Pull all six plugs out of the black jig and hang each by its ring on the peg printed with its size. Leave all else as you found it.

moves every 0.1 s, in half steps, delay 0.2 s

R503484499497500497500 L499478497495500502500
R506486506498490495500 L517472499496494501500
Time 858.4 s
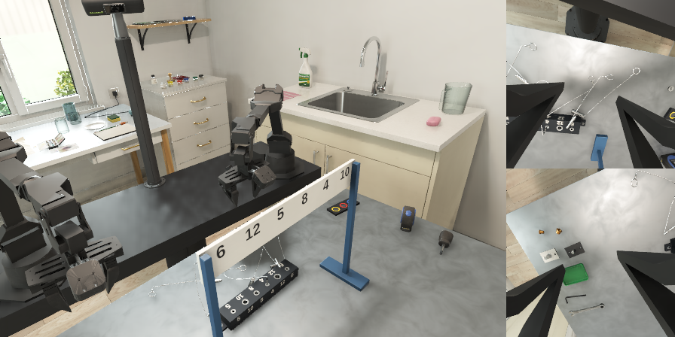C528 R416626359498600501579501562066 L485634451501600502579498561066

R513492519498472495500 L548466502496486499500
R520502534498450493500 L588460503498474495500
R527512551498432493476 L625452505500464494500
R529520563500416494500 L654446508500456494500
R529522569501404492500 L672444516501452492500
R529526577501394492500 L679444525501448492500
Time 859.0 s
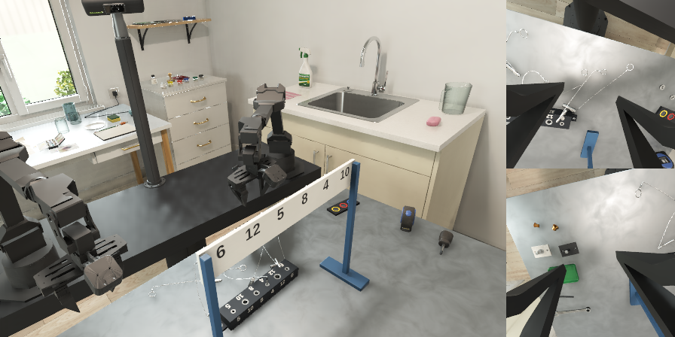C528 R418629363498600502564499577048 L494633451503600505573495568066

R527528583499388491500 L681444532501446492500
R523532586499382491500 L677448539500446494500
R517534586499378489500 L673454544499450496500
R511536584499376489500 L664464539497454497500
R506534582499376489500 L655476530492460497500
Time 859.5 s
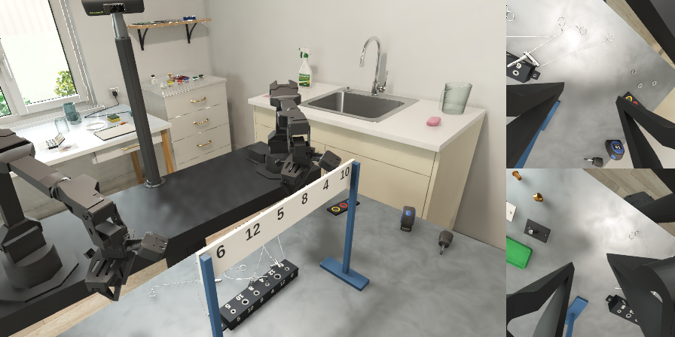C528 R423639377498600504495496600042 L528628455505599512546487588066

R504534582499376491500 L642488517487468500500
R503534579499378491500 L632498505485476501500
R498534573497382490500 L621506497482482502500
R495532564497386490500 L611512491480486502500
R493528552494394492500 L597512487480490502500
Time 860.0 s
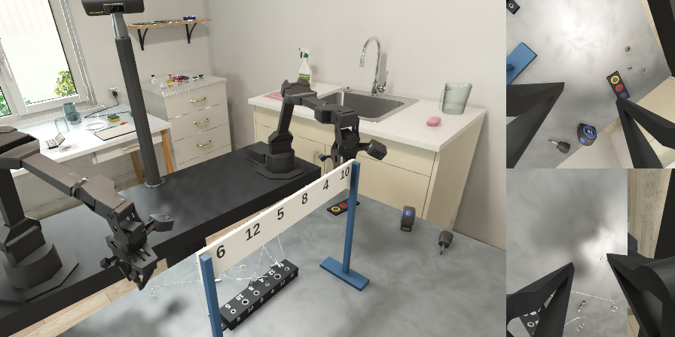C528 R424649394498600504419496559042 L558628460502599512522488597066

R494524542492404491500 L582510483480494502500
R499518529491416490500 L558504484483496501500
R503512516491430490500 L536494487
R504502506492450491500
hold
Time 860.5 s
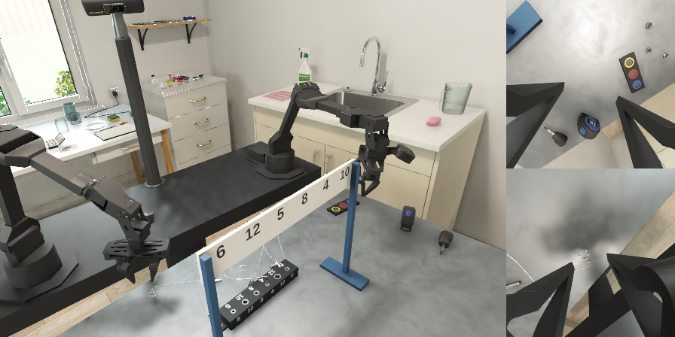C528 R422659404498600501401498490042 L576634459499600503515497599066

R504488499496488494500
hold
hold
R505486504499498496482
R504494506
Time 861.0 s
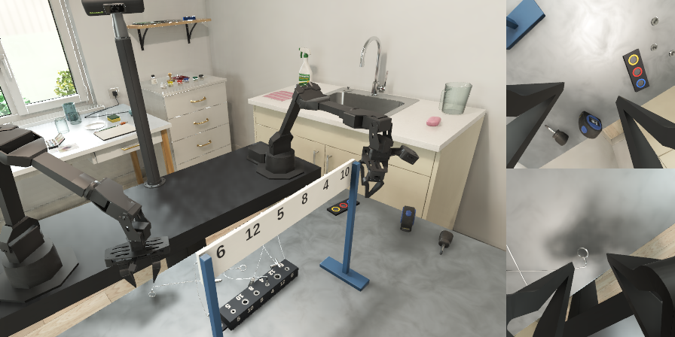C528 R422661404500600498405499469042 L577634459499600502514498599066

R504504512501500496500
R507514515
R511522518501500496500
R511528518501500496500
R511528517502500494500
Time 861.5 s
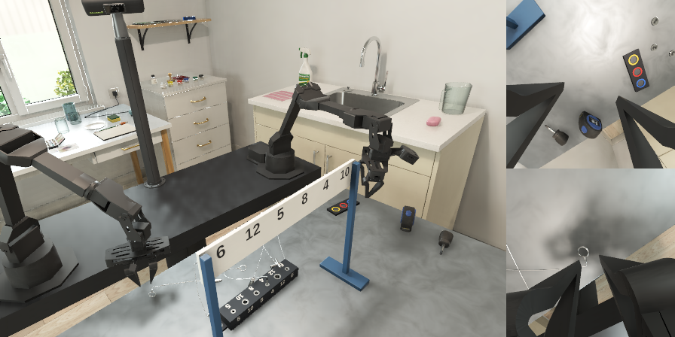C528 R422662405501600498405500469024 L577634459499600502514498599066

R510524514
R509516510
R508508507
hold
R505498504
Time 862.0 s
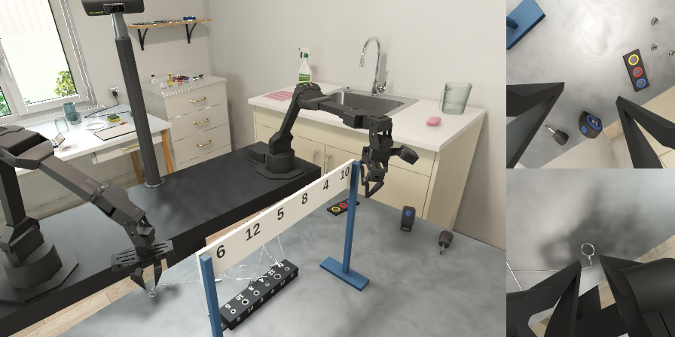C528 R424668408502600499405502469024 L577634459499600502514498599066

hold
hold
R504498508499500497491
R502502511
R500508513
R501512511499500497500
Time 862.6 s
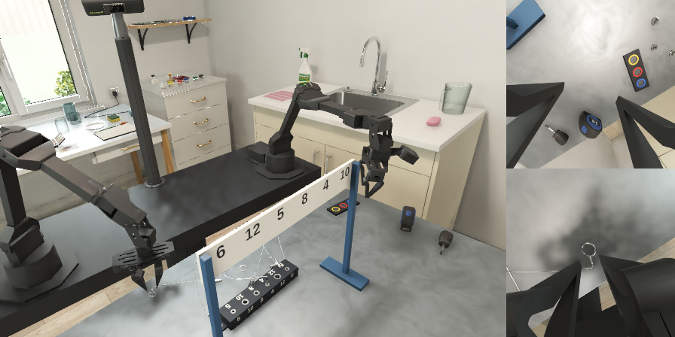C528 R424668408502600499405502469024 L577634459499600502514498599066

R501516509
R502516507
R502512505
R501508503
hold
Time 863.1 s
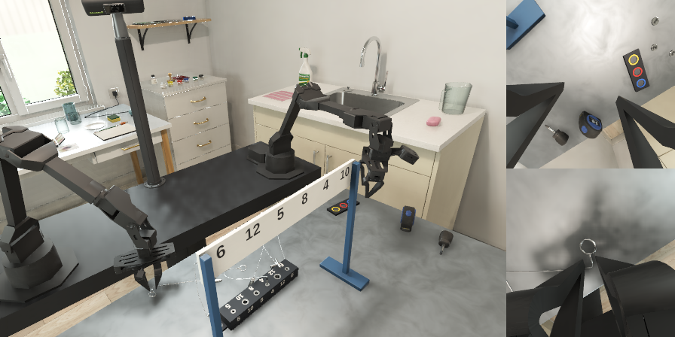C528 R424671410503600498405502469015 L577634459499600502514498599066

R501504503500502500486
hold
hold
hold
hold
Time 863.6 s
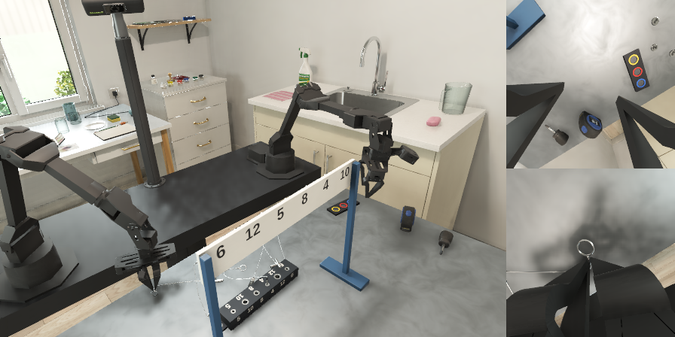C528 R424672410504600498405503469002 L577634459499600502514498599066

hold
R498500499497498501500
R507480504492488499500
R518456508484478499500
R535432510474466495500
R556406509463456490500
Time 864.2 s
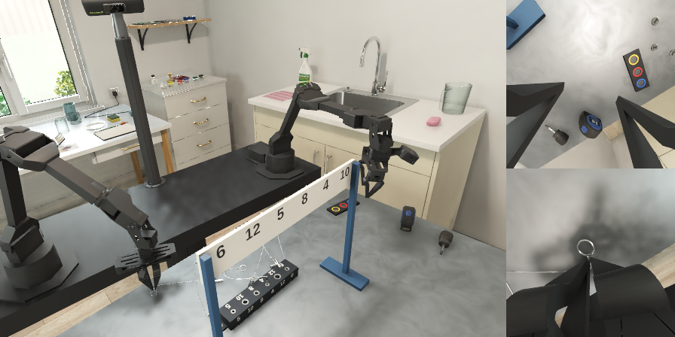C528 R424672410504600497405502468002 L577634459499600502514498599066

R578380508454448480500
R597364508446444473500
R621356510440442465500
R639356514437440462500
R649352517434442458500
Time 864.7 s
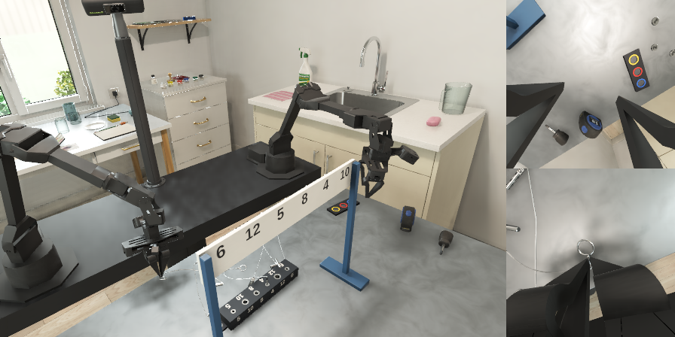C528 R432659411509596475418493443002 L577634459499600502514499599066

R649350517430446457500
R634352516429454461500
R616354512428462465500
R592358510431474468500
R567364508436484472500
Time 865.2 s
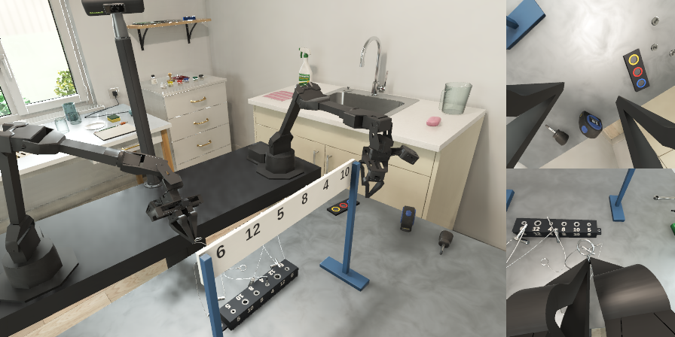C528 R457635414544572446442477422002 L577634459499600502514499599066

R544370507446496473500
R528376505457504473500
R516380503469510468500
R511382499480512466500
R517390493491512465500
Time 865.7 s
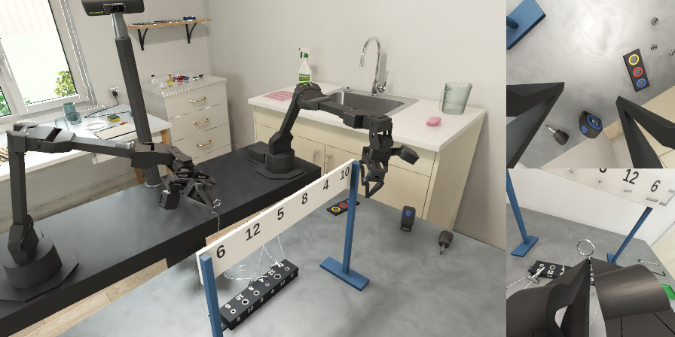C528 R469613414559538429445454430002 L577634459499600502514499599066

R529398484500508464500
R547414480508502465500
R563428475514496465500
R580446470518488466500
R591462470522482467500
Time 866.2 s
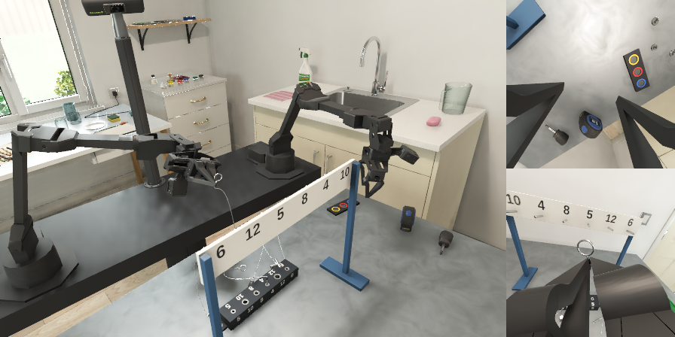C528 R473597414560522423433462437002 L577634459499600502514499599066

R597470470524478468500
R600474468526474469500
R594474471523472470500
R587476473522472472500
R573474478519476475500
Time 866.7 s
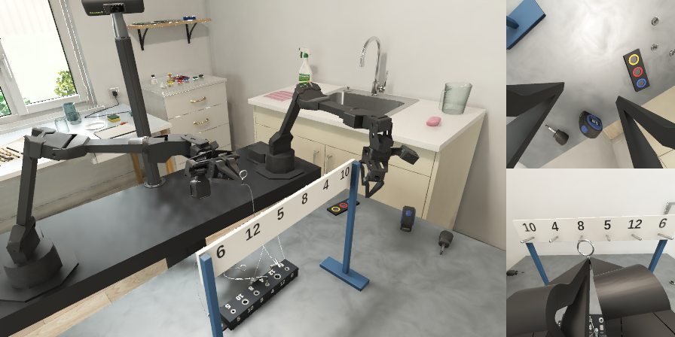C528 R491594409572520433435484425002 L577634459499600502514499599066

R556470483516480478500
R535466489512486483500
R518466496
hold
hold
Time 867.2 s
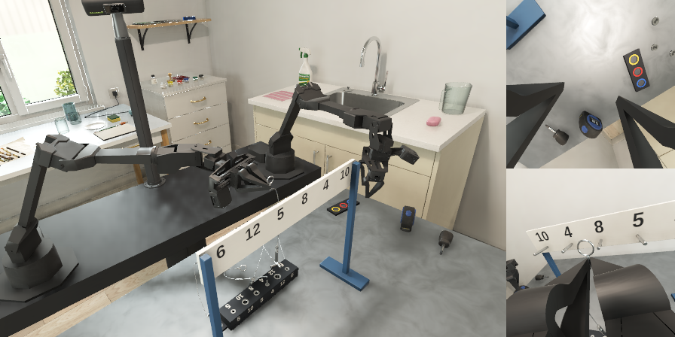C528 R505595404584518448447501415002 L578634459499600502514499599066

hold
R499466497
hold
hold
hold
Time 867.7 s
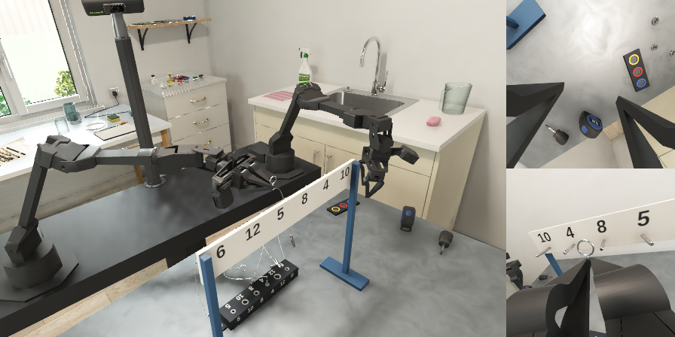C528 R506595404584518450448503414002 L578634459499600502514499599066

hold
hold
hold
hold
hold
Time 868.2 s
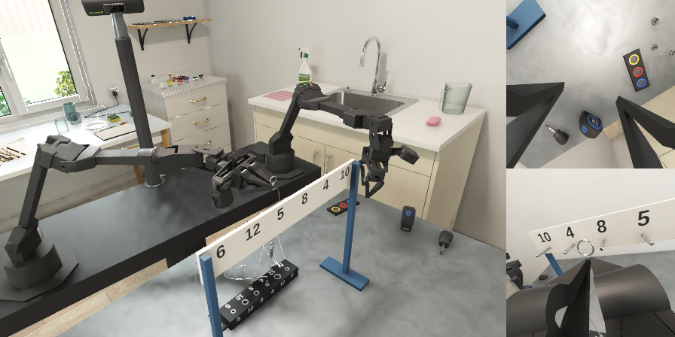C528 R506595404584518450448503414002 L578634459499600502514499599066

hold
hold
hold
hold
hold
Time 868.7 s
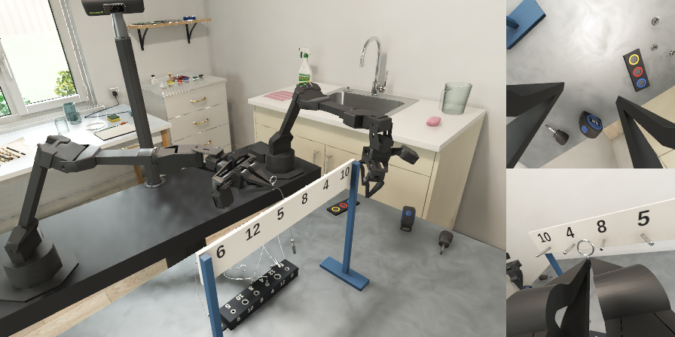C528 R506595404584518450448503414002 L578634459499600502514499599066

hold
hold
hold
hold
hold
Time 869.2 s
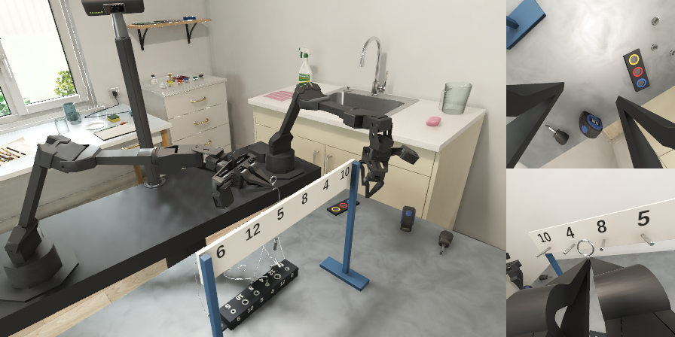C528 R506595404584518450448503414002 L578634459499600502514499599066

hold
hold
hold
hold
hold
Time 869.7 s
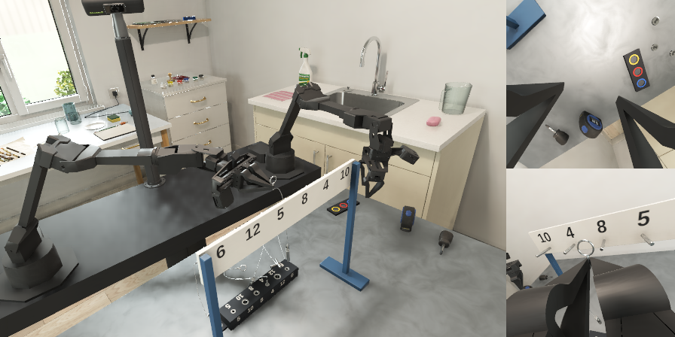C528 R506595404584518450448503414002 L578634459499600502514499599066

hold
hold
hold
hold
hold
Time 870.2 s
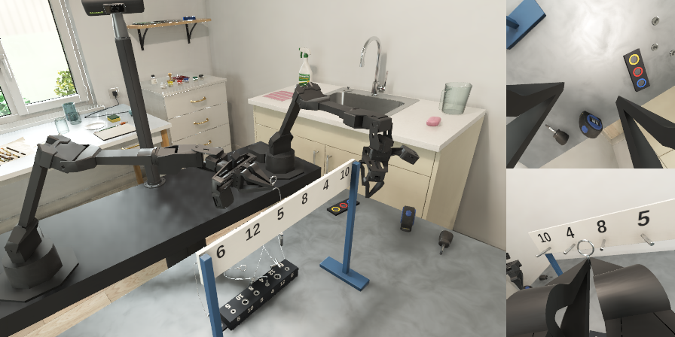C528 R506595404584518450448503414002 L578634459499600502514499599066

hold
hold
hold
hold
hold
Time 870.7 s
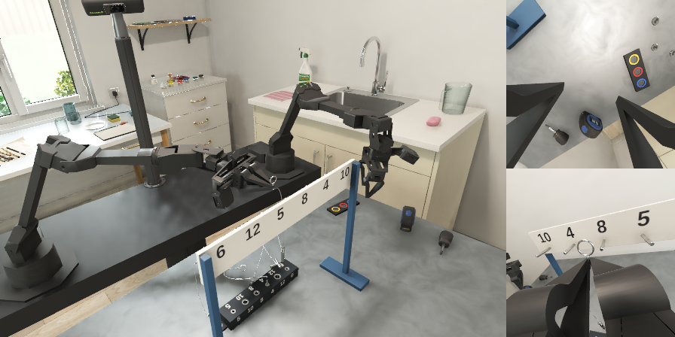C528 R506595404584518450448503414002 L578634459499600502514499599066

hold
hold
hold
hold
hold
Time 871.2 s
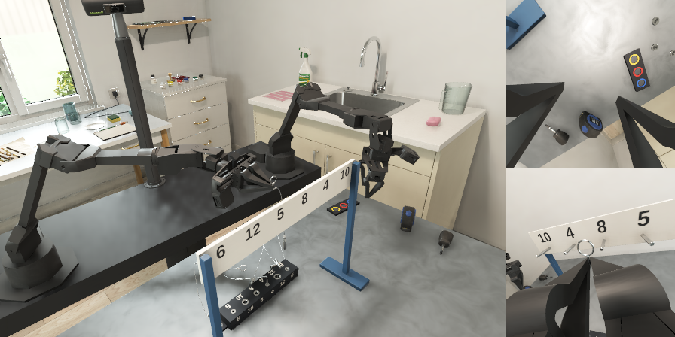C528 R506595404584518450448503414002 L578634459499600502514499599066

hold
hold
hold
hold
hold
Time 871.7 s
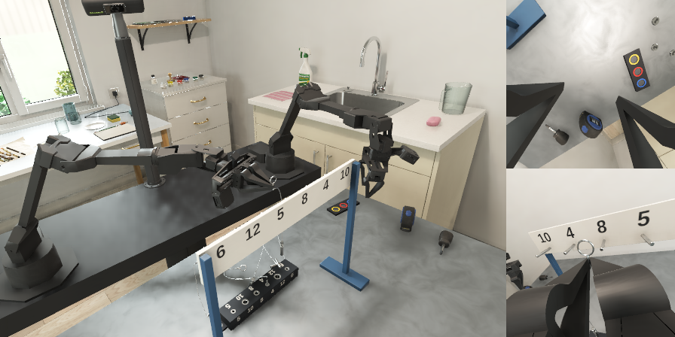C528 R506595404584518450448503414002 L578634459499600502514499599066

hold
hold
hold
hold
hold
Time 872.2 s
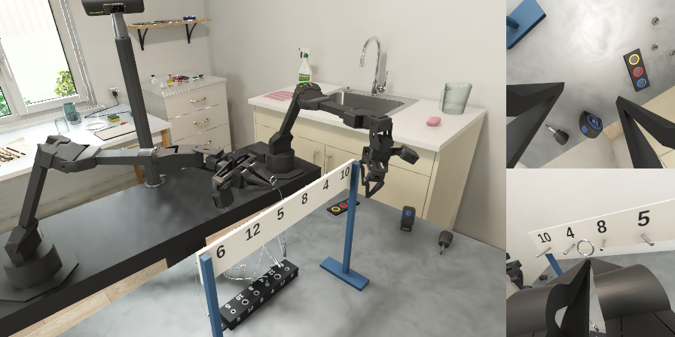C528 R506595404584518450448503414002 L578634459499600501514499599066

hold
hold
hold
hold
hold
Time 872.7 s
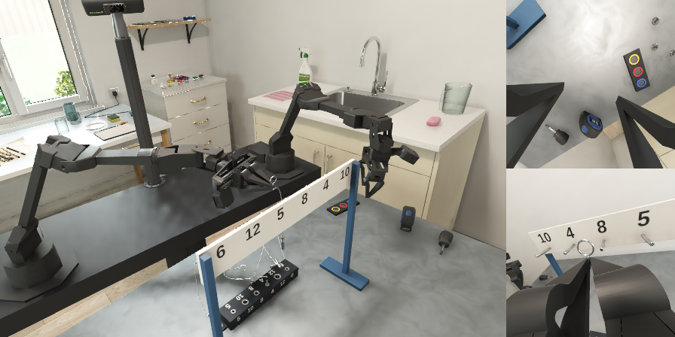C528 R506595404585518450448503414002 L578634459499600501514499599066

hold
hold
hold
hold
hold
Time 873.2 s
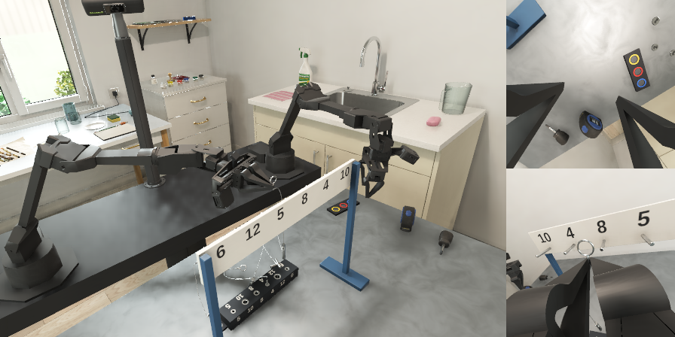C528 R506595404585518450448503414002 L578634459499600501514499599066

hold
hold
hold
R501466496501500492500
hold
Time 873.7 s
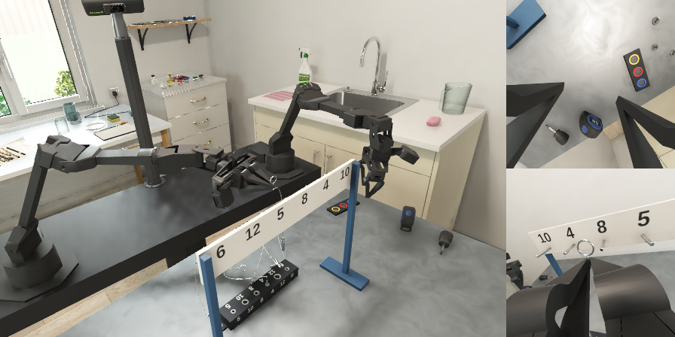C528 R506595404585518450448503414002 L578634459499600501514499599066

R505472491501500490500
R508478484
R508486475
R509490467
R510494463
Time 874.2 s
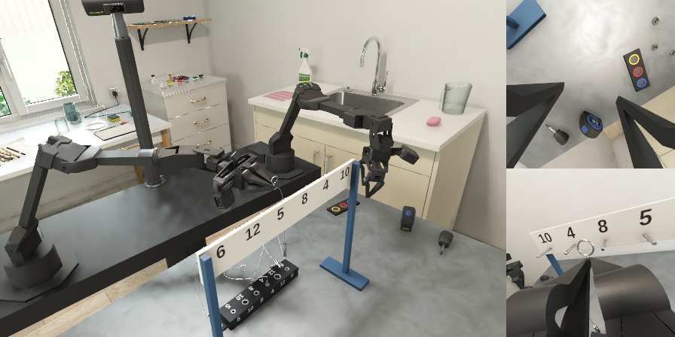C528 R506595404585518450449504414002 L578634459499600501514499599066

R512496464498500495500
R516492465
R518482466
R522476465
R524472466
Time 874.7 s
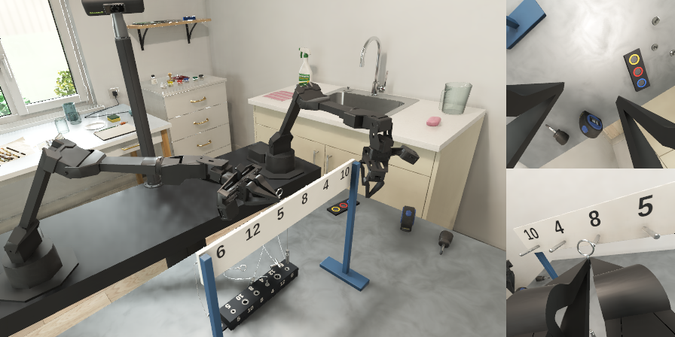C528 R509601399585518450449504414002 L578634459499600501514499599066

R524472466
R521470469
R517468474
R513466481
R506466487
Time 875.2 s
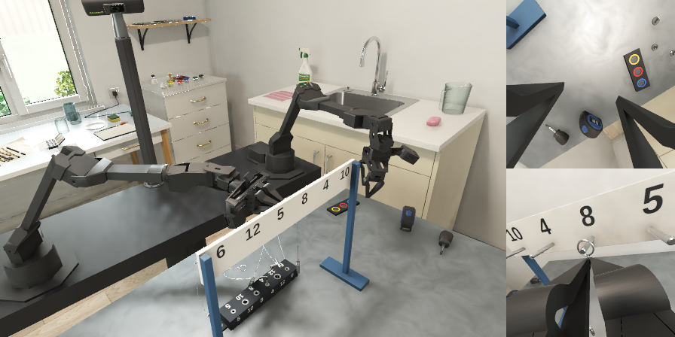C528 R513602393585518450449503414002 L578634459499600501514499599066

hold
hold
R499464496
hold
hold
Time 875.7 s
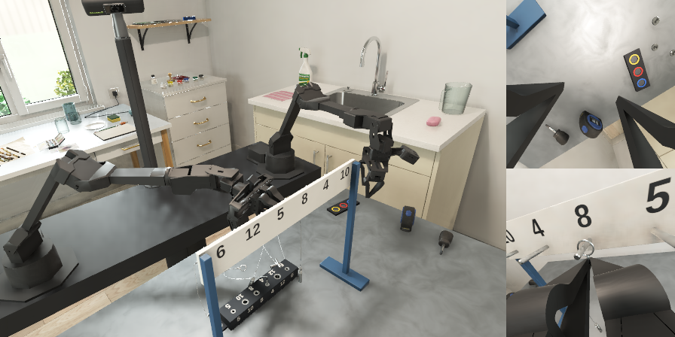C528 R515603391585518450449504414002 L578634459499600501514499599066

R499464496498500493536
hold
hold
hold
hold
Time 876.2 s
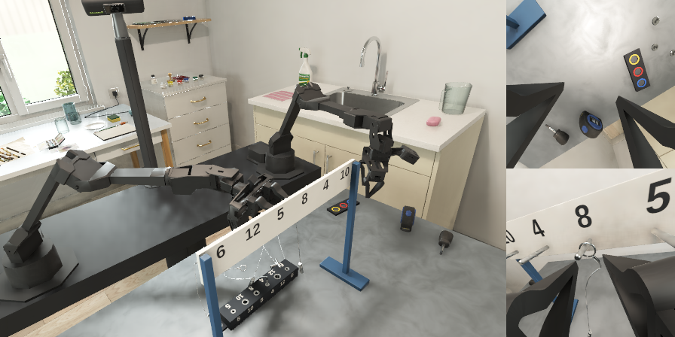C528 R515603391585518450449504414038 L578634459499600501514499599066

hold
hold
hold
hold
hold
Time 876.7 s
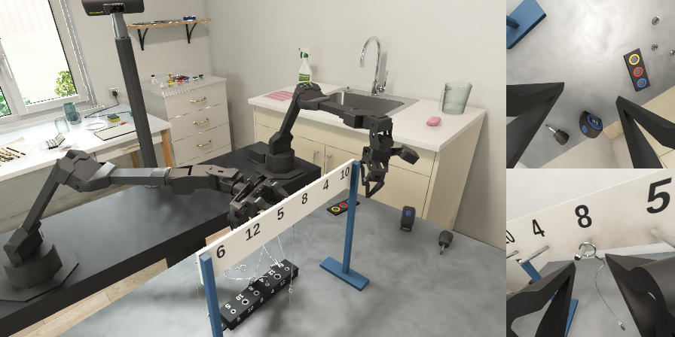C528 R515603391585518450449504414038 L578634459499600501514499599066

hold
hold
hold
hold
hold
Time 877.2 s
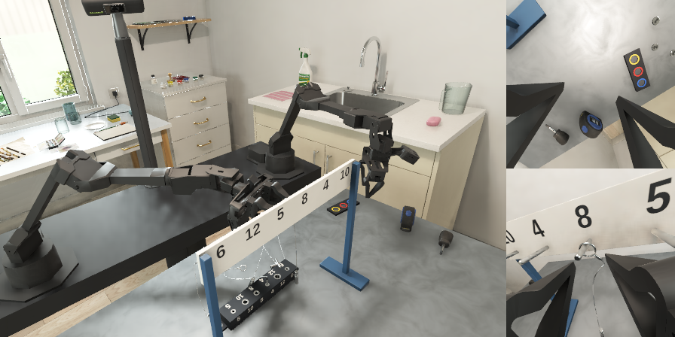C528 R515603391585518450449504414038 L578634459499600501514499599066

hold
hold
hold
hold
hold
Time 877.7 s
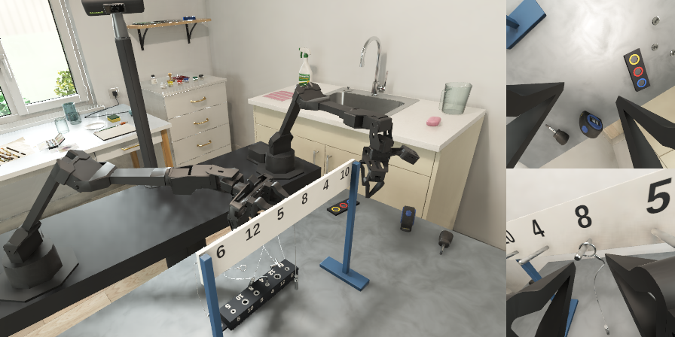C528 R515603391585518450449504414038 L578634459499600501514499599066

hold
hold
hold
hold
hold
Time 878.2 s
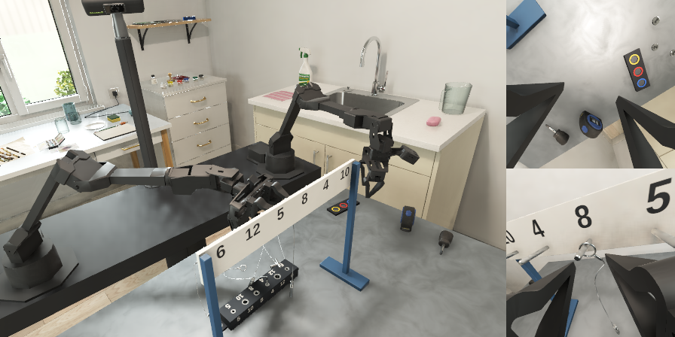C528 R515602391585518450449504414038 L578634459499600501514499599066

hold
hold
hold
hold
hold
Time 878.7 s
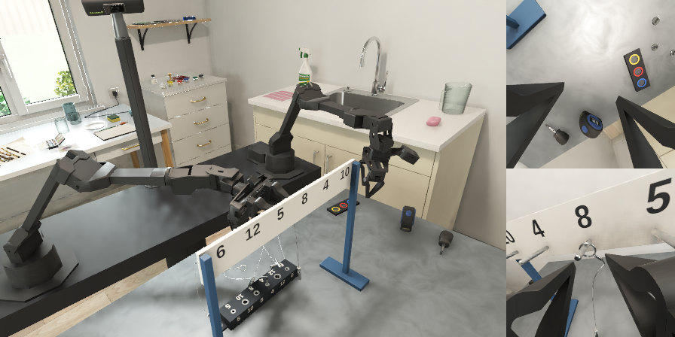C528 R515602391585518450449504414038 L578634459499600501514499599066

hold
hold
hold
hold
hold
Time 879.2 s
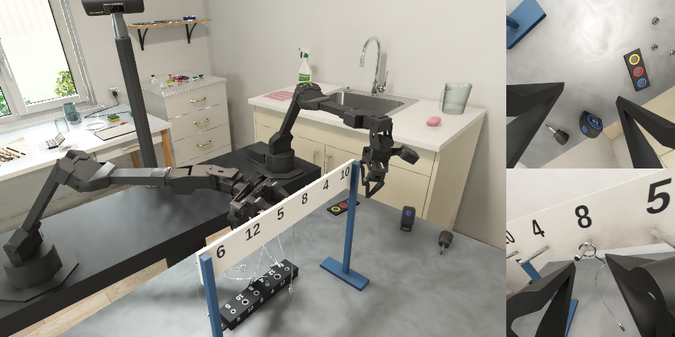C528 R515602391585518450449504414038 L578634459499600501514499599066

hold
hold
hold
hold
hold
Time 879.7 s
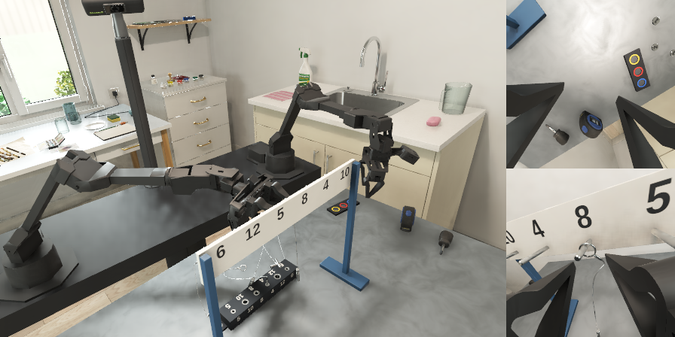C528 R515602391585518450449504414038 L578634459499600501514499599066

hold
hold
hold
hold
hold
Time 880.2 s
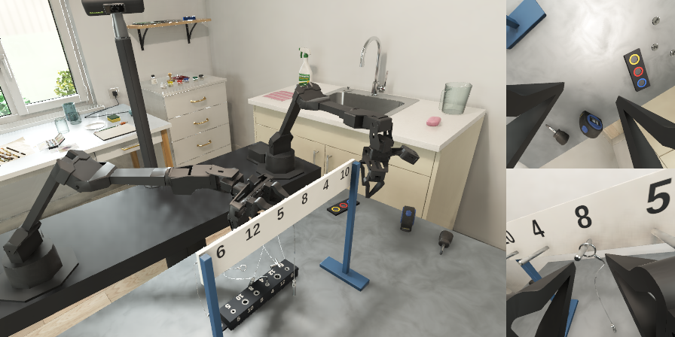C528 R515602391585518450449504414038 L578634459499600501514499599066

hold
hold
hold
hold
hold
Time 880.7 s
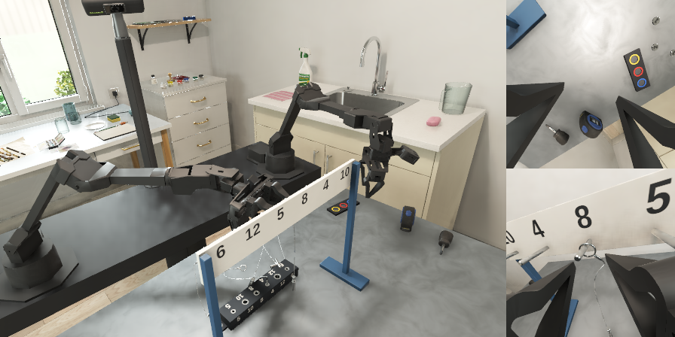C528 R515602391585518450449504414038 L578634459499600501514499599066

hold
hold
hold
hold
hold
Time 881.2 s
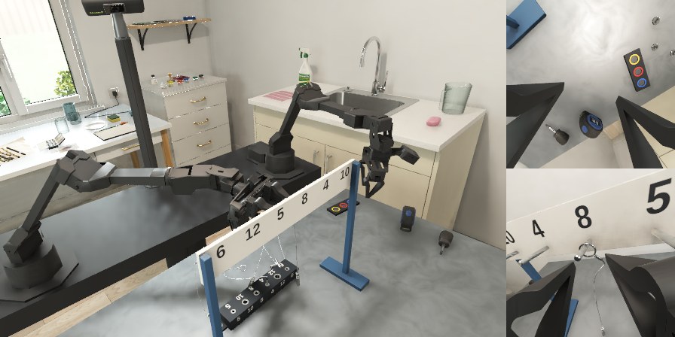C528 R515602391585518450449504414038 L578634459499600501514499599066

hold
hold
hold
hold
hold
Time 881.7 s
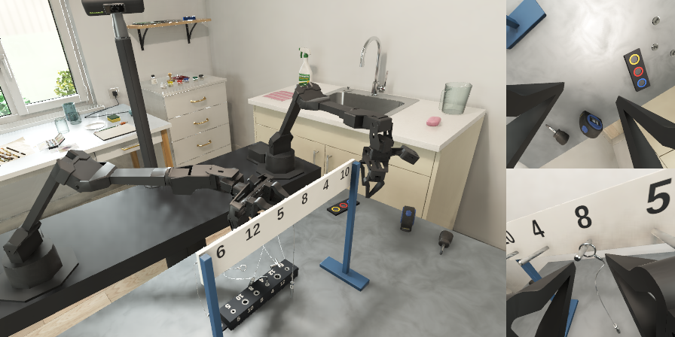C528 R515602391585518450449504414038 L578634459499600501514499599066

hold
hold
hold
hold
hold
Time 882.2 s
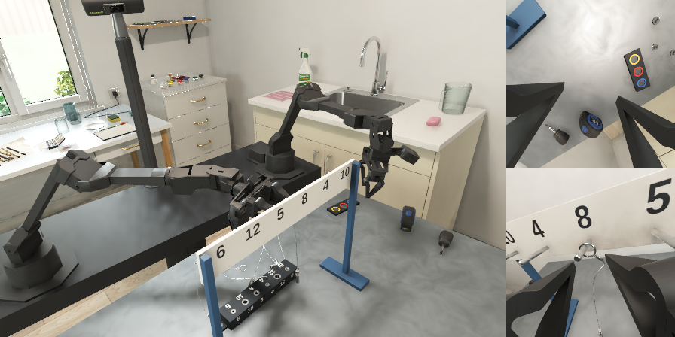C528 R515602391585518450449504414038 L578634459499600501514499599066

hold
hold
hold
hold
hold
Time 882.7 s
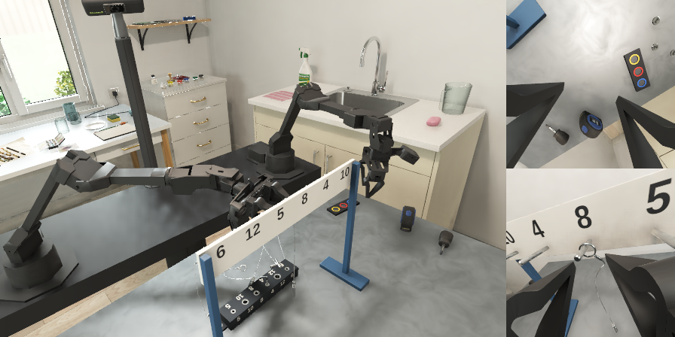C528 R515602391585518450449504414038 L578634459499600501514499599066

hold
hold
hold
hold
hold
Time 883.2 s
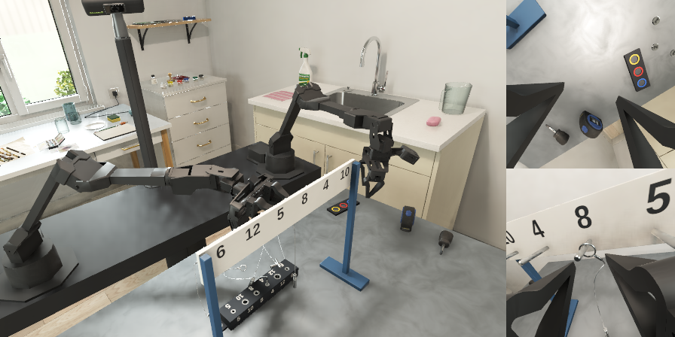C528 R515602391585518450449504414038 L578634459499600501514499599066

hold
hold
hold
hold
hold
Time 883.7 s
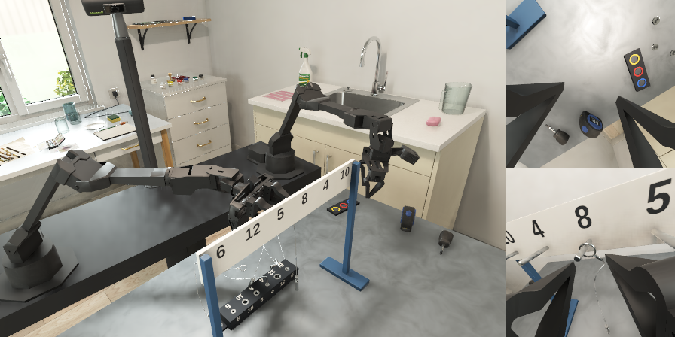C528 R515602391585518450449504414038 L578634459499600501514499599066

hold
hold
hold
hold
hold
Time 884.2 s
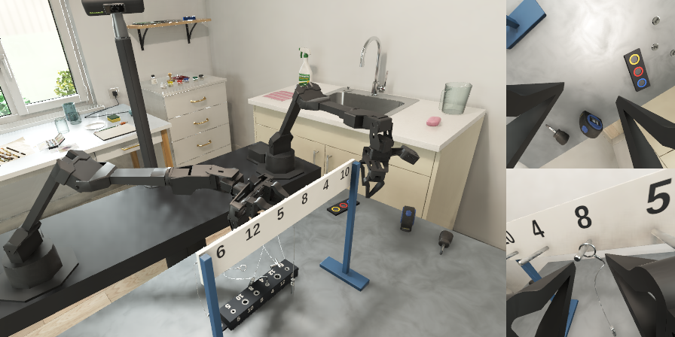C528 R515602391585518450449504414038 L578634459499600501514499599066

hold
hold
hold
hold
hold
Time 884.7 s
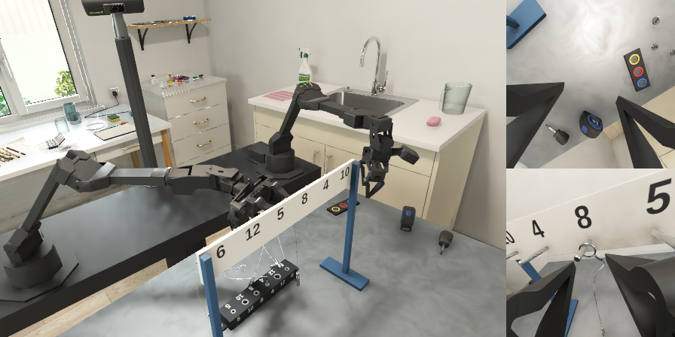C528 R515602391585518450449504414038 L578634459499600501514499599066

R497466497
hold
hold
hold
hold
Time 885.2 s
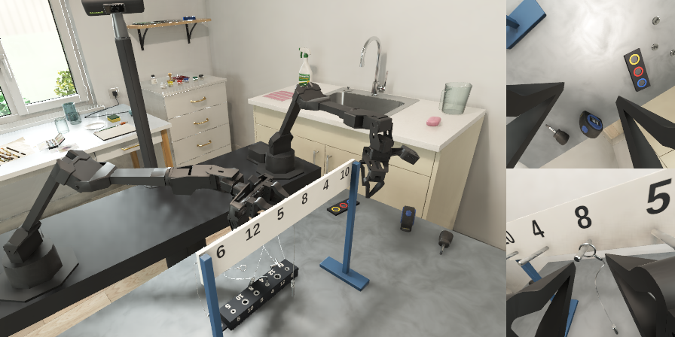C528 R515602391585518450449504414038 L578634459499600501514499599066

hold
hold
hold
hold
hold
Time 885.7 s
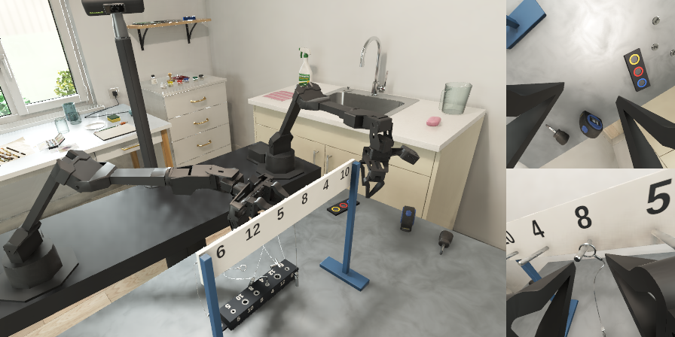C528 R515602391585518450449504414038 L578634459499600501514499599066

hold
hold
hold
hold
hold
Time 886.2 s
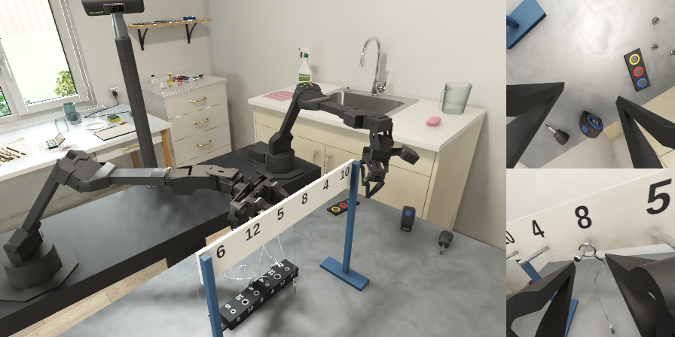C528 R515602391585518450449504414038 L578634459499600501514499599066

hold
hold
hold
hold
hold
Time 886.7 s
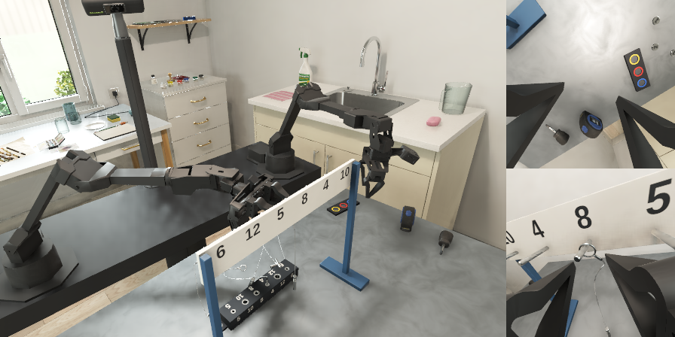C528 R515602391585518450449504414038 L578634459499600501514499599066

hold
hold
hold
hold
hold
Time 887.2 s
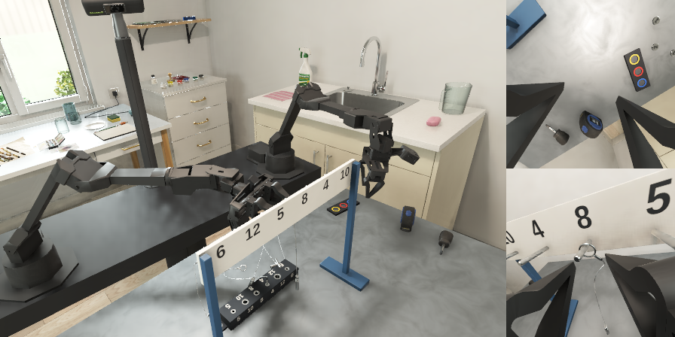C528 R515602391585518450449504414038 L578634459499600501514499599066

hold
hold
hold
hold
R497466497
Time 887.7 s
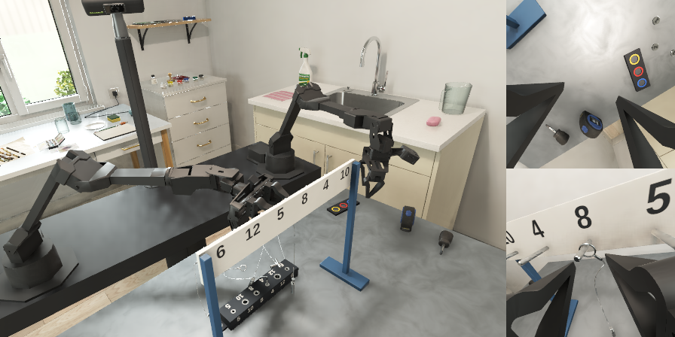C528 R515602391585518450449504414038 L578634459499600501514499599066

hold
hold
hold
hold
hold
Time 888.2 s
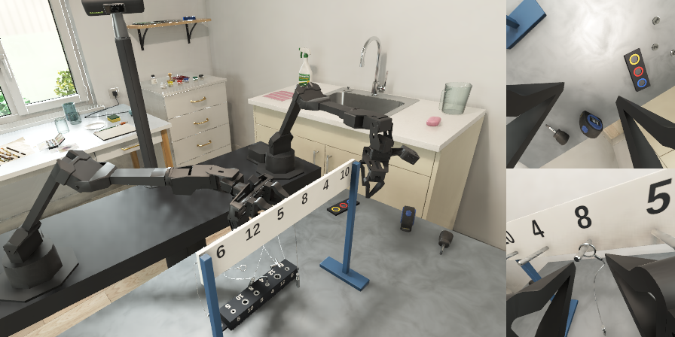C528 R515602391585518450449504414038 L578634459499600501514499599066

hold
hold
hold
hold
hold
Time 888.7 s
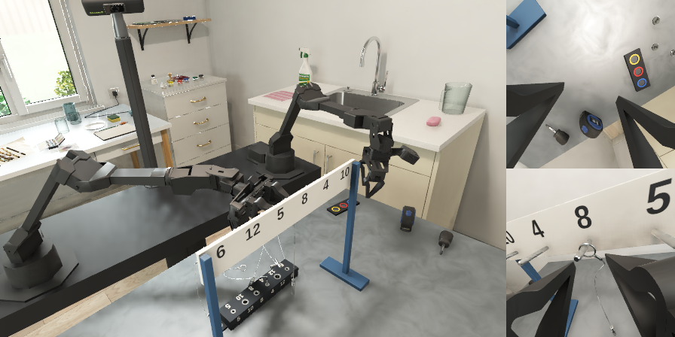C528 R515602391585518450449504414038 L578634459499600501514499599066

hold
R487454508515504488500
R474446521532510479500
R462442531554516472500
R452434543569522466492
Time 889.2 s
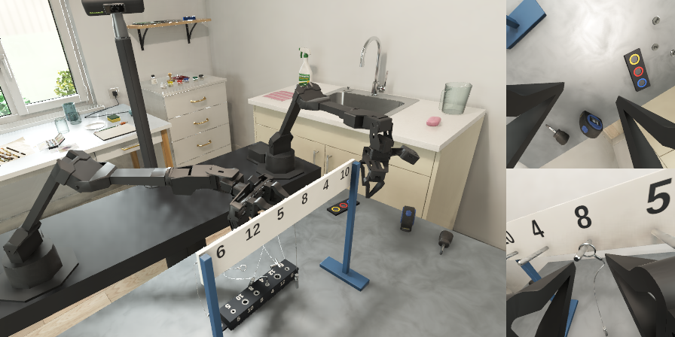C528 R515603391585518450449505414038 L578634459499600501514499599066

R446436547581526462500
R443450544590532459500
R443468538599538458500
R442484533603544457500
R444500534609548459500
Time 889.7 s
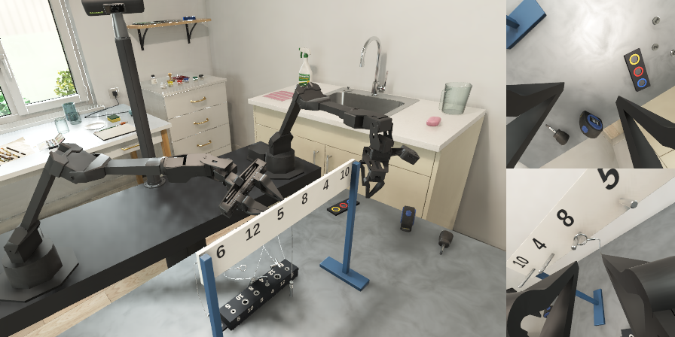C528 R509603397580528447441551438030 L578634459499600501514499599066

R443510536612554458500
R441520537614560458500
R439528536613568460500
R438536540612574464500
R435542541609580465500
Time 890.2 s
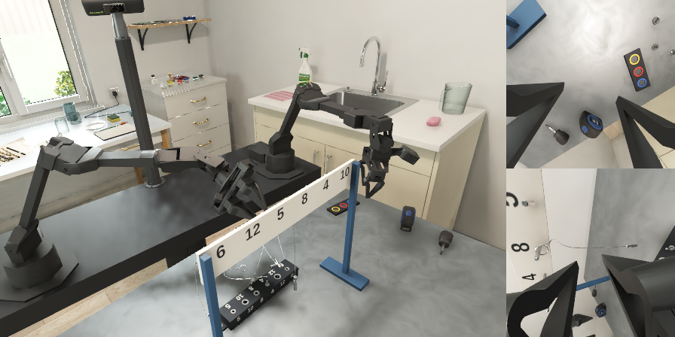C528 R499612403570549449451586515030 L578634459499600501514499599066

R434544545606586468500
R431546546603592472500
R430544550599598475500
R428542551596602478500
R427538553591606482500
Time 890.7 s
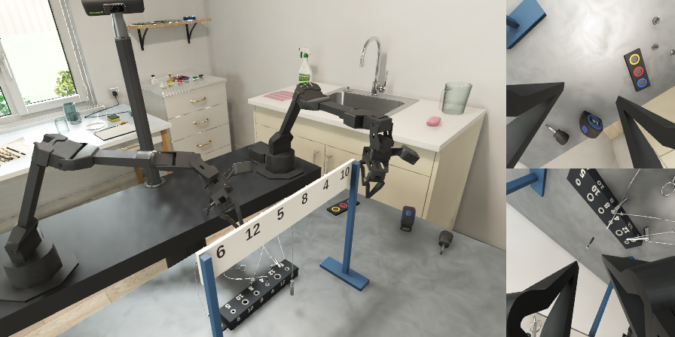C528 R487629411555572458500550586030 L578634459499600501514499599066

R427536553585610487500
R427534553579612491500
R429530552573614495500
R431524553566614499500
R432520551561614502500
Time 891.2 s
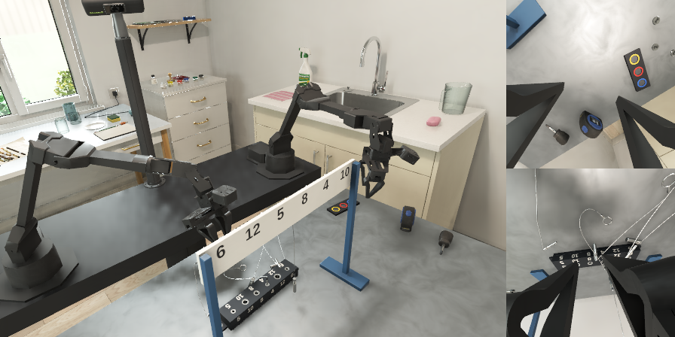C528 R473645420535590474569494572030 L578634459499600501514499599066

R438516546553612505500
R444512540549610506500
R450508536542606508500
R456506531537600510500
R464512526530590510500
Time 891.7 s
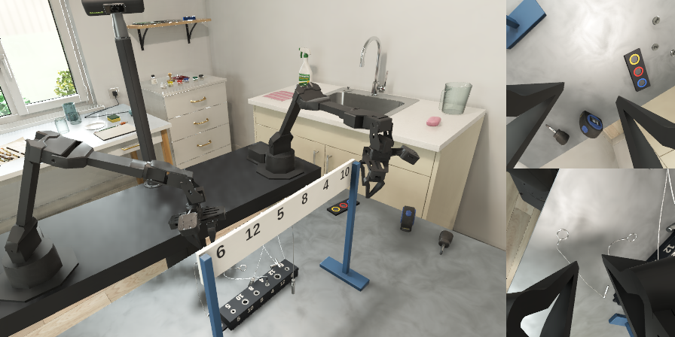C528 R459656429516598492598483493030 L578634459499600501514499599066

R474518521526582511500
R485516512519568506500
R494512504513556505500
R498508499508536503500
R501500498504520499500
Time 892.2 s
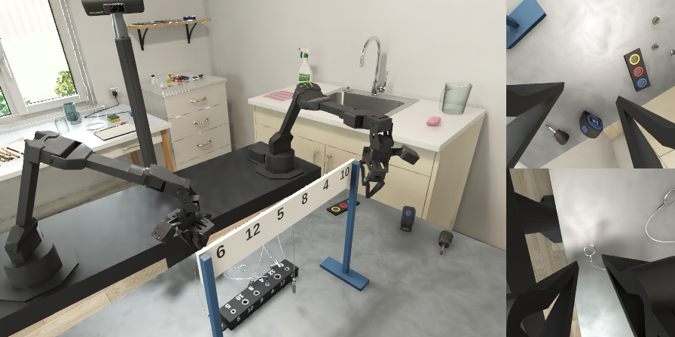C528 R451662435506600506575499434030 L578634459499600501514499599066

hold
hold
hold
hold
hold
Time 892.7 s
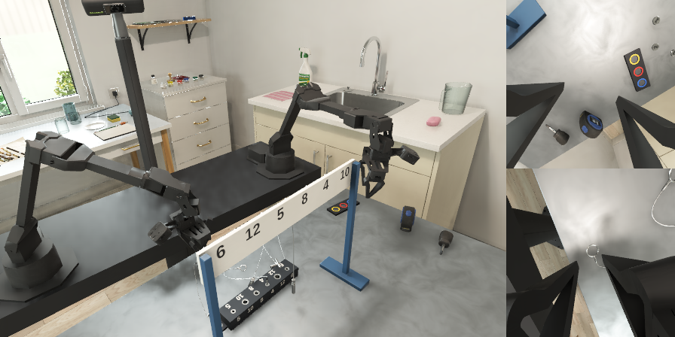C528 R450664435505600508565503424030 L578634459499600501514499599066

R502496494501500498484
R499502491499496497500
R496512486499494497500
R495518484497492497500
R498524482496492499500
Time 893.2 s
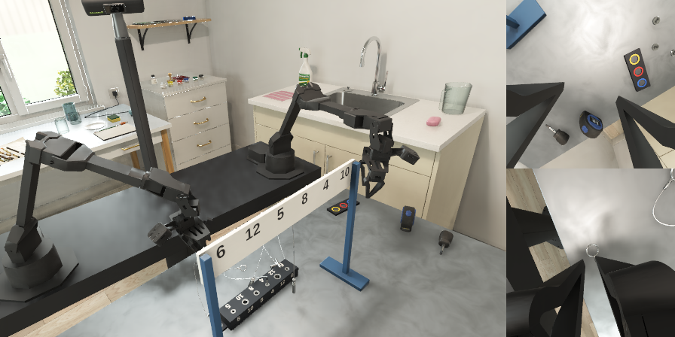C528 R450665435505600508565502424014 L578634459499600501514499599066

R498526482498492499500
R501524485
R502520488499496497500
R504512493
R503506497
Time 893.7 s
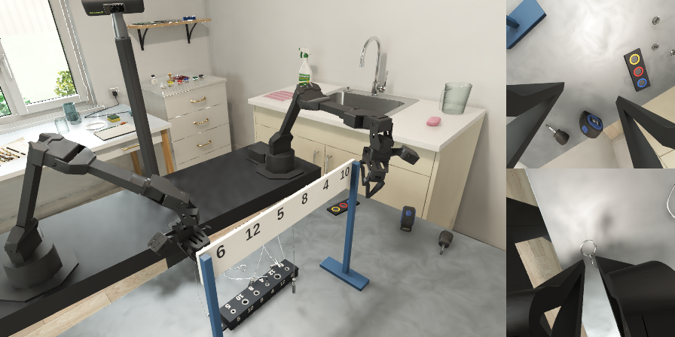C528 R449670433504600507569502428014 L578634459499600501514499599066

R503502499
R503502499501500498486
hold
hold
hold
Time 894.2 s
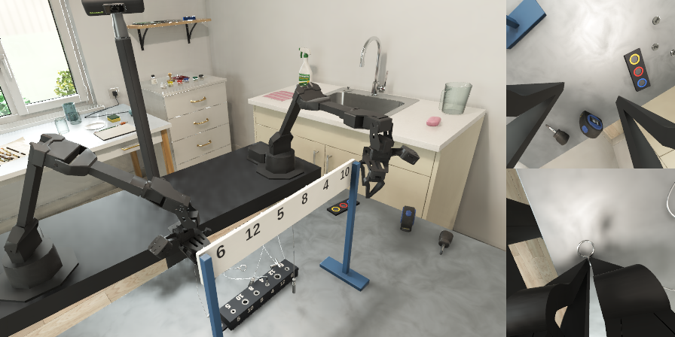C528 R450672432506600506569501428002 L578634459499600501514499599066

hold
hold
R508476503495480496500
R514452503488462492500
R518434498480438491500
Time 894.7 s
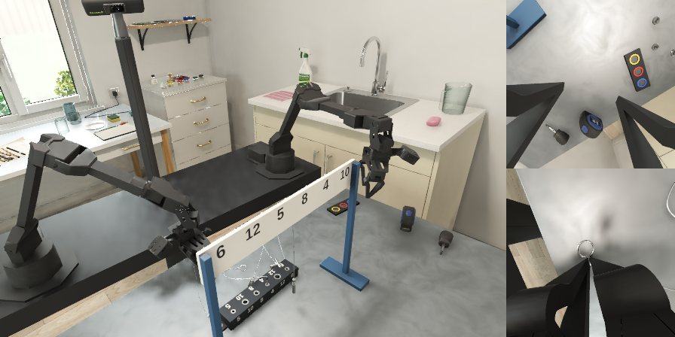C528 R450672432506600506569501428002 L578634459499600501514499599066

R525416489472420488500
R528400474465406492500
R530392455455396495500
R532386437447390501500
R535384423441386505500
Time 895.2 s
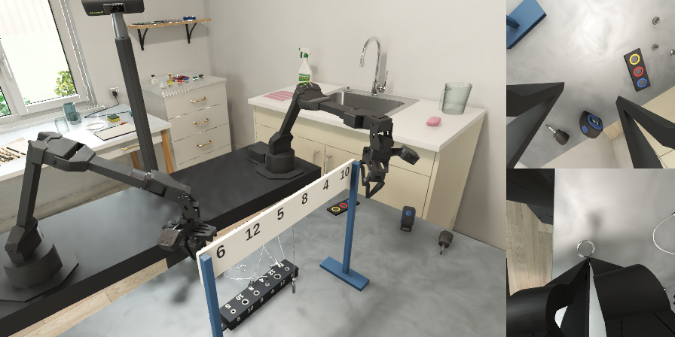C528 R450665429504600493595494470002 L578634459499600501514499599066

R537382416435386516500
R537380409430386525500
R539386405426390536500
R538394401423394548500
R535396398421402558500
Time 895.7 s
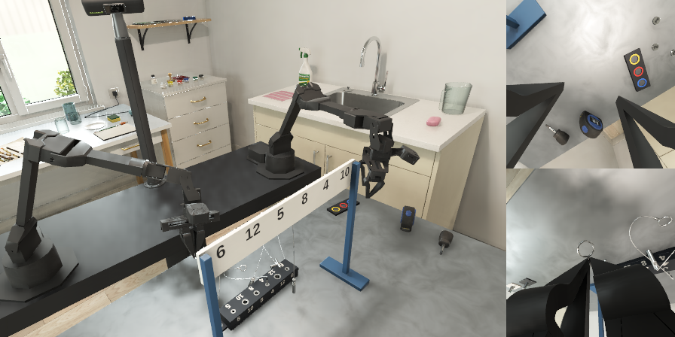C528 R455648411509589455582519554002 L578634459499600501514499599066

R530398398420408568500
R528398406422418575500
R525394414422428579500
R524392430424438582500
R522388448427446583500
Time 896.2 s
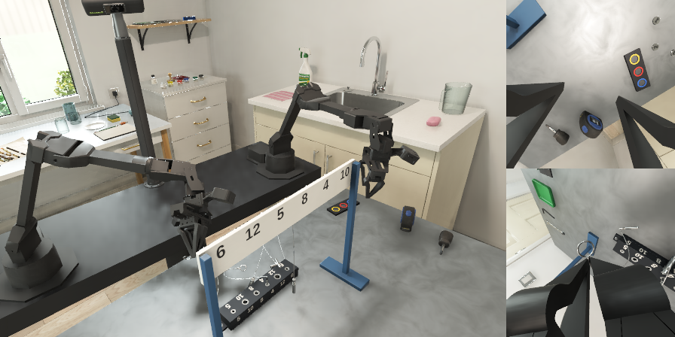C528 R459633395512565425519573566002 L578634459499600501514499599066

R516386465434458581500
R512382479440466577500
R503370491450476567500
R499360497457480559500
R497360501464486551500
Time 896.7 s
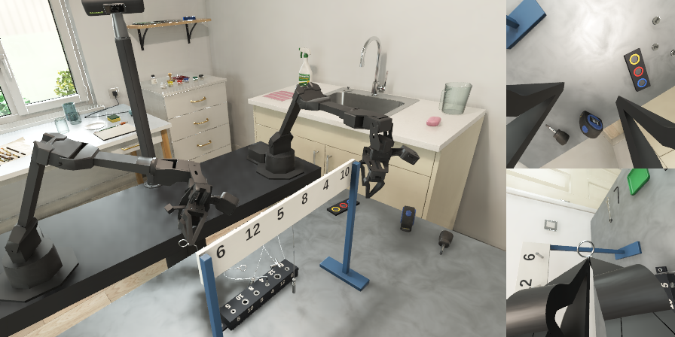C528 R461616385511533406450583524002 L578634459499600501514499599066

R499366504468486544500
R512386508473484542500
R530410510478478541500
R548430508483472538500
R564448505485468537500
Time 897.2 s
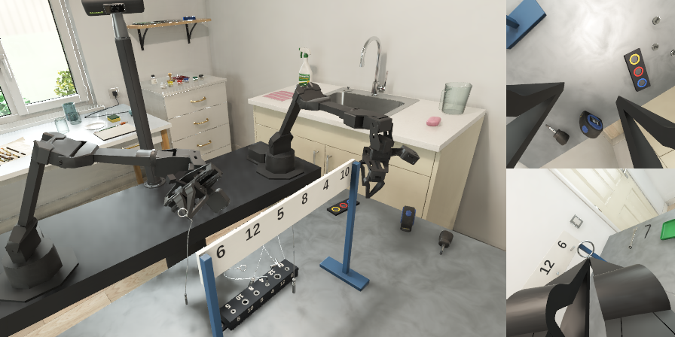C528 R463599385512517402417556500002 L578634459499600501514499599066

R578464506486464535500
R587472504485460533500
R590482503486458529500
R590492501487458527500
R586500502487462525500
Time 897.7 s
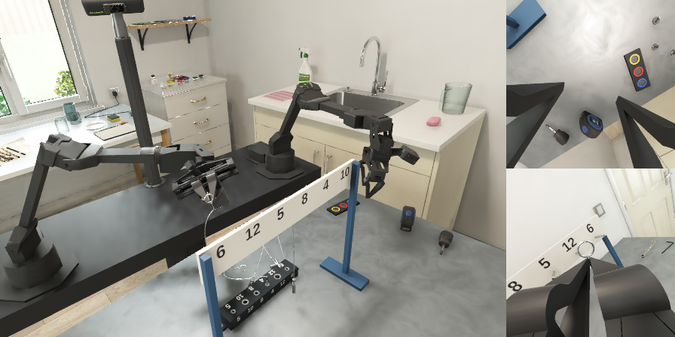C528 R476595387531514406408528474002 L578634459499600501514499599066

R578502501488466521500
R562498498492472516500
R546492497494478511500
R527482494494486504500
R513476494496492499500
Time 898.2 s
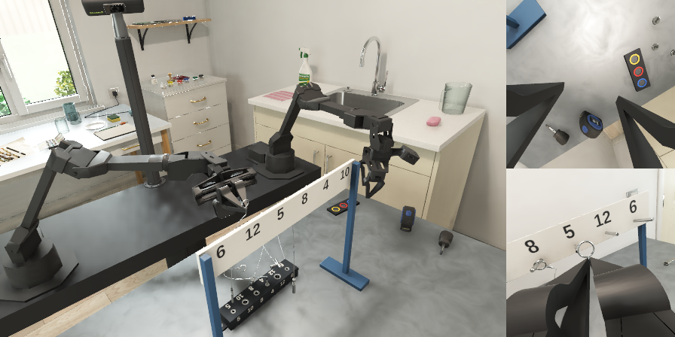C528 R492600388550516415413507451002 L578634459499600501514499599066

hold
R501472496
hold
hold
hold
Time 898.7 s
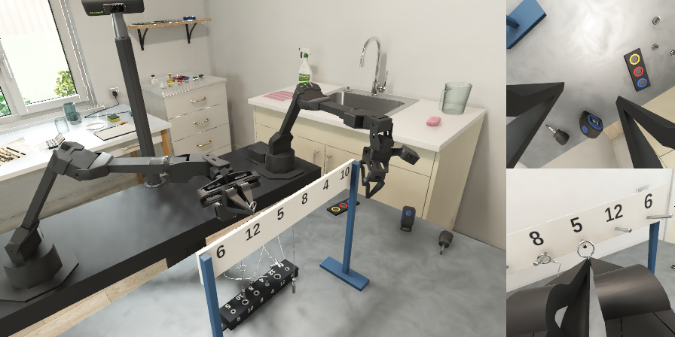C528 R495601388554517417416505446002 L578634459499600501514499599066

hold
hold
hold
hold
hold
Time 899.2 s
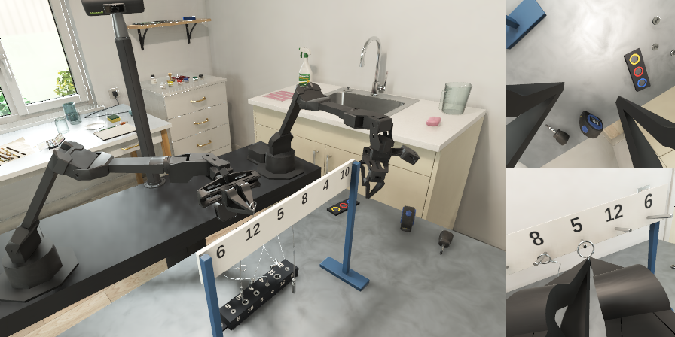C528 R495601388554517417416505446002 L578634459499600501514499599066

hold
hold
hold
hold
hold
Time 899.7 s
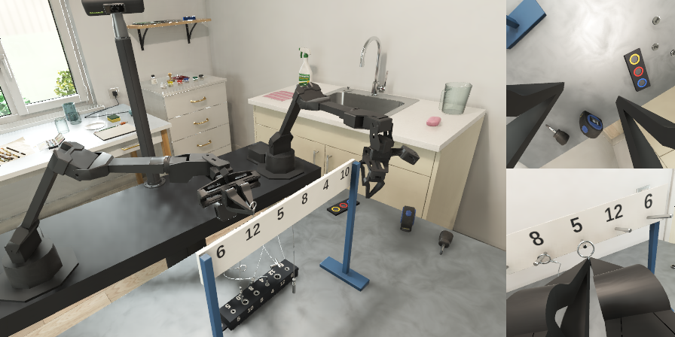C528 R495601388554517417416505446002 L578634459499600501514499599066

hold
R498472495
hold
hold
R501474496
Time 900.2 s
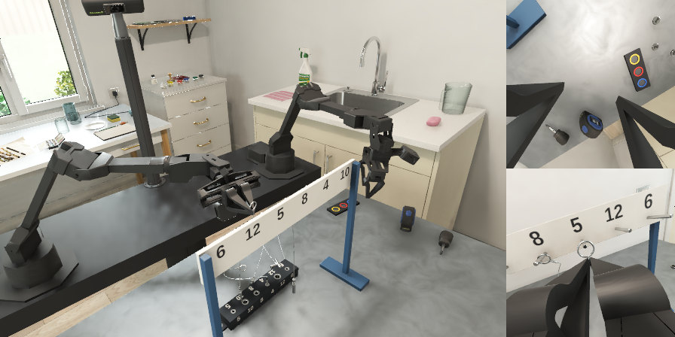C528 R495601388554517417416505446002 L578634459499600501514499599066

R504476495
R510478491500500494500
R511476485
R517476476
R517474470498500493500
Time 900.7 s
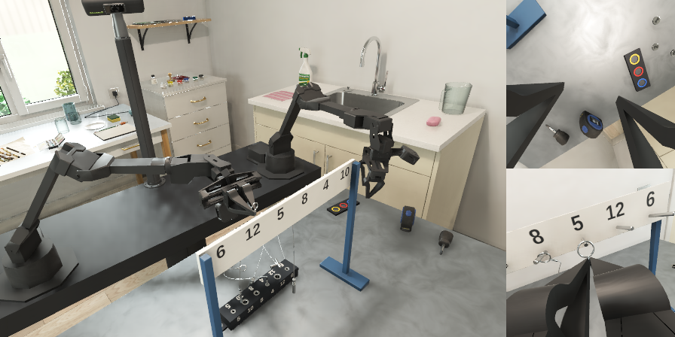C528 R496601388554517417416505446002 L578634459499600501514499599066

R520474465
R523474463
R522474465
R521474469
R517472474
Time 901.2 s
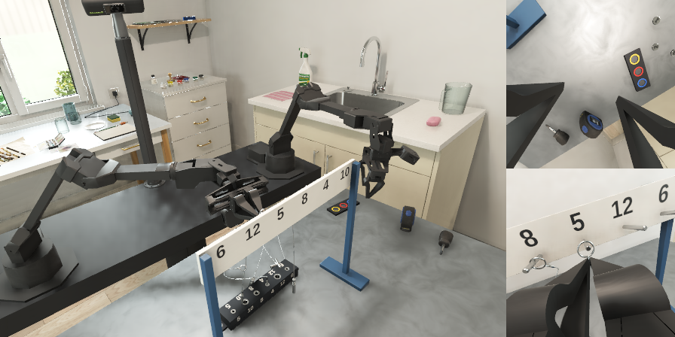C528 R500602383554516418416505446002 L578634459499600501514499599066

R513470481
hold
hold
R500470494498500493500
hold
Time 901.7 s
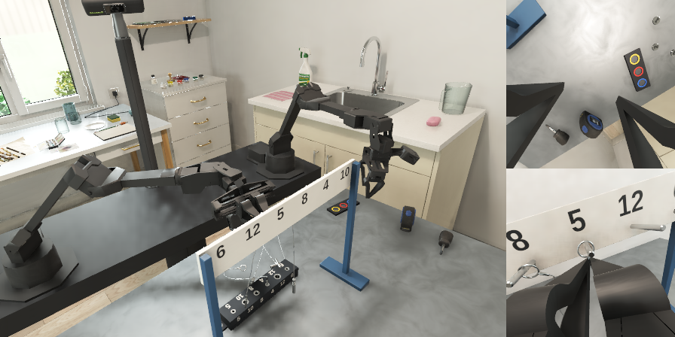C528 R503603380554516418416505446002 L578634459499600501514499599066

R498468495
hold
hold
R496466494498500493536
hold
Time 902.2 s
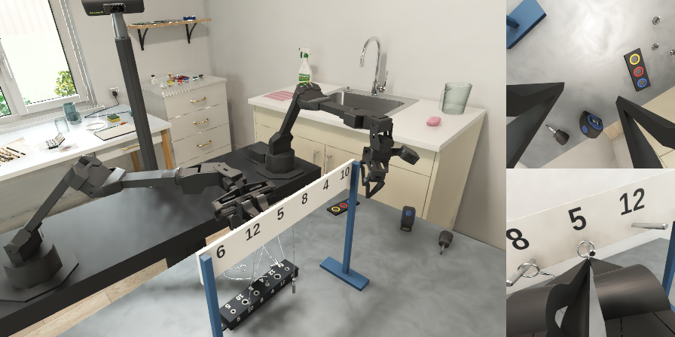C528 R503603380554517418416505446002 L578634459499600501514499599066

hold
hold
hold
hold
hold
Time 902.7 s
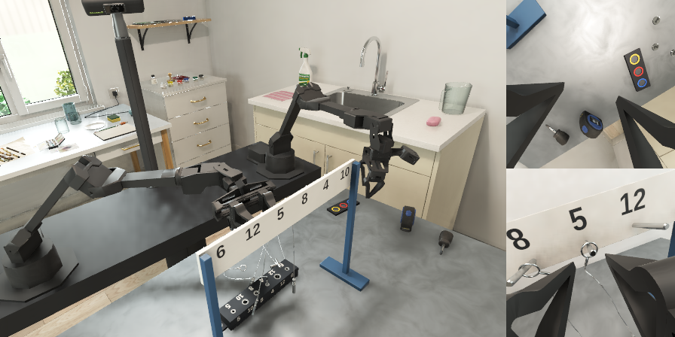C528 R504603380555516418416505445038 L578634459499600501514499599066

hold
R489450507512504479500
R480436521525508464500
R474432538541514448500
R471428555551518437492
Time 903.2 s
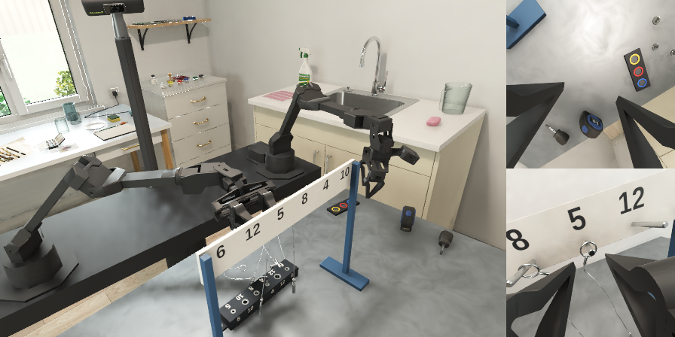C528 R503604380554517418416509447038 L578634459499600501514499599066

R470428568562520428500
R474440571571524423500
R479458569578526421500
R483476568585530419500
R491504569588536420500
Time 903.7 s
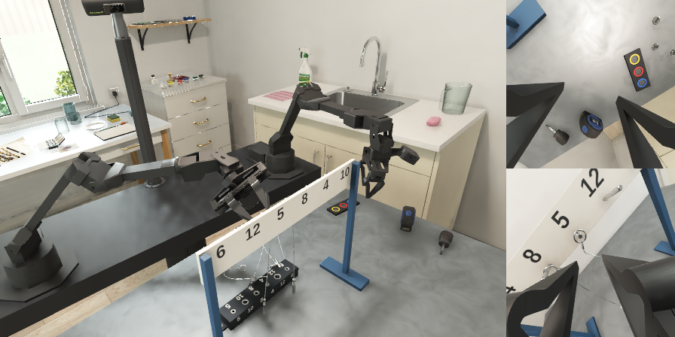C528 R500604390551530419422557472030 L578635459499600501514499599066

R496522575594540422500
R500536580595546425500
R503552585599550428500
R503558590601556433500
R504556594602560436500
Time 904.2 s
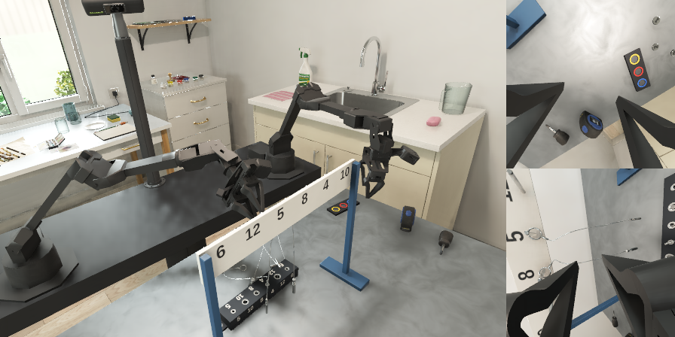C528 R499614403550552430464585537030 L578635459499600501514499599066

R504554594603566440500
R504552594603572444500
R501550597602576450500
R498548599602580455500
R497544601600584462500
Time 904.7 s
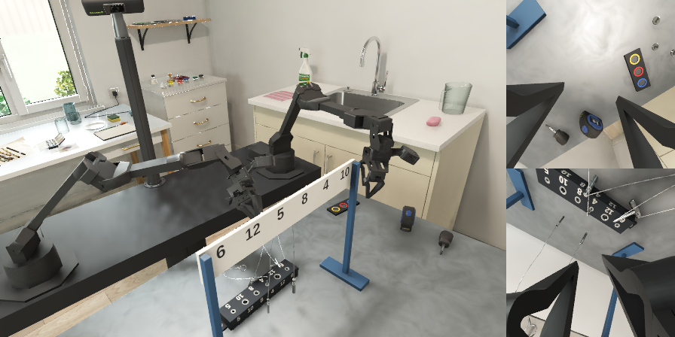C528 R499630420548573452525541588030 L578635459499600501514499599066

R497546601599588470500
R496546598598590479500
R499538597594592484500
R498528592591592489500
R499522590587592494500
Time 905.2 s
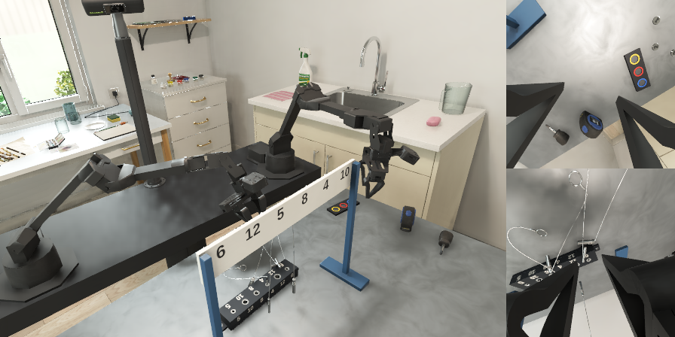C528 R498644439544587478578475557030 L578635459499600501514499599066

R497518588583590499500
R499516582577588503500
R501512577572586506500
R503508566566582510500
R508504551558576509500
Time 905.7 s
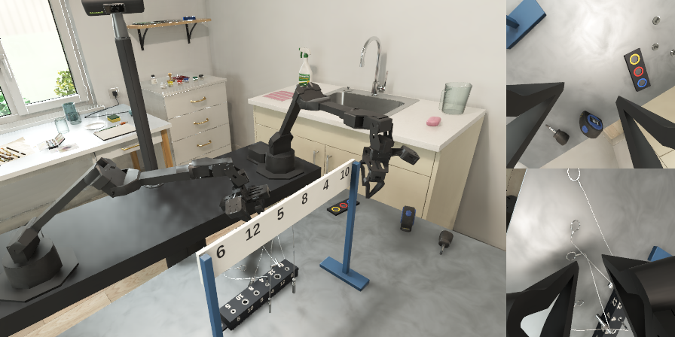C528 R496654454537593504591465478030 L578635459499600501514499599066

R510504533552568509500
R513500519542558508500
R514496507532548505500
R511494498520532503500
hold
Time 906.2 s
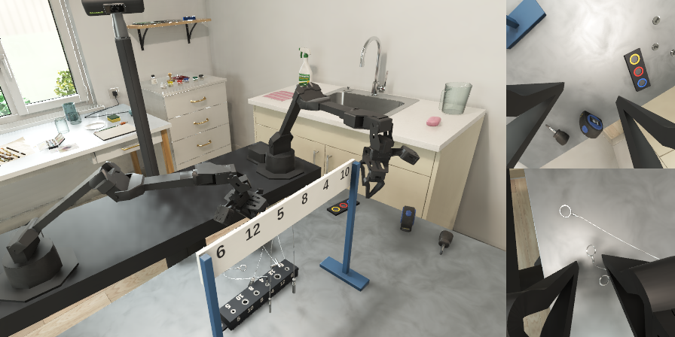C528 R496659463534592519569490428030 L578635459499600501514499599066

hold
R507482498503504497500
hold
hold
R503490497501498496484
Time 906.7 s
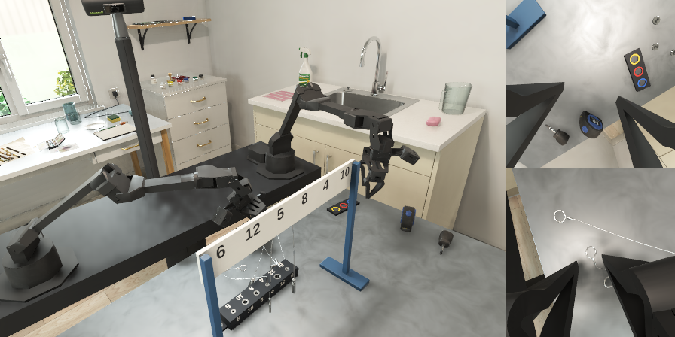C528 R497661463534591521561495421030 L578635459499600501514499599066

R501500496499496497500
R500508494497490497500
R503508491498488495500
R506510487498486493500
R509512486498488493500
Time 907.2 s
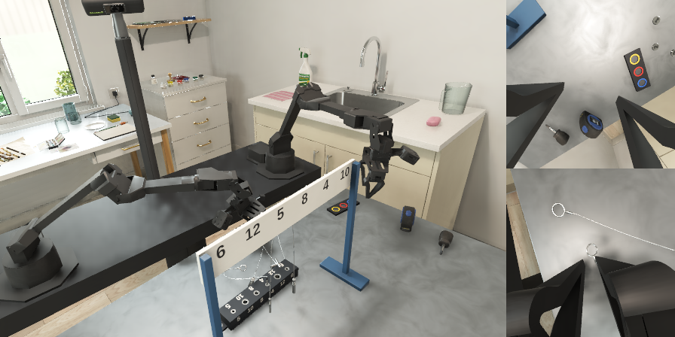C528 R496664463533592521564495423014 L578635459499600501514499599066

R513506487499492491500
R517498493
R516492497
R515488501
hold
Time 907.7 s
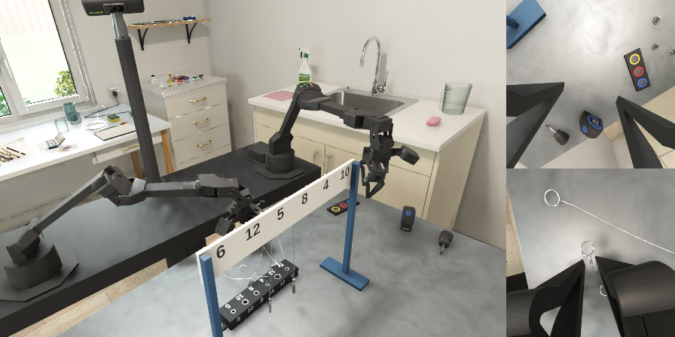C528 R497669461533592522569492428014 L578635459499600501514499599066

R513474500501500492486
hold
hold
hold
hold
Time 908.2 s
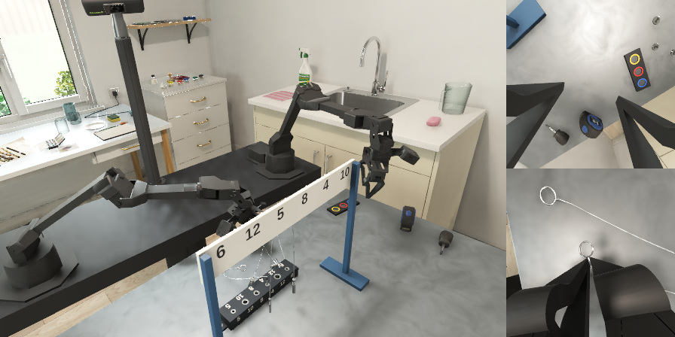C528 R498670461534592522569492428002 L578635459499600501514499599066

hold
R506470500500498494500
R507456504491488489500
R506438506481474481500
R506424502468458476500
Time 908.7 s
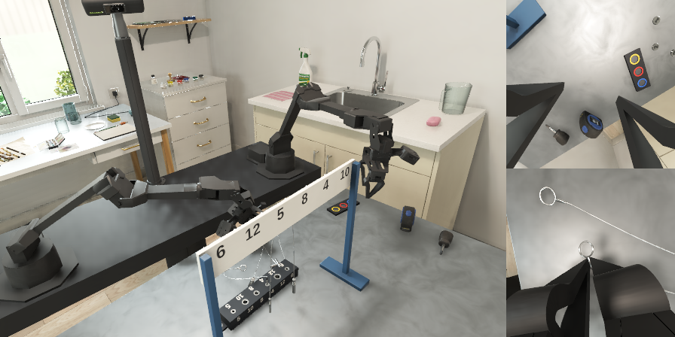C528 R498670461534591522569492428002 L578635459499600501514499599066

R508410496457448471500
R514396484446438467500
R518388472436432465500
R518386460426426468500
R519384450419422470500
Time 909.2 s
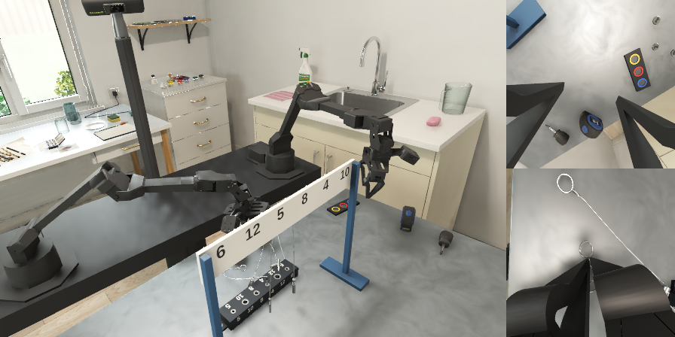C528 R497666459539592509585468459002 L578635459499600501514499599066

R519382443409418475500
R523382440403416480500
R521382439398416484500
R521380439393416491500
R519378439387416497500
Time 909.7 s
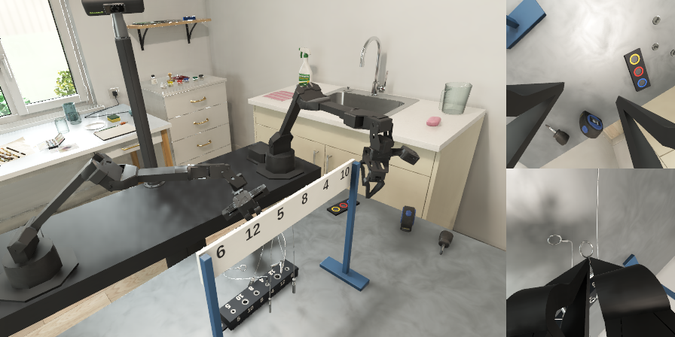C528 R500654448551584481584457535002 L578635459499600501514499599066

R518378436383418502500
R518378428379422509500
R518378422377428515500
R518378417373434520500
R518378417371440524500
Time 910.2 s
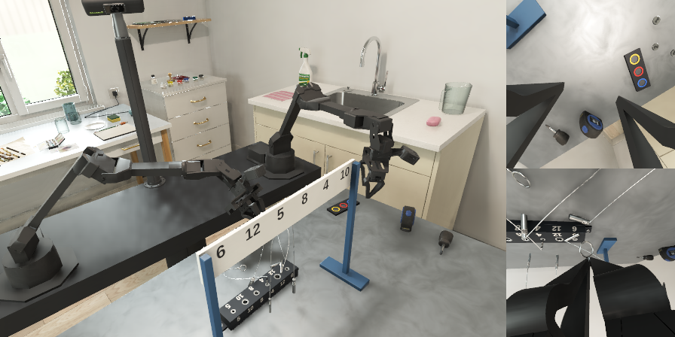C528 R503642435564563456544516588002 L578635459499600501514499599066

R517378419370444528500
R514378429371450530500
R510374440374454529500
R507370449375460527500
R504362463380464524500
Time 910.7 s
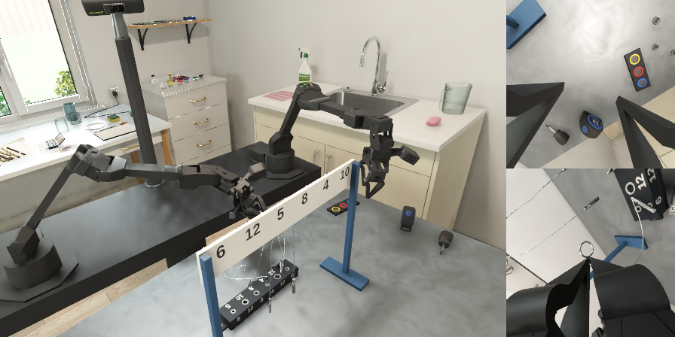C528 R506630421574535442496588547002 L578635459499600501514499599066

R501358473383468519500
R498352482391472516500
R491350489397476509500
R487350489405478506500
R483352488413480502500
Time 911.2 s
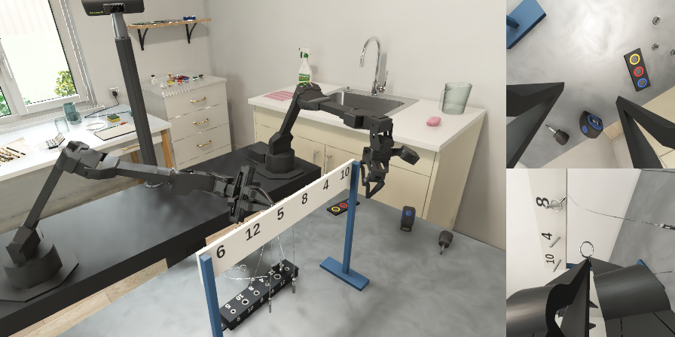C528 R507614415584506446472590467002 L578635459499600501514499599066

R479366482419484502500
R470382475426490500500
R459402465434496501500
R445418456442500501500
R431432443451506502500
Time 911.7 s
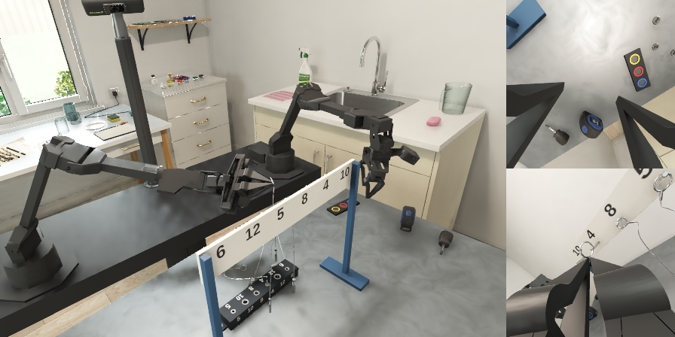C528 R506598413590486459473555421002 L578635459499600501514499599066

R421440429457510502500
R410448412464516500500
R401452399471520499500
R395456386476526496500
R391458380479528495500
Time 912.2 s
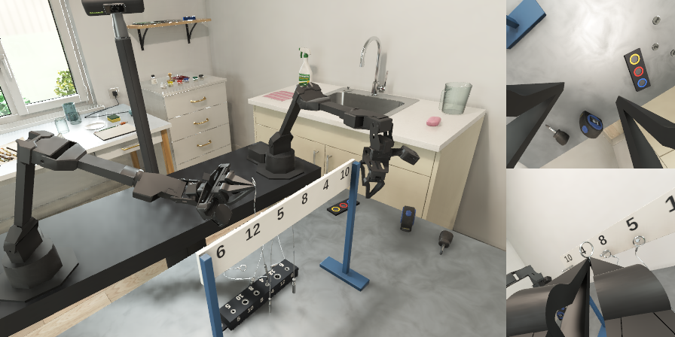C528 R494595401590481461466527410002 L578635459499600501514499599066

R393460379481528494500
R398464385485526495500
R412472392488522498500
R425484403489518502500
R442504415491514508500
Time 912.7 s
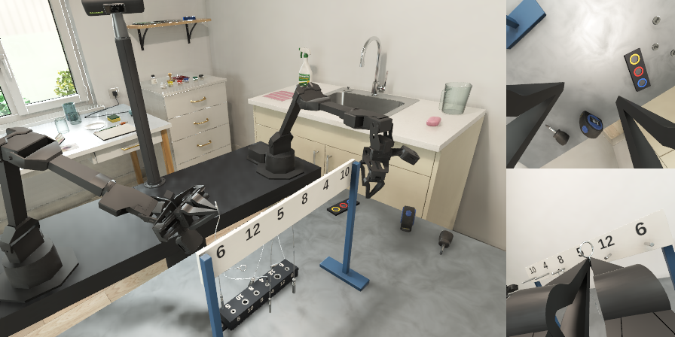C528 R475595378583478448450515415002 L578635459499600501514499599066

R458518426492510510500
R469516443494506511500
R480508459495504509500
R488500475
hold
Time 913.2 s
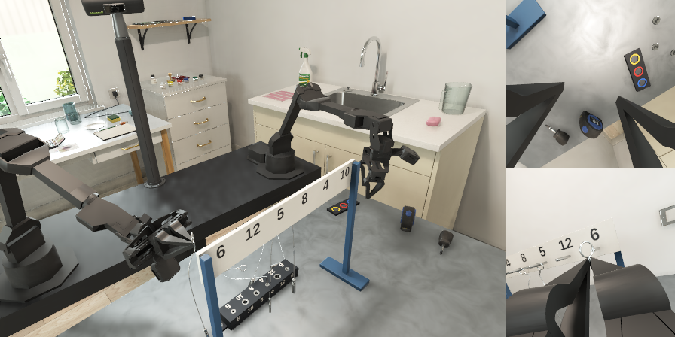C528 R466601362580483442442506419002 L578635459499600501514499599066

hold
hold
hold
hold
hold
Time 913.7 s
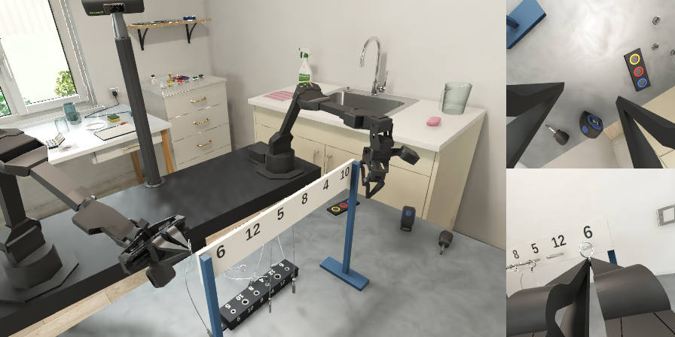C528 R465602360580485442442505419002 L578635459499600501514499599066

hold
hold
hold
hold
hold
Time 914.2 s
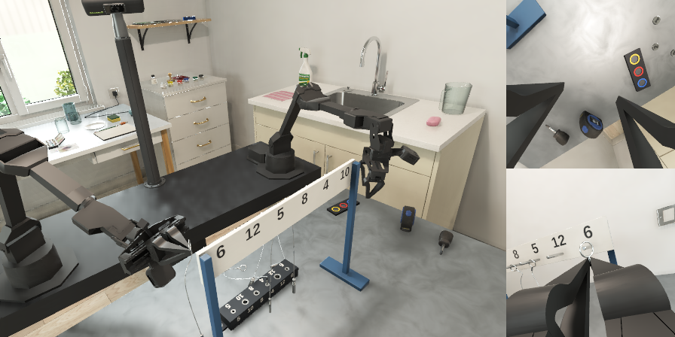C528 R465602360580485442442505419002 L578635459499600501514499599066

hold
hold
hold
hold
hold
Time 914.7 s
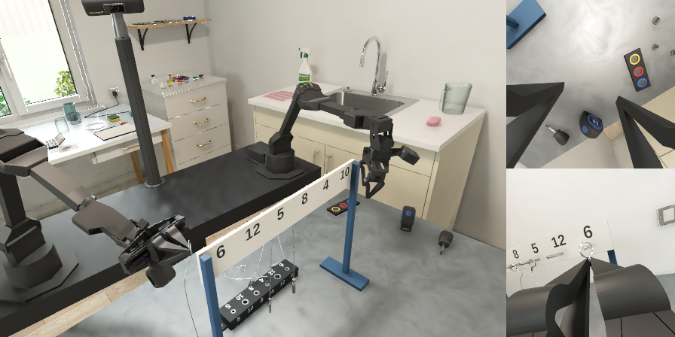C528 R465602360580485442442505419002 L578635459499600501514499599066

hold
hold
hold
hold
hold
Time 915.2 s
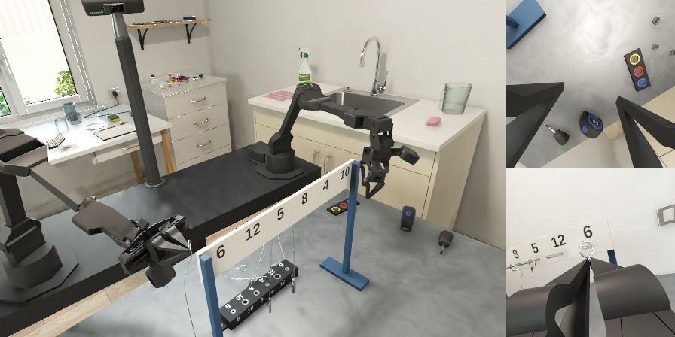C528 R465602360580485442442505419002 L578635459499600501514499599066

hold
hold
R503486503499498497500
R509484510
R518482508499498496500
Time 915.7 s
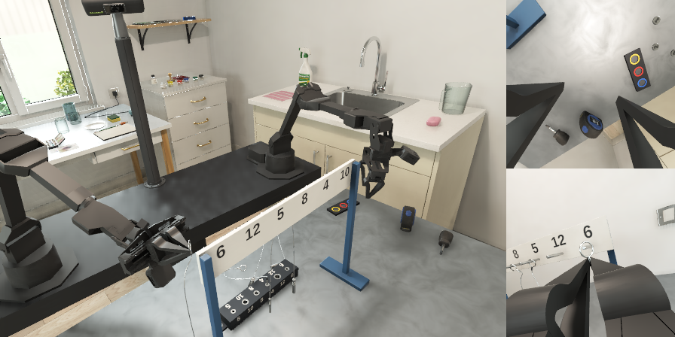C528 R465602360580485442442505419002 L578635459499600501514499599066

R526478505
R532472494
R532470481496500494500
R531472472
R529474465496502494500
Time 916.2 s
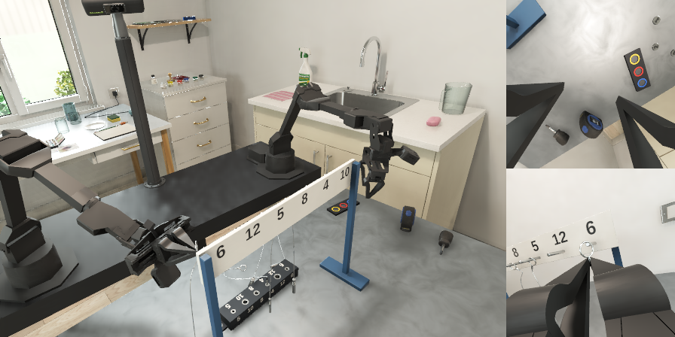C528 R469603361580486442442505418002 L578635458499600501514499599066

R526476462
R526478467
R520478471
R516476478
R510476484
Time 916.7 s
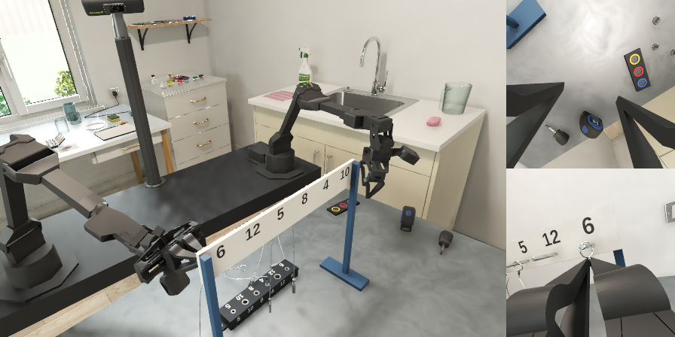C528 R474604355580485442442504419002 L578635458499600501514499599066

hold
R501474492498500493500
R500474494
hold
hold
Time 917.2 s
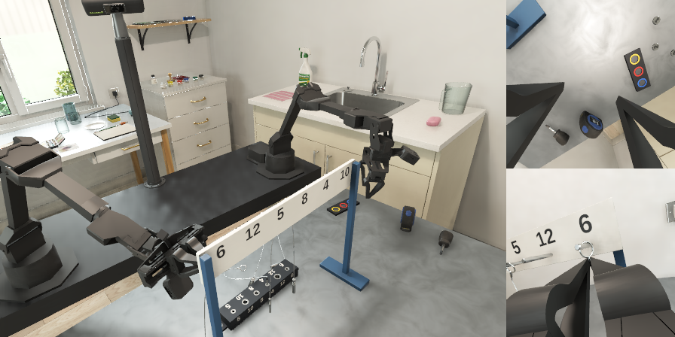C528 R476604354580485442442505418002 L578635459499600501514499599066

hold
R500474494498502493536
hold
hold
R499470496
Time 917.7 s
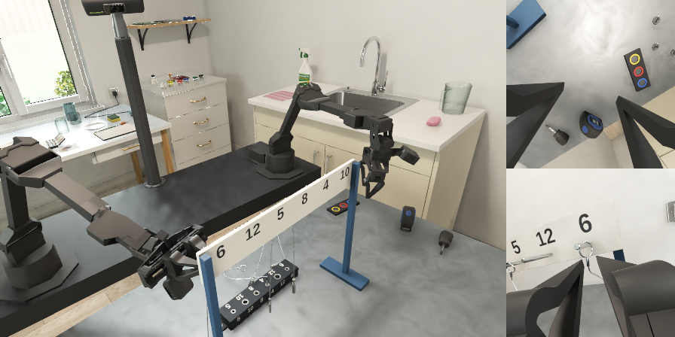C528 R476604354580485442442505418032 L578635459499600501514499599066

hold
hold
hold
hold
hold
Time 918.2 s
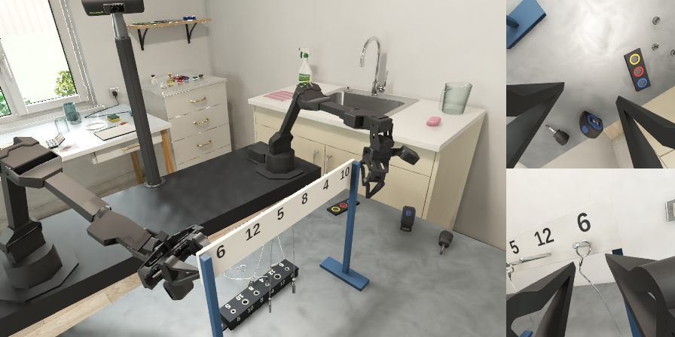C528 R476604353580485442442505419038 L578635459499600501514499599066

hold
hold
hold
hold
hold
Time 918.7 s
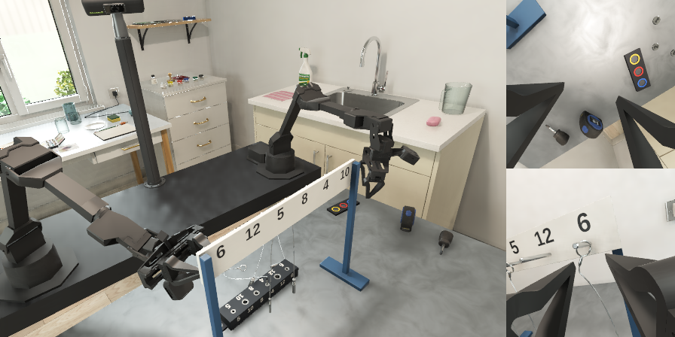C528 R476604353580485442442505419038 L578635459499600501514499599066

hold
hold
hold
hold
hold
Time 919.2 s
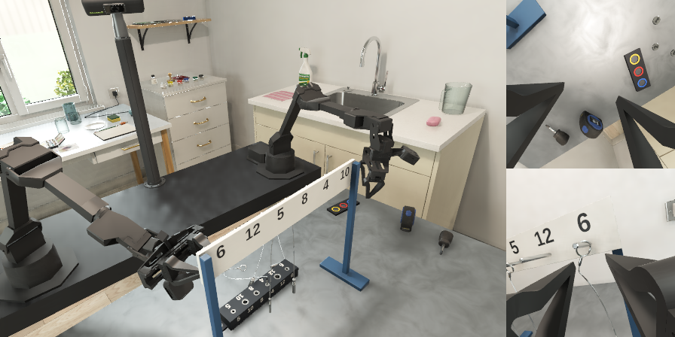C528 R476604353580485442442505419038 L578635459499600501514499599066

hold
hold
hold
hold
hold
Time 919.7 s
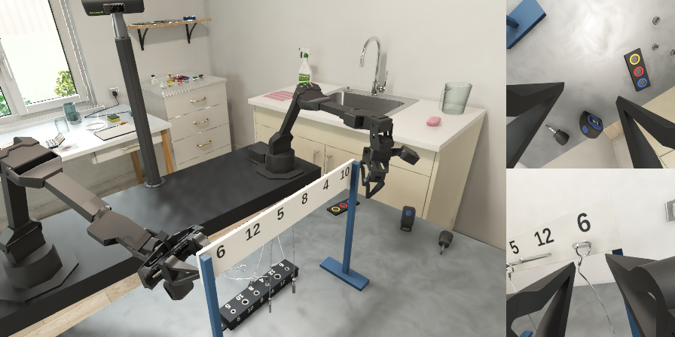C528 R476604353580485442442505419038 L578635459499600501514499599066

hold
hold
hold
hold
hold
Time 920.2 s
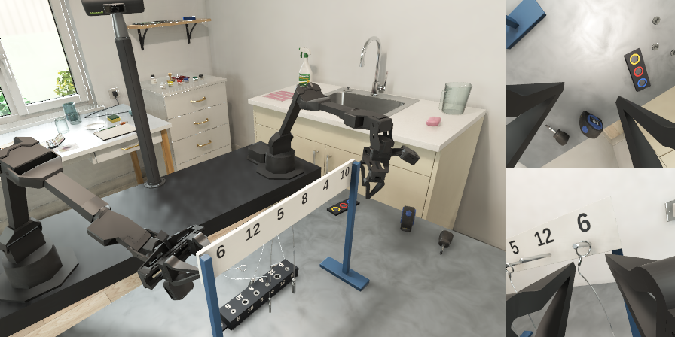C528 R476604353580485442442505419038 L578635459499600501514499599066

hold
hold
hold
hold
hold
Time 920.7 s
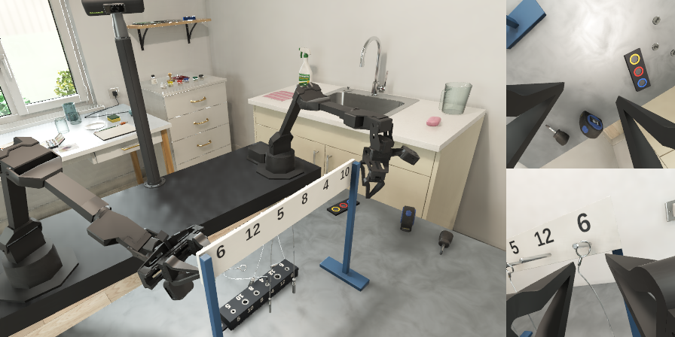C528 R476604353580485442442505419038 L578635459499600501514499599066

R490470509497498497500 L478480503499506502500
R482470521501496498500 L450482510504510508500
R471476530503496503500 L418492517510512514500
R459470533504496501500 L395494517511514517476
R452462528504496501500 L377498515511516517500
R445448517501498498500 L363504510511514517500
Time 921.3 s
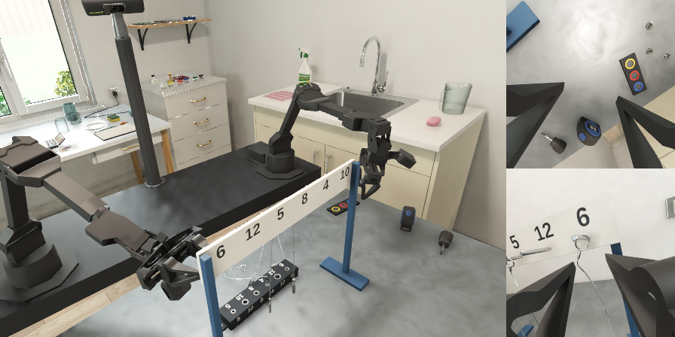C528 R475606355581489442443505418038 L573637460494600506517495598066

R440416509499502491500 L349514497508514513500
R436382501494504481500 L335522482503512510500
R430350495490506473500 L323526467497510503500
R425328491486508468500 L316528456491508501500
R418306491482510460500 L316528452484506499500
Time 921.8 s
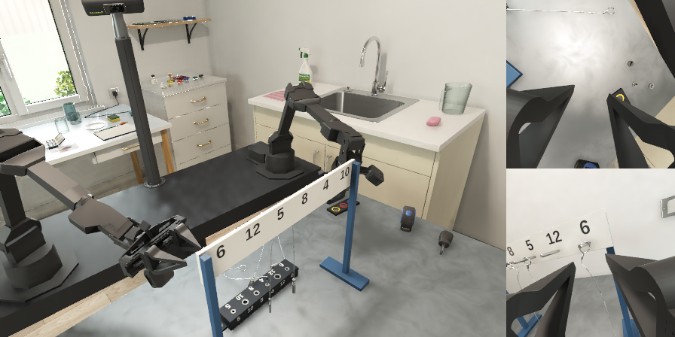C528 R466601358582491443443506418038 L548644462484597518527486595042

R412292493479510457500 L320532451480504497500
R402288496478510454500 L329536456479502495500
R395288498476510454500 L342536461477502492500
R391296503477510456500 L365534469478500490500
R392312507478510459500 L394530476479500487500
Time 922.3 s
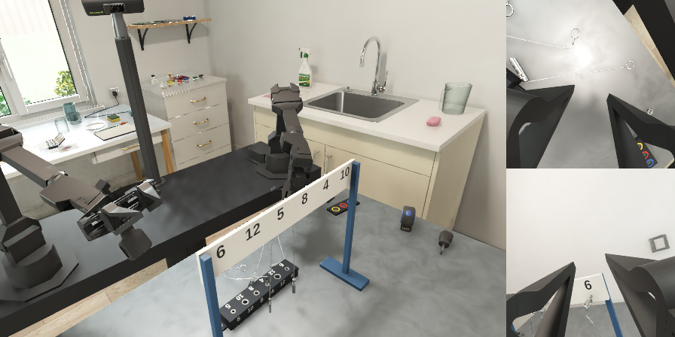C528 R453572357575470441441510420038 L513652453486598511529493595042

R401336513481508462500 L432524483484498484500
R412360516484508467500 L464516488487498483500
R434396513488506475500 L486508493
R456426512
hold
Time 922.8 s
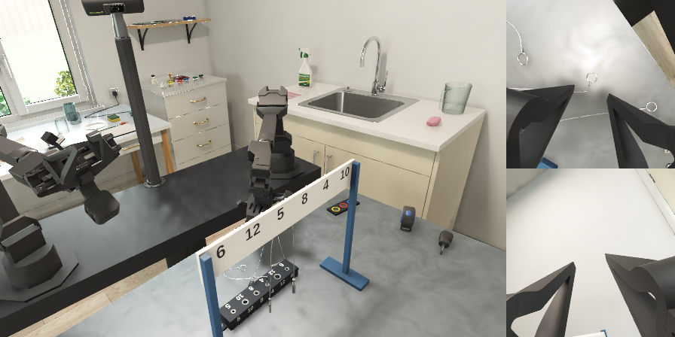C528 R436544357563449441439514422038 L493659449495600500529501596042

L497492497496500499500
R478458507
hold
L496490499498500499482
L499494497498502499500
L501500498498504499500
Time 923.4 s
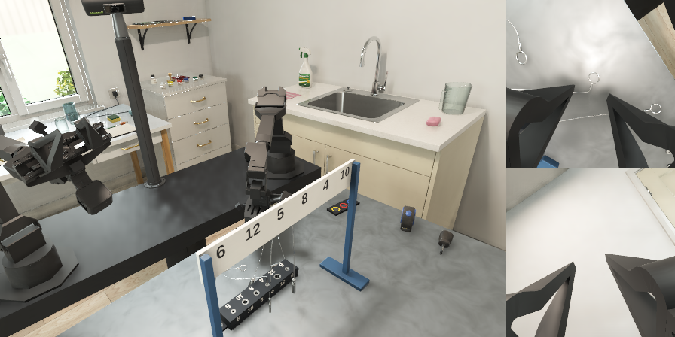C528 R433540358560445441438515423038 L493660449498600498529502596042

L503508497
L505518498497506501500
L507522498497506501500
L507524498497506503500
L507518498
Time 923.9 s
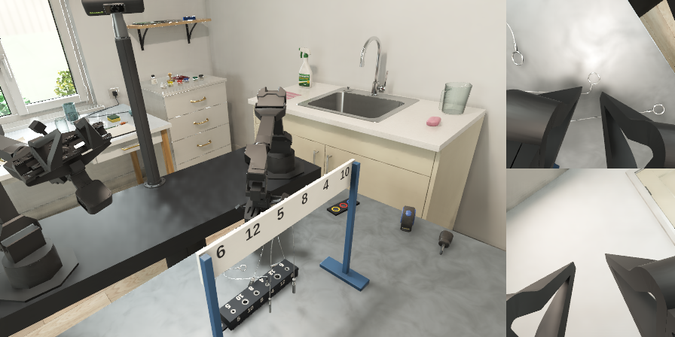C528 R433539358560445441438515423038 L493662449499600498530502595024

L508512496496502501500
L506504496
hold
hold
hold
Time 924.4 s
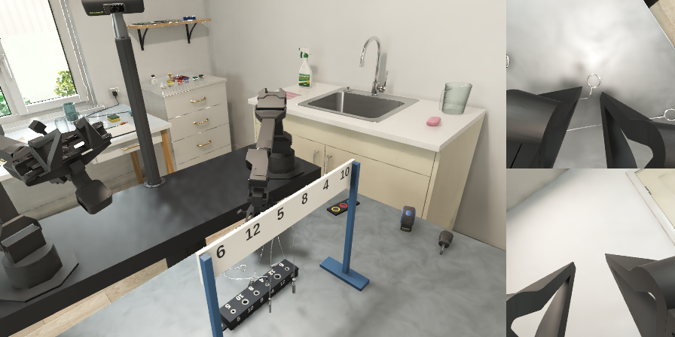C528 R433539358560445441438515423038 L493667449498600498533503594024

L503492497
hold
L503492497497502501491
L504494495
L506496494
L508502494
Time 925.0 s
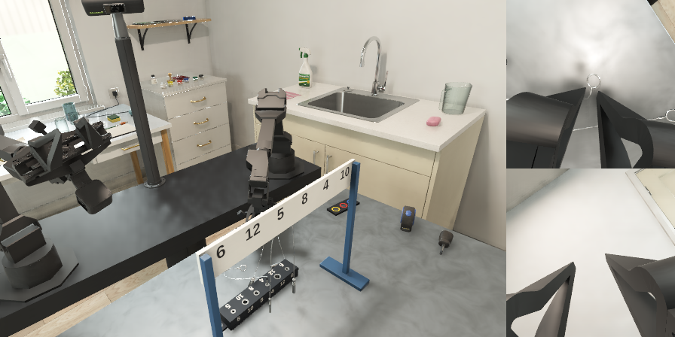C528 R433539358560445441438515423038 L493668449498600498534503594015

L510508495
L510512495
L508512494
L506510496
L503506497
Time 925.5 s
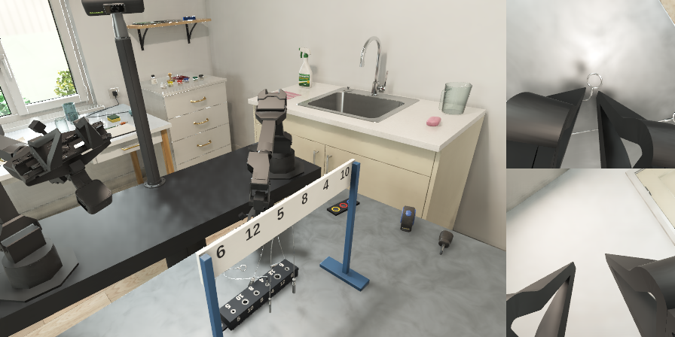C528 R433539358560445441438516423038 L494671449498600498534503594015

hold
hold
L503498497497500501486
hold
hold
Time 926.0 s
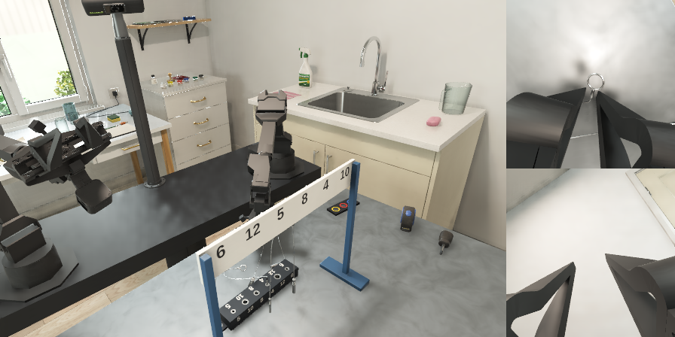C528 R433539358560445441438516423038 L494672449498600497534504594014

L504498501500500500500
hold
hold
L497470490493516496500
L489444482487532489500
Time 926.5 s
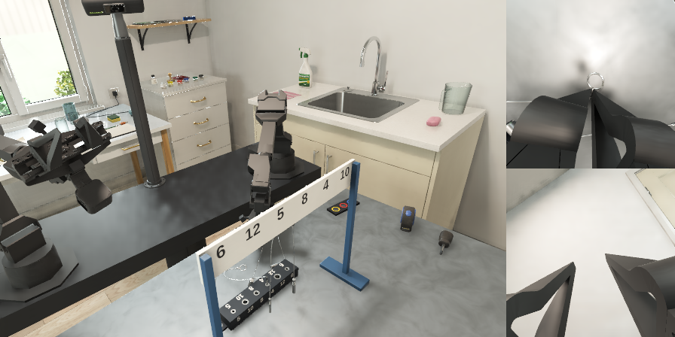C528 R433539358560445441438516423038 L494672448497600496534504594003

L488424473481552481500
L484404461474564476500
L482386447468578470500
L481378437464586464500
L481372426462592457500
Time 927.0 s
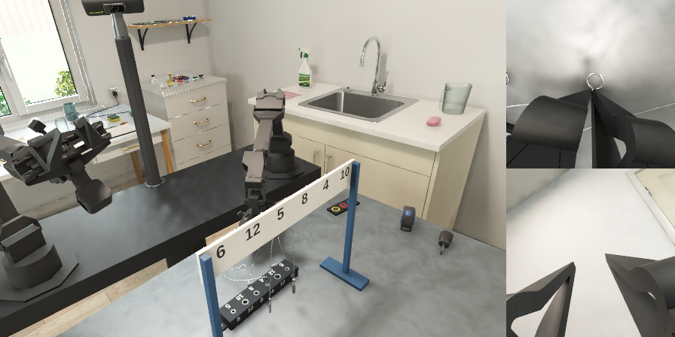C528 R433539358560445441438516423038 L494667447506599492559503581003

L480368415459596452500
L479372408460600444500
L478376404462604436500
L478382404466604427500
L477384406470602420500
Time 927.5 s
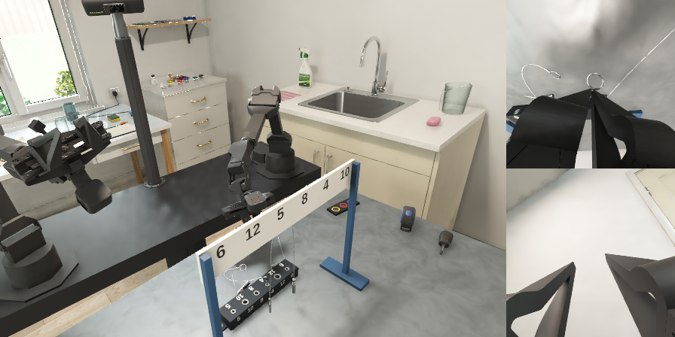C528 R433539358560445441438516423038 L492652434523591464595487528003

L477386407473598413500
L479390408475594405500
L478390410477590399500
L479388413480584396500
L480386423484574393500
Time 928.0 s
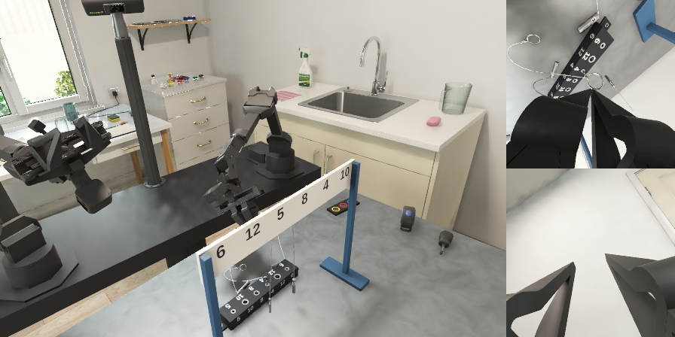C528 R433539358560445441438516423038 L489636417532566433570435470003

L483382437484566391500
L486364455483554395500
L487346470482544399500
L489340483484532406500
L489336494483524414500
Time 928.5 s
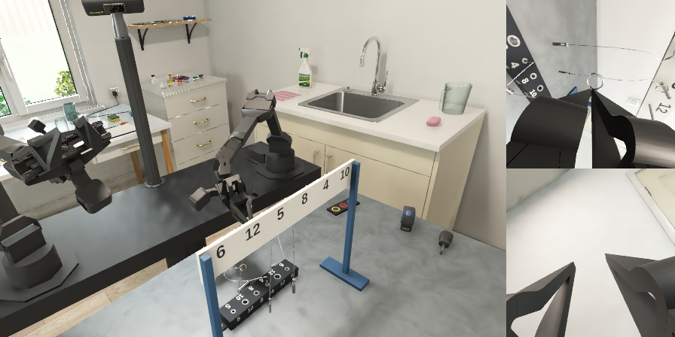C528 R433539358560445441438516423038 L487619405533537413489410458003

L492332506482516424500
L495334513481510432500
L504348520485504438500
L509368529490498444500
L521388537493492451500
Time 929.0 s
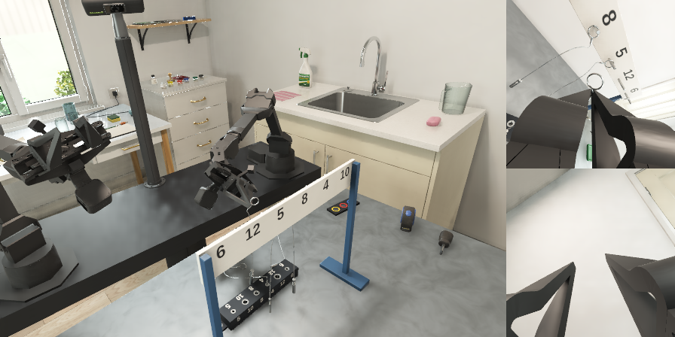C528 R433539358560445441438516423038 L486602403534515407435432465003

L534402543497484459500
L556422553503476465500
L577438558508468471500
L596446566510460476500
L610450574512454479500
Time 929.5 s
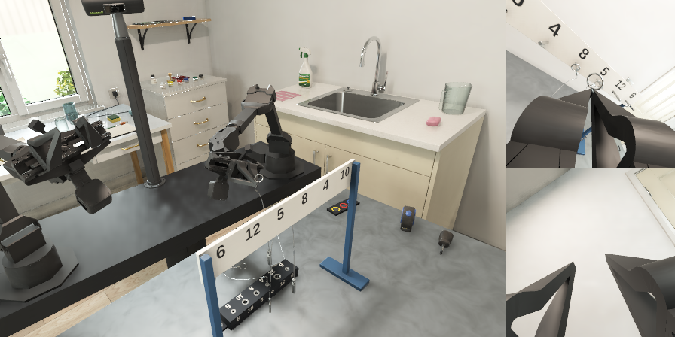C528 R433539358560445441438516423038 L492592408545506411420459457003

L623456578513450481500
L625460579515450482500
L619470572516456484500
L607484564519460487500
L593502551520468490500
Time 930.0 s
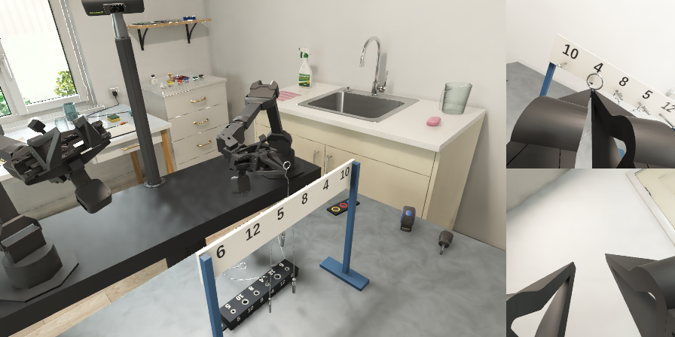C528 R433539358560445441438516423038 L511592420570507429431479430003

L576516538520474490500
L559514526518482491500
L542508519513488494500
L528500512508492496500
L516494508503496497500
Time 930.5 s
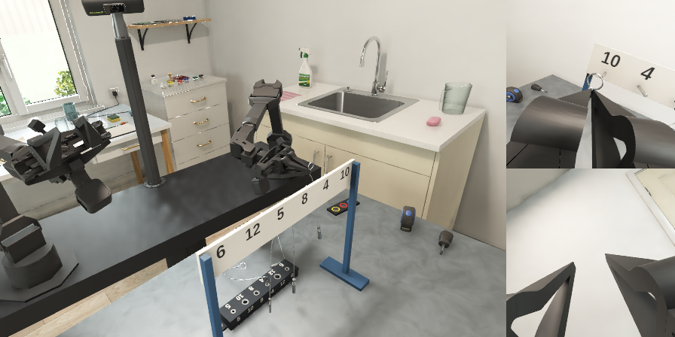C528 R433539358560445441438516423038 L526597427583512445445497417003

L509490503
hold
hold
hold
hold
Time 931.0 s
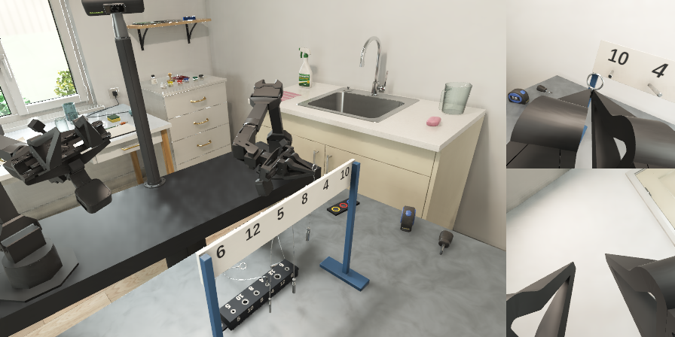C528 R433539358560445441438516423038 L528599428584512447446500416003

hold
hold
hold
hold
hold
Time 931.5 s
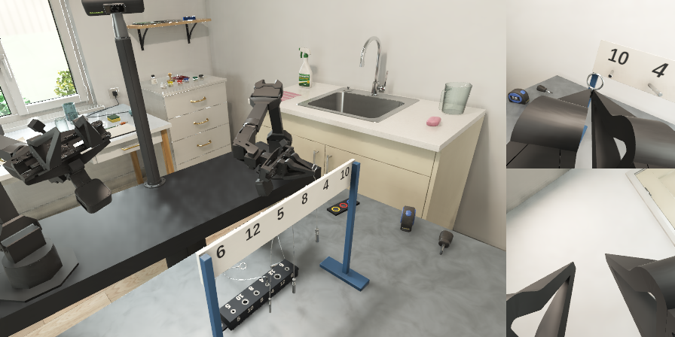C528 R433539358560445441438516423038 L528599428584512447446500416003

hold
hold
hold
hold
hold
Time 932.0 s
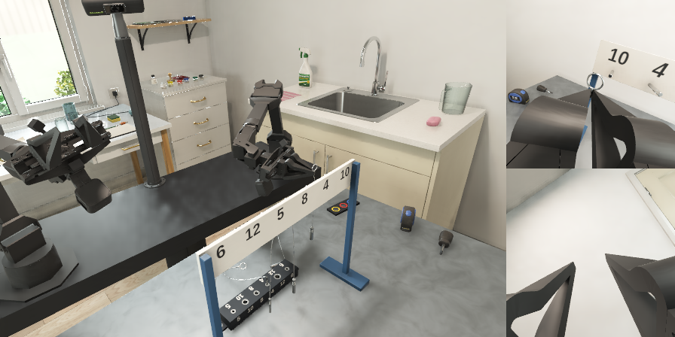C528 R433539358560445441438516423038 L528599428584512447446500416003

hold
hold
hold
hold
hold
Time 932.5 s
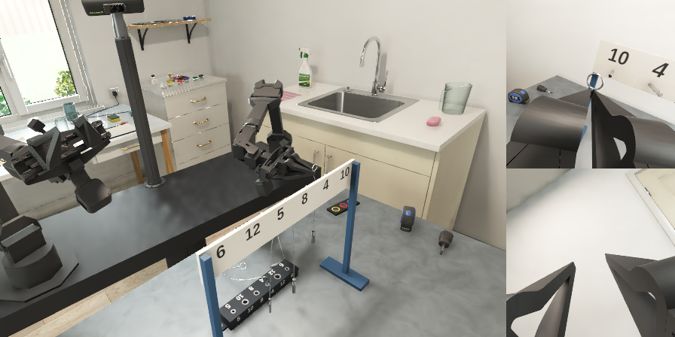C528 R433539358559445441438516423038 L528599428584512447446500416003

hold
hold
hold
hold
hold
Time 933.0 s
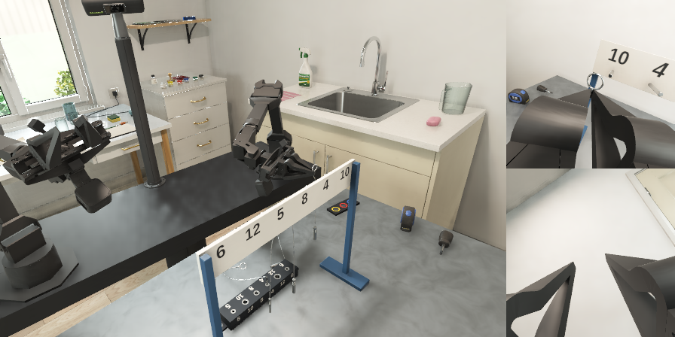C528 R433539358559445441438516423038 L528599428584512447446500416003

hold
hold
hold
hold
hold
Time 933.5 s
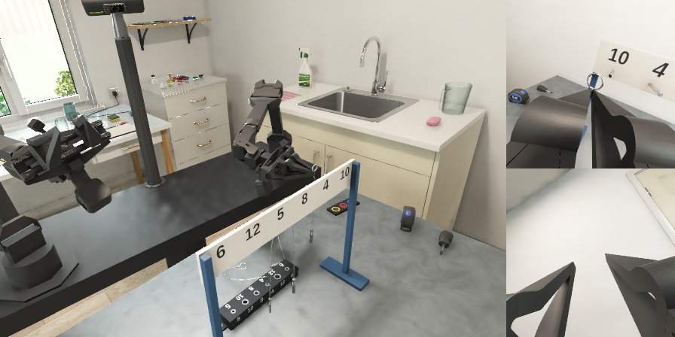C528 R433539358559445441438516423038 L528599428584513447446500416003

hold
hold
hold
hold
hold
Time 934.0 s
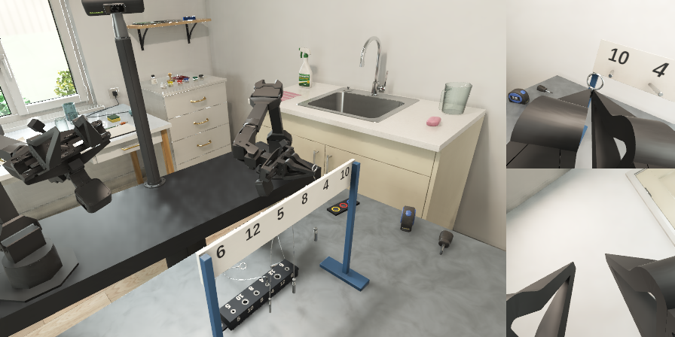C528 R433539358559445441438516423038 L528599428584513447446500416003

hold
hold
hold
hold
hold
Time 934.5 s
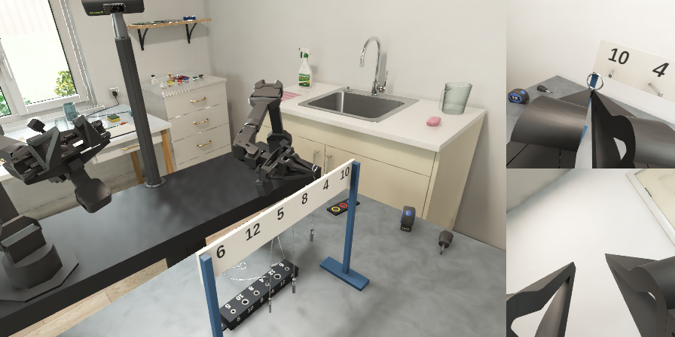C528 R433539358559445441438516423038 L528599428584513447446500416003

hold
hold
hold
hold
hold
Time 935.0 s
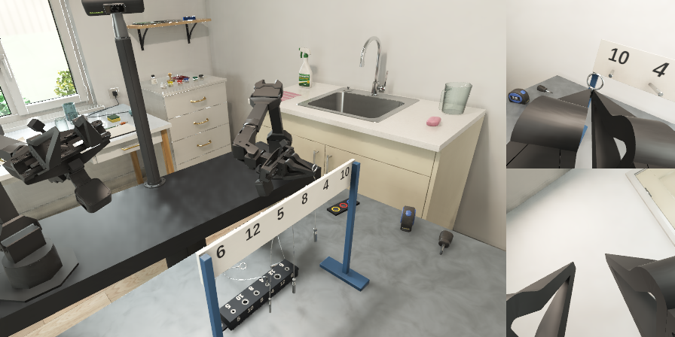C528 R433538358559445441438516423038 L528599428584513447446500416003

hold
hold
hold
hold
hold
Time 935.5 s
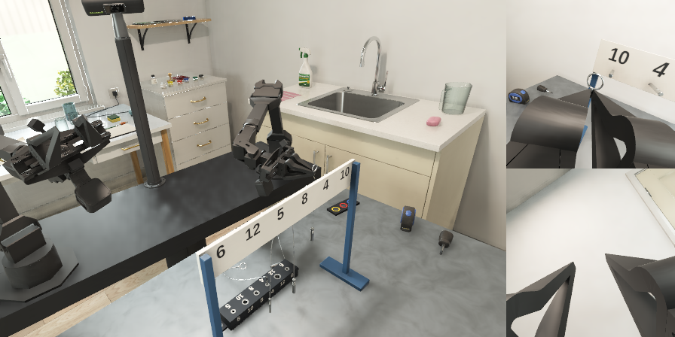C528 R433538358559445441438516423038 L528599428584513447446500416003

L505480498
L505478491496500501500
L508476484
L510472478
L515472474
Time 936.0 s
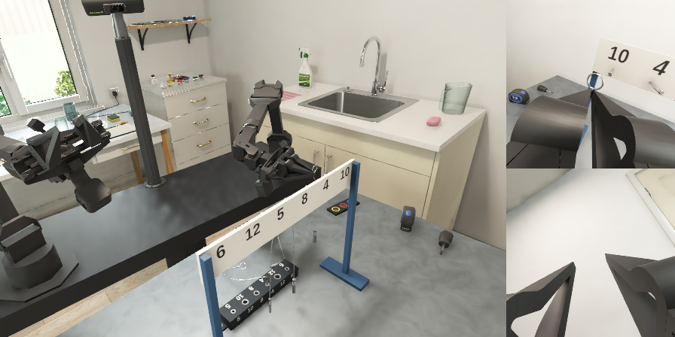C528 R433538358559445441438516423038 L528600427584513447446501416003

L519472470
L521474469
L521474469
L522474472
L524474472494498498500
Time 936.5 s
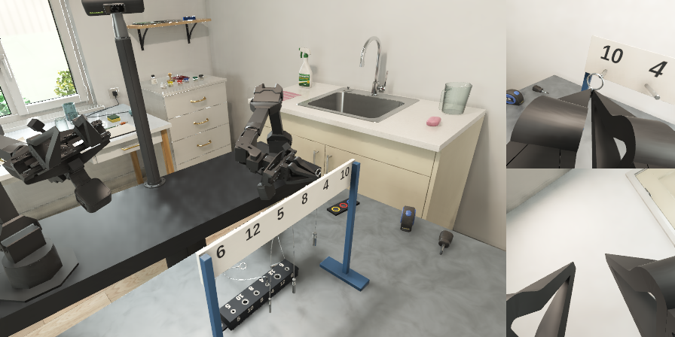C528 R433538358559445441438516423038 L530599422584513447446501416003

L527474471
L531476472
L530476474
L529478478
L525476483
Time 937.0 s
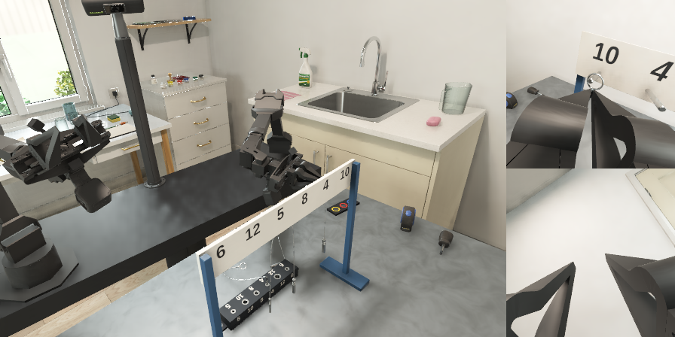C528 R433538358559445442438516423038 L534600416584512447447502415003

R483470507 L521476488
hold
hold
hold
hold
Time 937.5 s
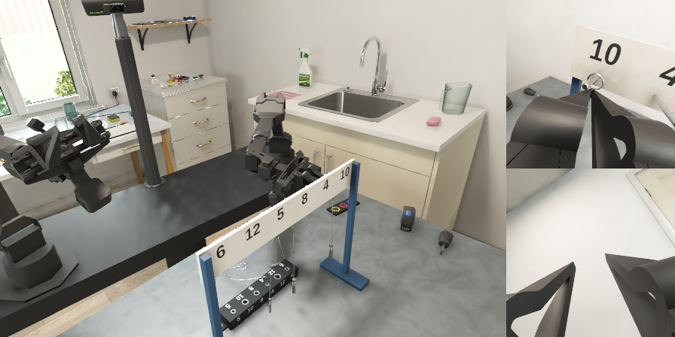C528 R433538358559445442438516423038 L537600413584512447447501415003

hold
hold
L506472500494500500536
hold
hold
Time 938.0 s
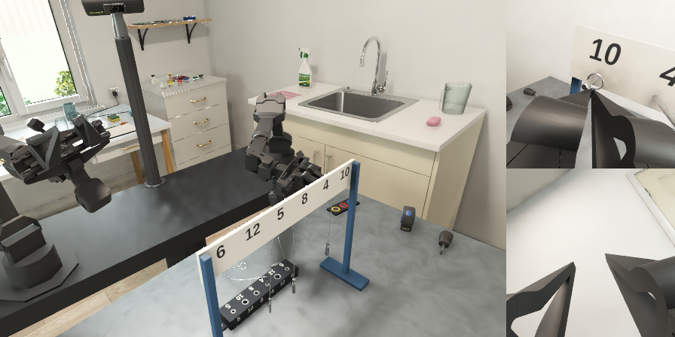C528 R433538358559445442438516423038 L537600413584512447447501415003

hold
hold
hold
hold
hold
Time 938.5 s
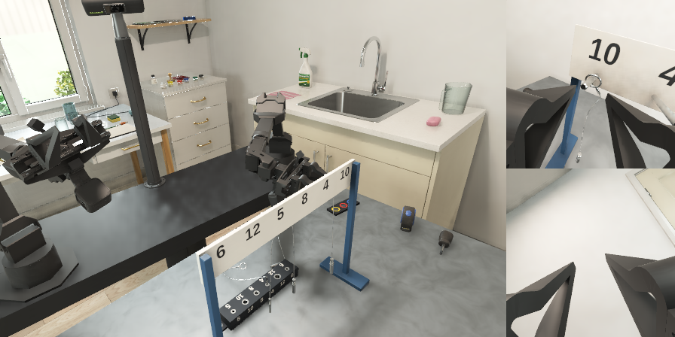C528 R433538358559445442438516423038 L537600413584513447446501416039

hold
hold
hold
hold
hold
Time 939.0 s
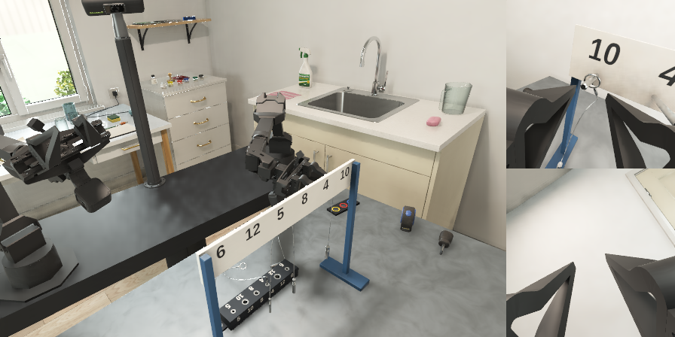C528 R433538358559445442438516423038 L537600413584513447446501416039

hold
hold
hold
hold
hold
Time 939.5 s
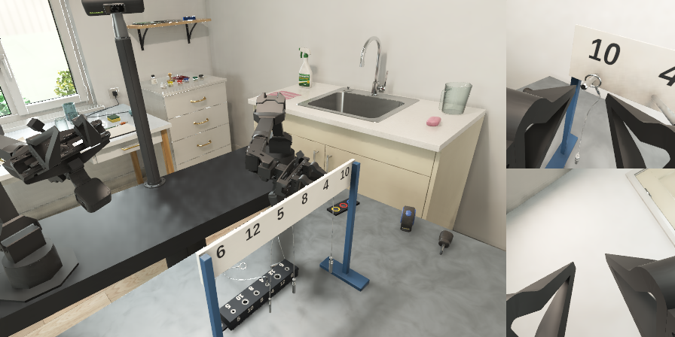C528 R433538358559445442438516423038 L537600413584512447446501416039

hold
hold
hold
hold
hold
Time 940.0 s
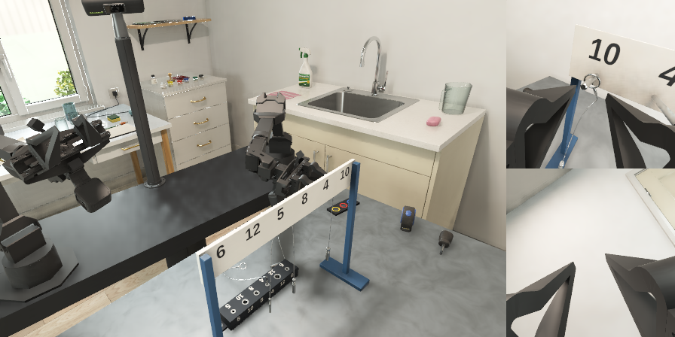C528 R433538358559445442438516423038 L537600413584512447446501416039

hold
hold
hold
hold
hold
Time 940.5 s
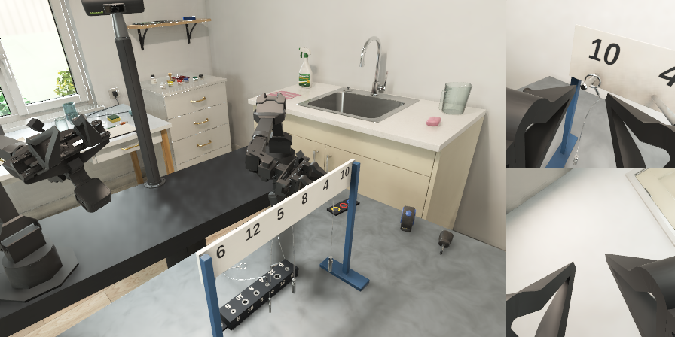C528 R433538358559445442438516423038 L537600413584512447446501416039

hold
hold
hold
hold
hold
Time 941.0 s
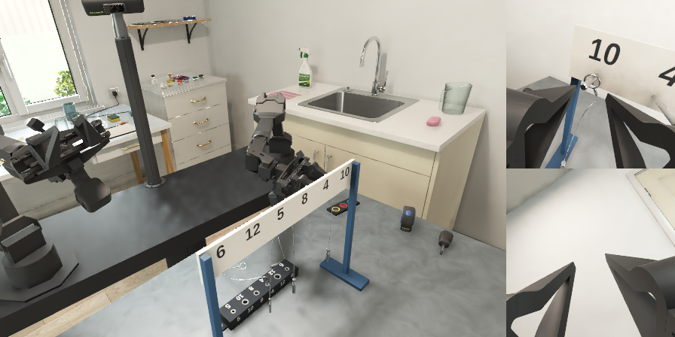C528 R432538358559445442438516423038 L537600413584512447446501416039

hold
hold
hold
hold
hold
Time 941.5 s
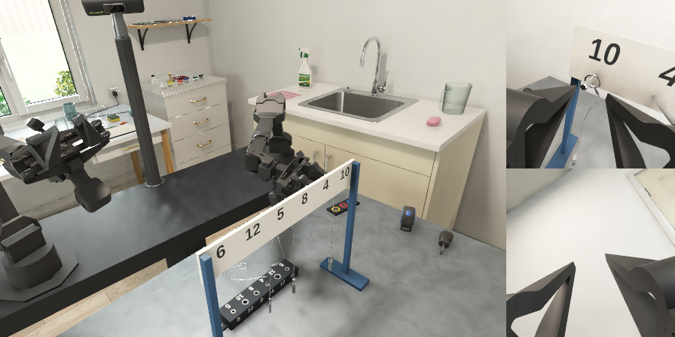C528 R432538358559445442438516423038 L537600413584512447446501416039

hold
hold
hold
hold
hold
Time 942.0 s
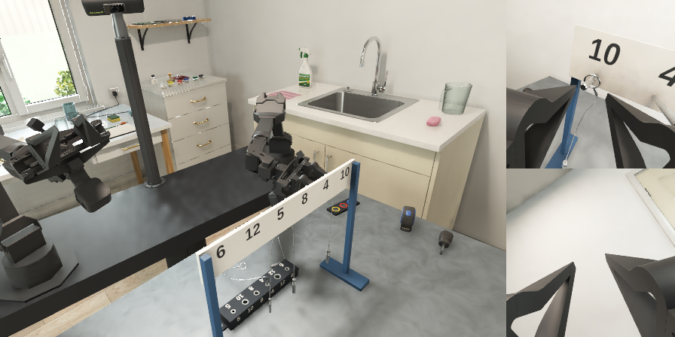C528 R432538358559445442438516423038 L537600413584512447446501416039

hold
hold
hold
hold
hold
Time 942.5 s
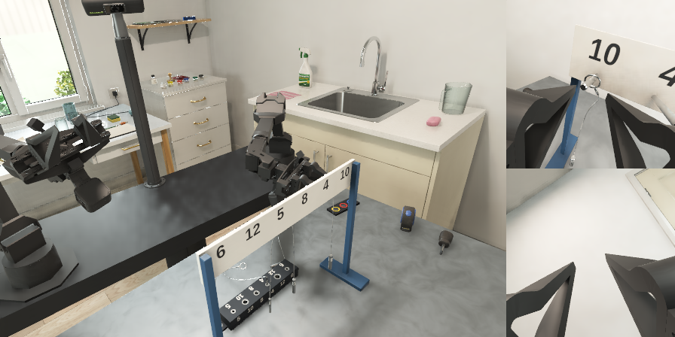C528 R432538358559445442438516423038 L537600413584512447446501416039

hold
hold
hold
hold
hold
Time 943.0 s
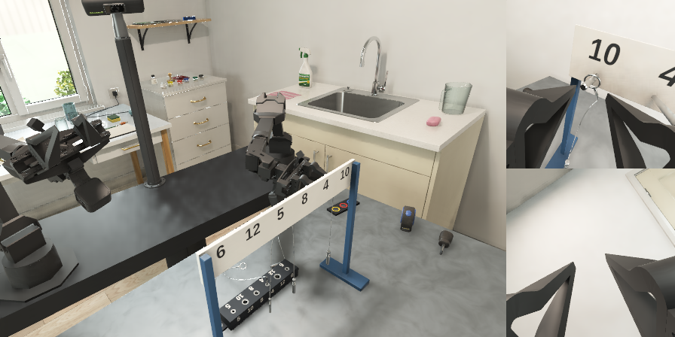C528 R432538358559445442438516423038 L537600413584512447446501416039

hold
hold
L492456510489498509500
L480444516483498519500
L463440523479496531500
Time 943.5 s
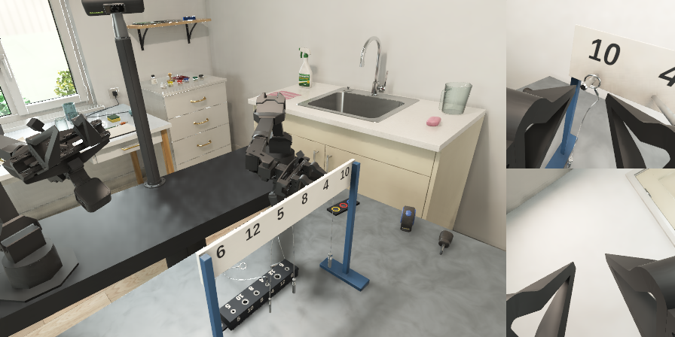C528 R432538358559445442438516423038 L537600413584513447446501416039

L446446528476494538492
L433468524479494548500
L424500518486494554500
L418536512494496561500
L409568507501496566500
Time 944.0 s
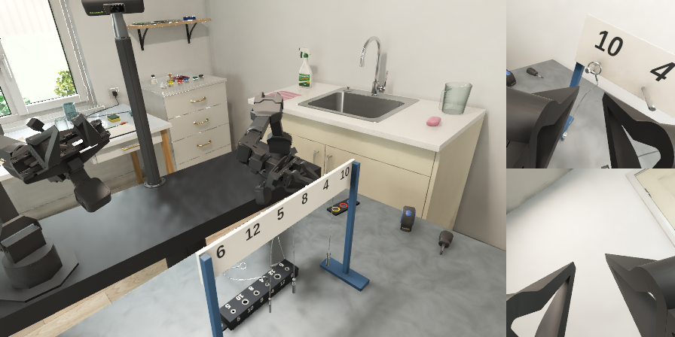C528 R432538358559445442438516423038 L529601416582528450452485414031

L397600505508498570500
L388616506513498572500
L377624507517498575500
L373626507519496574500
L370622510521494575500
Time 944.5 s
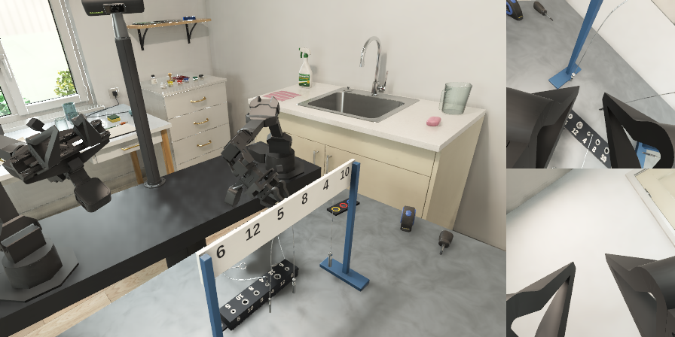C528 R432538358559445442438516423038 L512621418563564455464472411031

L372614516522492571500
L383602519521490568500
L401590519520488564500
L419572515517486556500
L440554509513484549500
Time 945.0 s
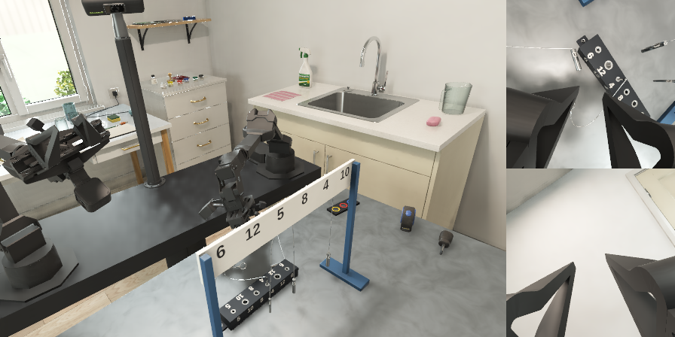C528 R432538358559445442438516423038 L489649421527592473482477404031

L466532501510482537500
L487514494507484528500
L499498491502488518500
L502486488498492512500
hold
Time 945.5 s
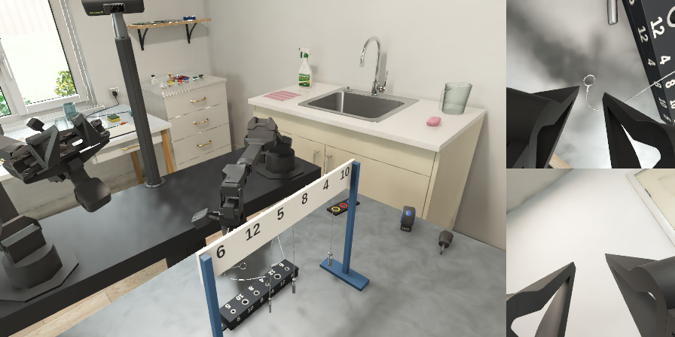C528 R432538358559445442438516423038 L479663425503599486496486401031

hold
hold
hold
hold
L499478489493498502484
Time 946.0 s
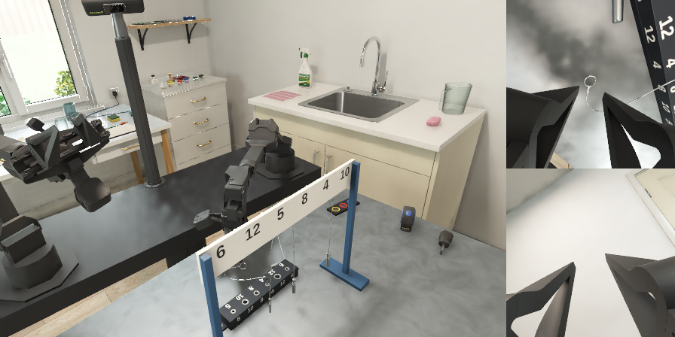C528 R432538358559444442438516423038 L479663425501599488498488401031

L494486494496500501500
L486496497
L479506499497500501500
L472512501
L472520503497498501500
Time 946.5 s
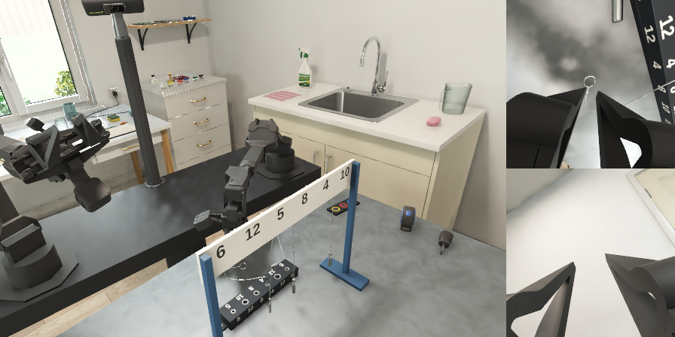C528 R432538358559444442438516423038 L479664424501599487499487401015

L474522502
L482520498
L487516495
L491508495
L493502496
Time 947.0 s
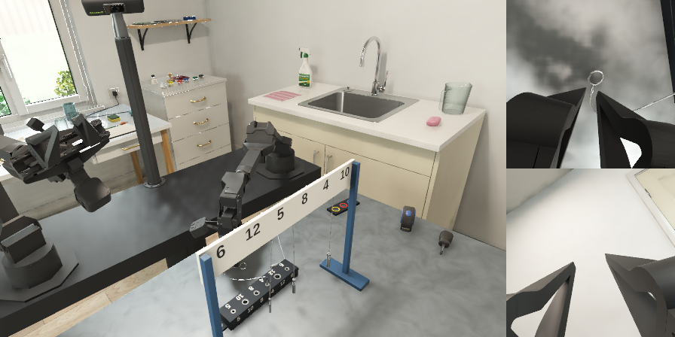C528 R432538358559444442438516423038 L475670425501599487499487401015

hold
L494496498497500501485
hold
hold
hold
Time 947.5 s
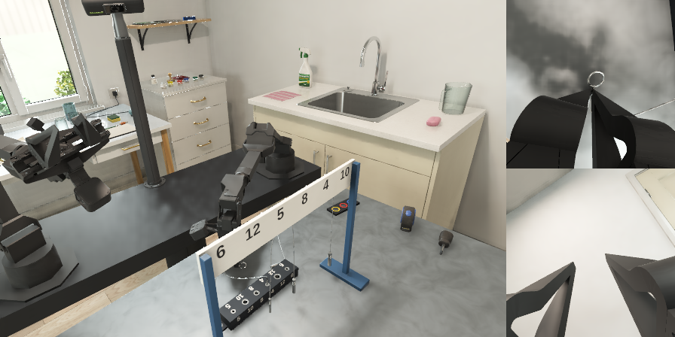C528 R432538358559444442438516423038 L475672425501599487500487401003

hold
hold
hold
hold
hold
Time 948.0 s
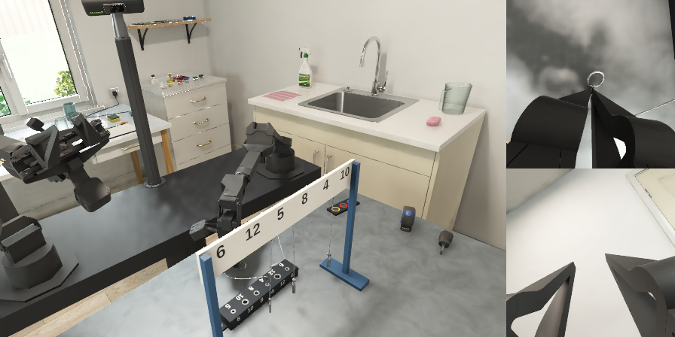C528 R432538358559444442438516423038 L475672425501599487500487401002

hold
hold
hold
hold
L492464493491508495500
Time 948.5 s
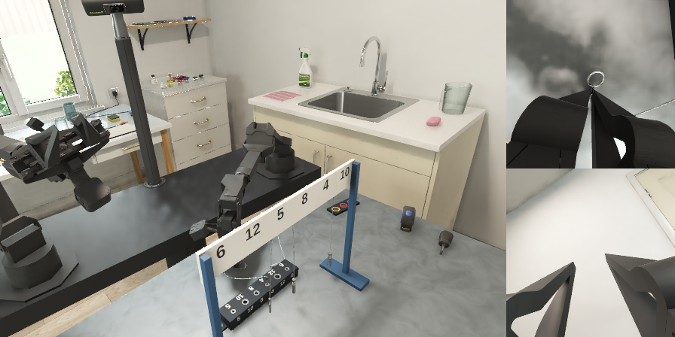C528 R432538358559444442438516423038 L475672425501599487500487401002

L489434488482514490500
L495406484475522479500
L502374475467526472500
L517344463457530464500
L531328453449532457500
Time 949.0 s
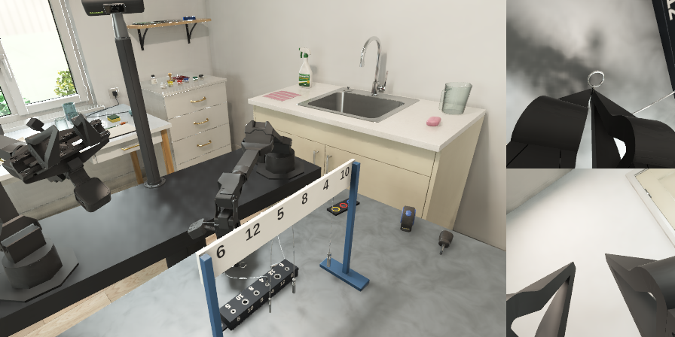C528 R432538358559444442438516423038 L475669424507598483492483402002

L543318441443532451500
L555312432440534446500
L567310428440534439500
L573310428442536434500
L569314435445538431500
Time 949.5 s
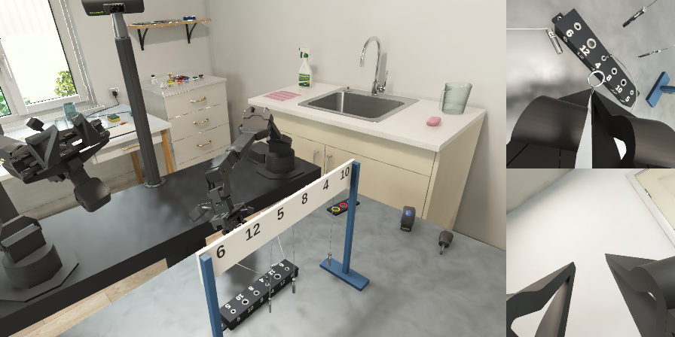C528 R432538358559444442438516423038 L483645415530582452463464415003

L559320444450538430500
L548326459457538433500
L534332476463536435500
L518338489468534440500
L509344499470532445500
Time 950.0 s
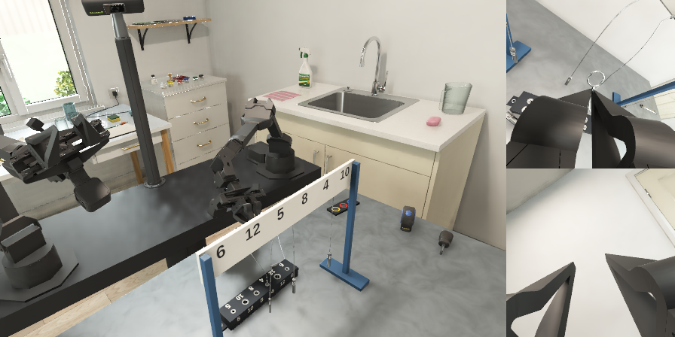C528 R432538358559444442438516423038 L494620403543547423426469440003

L504350506471530454500
L507356511473528461500
L513364517477524469500
L522374522479522476500
L535394527483516482500
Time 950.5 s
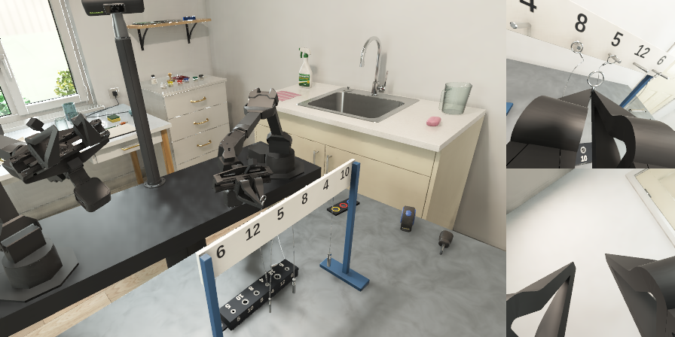C528 R432538358559444442438516423038 L494601402536521409408490461003

L545412530487512487500
L556432534492506493500
L560448533495502496500
L564464535498498499500
L564478535501498503500
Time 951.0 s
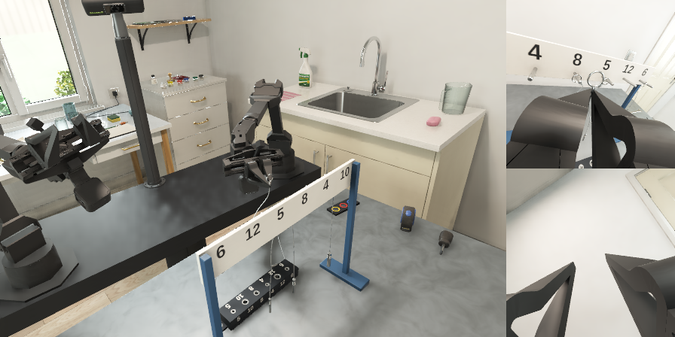C528 R432538358559444442438516423038 L499592405528514405404499471003

L562490534503496503500
L559496533502496505500
L550494528501496504500
L538486524499498504500
hold
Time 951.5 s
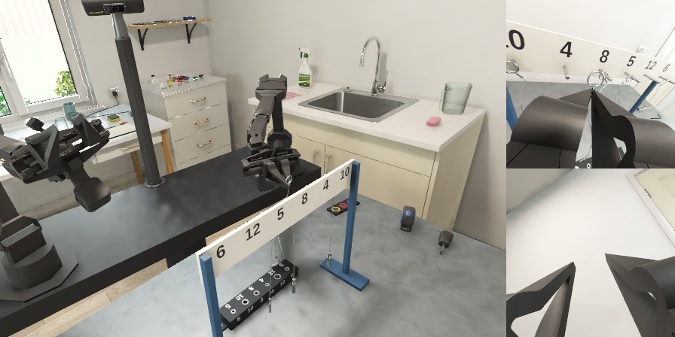C528 R432538358559444442438516423038 L510597409530520407405501470003

hold
hold
hold
L508456509
hold
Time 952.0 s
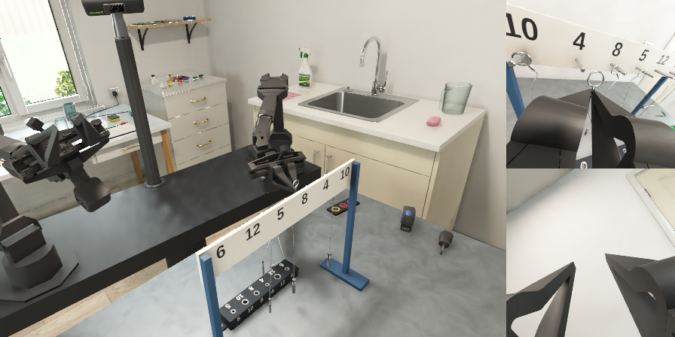C528 R432538358559444442438516423038 L513600411530522407405501469003

hold
hold
hold
hold
hold
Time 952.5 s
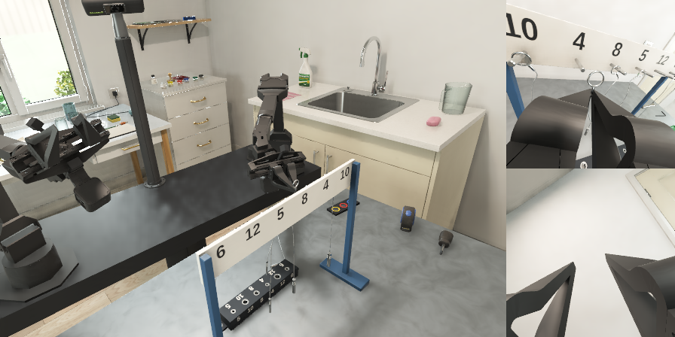C528 R432538358559444442438516423038 L513600411530522407405501469003

hold
hold
hold
hold
hold
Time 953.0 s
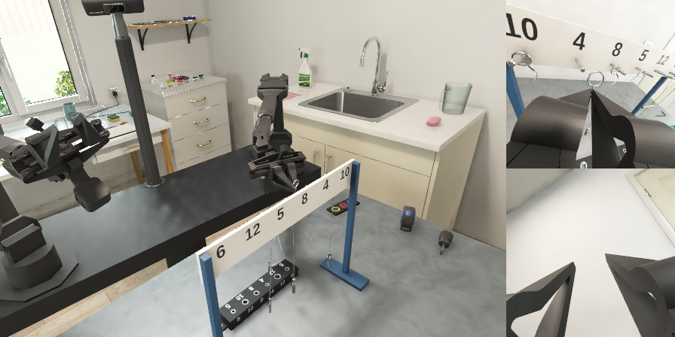C528 R432538358559444442438516423038 L513600411530522407405501469003

hold
hold
hold
hold
hold
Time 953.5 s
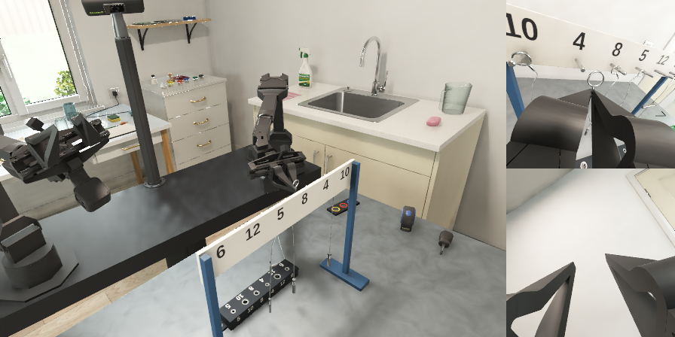C528 R432538358559444442438516423038 L513600411530522407405501469003

hold
hold
hold
hold
hold
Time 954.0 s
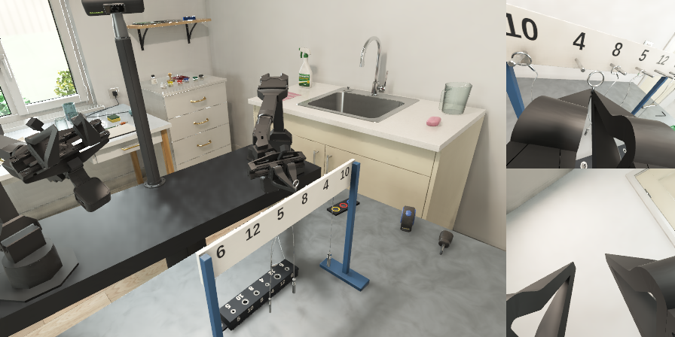C528 R432538358559444442438516423038 L513600411530522407405501469003

hold
L509456510
L512456508
L520460505494500500500
L526466498
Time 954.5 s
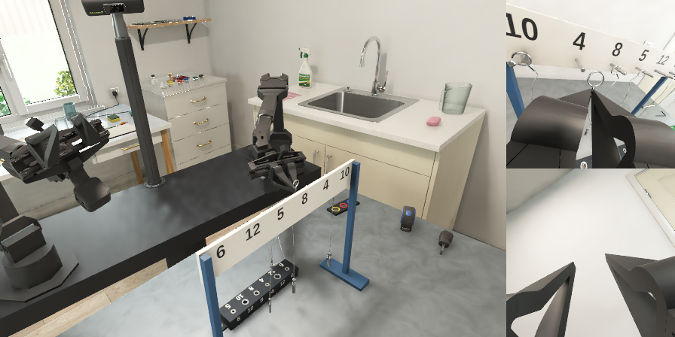C528 R432538358559444442438516423038 L513600411530522407405501469003

L533470490
L536474483496498501500
L536478474
L536480470
L536478470494500500500
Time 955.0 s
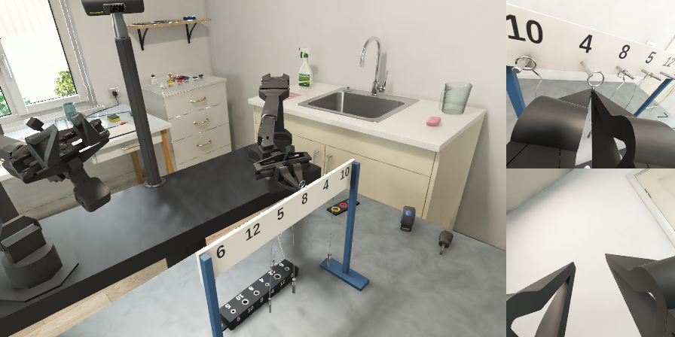C528 R432538358559444442438516423038 L517600409530523407405501469003

L533476471
L527474476
L521474482
hold
hold
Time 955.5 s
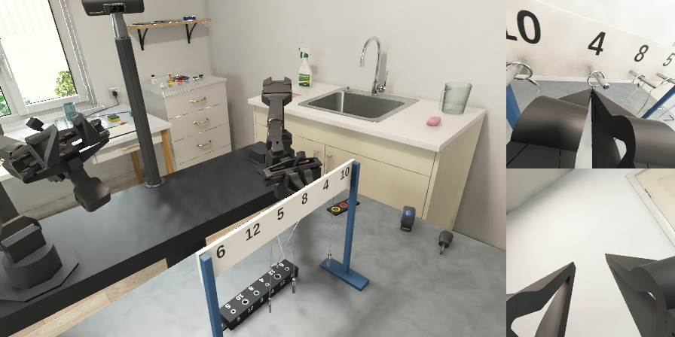C528 R432538358559444442438516423038 L522602404530523407405501469003

hold
hold
hold
hold
L505468498494500500536
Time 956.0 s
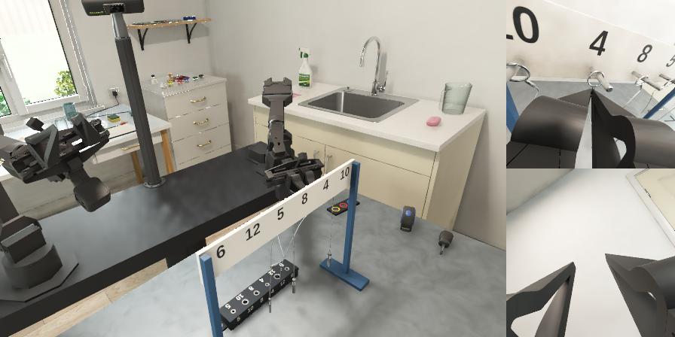C528 R432538358559444442438516423038 L523602403530523407405501469003

hold
hold
L507468498
hold
hold
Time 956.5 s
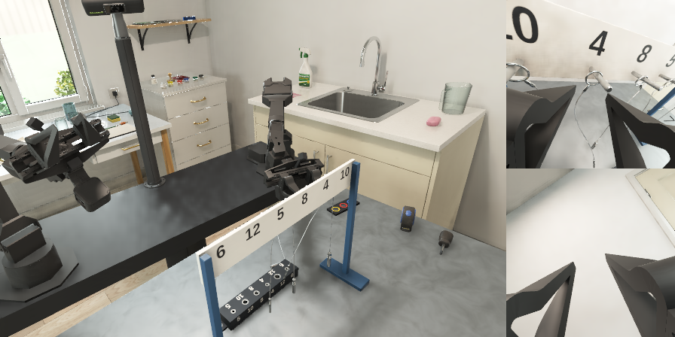C528 R432538358559444442438516423038 L523602403530523407405501470039

hold
hold
L496460511490496516500
L487452525486492533500
L481446542483484556500
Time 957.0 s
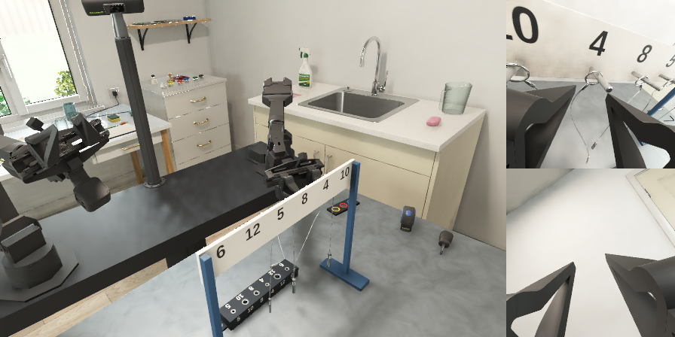C528 R432538358559444442438516423038 L523602403530523407405501470039

L472442556480478571492
L471454566481472587500
L475476572484464596500
L483510581490456602500
L489540587495448608500
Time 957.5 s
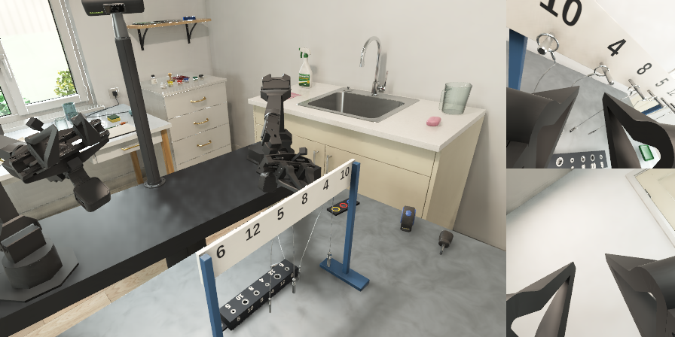C528 R432538358559444442438516423038 L520602411532531410419460458031

L489570595502438611500
L488592604509430611500
L482606614514422606500
L477614623518416603500
L469614633522408596500
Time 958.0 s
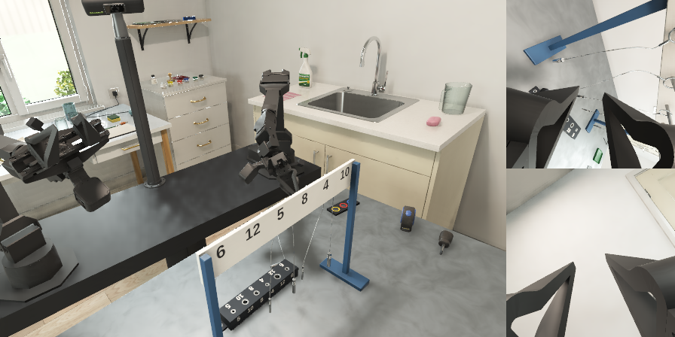C528 R432538358559444442438516423038 L518619427533559426488425435031

L465612640527404589500
L466602643529400582500
L469592641530398574500
L469578633529400563500
L469564621528404554500
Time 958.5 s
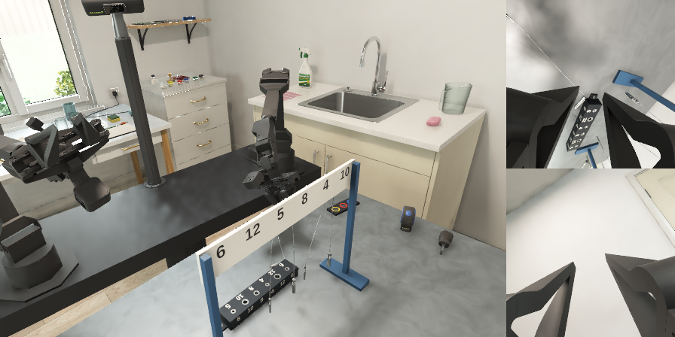C528 R432538358559444442438516423038 L514646454524589462572457445031

L474550601523410544500
L475538578519420536500
L484528552512432527500
L490520528506446521500
L498512512502464513500
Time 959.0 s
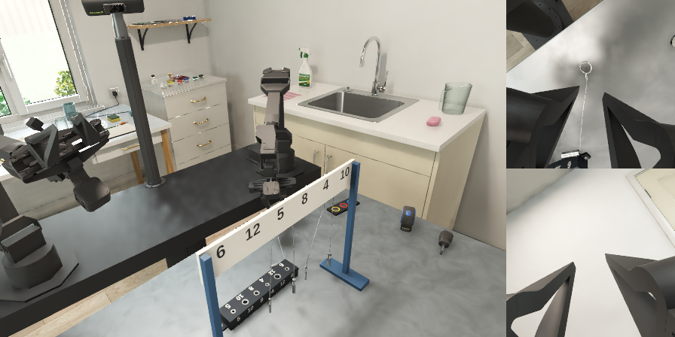C528 R432538358559444442438516423038 L508661476507599491600492497031

hold
hold
hold
hold
L504496489496496501485
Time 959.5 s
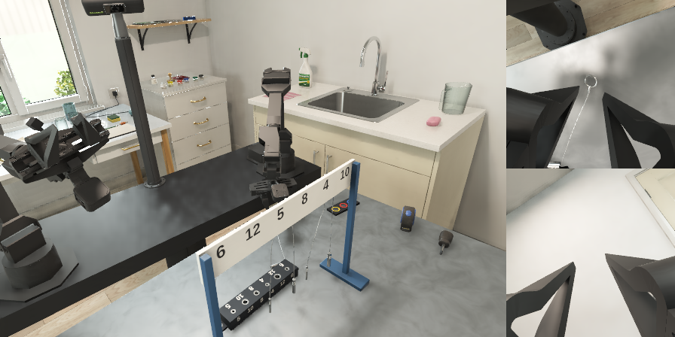C528 R432538358559444442438516423038 L507664478502600495599499516031

L506498483496494501500
L506506477496490501500
L505512474496486501500
L504518470493484502500
L503522472493484502500
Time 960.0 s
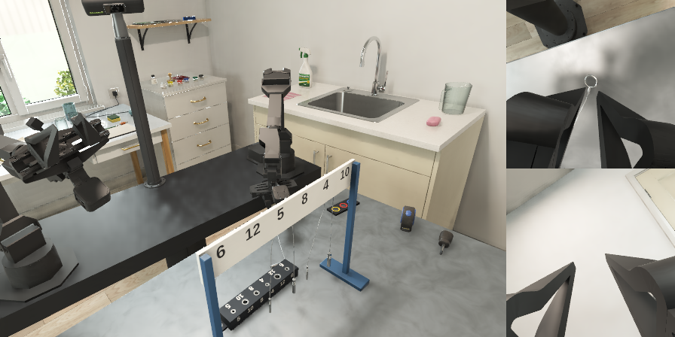C528 R432538358559444442438516423038 L507666478502600495598499518016

L505524480496488501500
L503522491
L504516495
L503510497
hold
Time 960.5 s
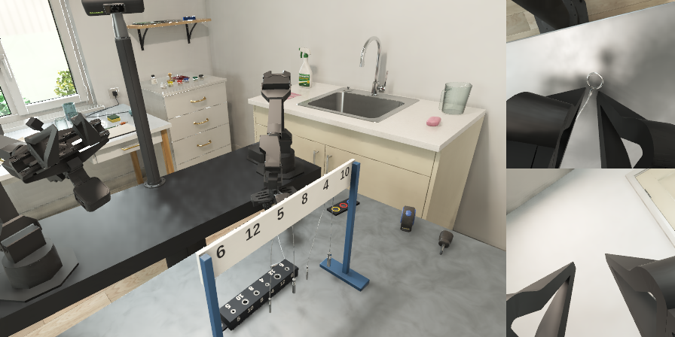C528 R432538358559444442438516423038 L507671476502600494597500526016

L503502499500498500485
hold
hold
hold
hold
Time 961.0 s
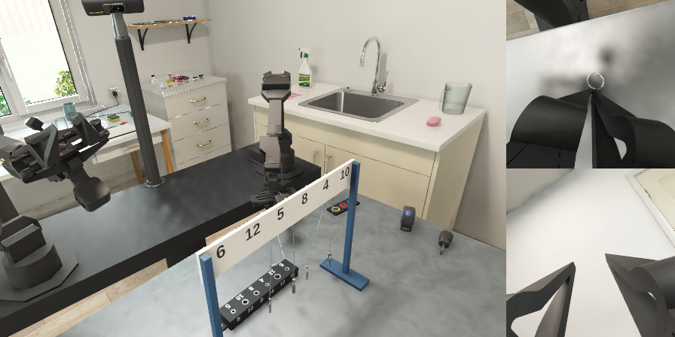C528 R432538358559444442438516423038 L507672476502600494597500526003

hold
L495478490496498501500
L485454482491494501500
L468432476490486503500
L445414469488474504500
L420420462490460505500
L399436455494446506500
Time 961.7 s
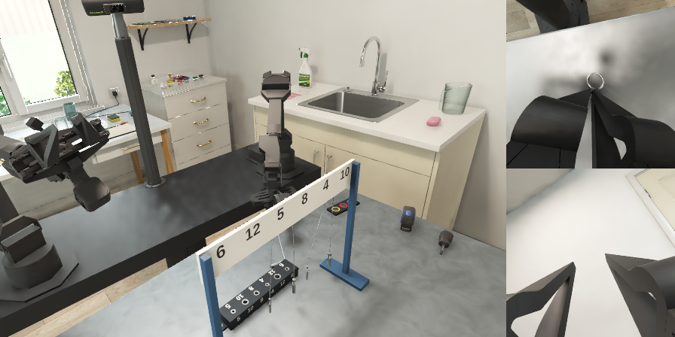C528 R432538358559444442438516423038 L506670476502600494596499530003

L384448444494436506500
L376462435496430507500
L377470422496428507500
L379476408493426508500
L388484396493426508500
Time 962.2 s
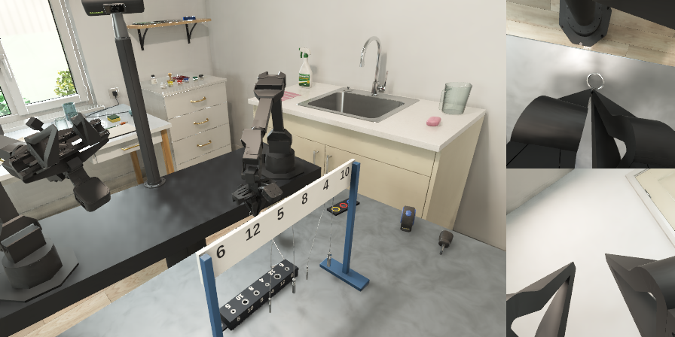C528 R432538358559444442438516423038 L489661468502600493577503564003

L399492387493426508500
L414504386496428507500
L432512390496434507500
L454522404496444507500
L475526419494458504500
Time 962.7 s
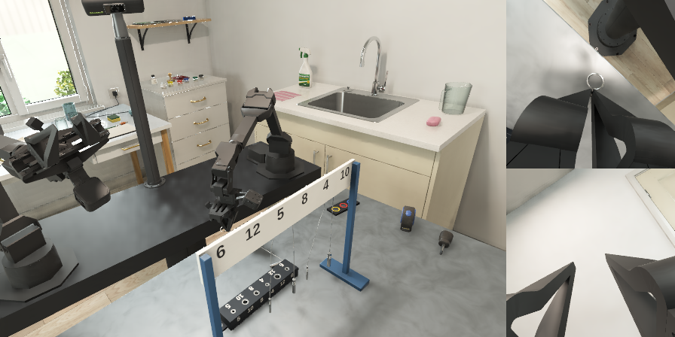C528 R432538358559444442438516423038 L468661450502600493533506594003

L488522443494472504500
L496516461
L501508477495490502500
L505504487
L503496491495496502500
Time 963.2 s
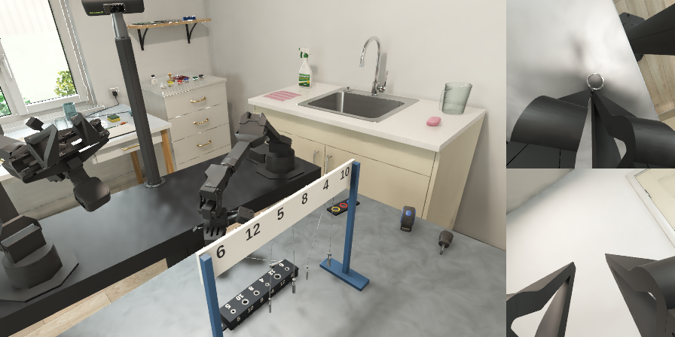C528 R432538358559444442438516423038 L463670438502600494505506600003

L503492492497498501500
hold
hold
L504492493497498501516
hold
hold
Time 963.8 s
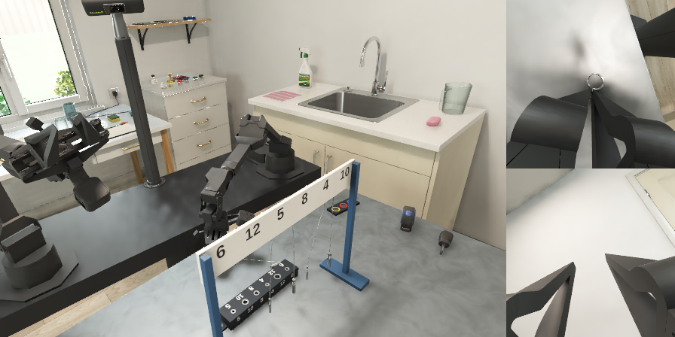C528 R432538358559444442438516423038 L463672437502600494504506600003

L503492497
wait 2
R493482502503498491500 L501466492494498506500
R501488496511496485500 L498440489489494513500
R510496491522494478500 L498416489487492521500
R517502487530494474492 L502392488485490525500
R520508486538494469500 L517372489483486526500
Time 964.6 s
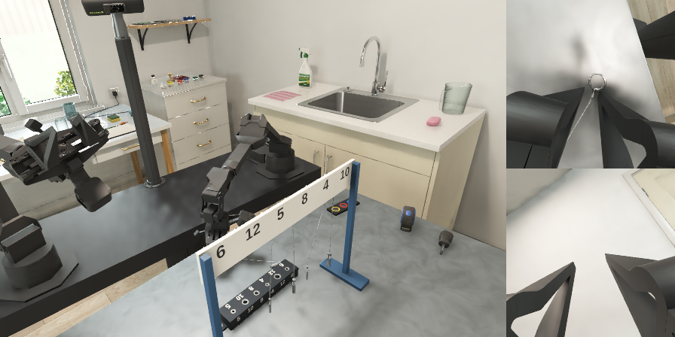C528 R432539357558445440439520423038 L463671437499600493502507600019

R521516482543494466500 L539364492483482526500
R524526481548494464500 L570362499482478521500
R527536482553496463500 L598364504484476516500
R530548485557498462500 L626370514487472508500
R533558490562498462500 L647378527490472503500
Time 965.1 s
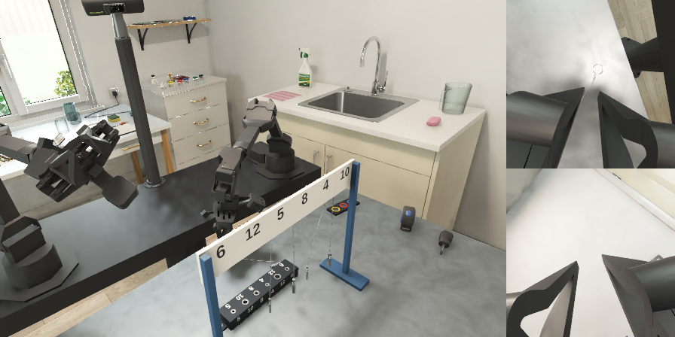C528 R437546353551455427448551432030 L468655437487598486491513599019

R537570498564500462500 L660386544492470499500
R541580503567502464500 L670396560494468498500
R547592512569504466500 L669406575496468494500
R552602522570504469500 L666416588496468492500
R552612535572506470500 L658424600499468491500
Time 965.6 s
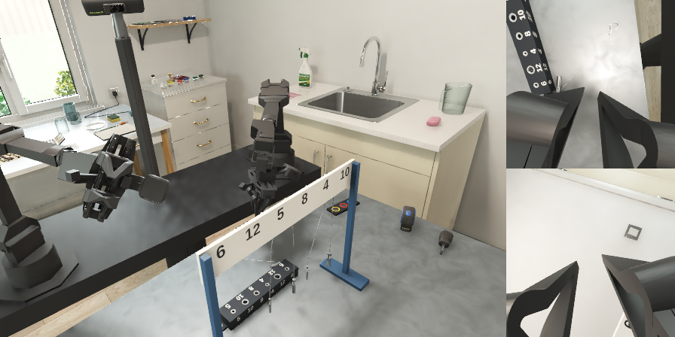C528 R445563350543480412463585462030 L497638444489598482472514595019

R552620547575508473500 L649432608499470489500
R551626562576508475500 L635442614501470490500
R549630574577510480500 L620452613501472490500
R546630588575512483500 L602462611503474491500
R544628600575514485500 L589470604503476491500
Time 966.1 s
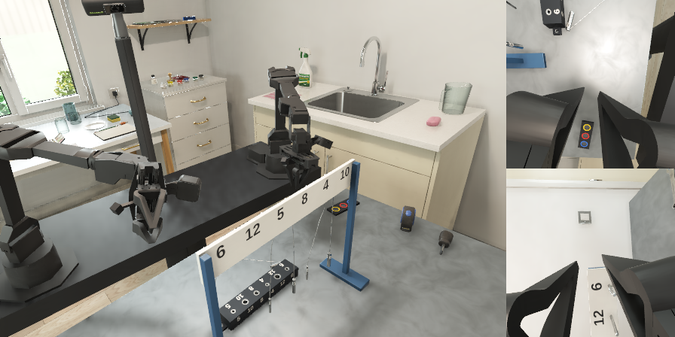C528 R455590358538519410477597511030 L527629463499599484454513588019

R541626615575514490500 L572476592503480492500
R539626627575514492500 L556480578502484494500
R535620639573514495500 L535482552499490496500
R530614648572516499500 L519484530
R525604655571516503500 L508484513497498497500
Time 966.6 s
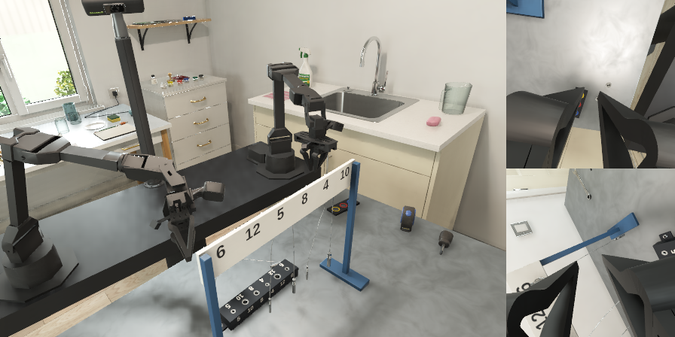C528 R463619378532560427485579559030 L542626481506599490442512581019

R520596659570516505500
R515588661568516506500
R513580661564516509500
R508570657560516510500
R501558651555514512500
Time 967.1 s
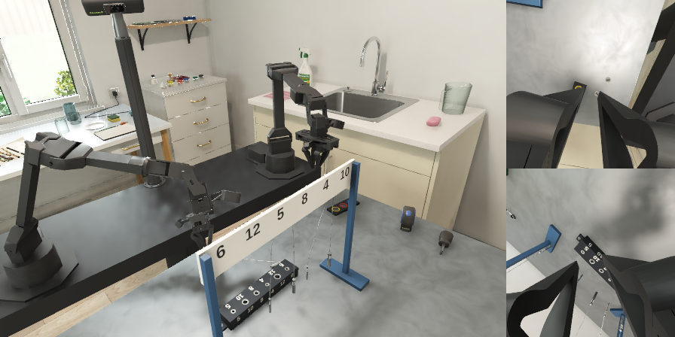C528 R466643407521589460490543590030 L544626484507599491441511580019

R498548637551514513500
R495538621544512513500
R497530596539514511500
R499522571530514510500
R502514543523512508500
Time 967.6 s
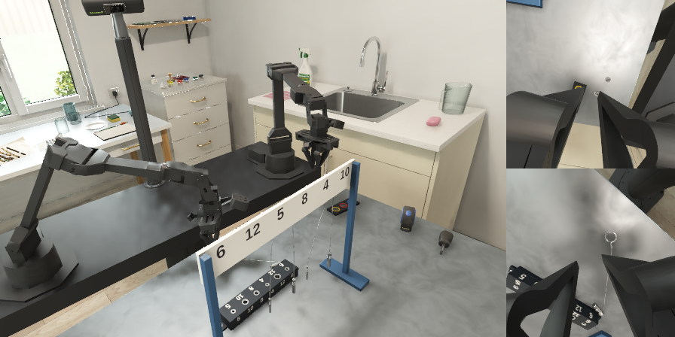C528 R464658434507599492496509600030 L544626484507599491441511580019

R506506519515512505500
R509496505
hold
R513484494
hold
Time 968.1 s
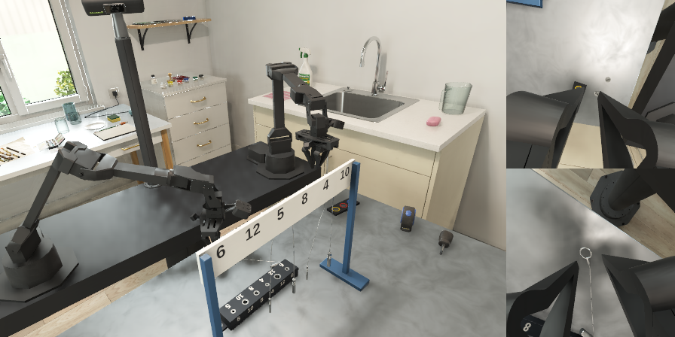C528 R463664441499600504503496600030 L544626484507599491441511580019

R513482498502502494500
hold
R513482498502502494485
R516484497
R520486496502500494500
R525494496
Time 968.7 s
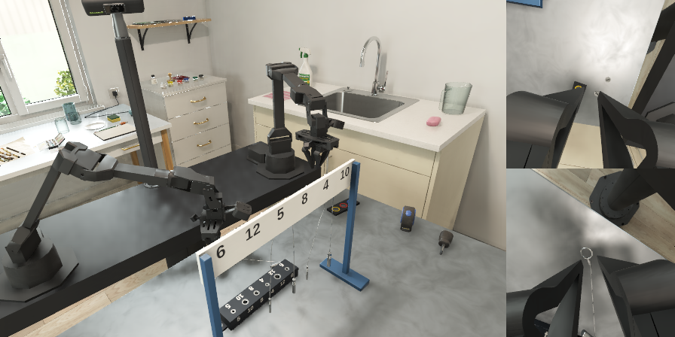C528 R463664441499600504504496600015 L544626484507599491441511580019

R527502494500498494500
R528510493500496494500
R528514493
R520516492
R513516494501500496500
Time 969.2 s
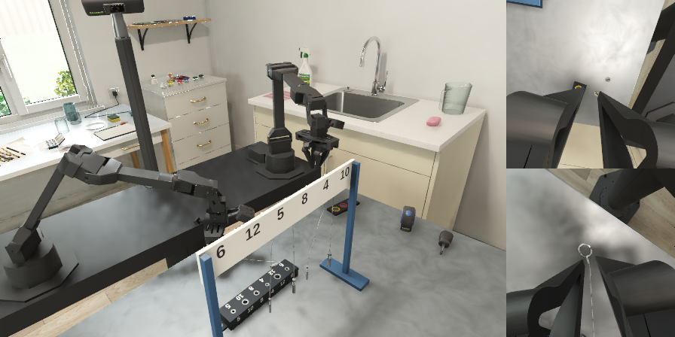C528 R465667440499600505503495600015 L544626484507599491441511580019

R508510494
R504508495
hold
hold
R503494497501500498485
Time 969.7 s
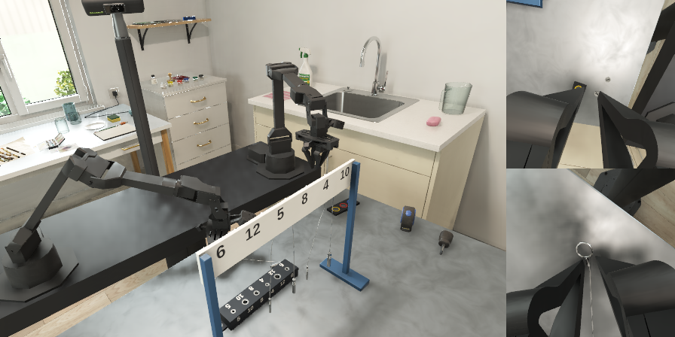C528 R466672440500600505502495600015 L544626484507599491441511580019

hold
hold
hold
hold
hold
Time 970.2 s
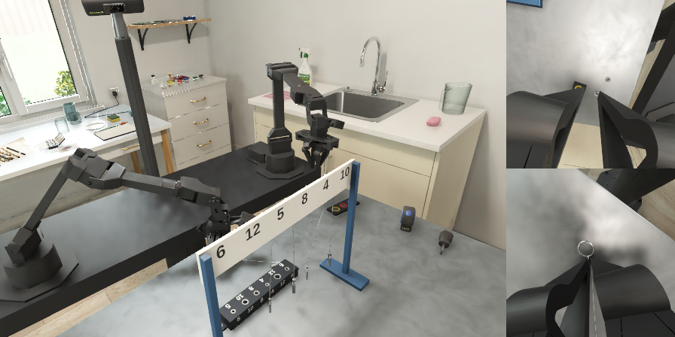C528 R466672438500600505503495600002 L544626484507599491441511580019

R506470508494486494500
R510446508487474487500
R528414505476458477500
R550382502470446464500
R580354494462438451500
R606338486456430438500
R630326479445426431500
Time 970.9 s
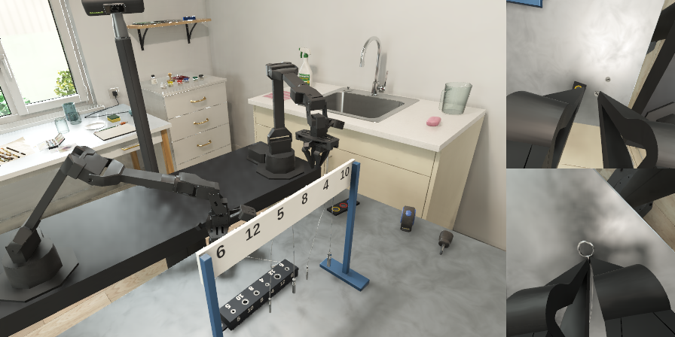C528 R468668438504600495485506599002 L544626484507599491441511580019

R646320476437422426500
R652326469426418426500
R649336466418418430500
R634334467411418438500
R615330474407422445500
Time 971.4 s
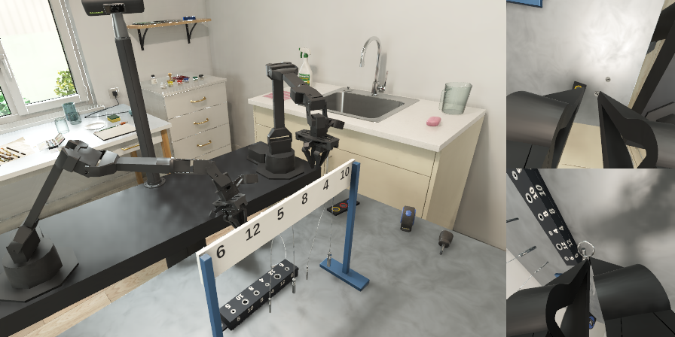C528 R490646433547584473449551569002 L544626484507599491441511580019

R586328477404430454500
R560324480404438461500
R534328488408448466500
R515328493415456471500
R499332496422462474500
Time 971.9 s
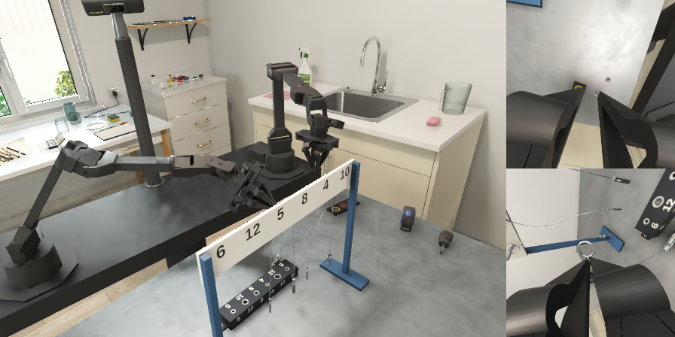C528 R511622428584544469452588494002 L544626484507599491441511580019

R491342497428468475500
R479354493436472478500
R472366488441478482500
R462386476448484486500
R455404466452490492500
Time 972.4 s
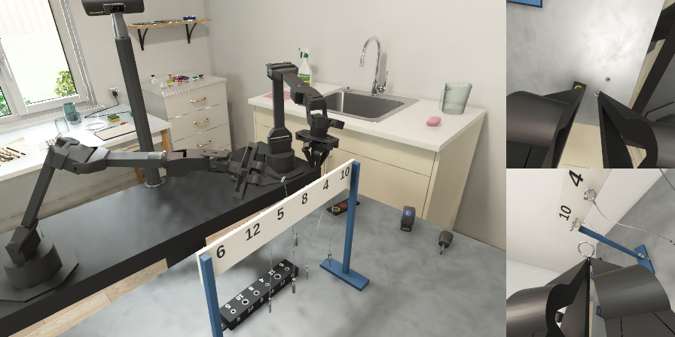C528 R513602428596519477471574439002 L544626484507599491441511580019

R445424452457496496500
R438438439460502499500
R428446425466510501500
R422450412467516504500
R415452397470522502500
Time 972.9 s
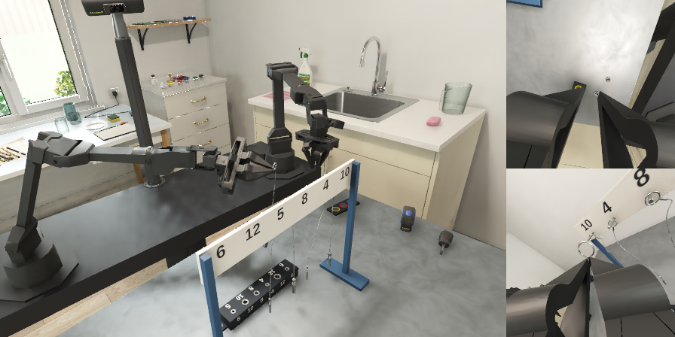C528 R507594423597513480476550417002 L544626484507599491441511580019

R411454383470526502500
R412456375472528501500
R419460373472526503500
R431470379473524504500
R443482390475520506500
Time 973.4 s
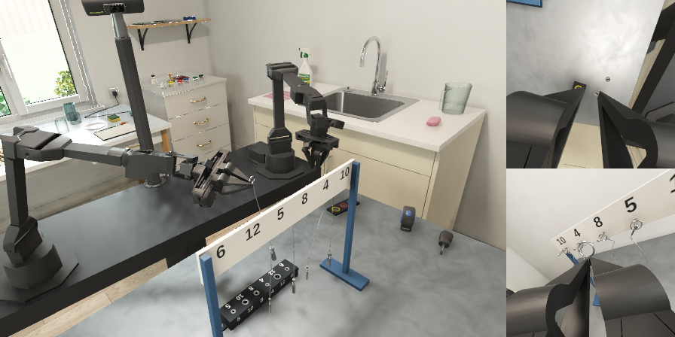C528 R493594404592515465462530413002 L544626484507599491441511580019

R458502407476514509500
R470516422479508512500
R480514442482504511500
R487508458485502507500
R493502477
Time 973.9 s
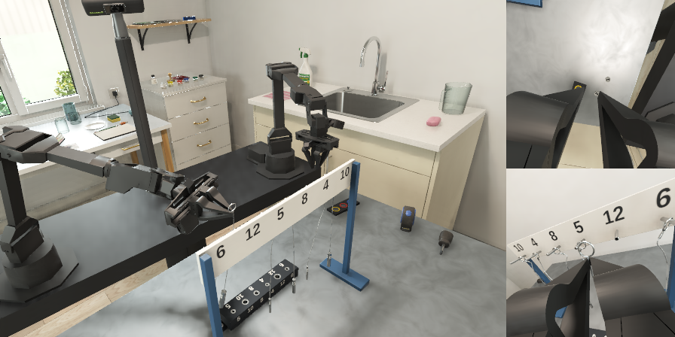C528 R483599383586517452449513415002 L544626484507599491441511580019

R498496489493500502500
hold
hold
hold
hold
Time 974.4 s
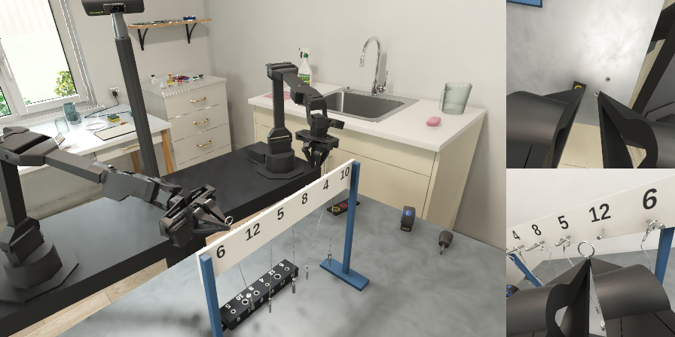C528 R482602379585518450449505414002 L544626484507599491441511580019

hold
hold
hold
hold
hold
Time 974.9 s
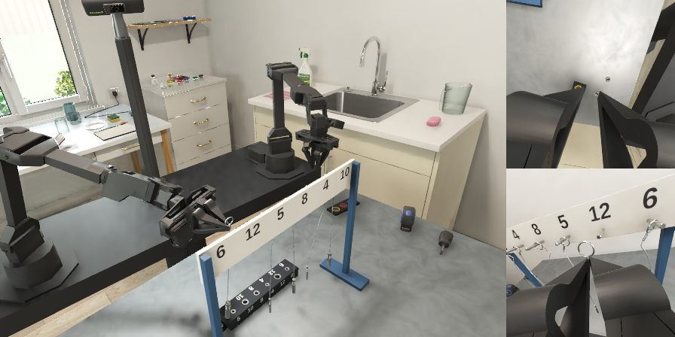C528 R482602379585518450449505414002 L544626484507599491441511580019

hold
hold
hold
hold
hold
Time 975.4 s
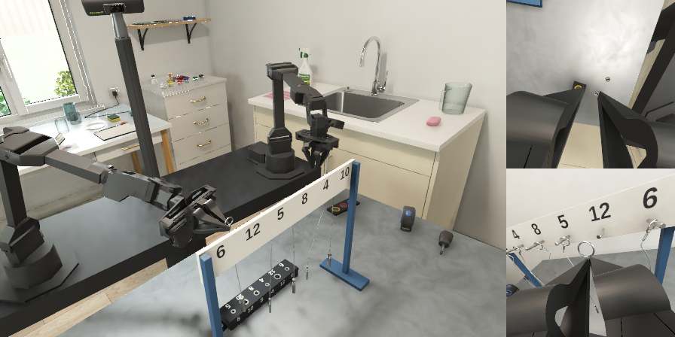C528 R482602379585518450449505414002 L544626484507599491441511580019

hold
hold
hold
hold
hold
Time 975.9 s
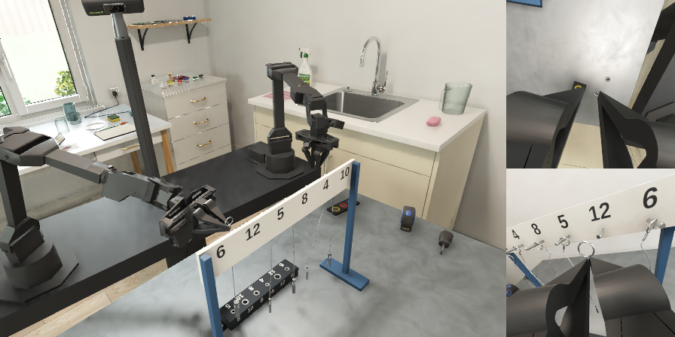C528 R482602379585518450449505414002 L544626484507599491441511580019

hold
hold
hold
hold
hold
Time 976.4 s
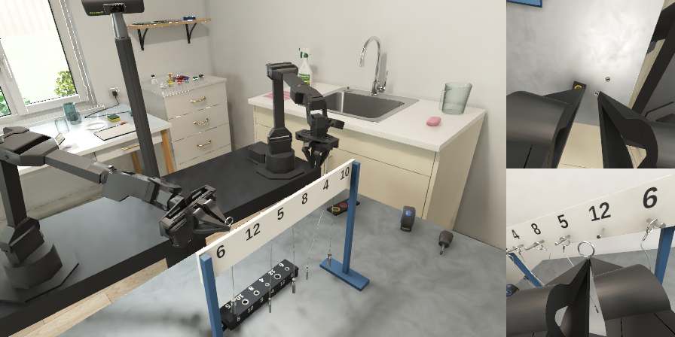C528 R482602379585518450449505414002 L544626484507599491441511580019

hold
hold
R498480495
R498478493498500495500
R500474487
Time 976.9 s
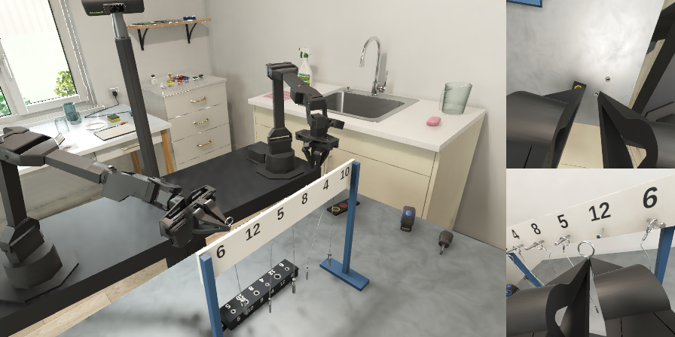C528 R482602379585518450449505414002 L544626484507599491441511580019

R500472481500500494500
R503472472
R506468464
R513468462
R517470463
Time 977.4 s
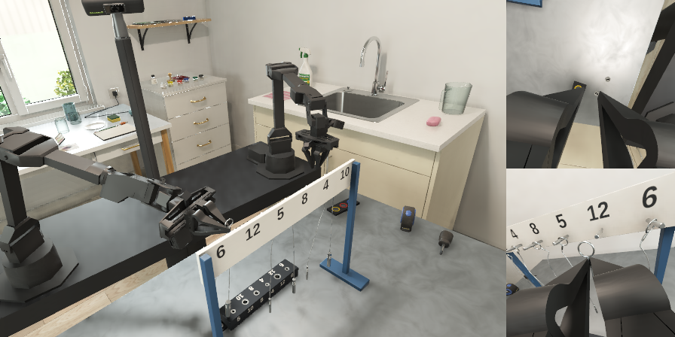C528 R482603377585519451449505414002 L544626484507599491441511580019

R522474467
R524474468
R524474468
R523474470
R518472472
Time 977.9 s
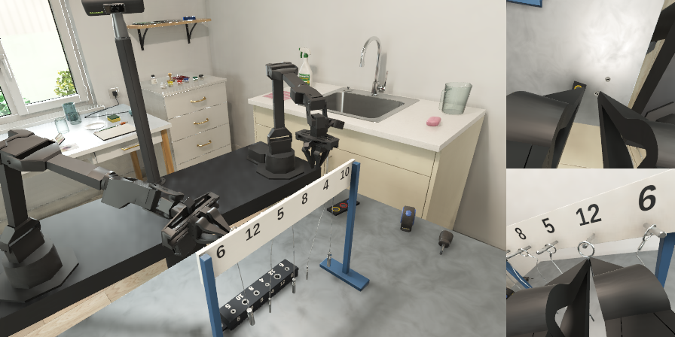C528 R485603371585519451449506414002 L544626484507599491441511580019

R513472479
R509470486
hold
R503470492
hold
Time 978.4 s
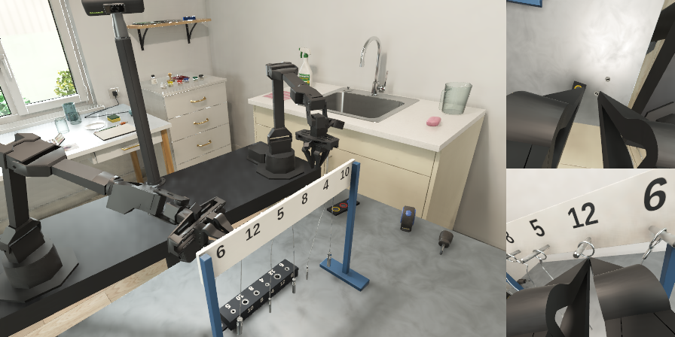C528 R489603367585519451449506414002 L544626484507599491441511580019

hold
hold
R498466499
hold
hold
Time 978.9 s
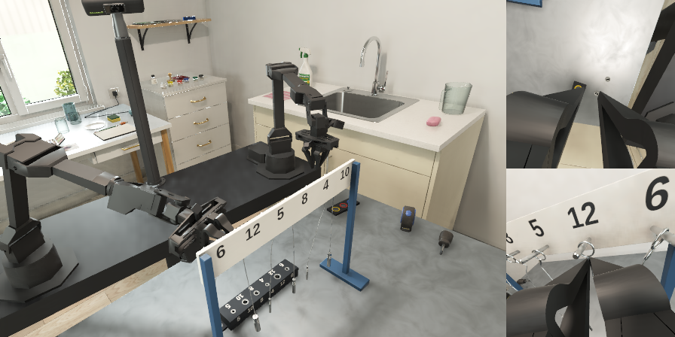C528 R489604367585519451449506414002 L544626484507599491441511580019

hold
hold
R498466499498500493536
hold
hold
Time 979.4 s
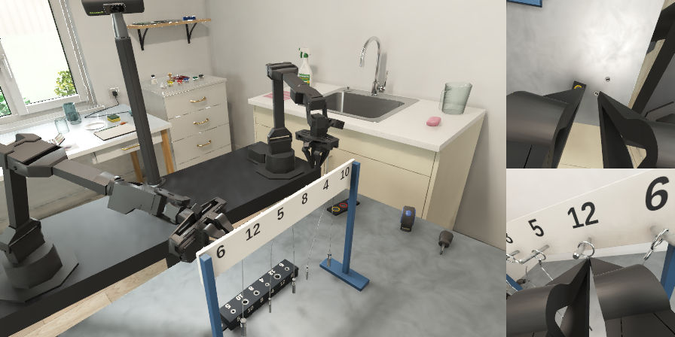C528 R489604367585519451449506414002 L544626484507599491441511580019

hold
hold
hold
hold
R489462509496500492500
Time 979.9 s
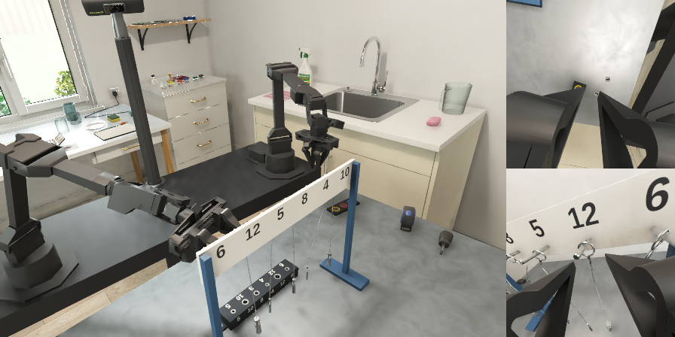C528 R489603367585519451449506414038 L544626484507599491441511580019

R476456519
R461456529496502492500
R448448539
R437452548497502490500
R428462551
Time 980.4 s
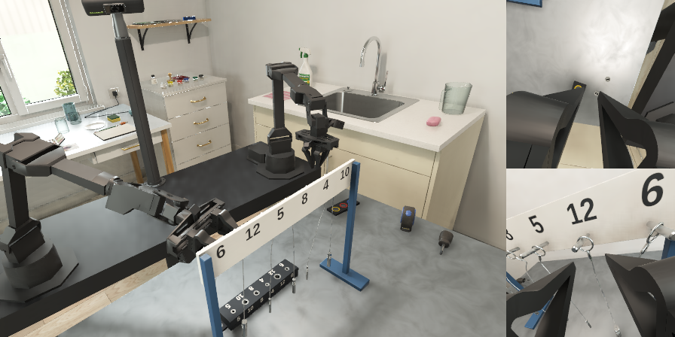C528 R487604368585519450449505414038 L544626484507599491441511580019

R422472554
R420480555498500495500
R420484555
R422488554498498495500
R431488546
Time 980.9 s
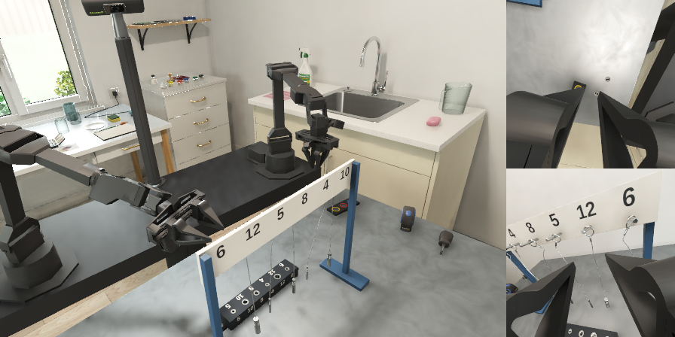C528 R474605378584519449448506415038 L544626484507599491441511580019

R445488538498498495500
R462482525498498495500
hold
hold
hold
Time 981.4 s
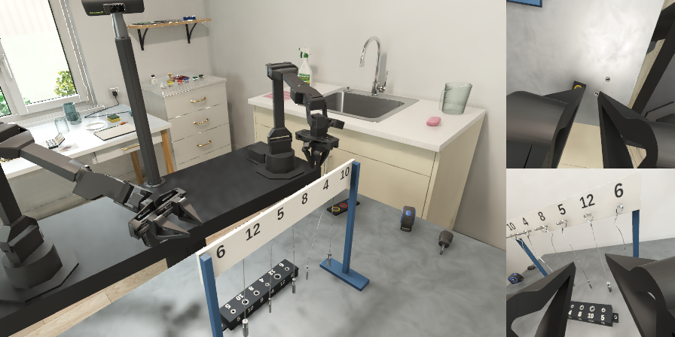C528 R463608386584520450448505415038 L544626484507599491441511580019

hold
hold
hold
hold
hold
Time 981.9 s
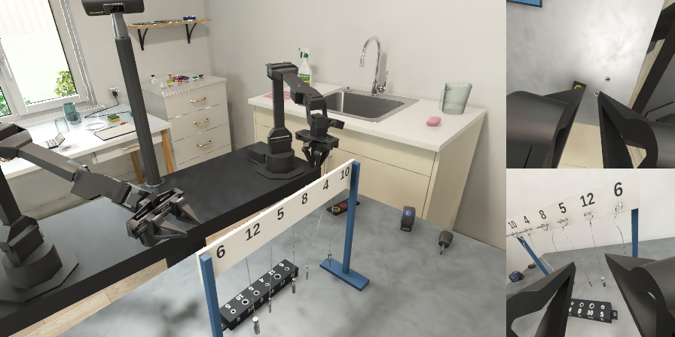C528 R462608386585520450449505414038 L544626484507599491441511580019

hold
hold
hold
hold
hold
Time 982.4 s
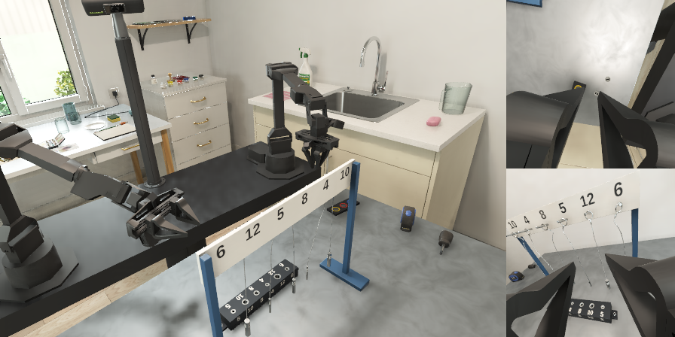C528 R462608386585520450449505414038 L544626484507599491441511580019

hold
hold
hold
hold
hold
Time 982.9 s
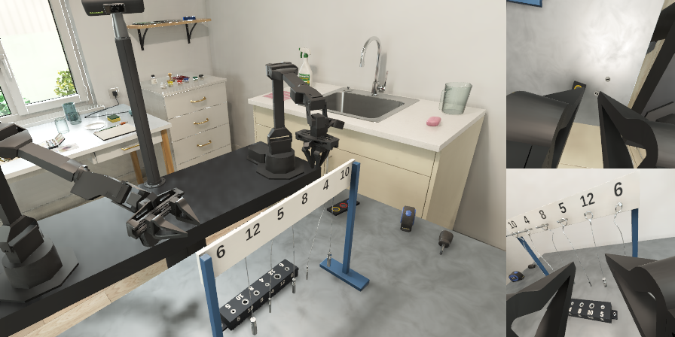C528 R462608386585520450449505414038 L544626484507599491441511580019

R497470503
hold
hold
hold
hold
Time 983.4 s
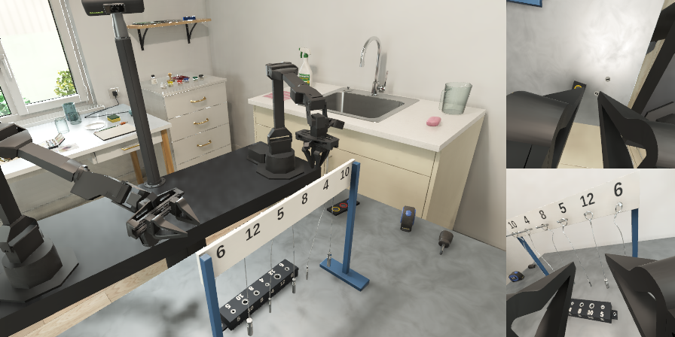C528 R462608386585520450449505414038 L544626484507599491441511580019

hold
hold
hold
hold
hold
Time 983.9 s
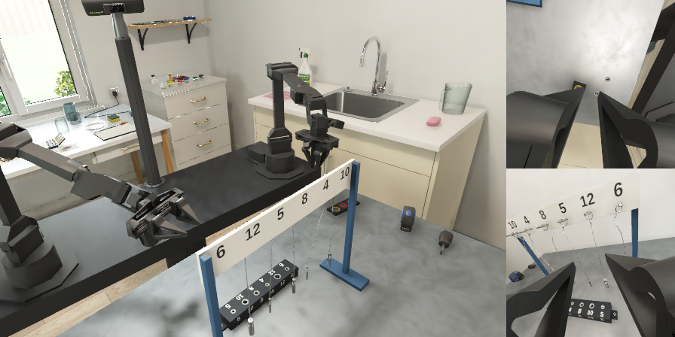C528 R462608386585520450449505414038 L544626484507599491441511580019

done
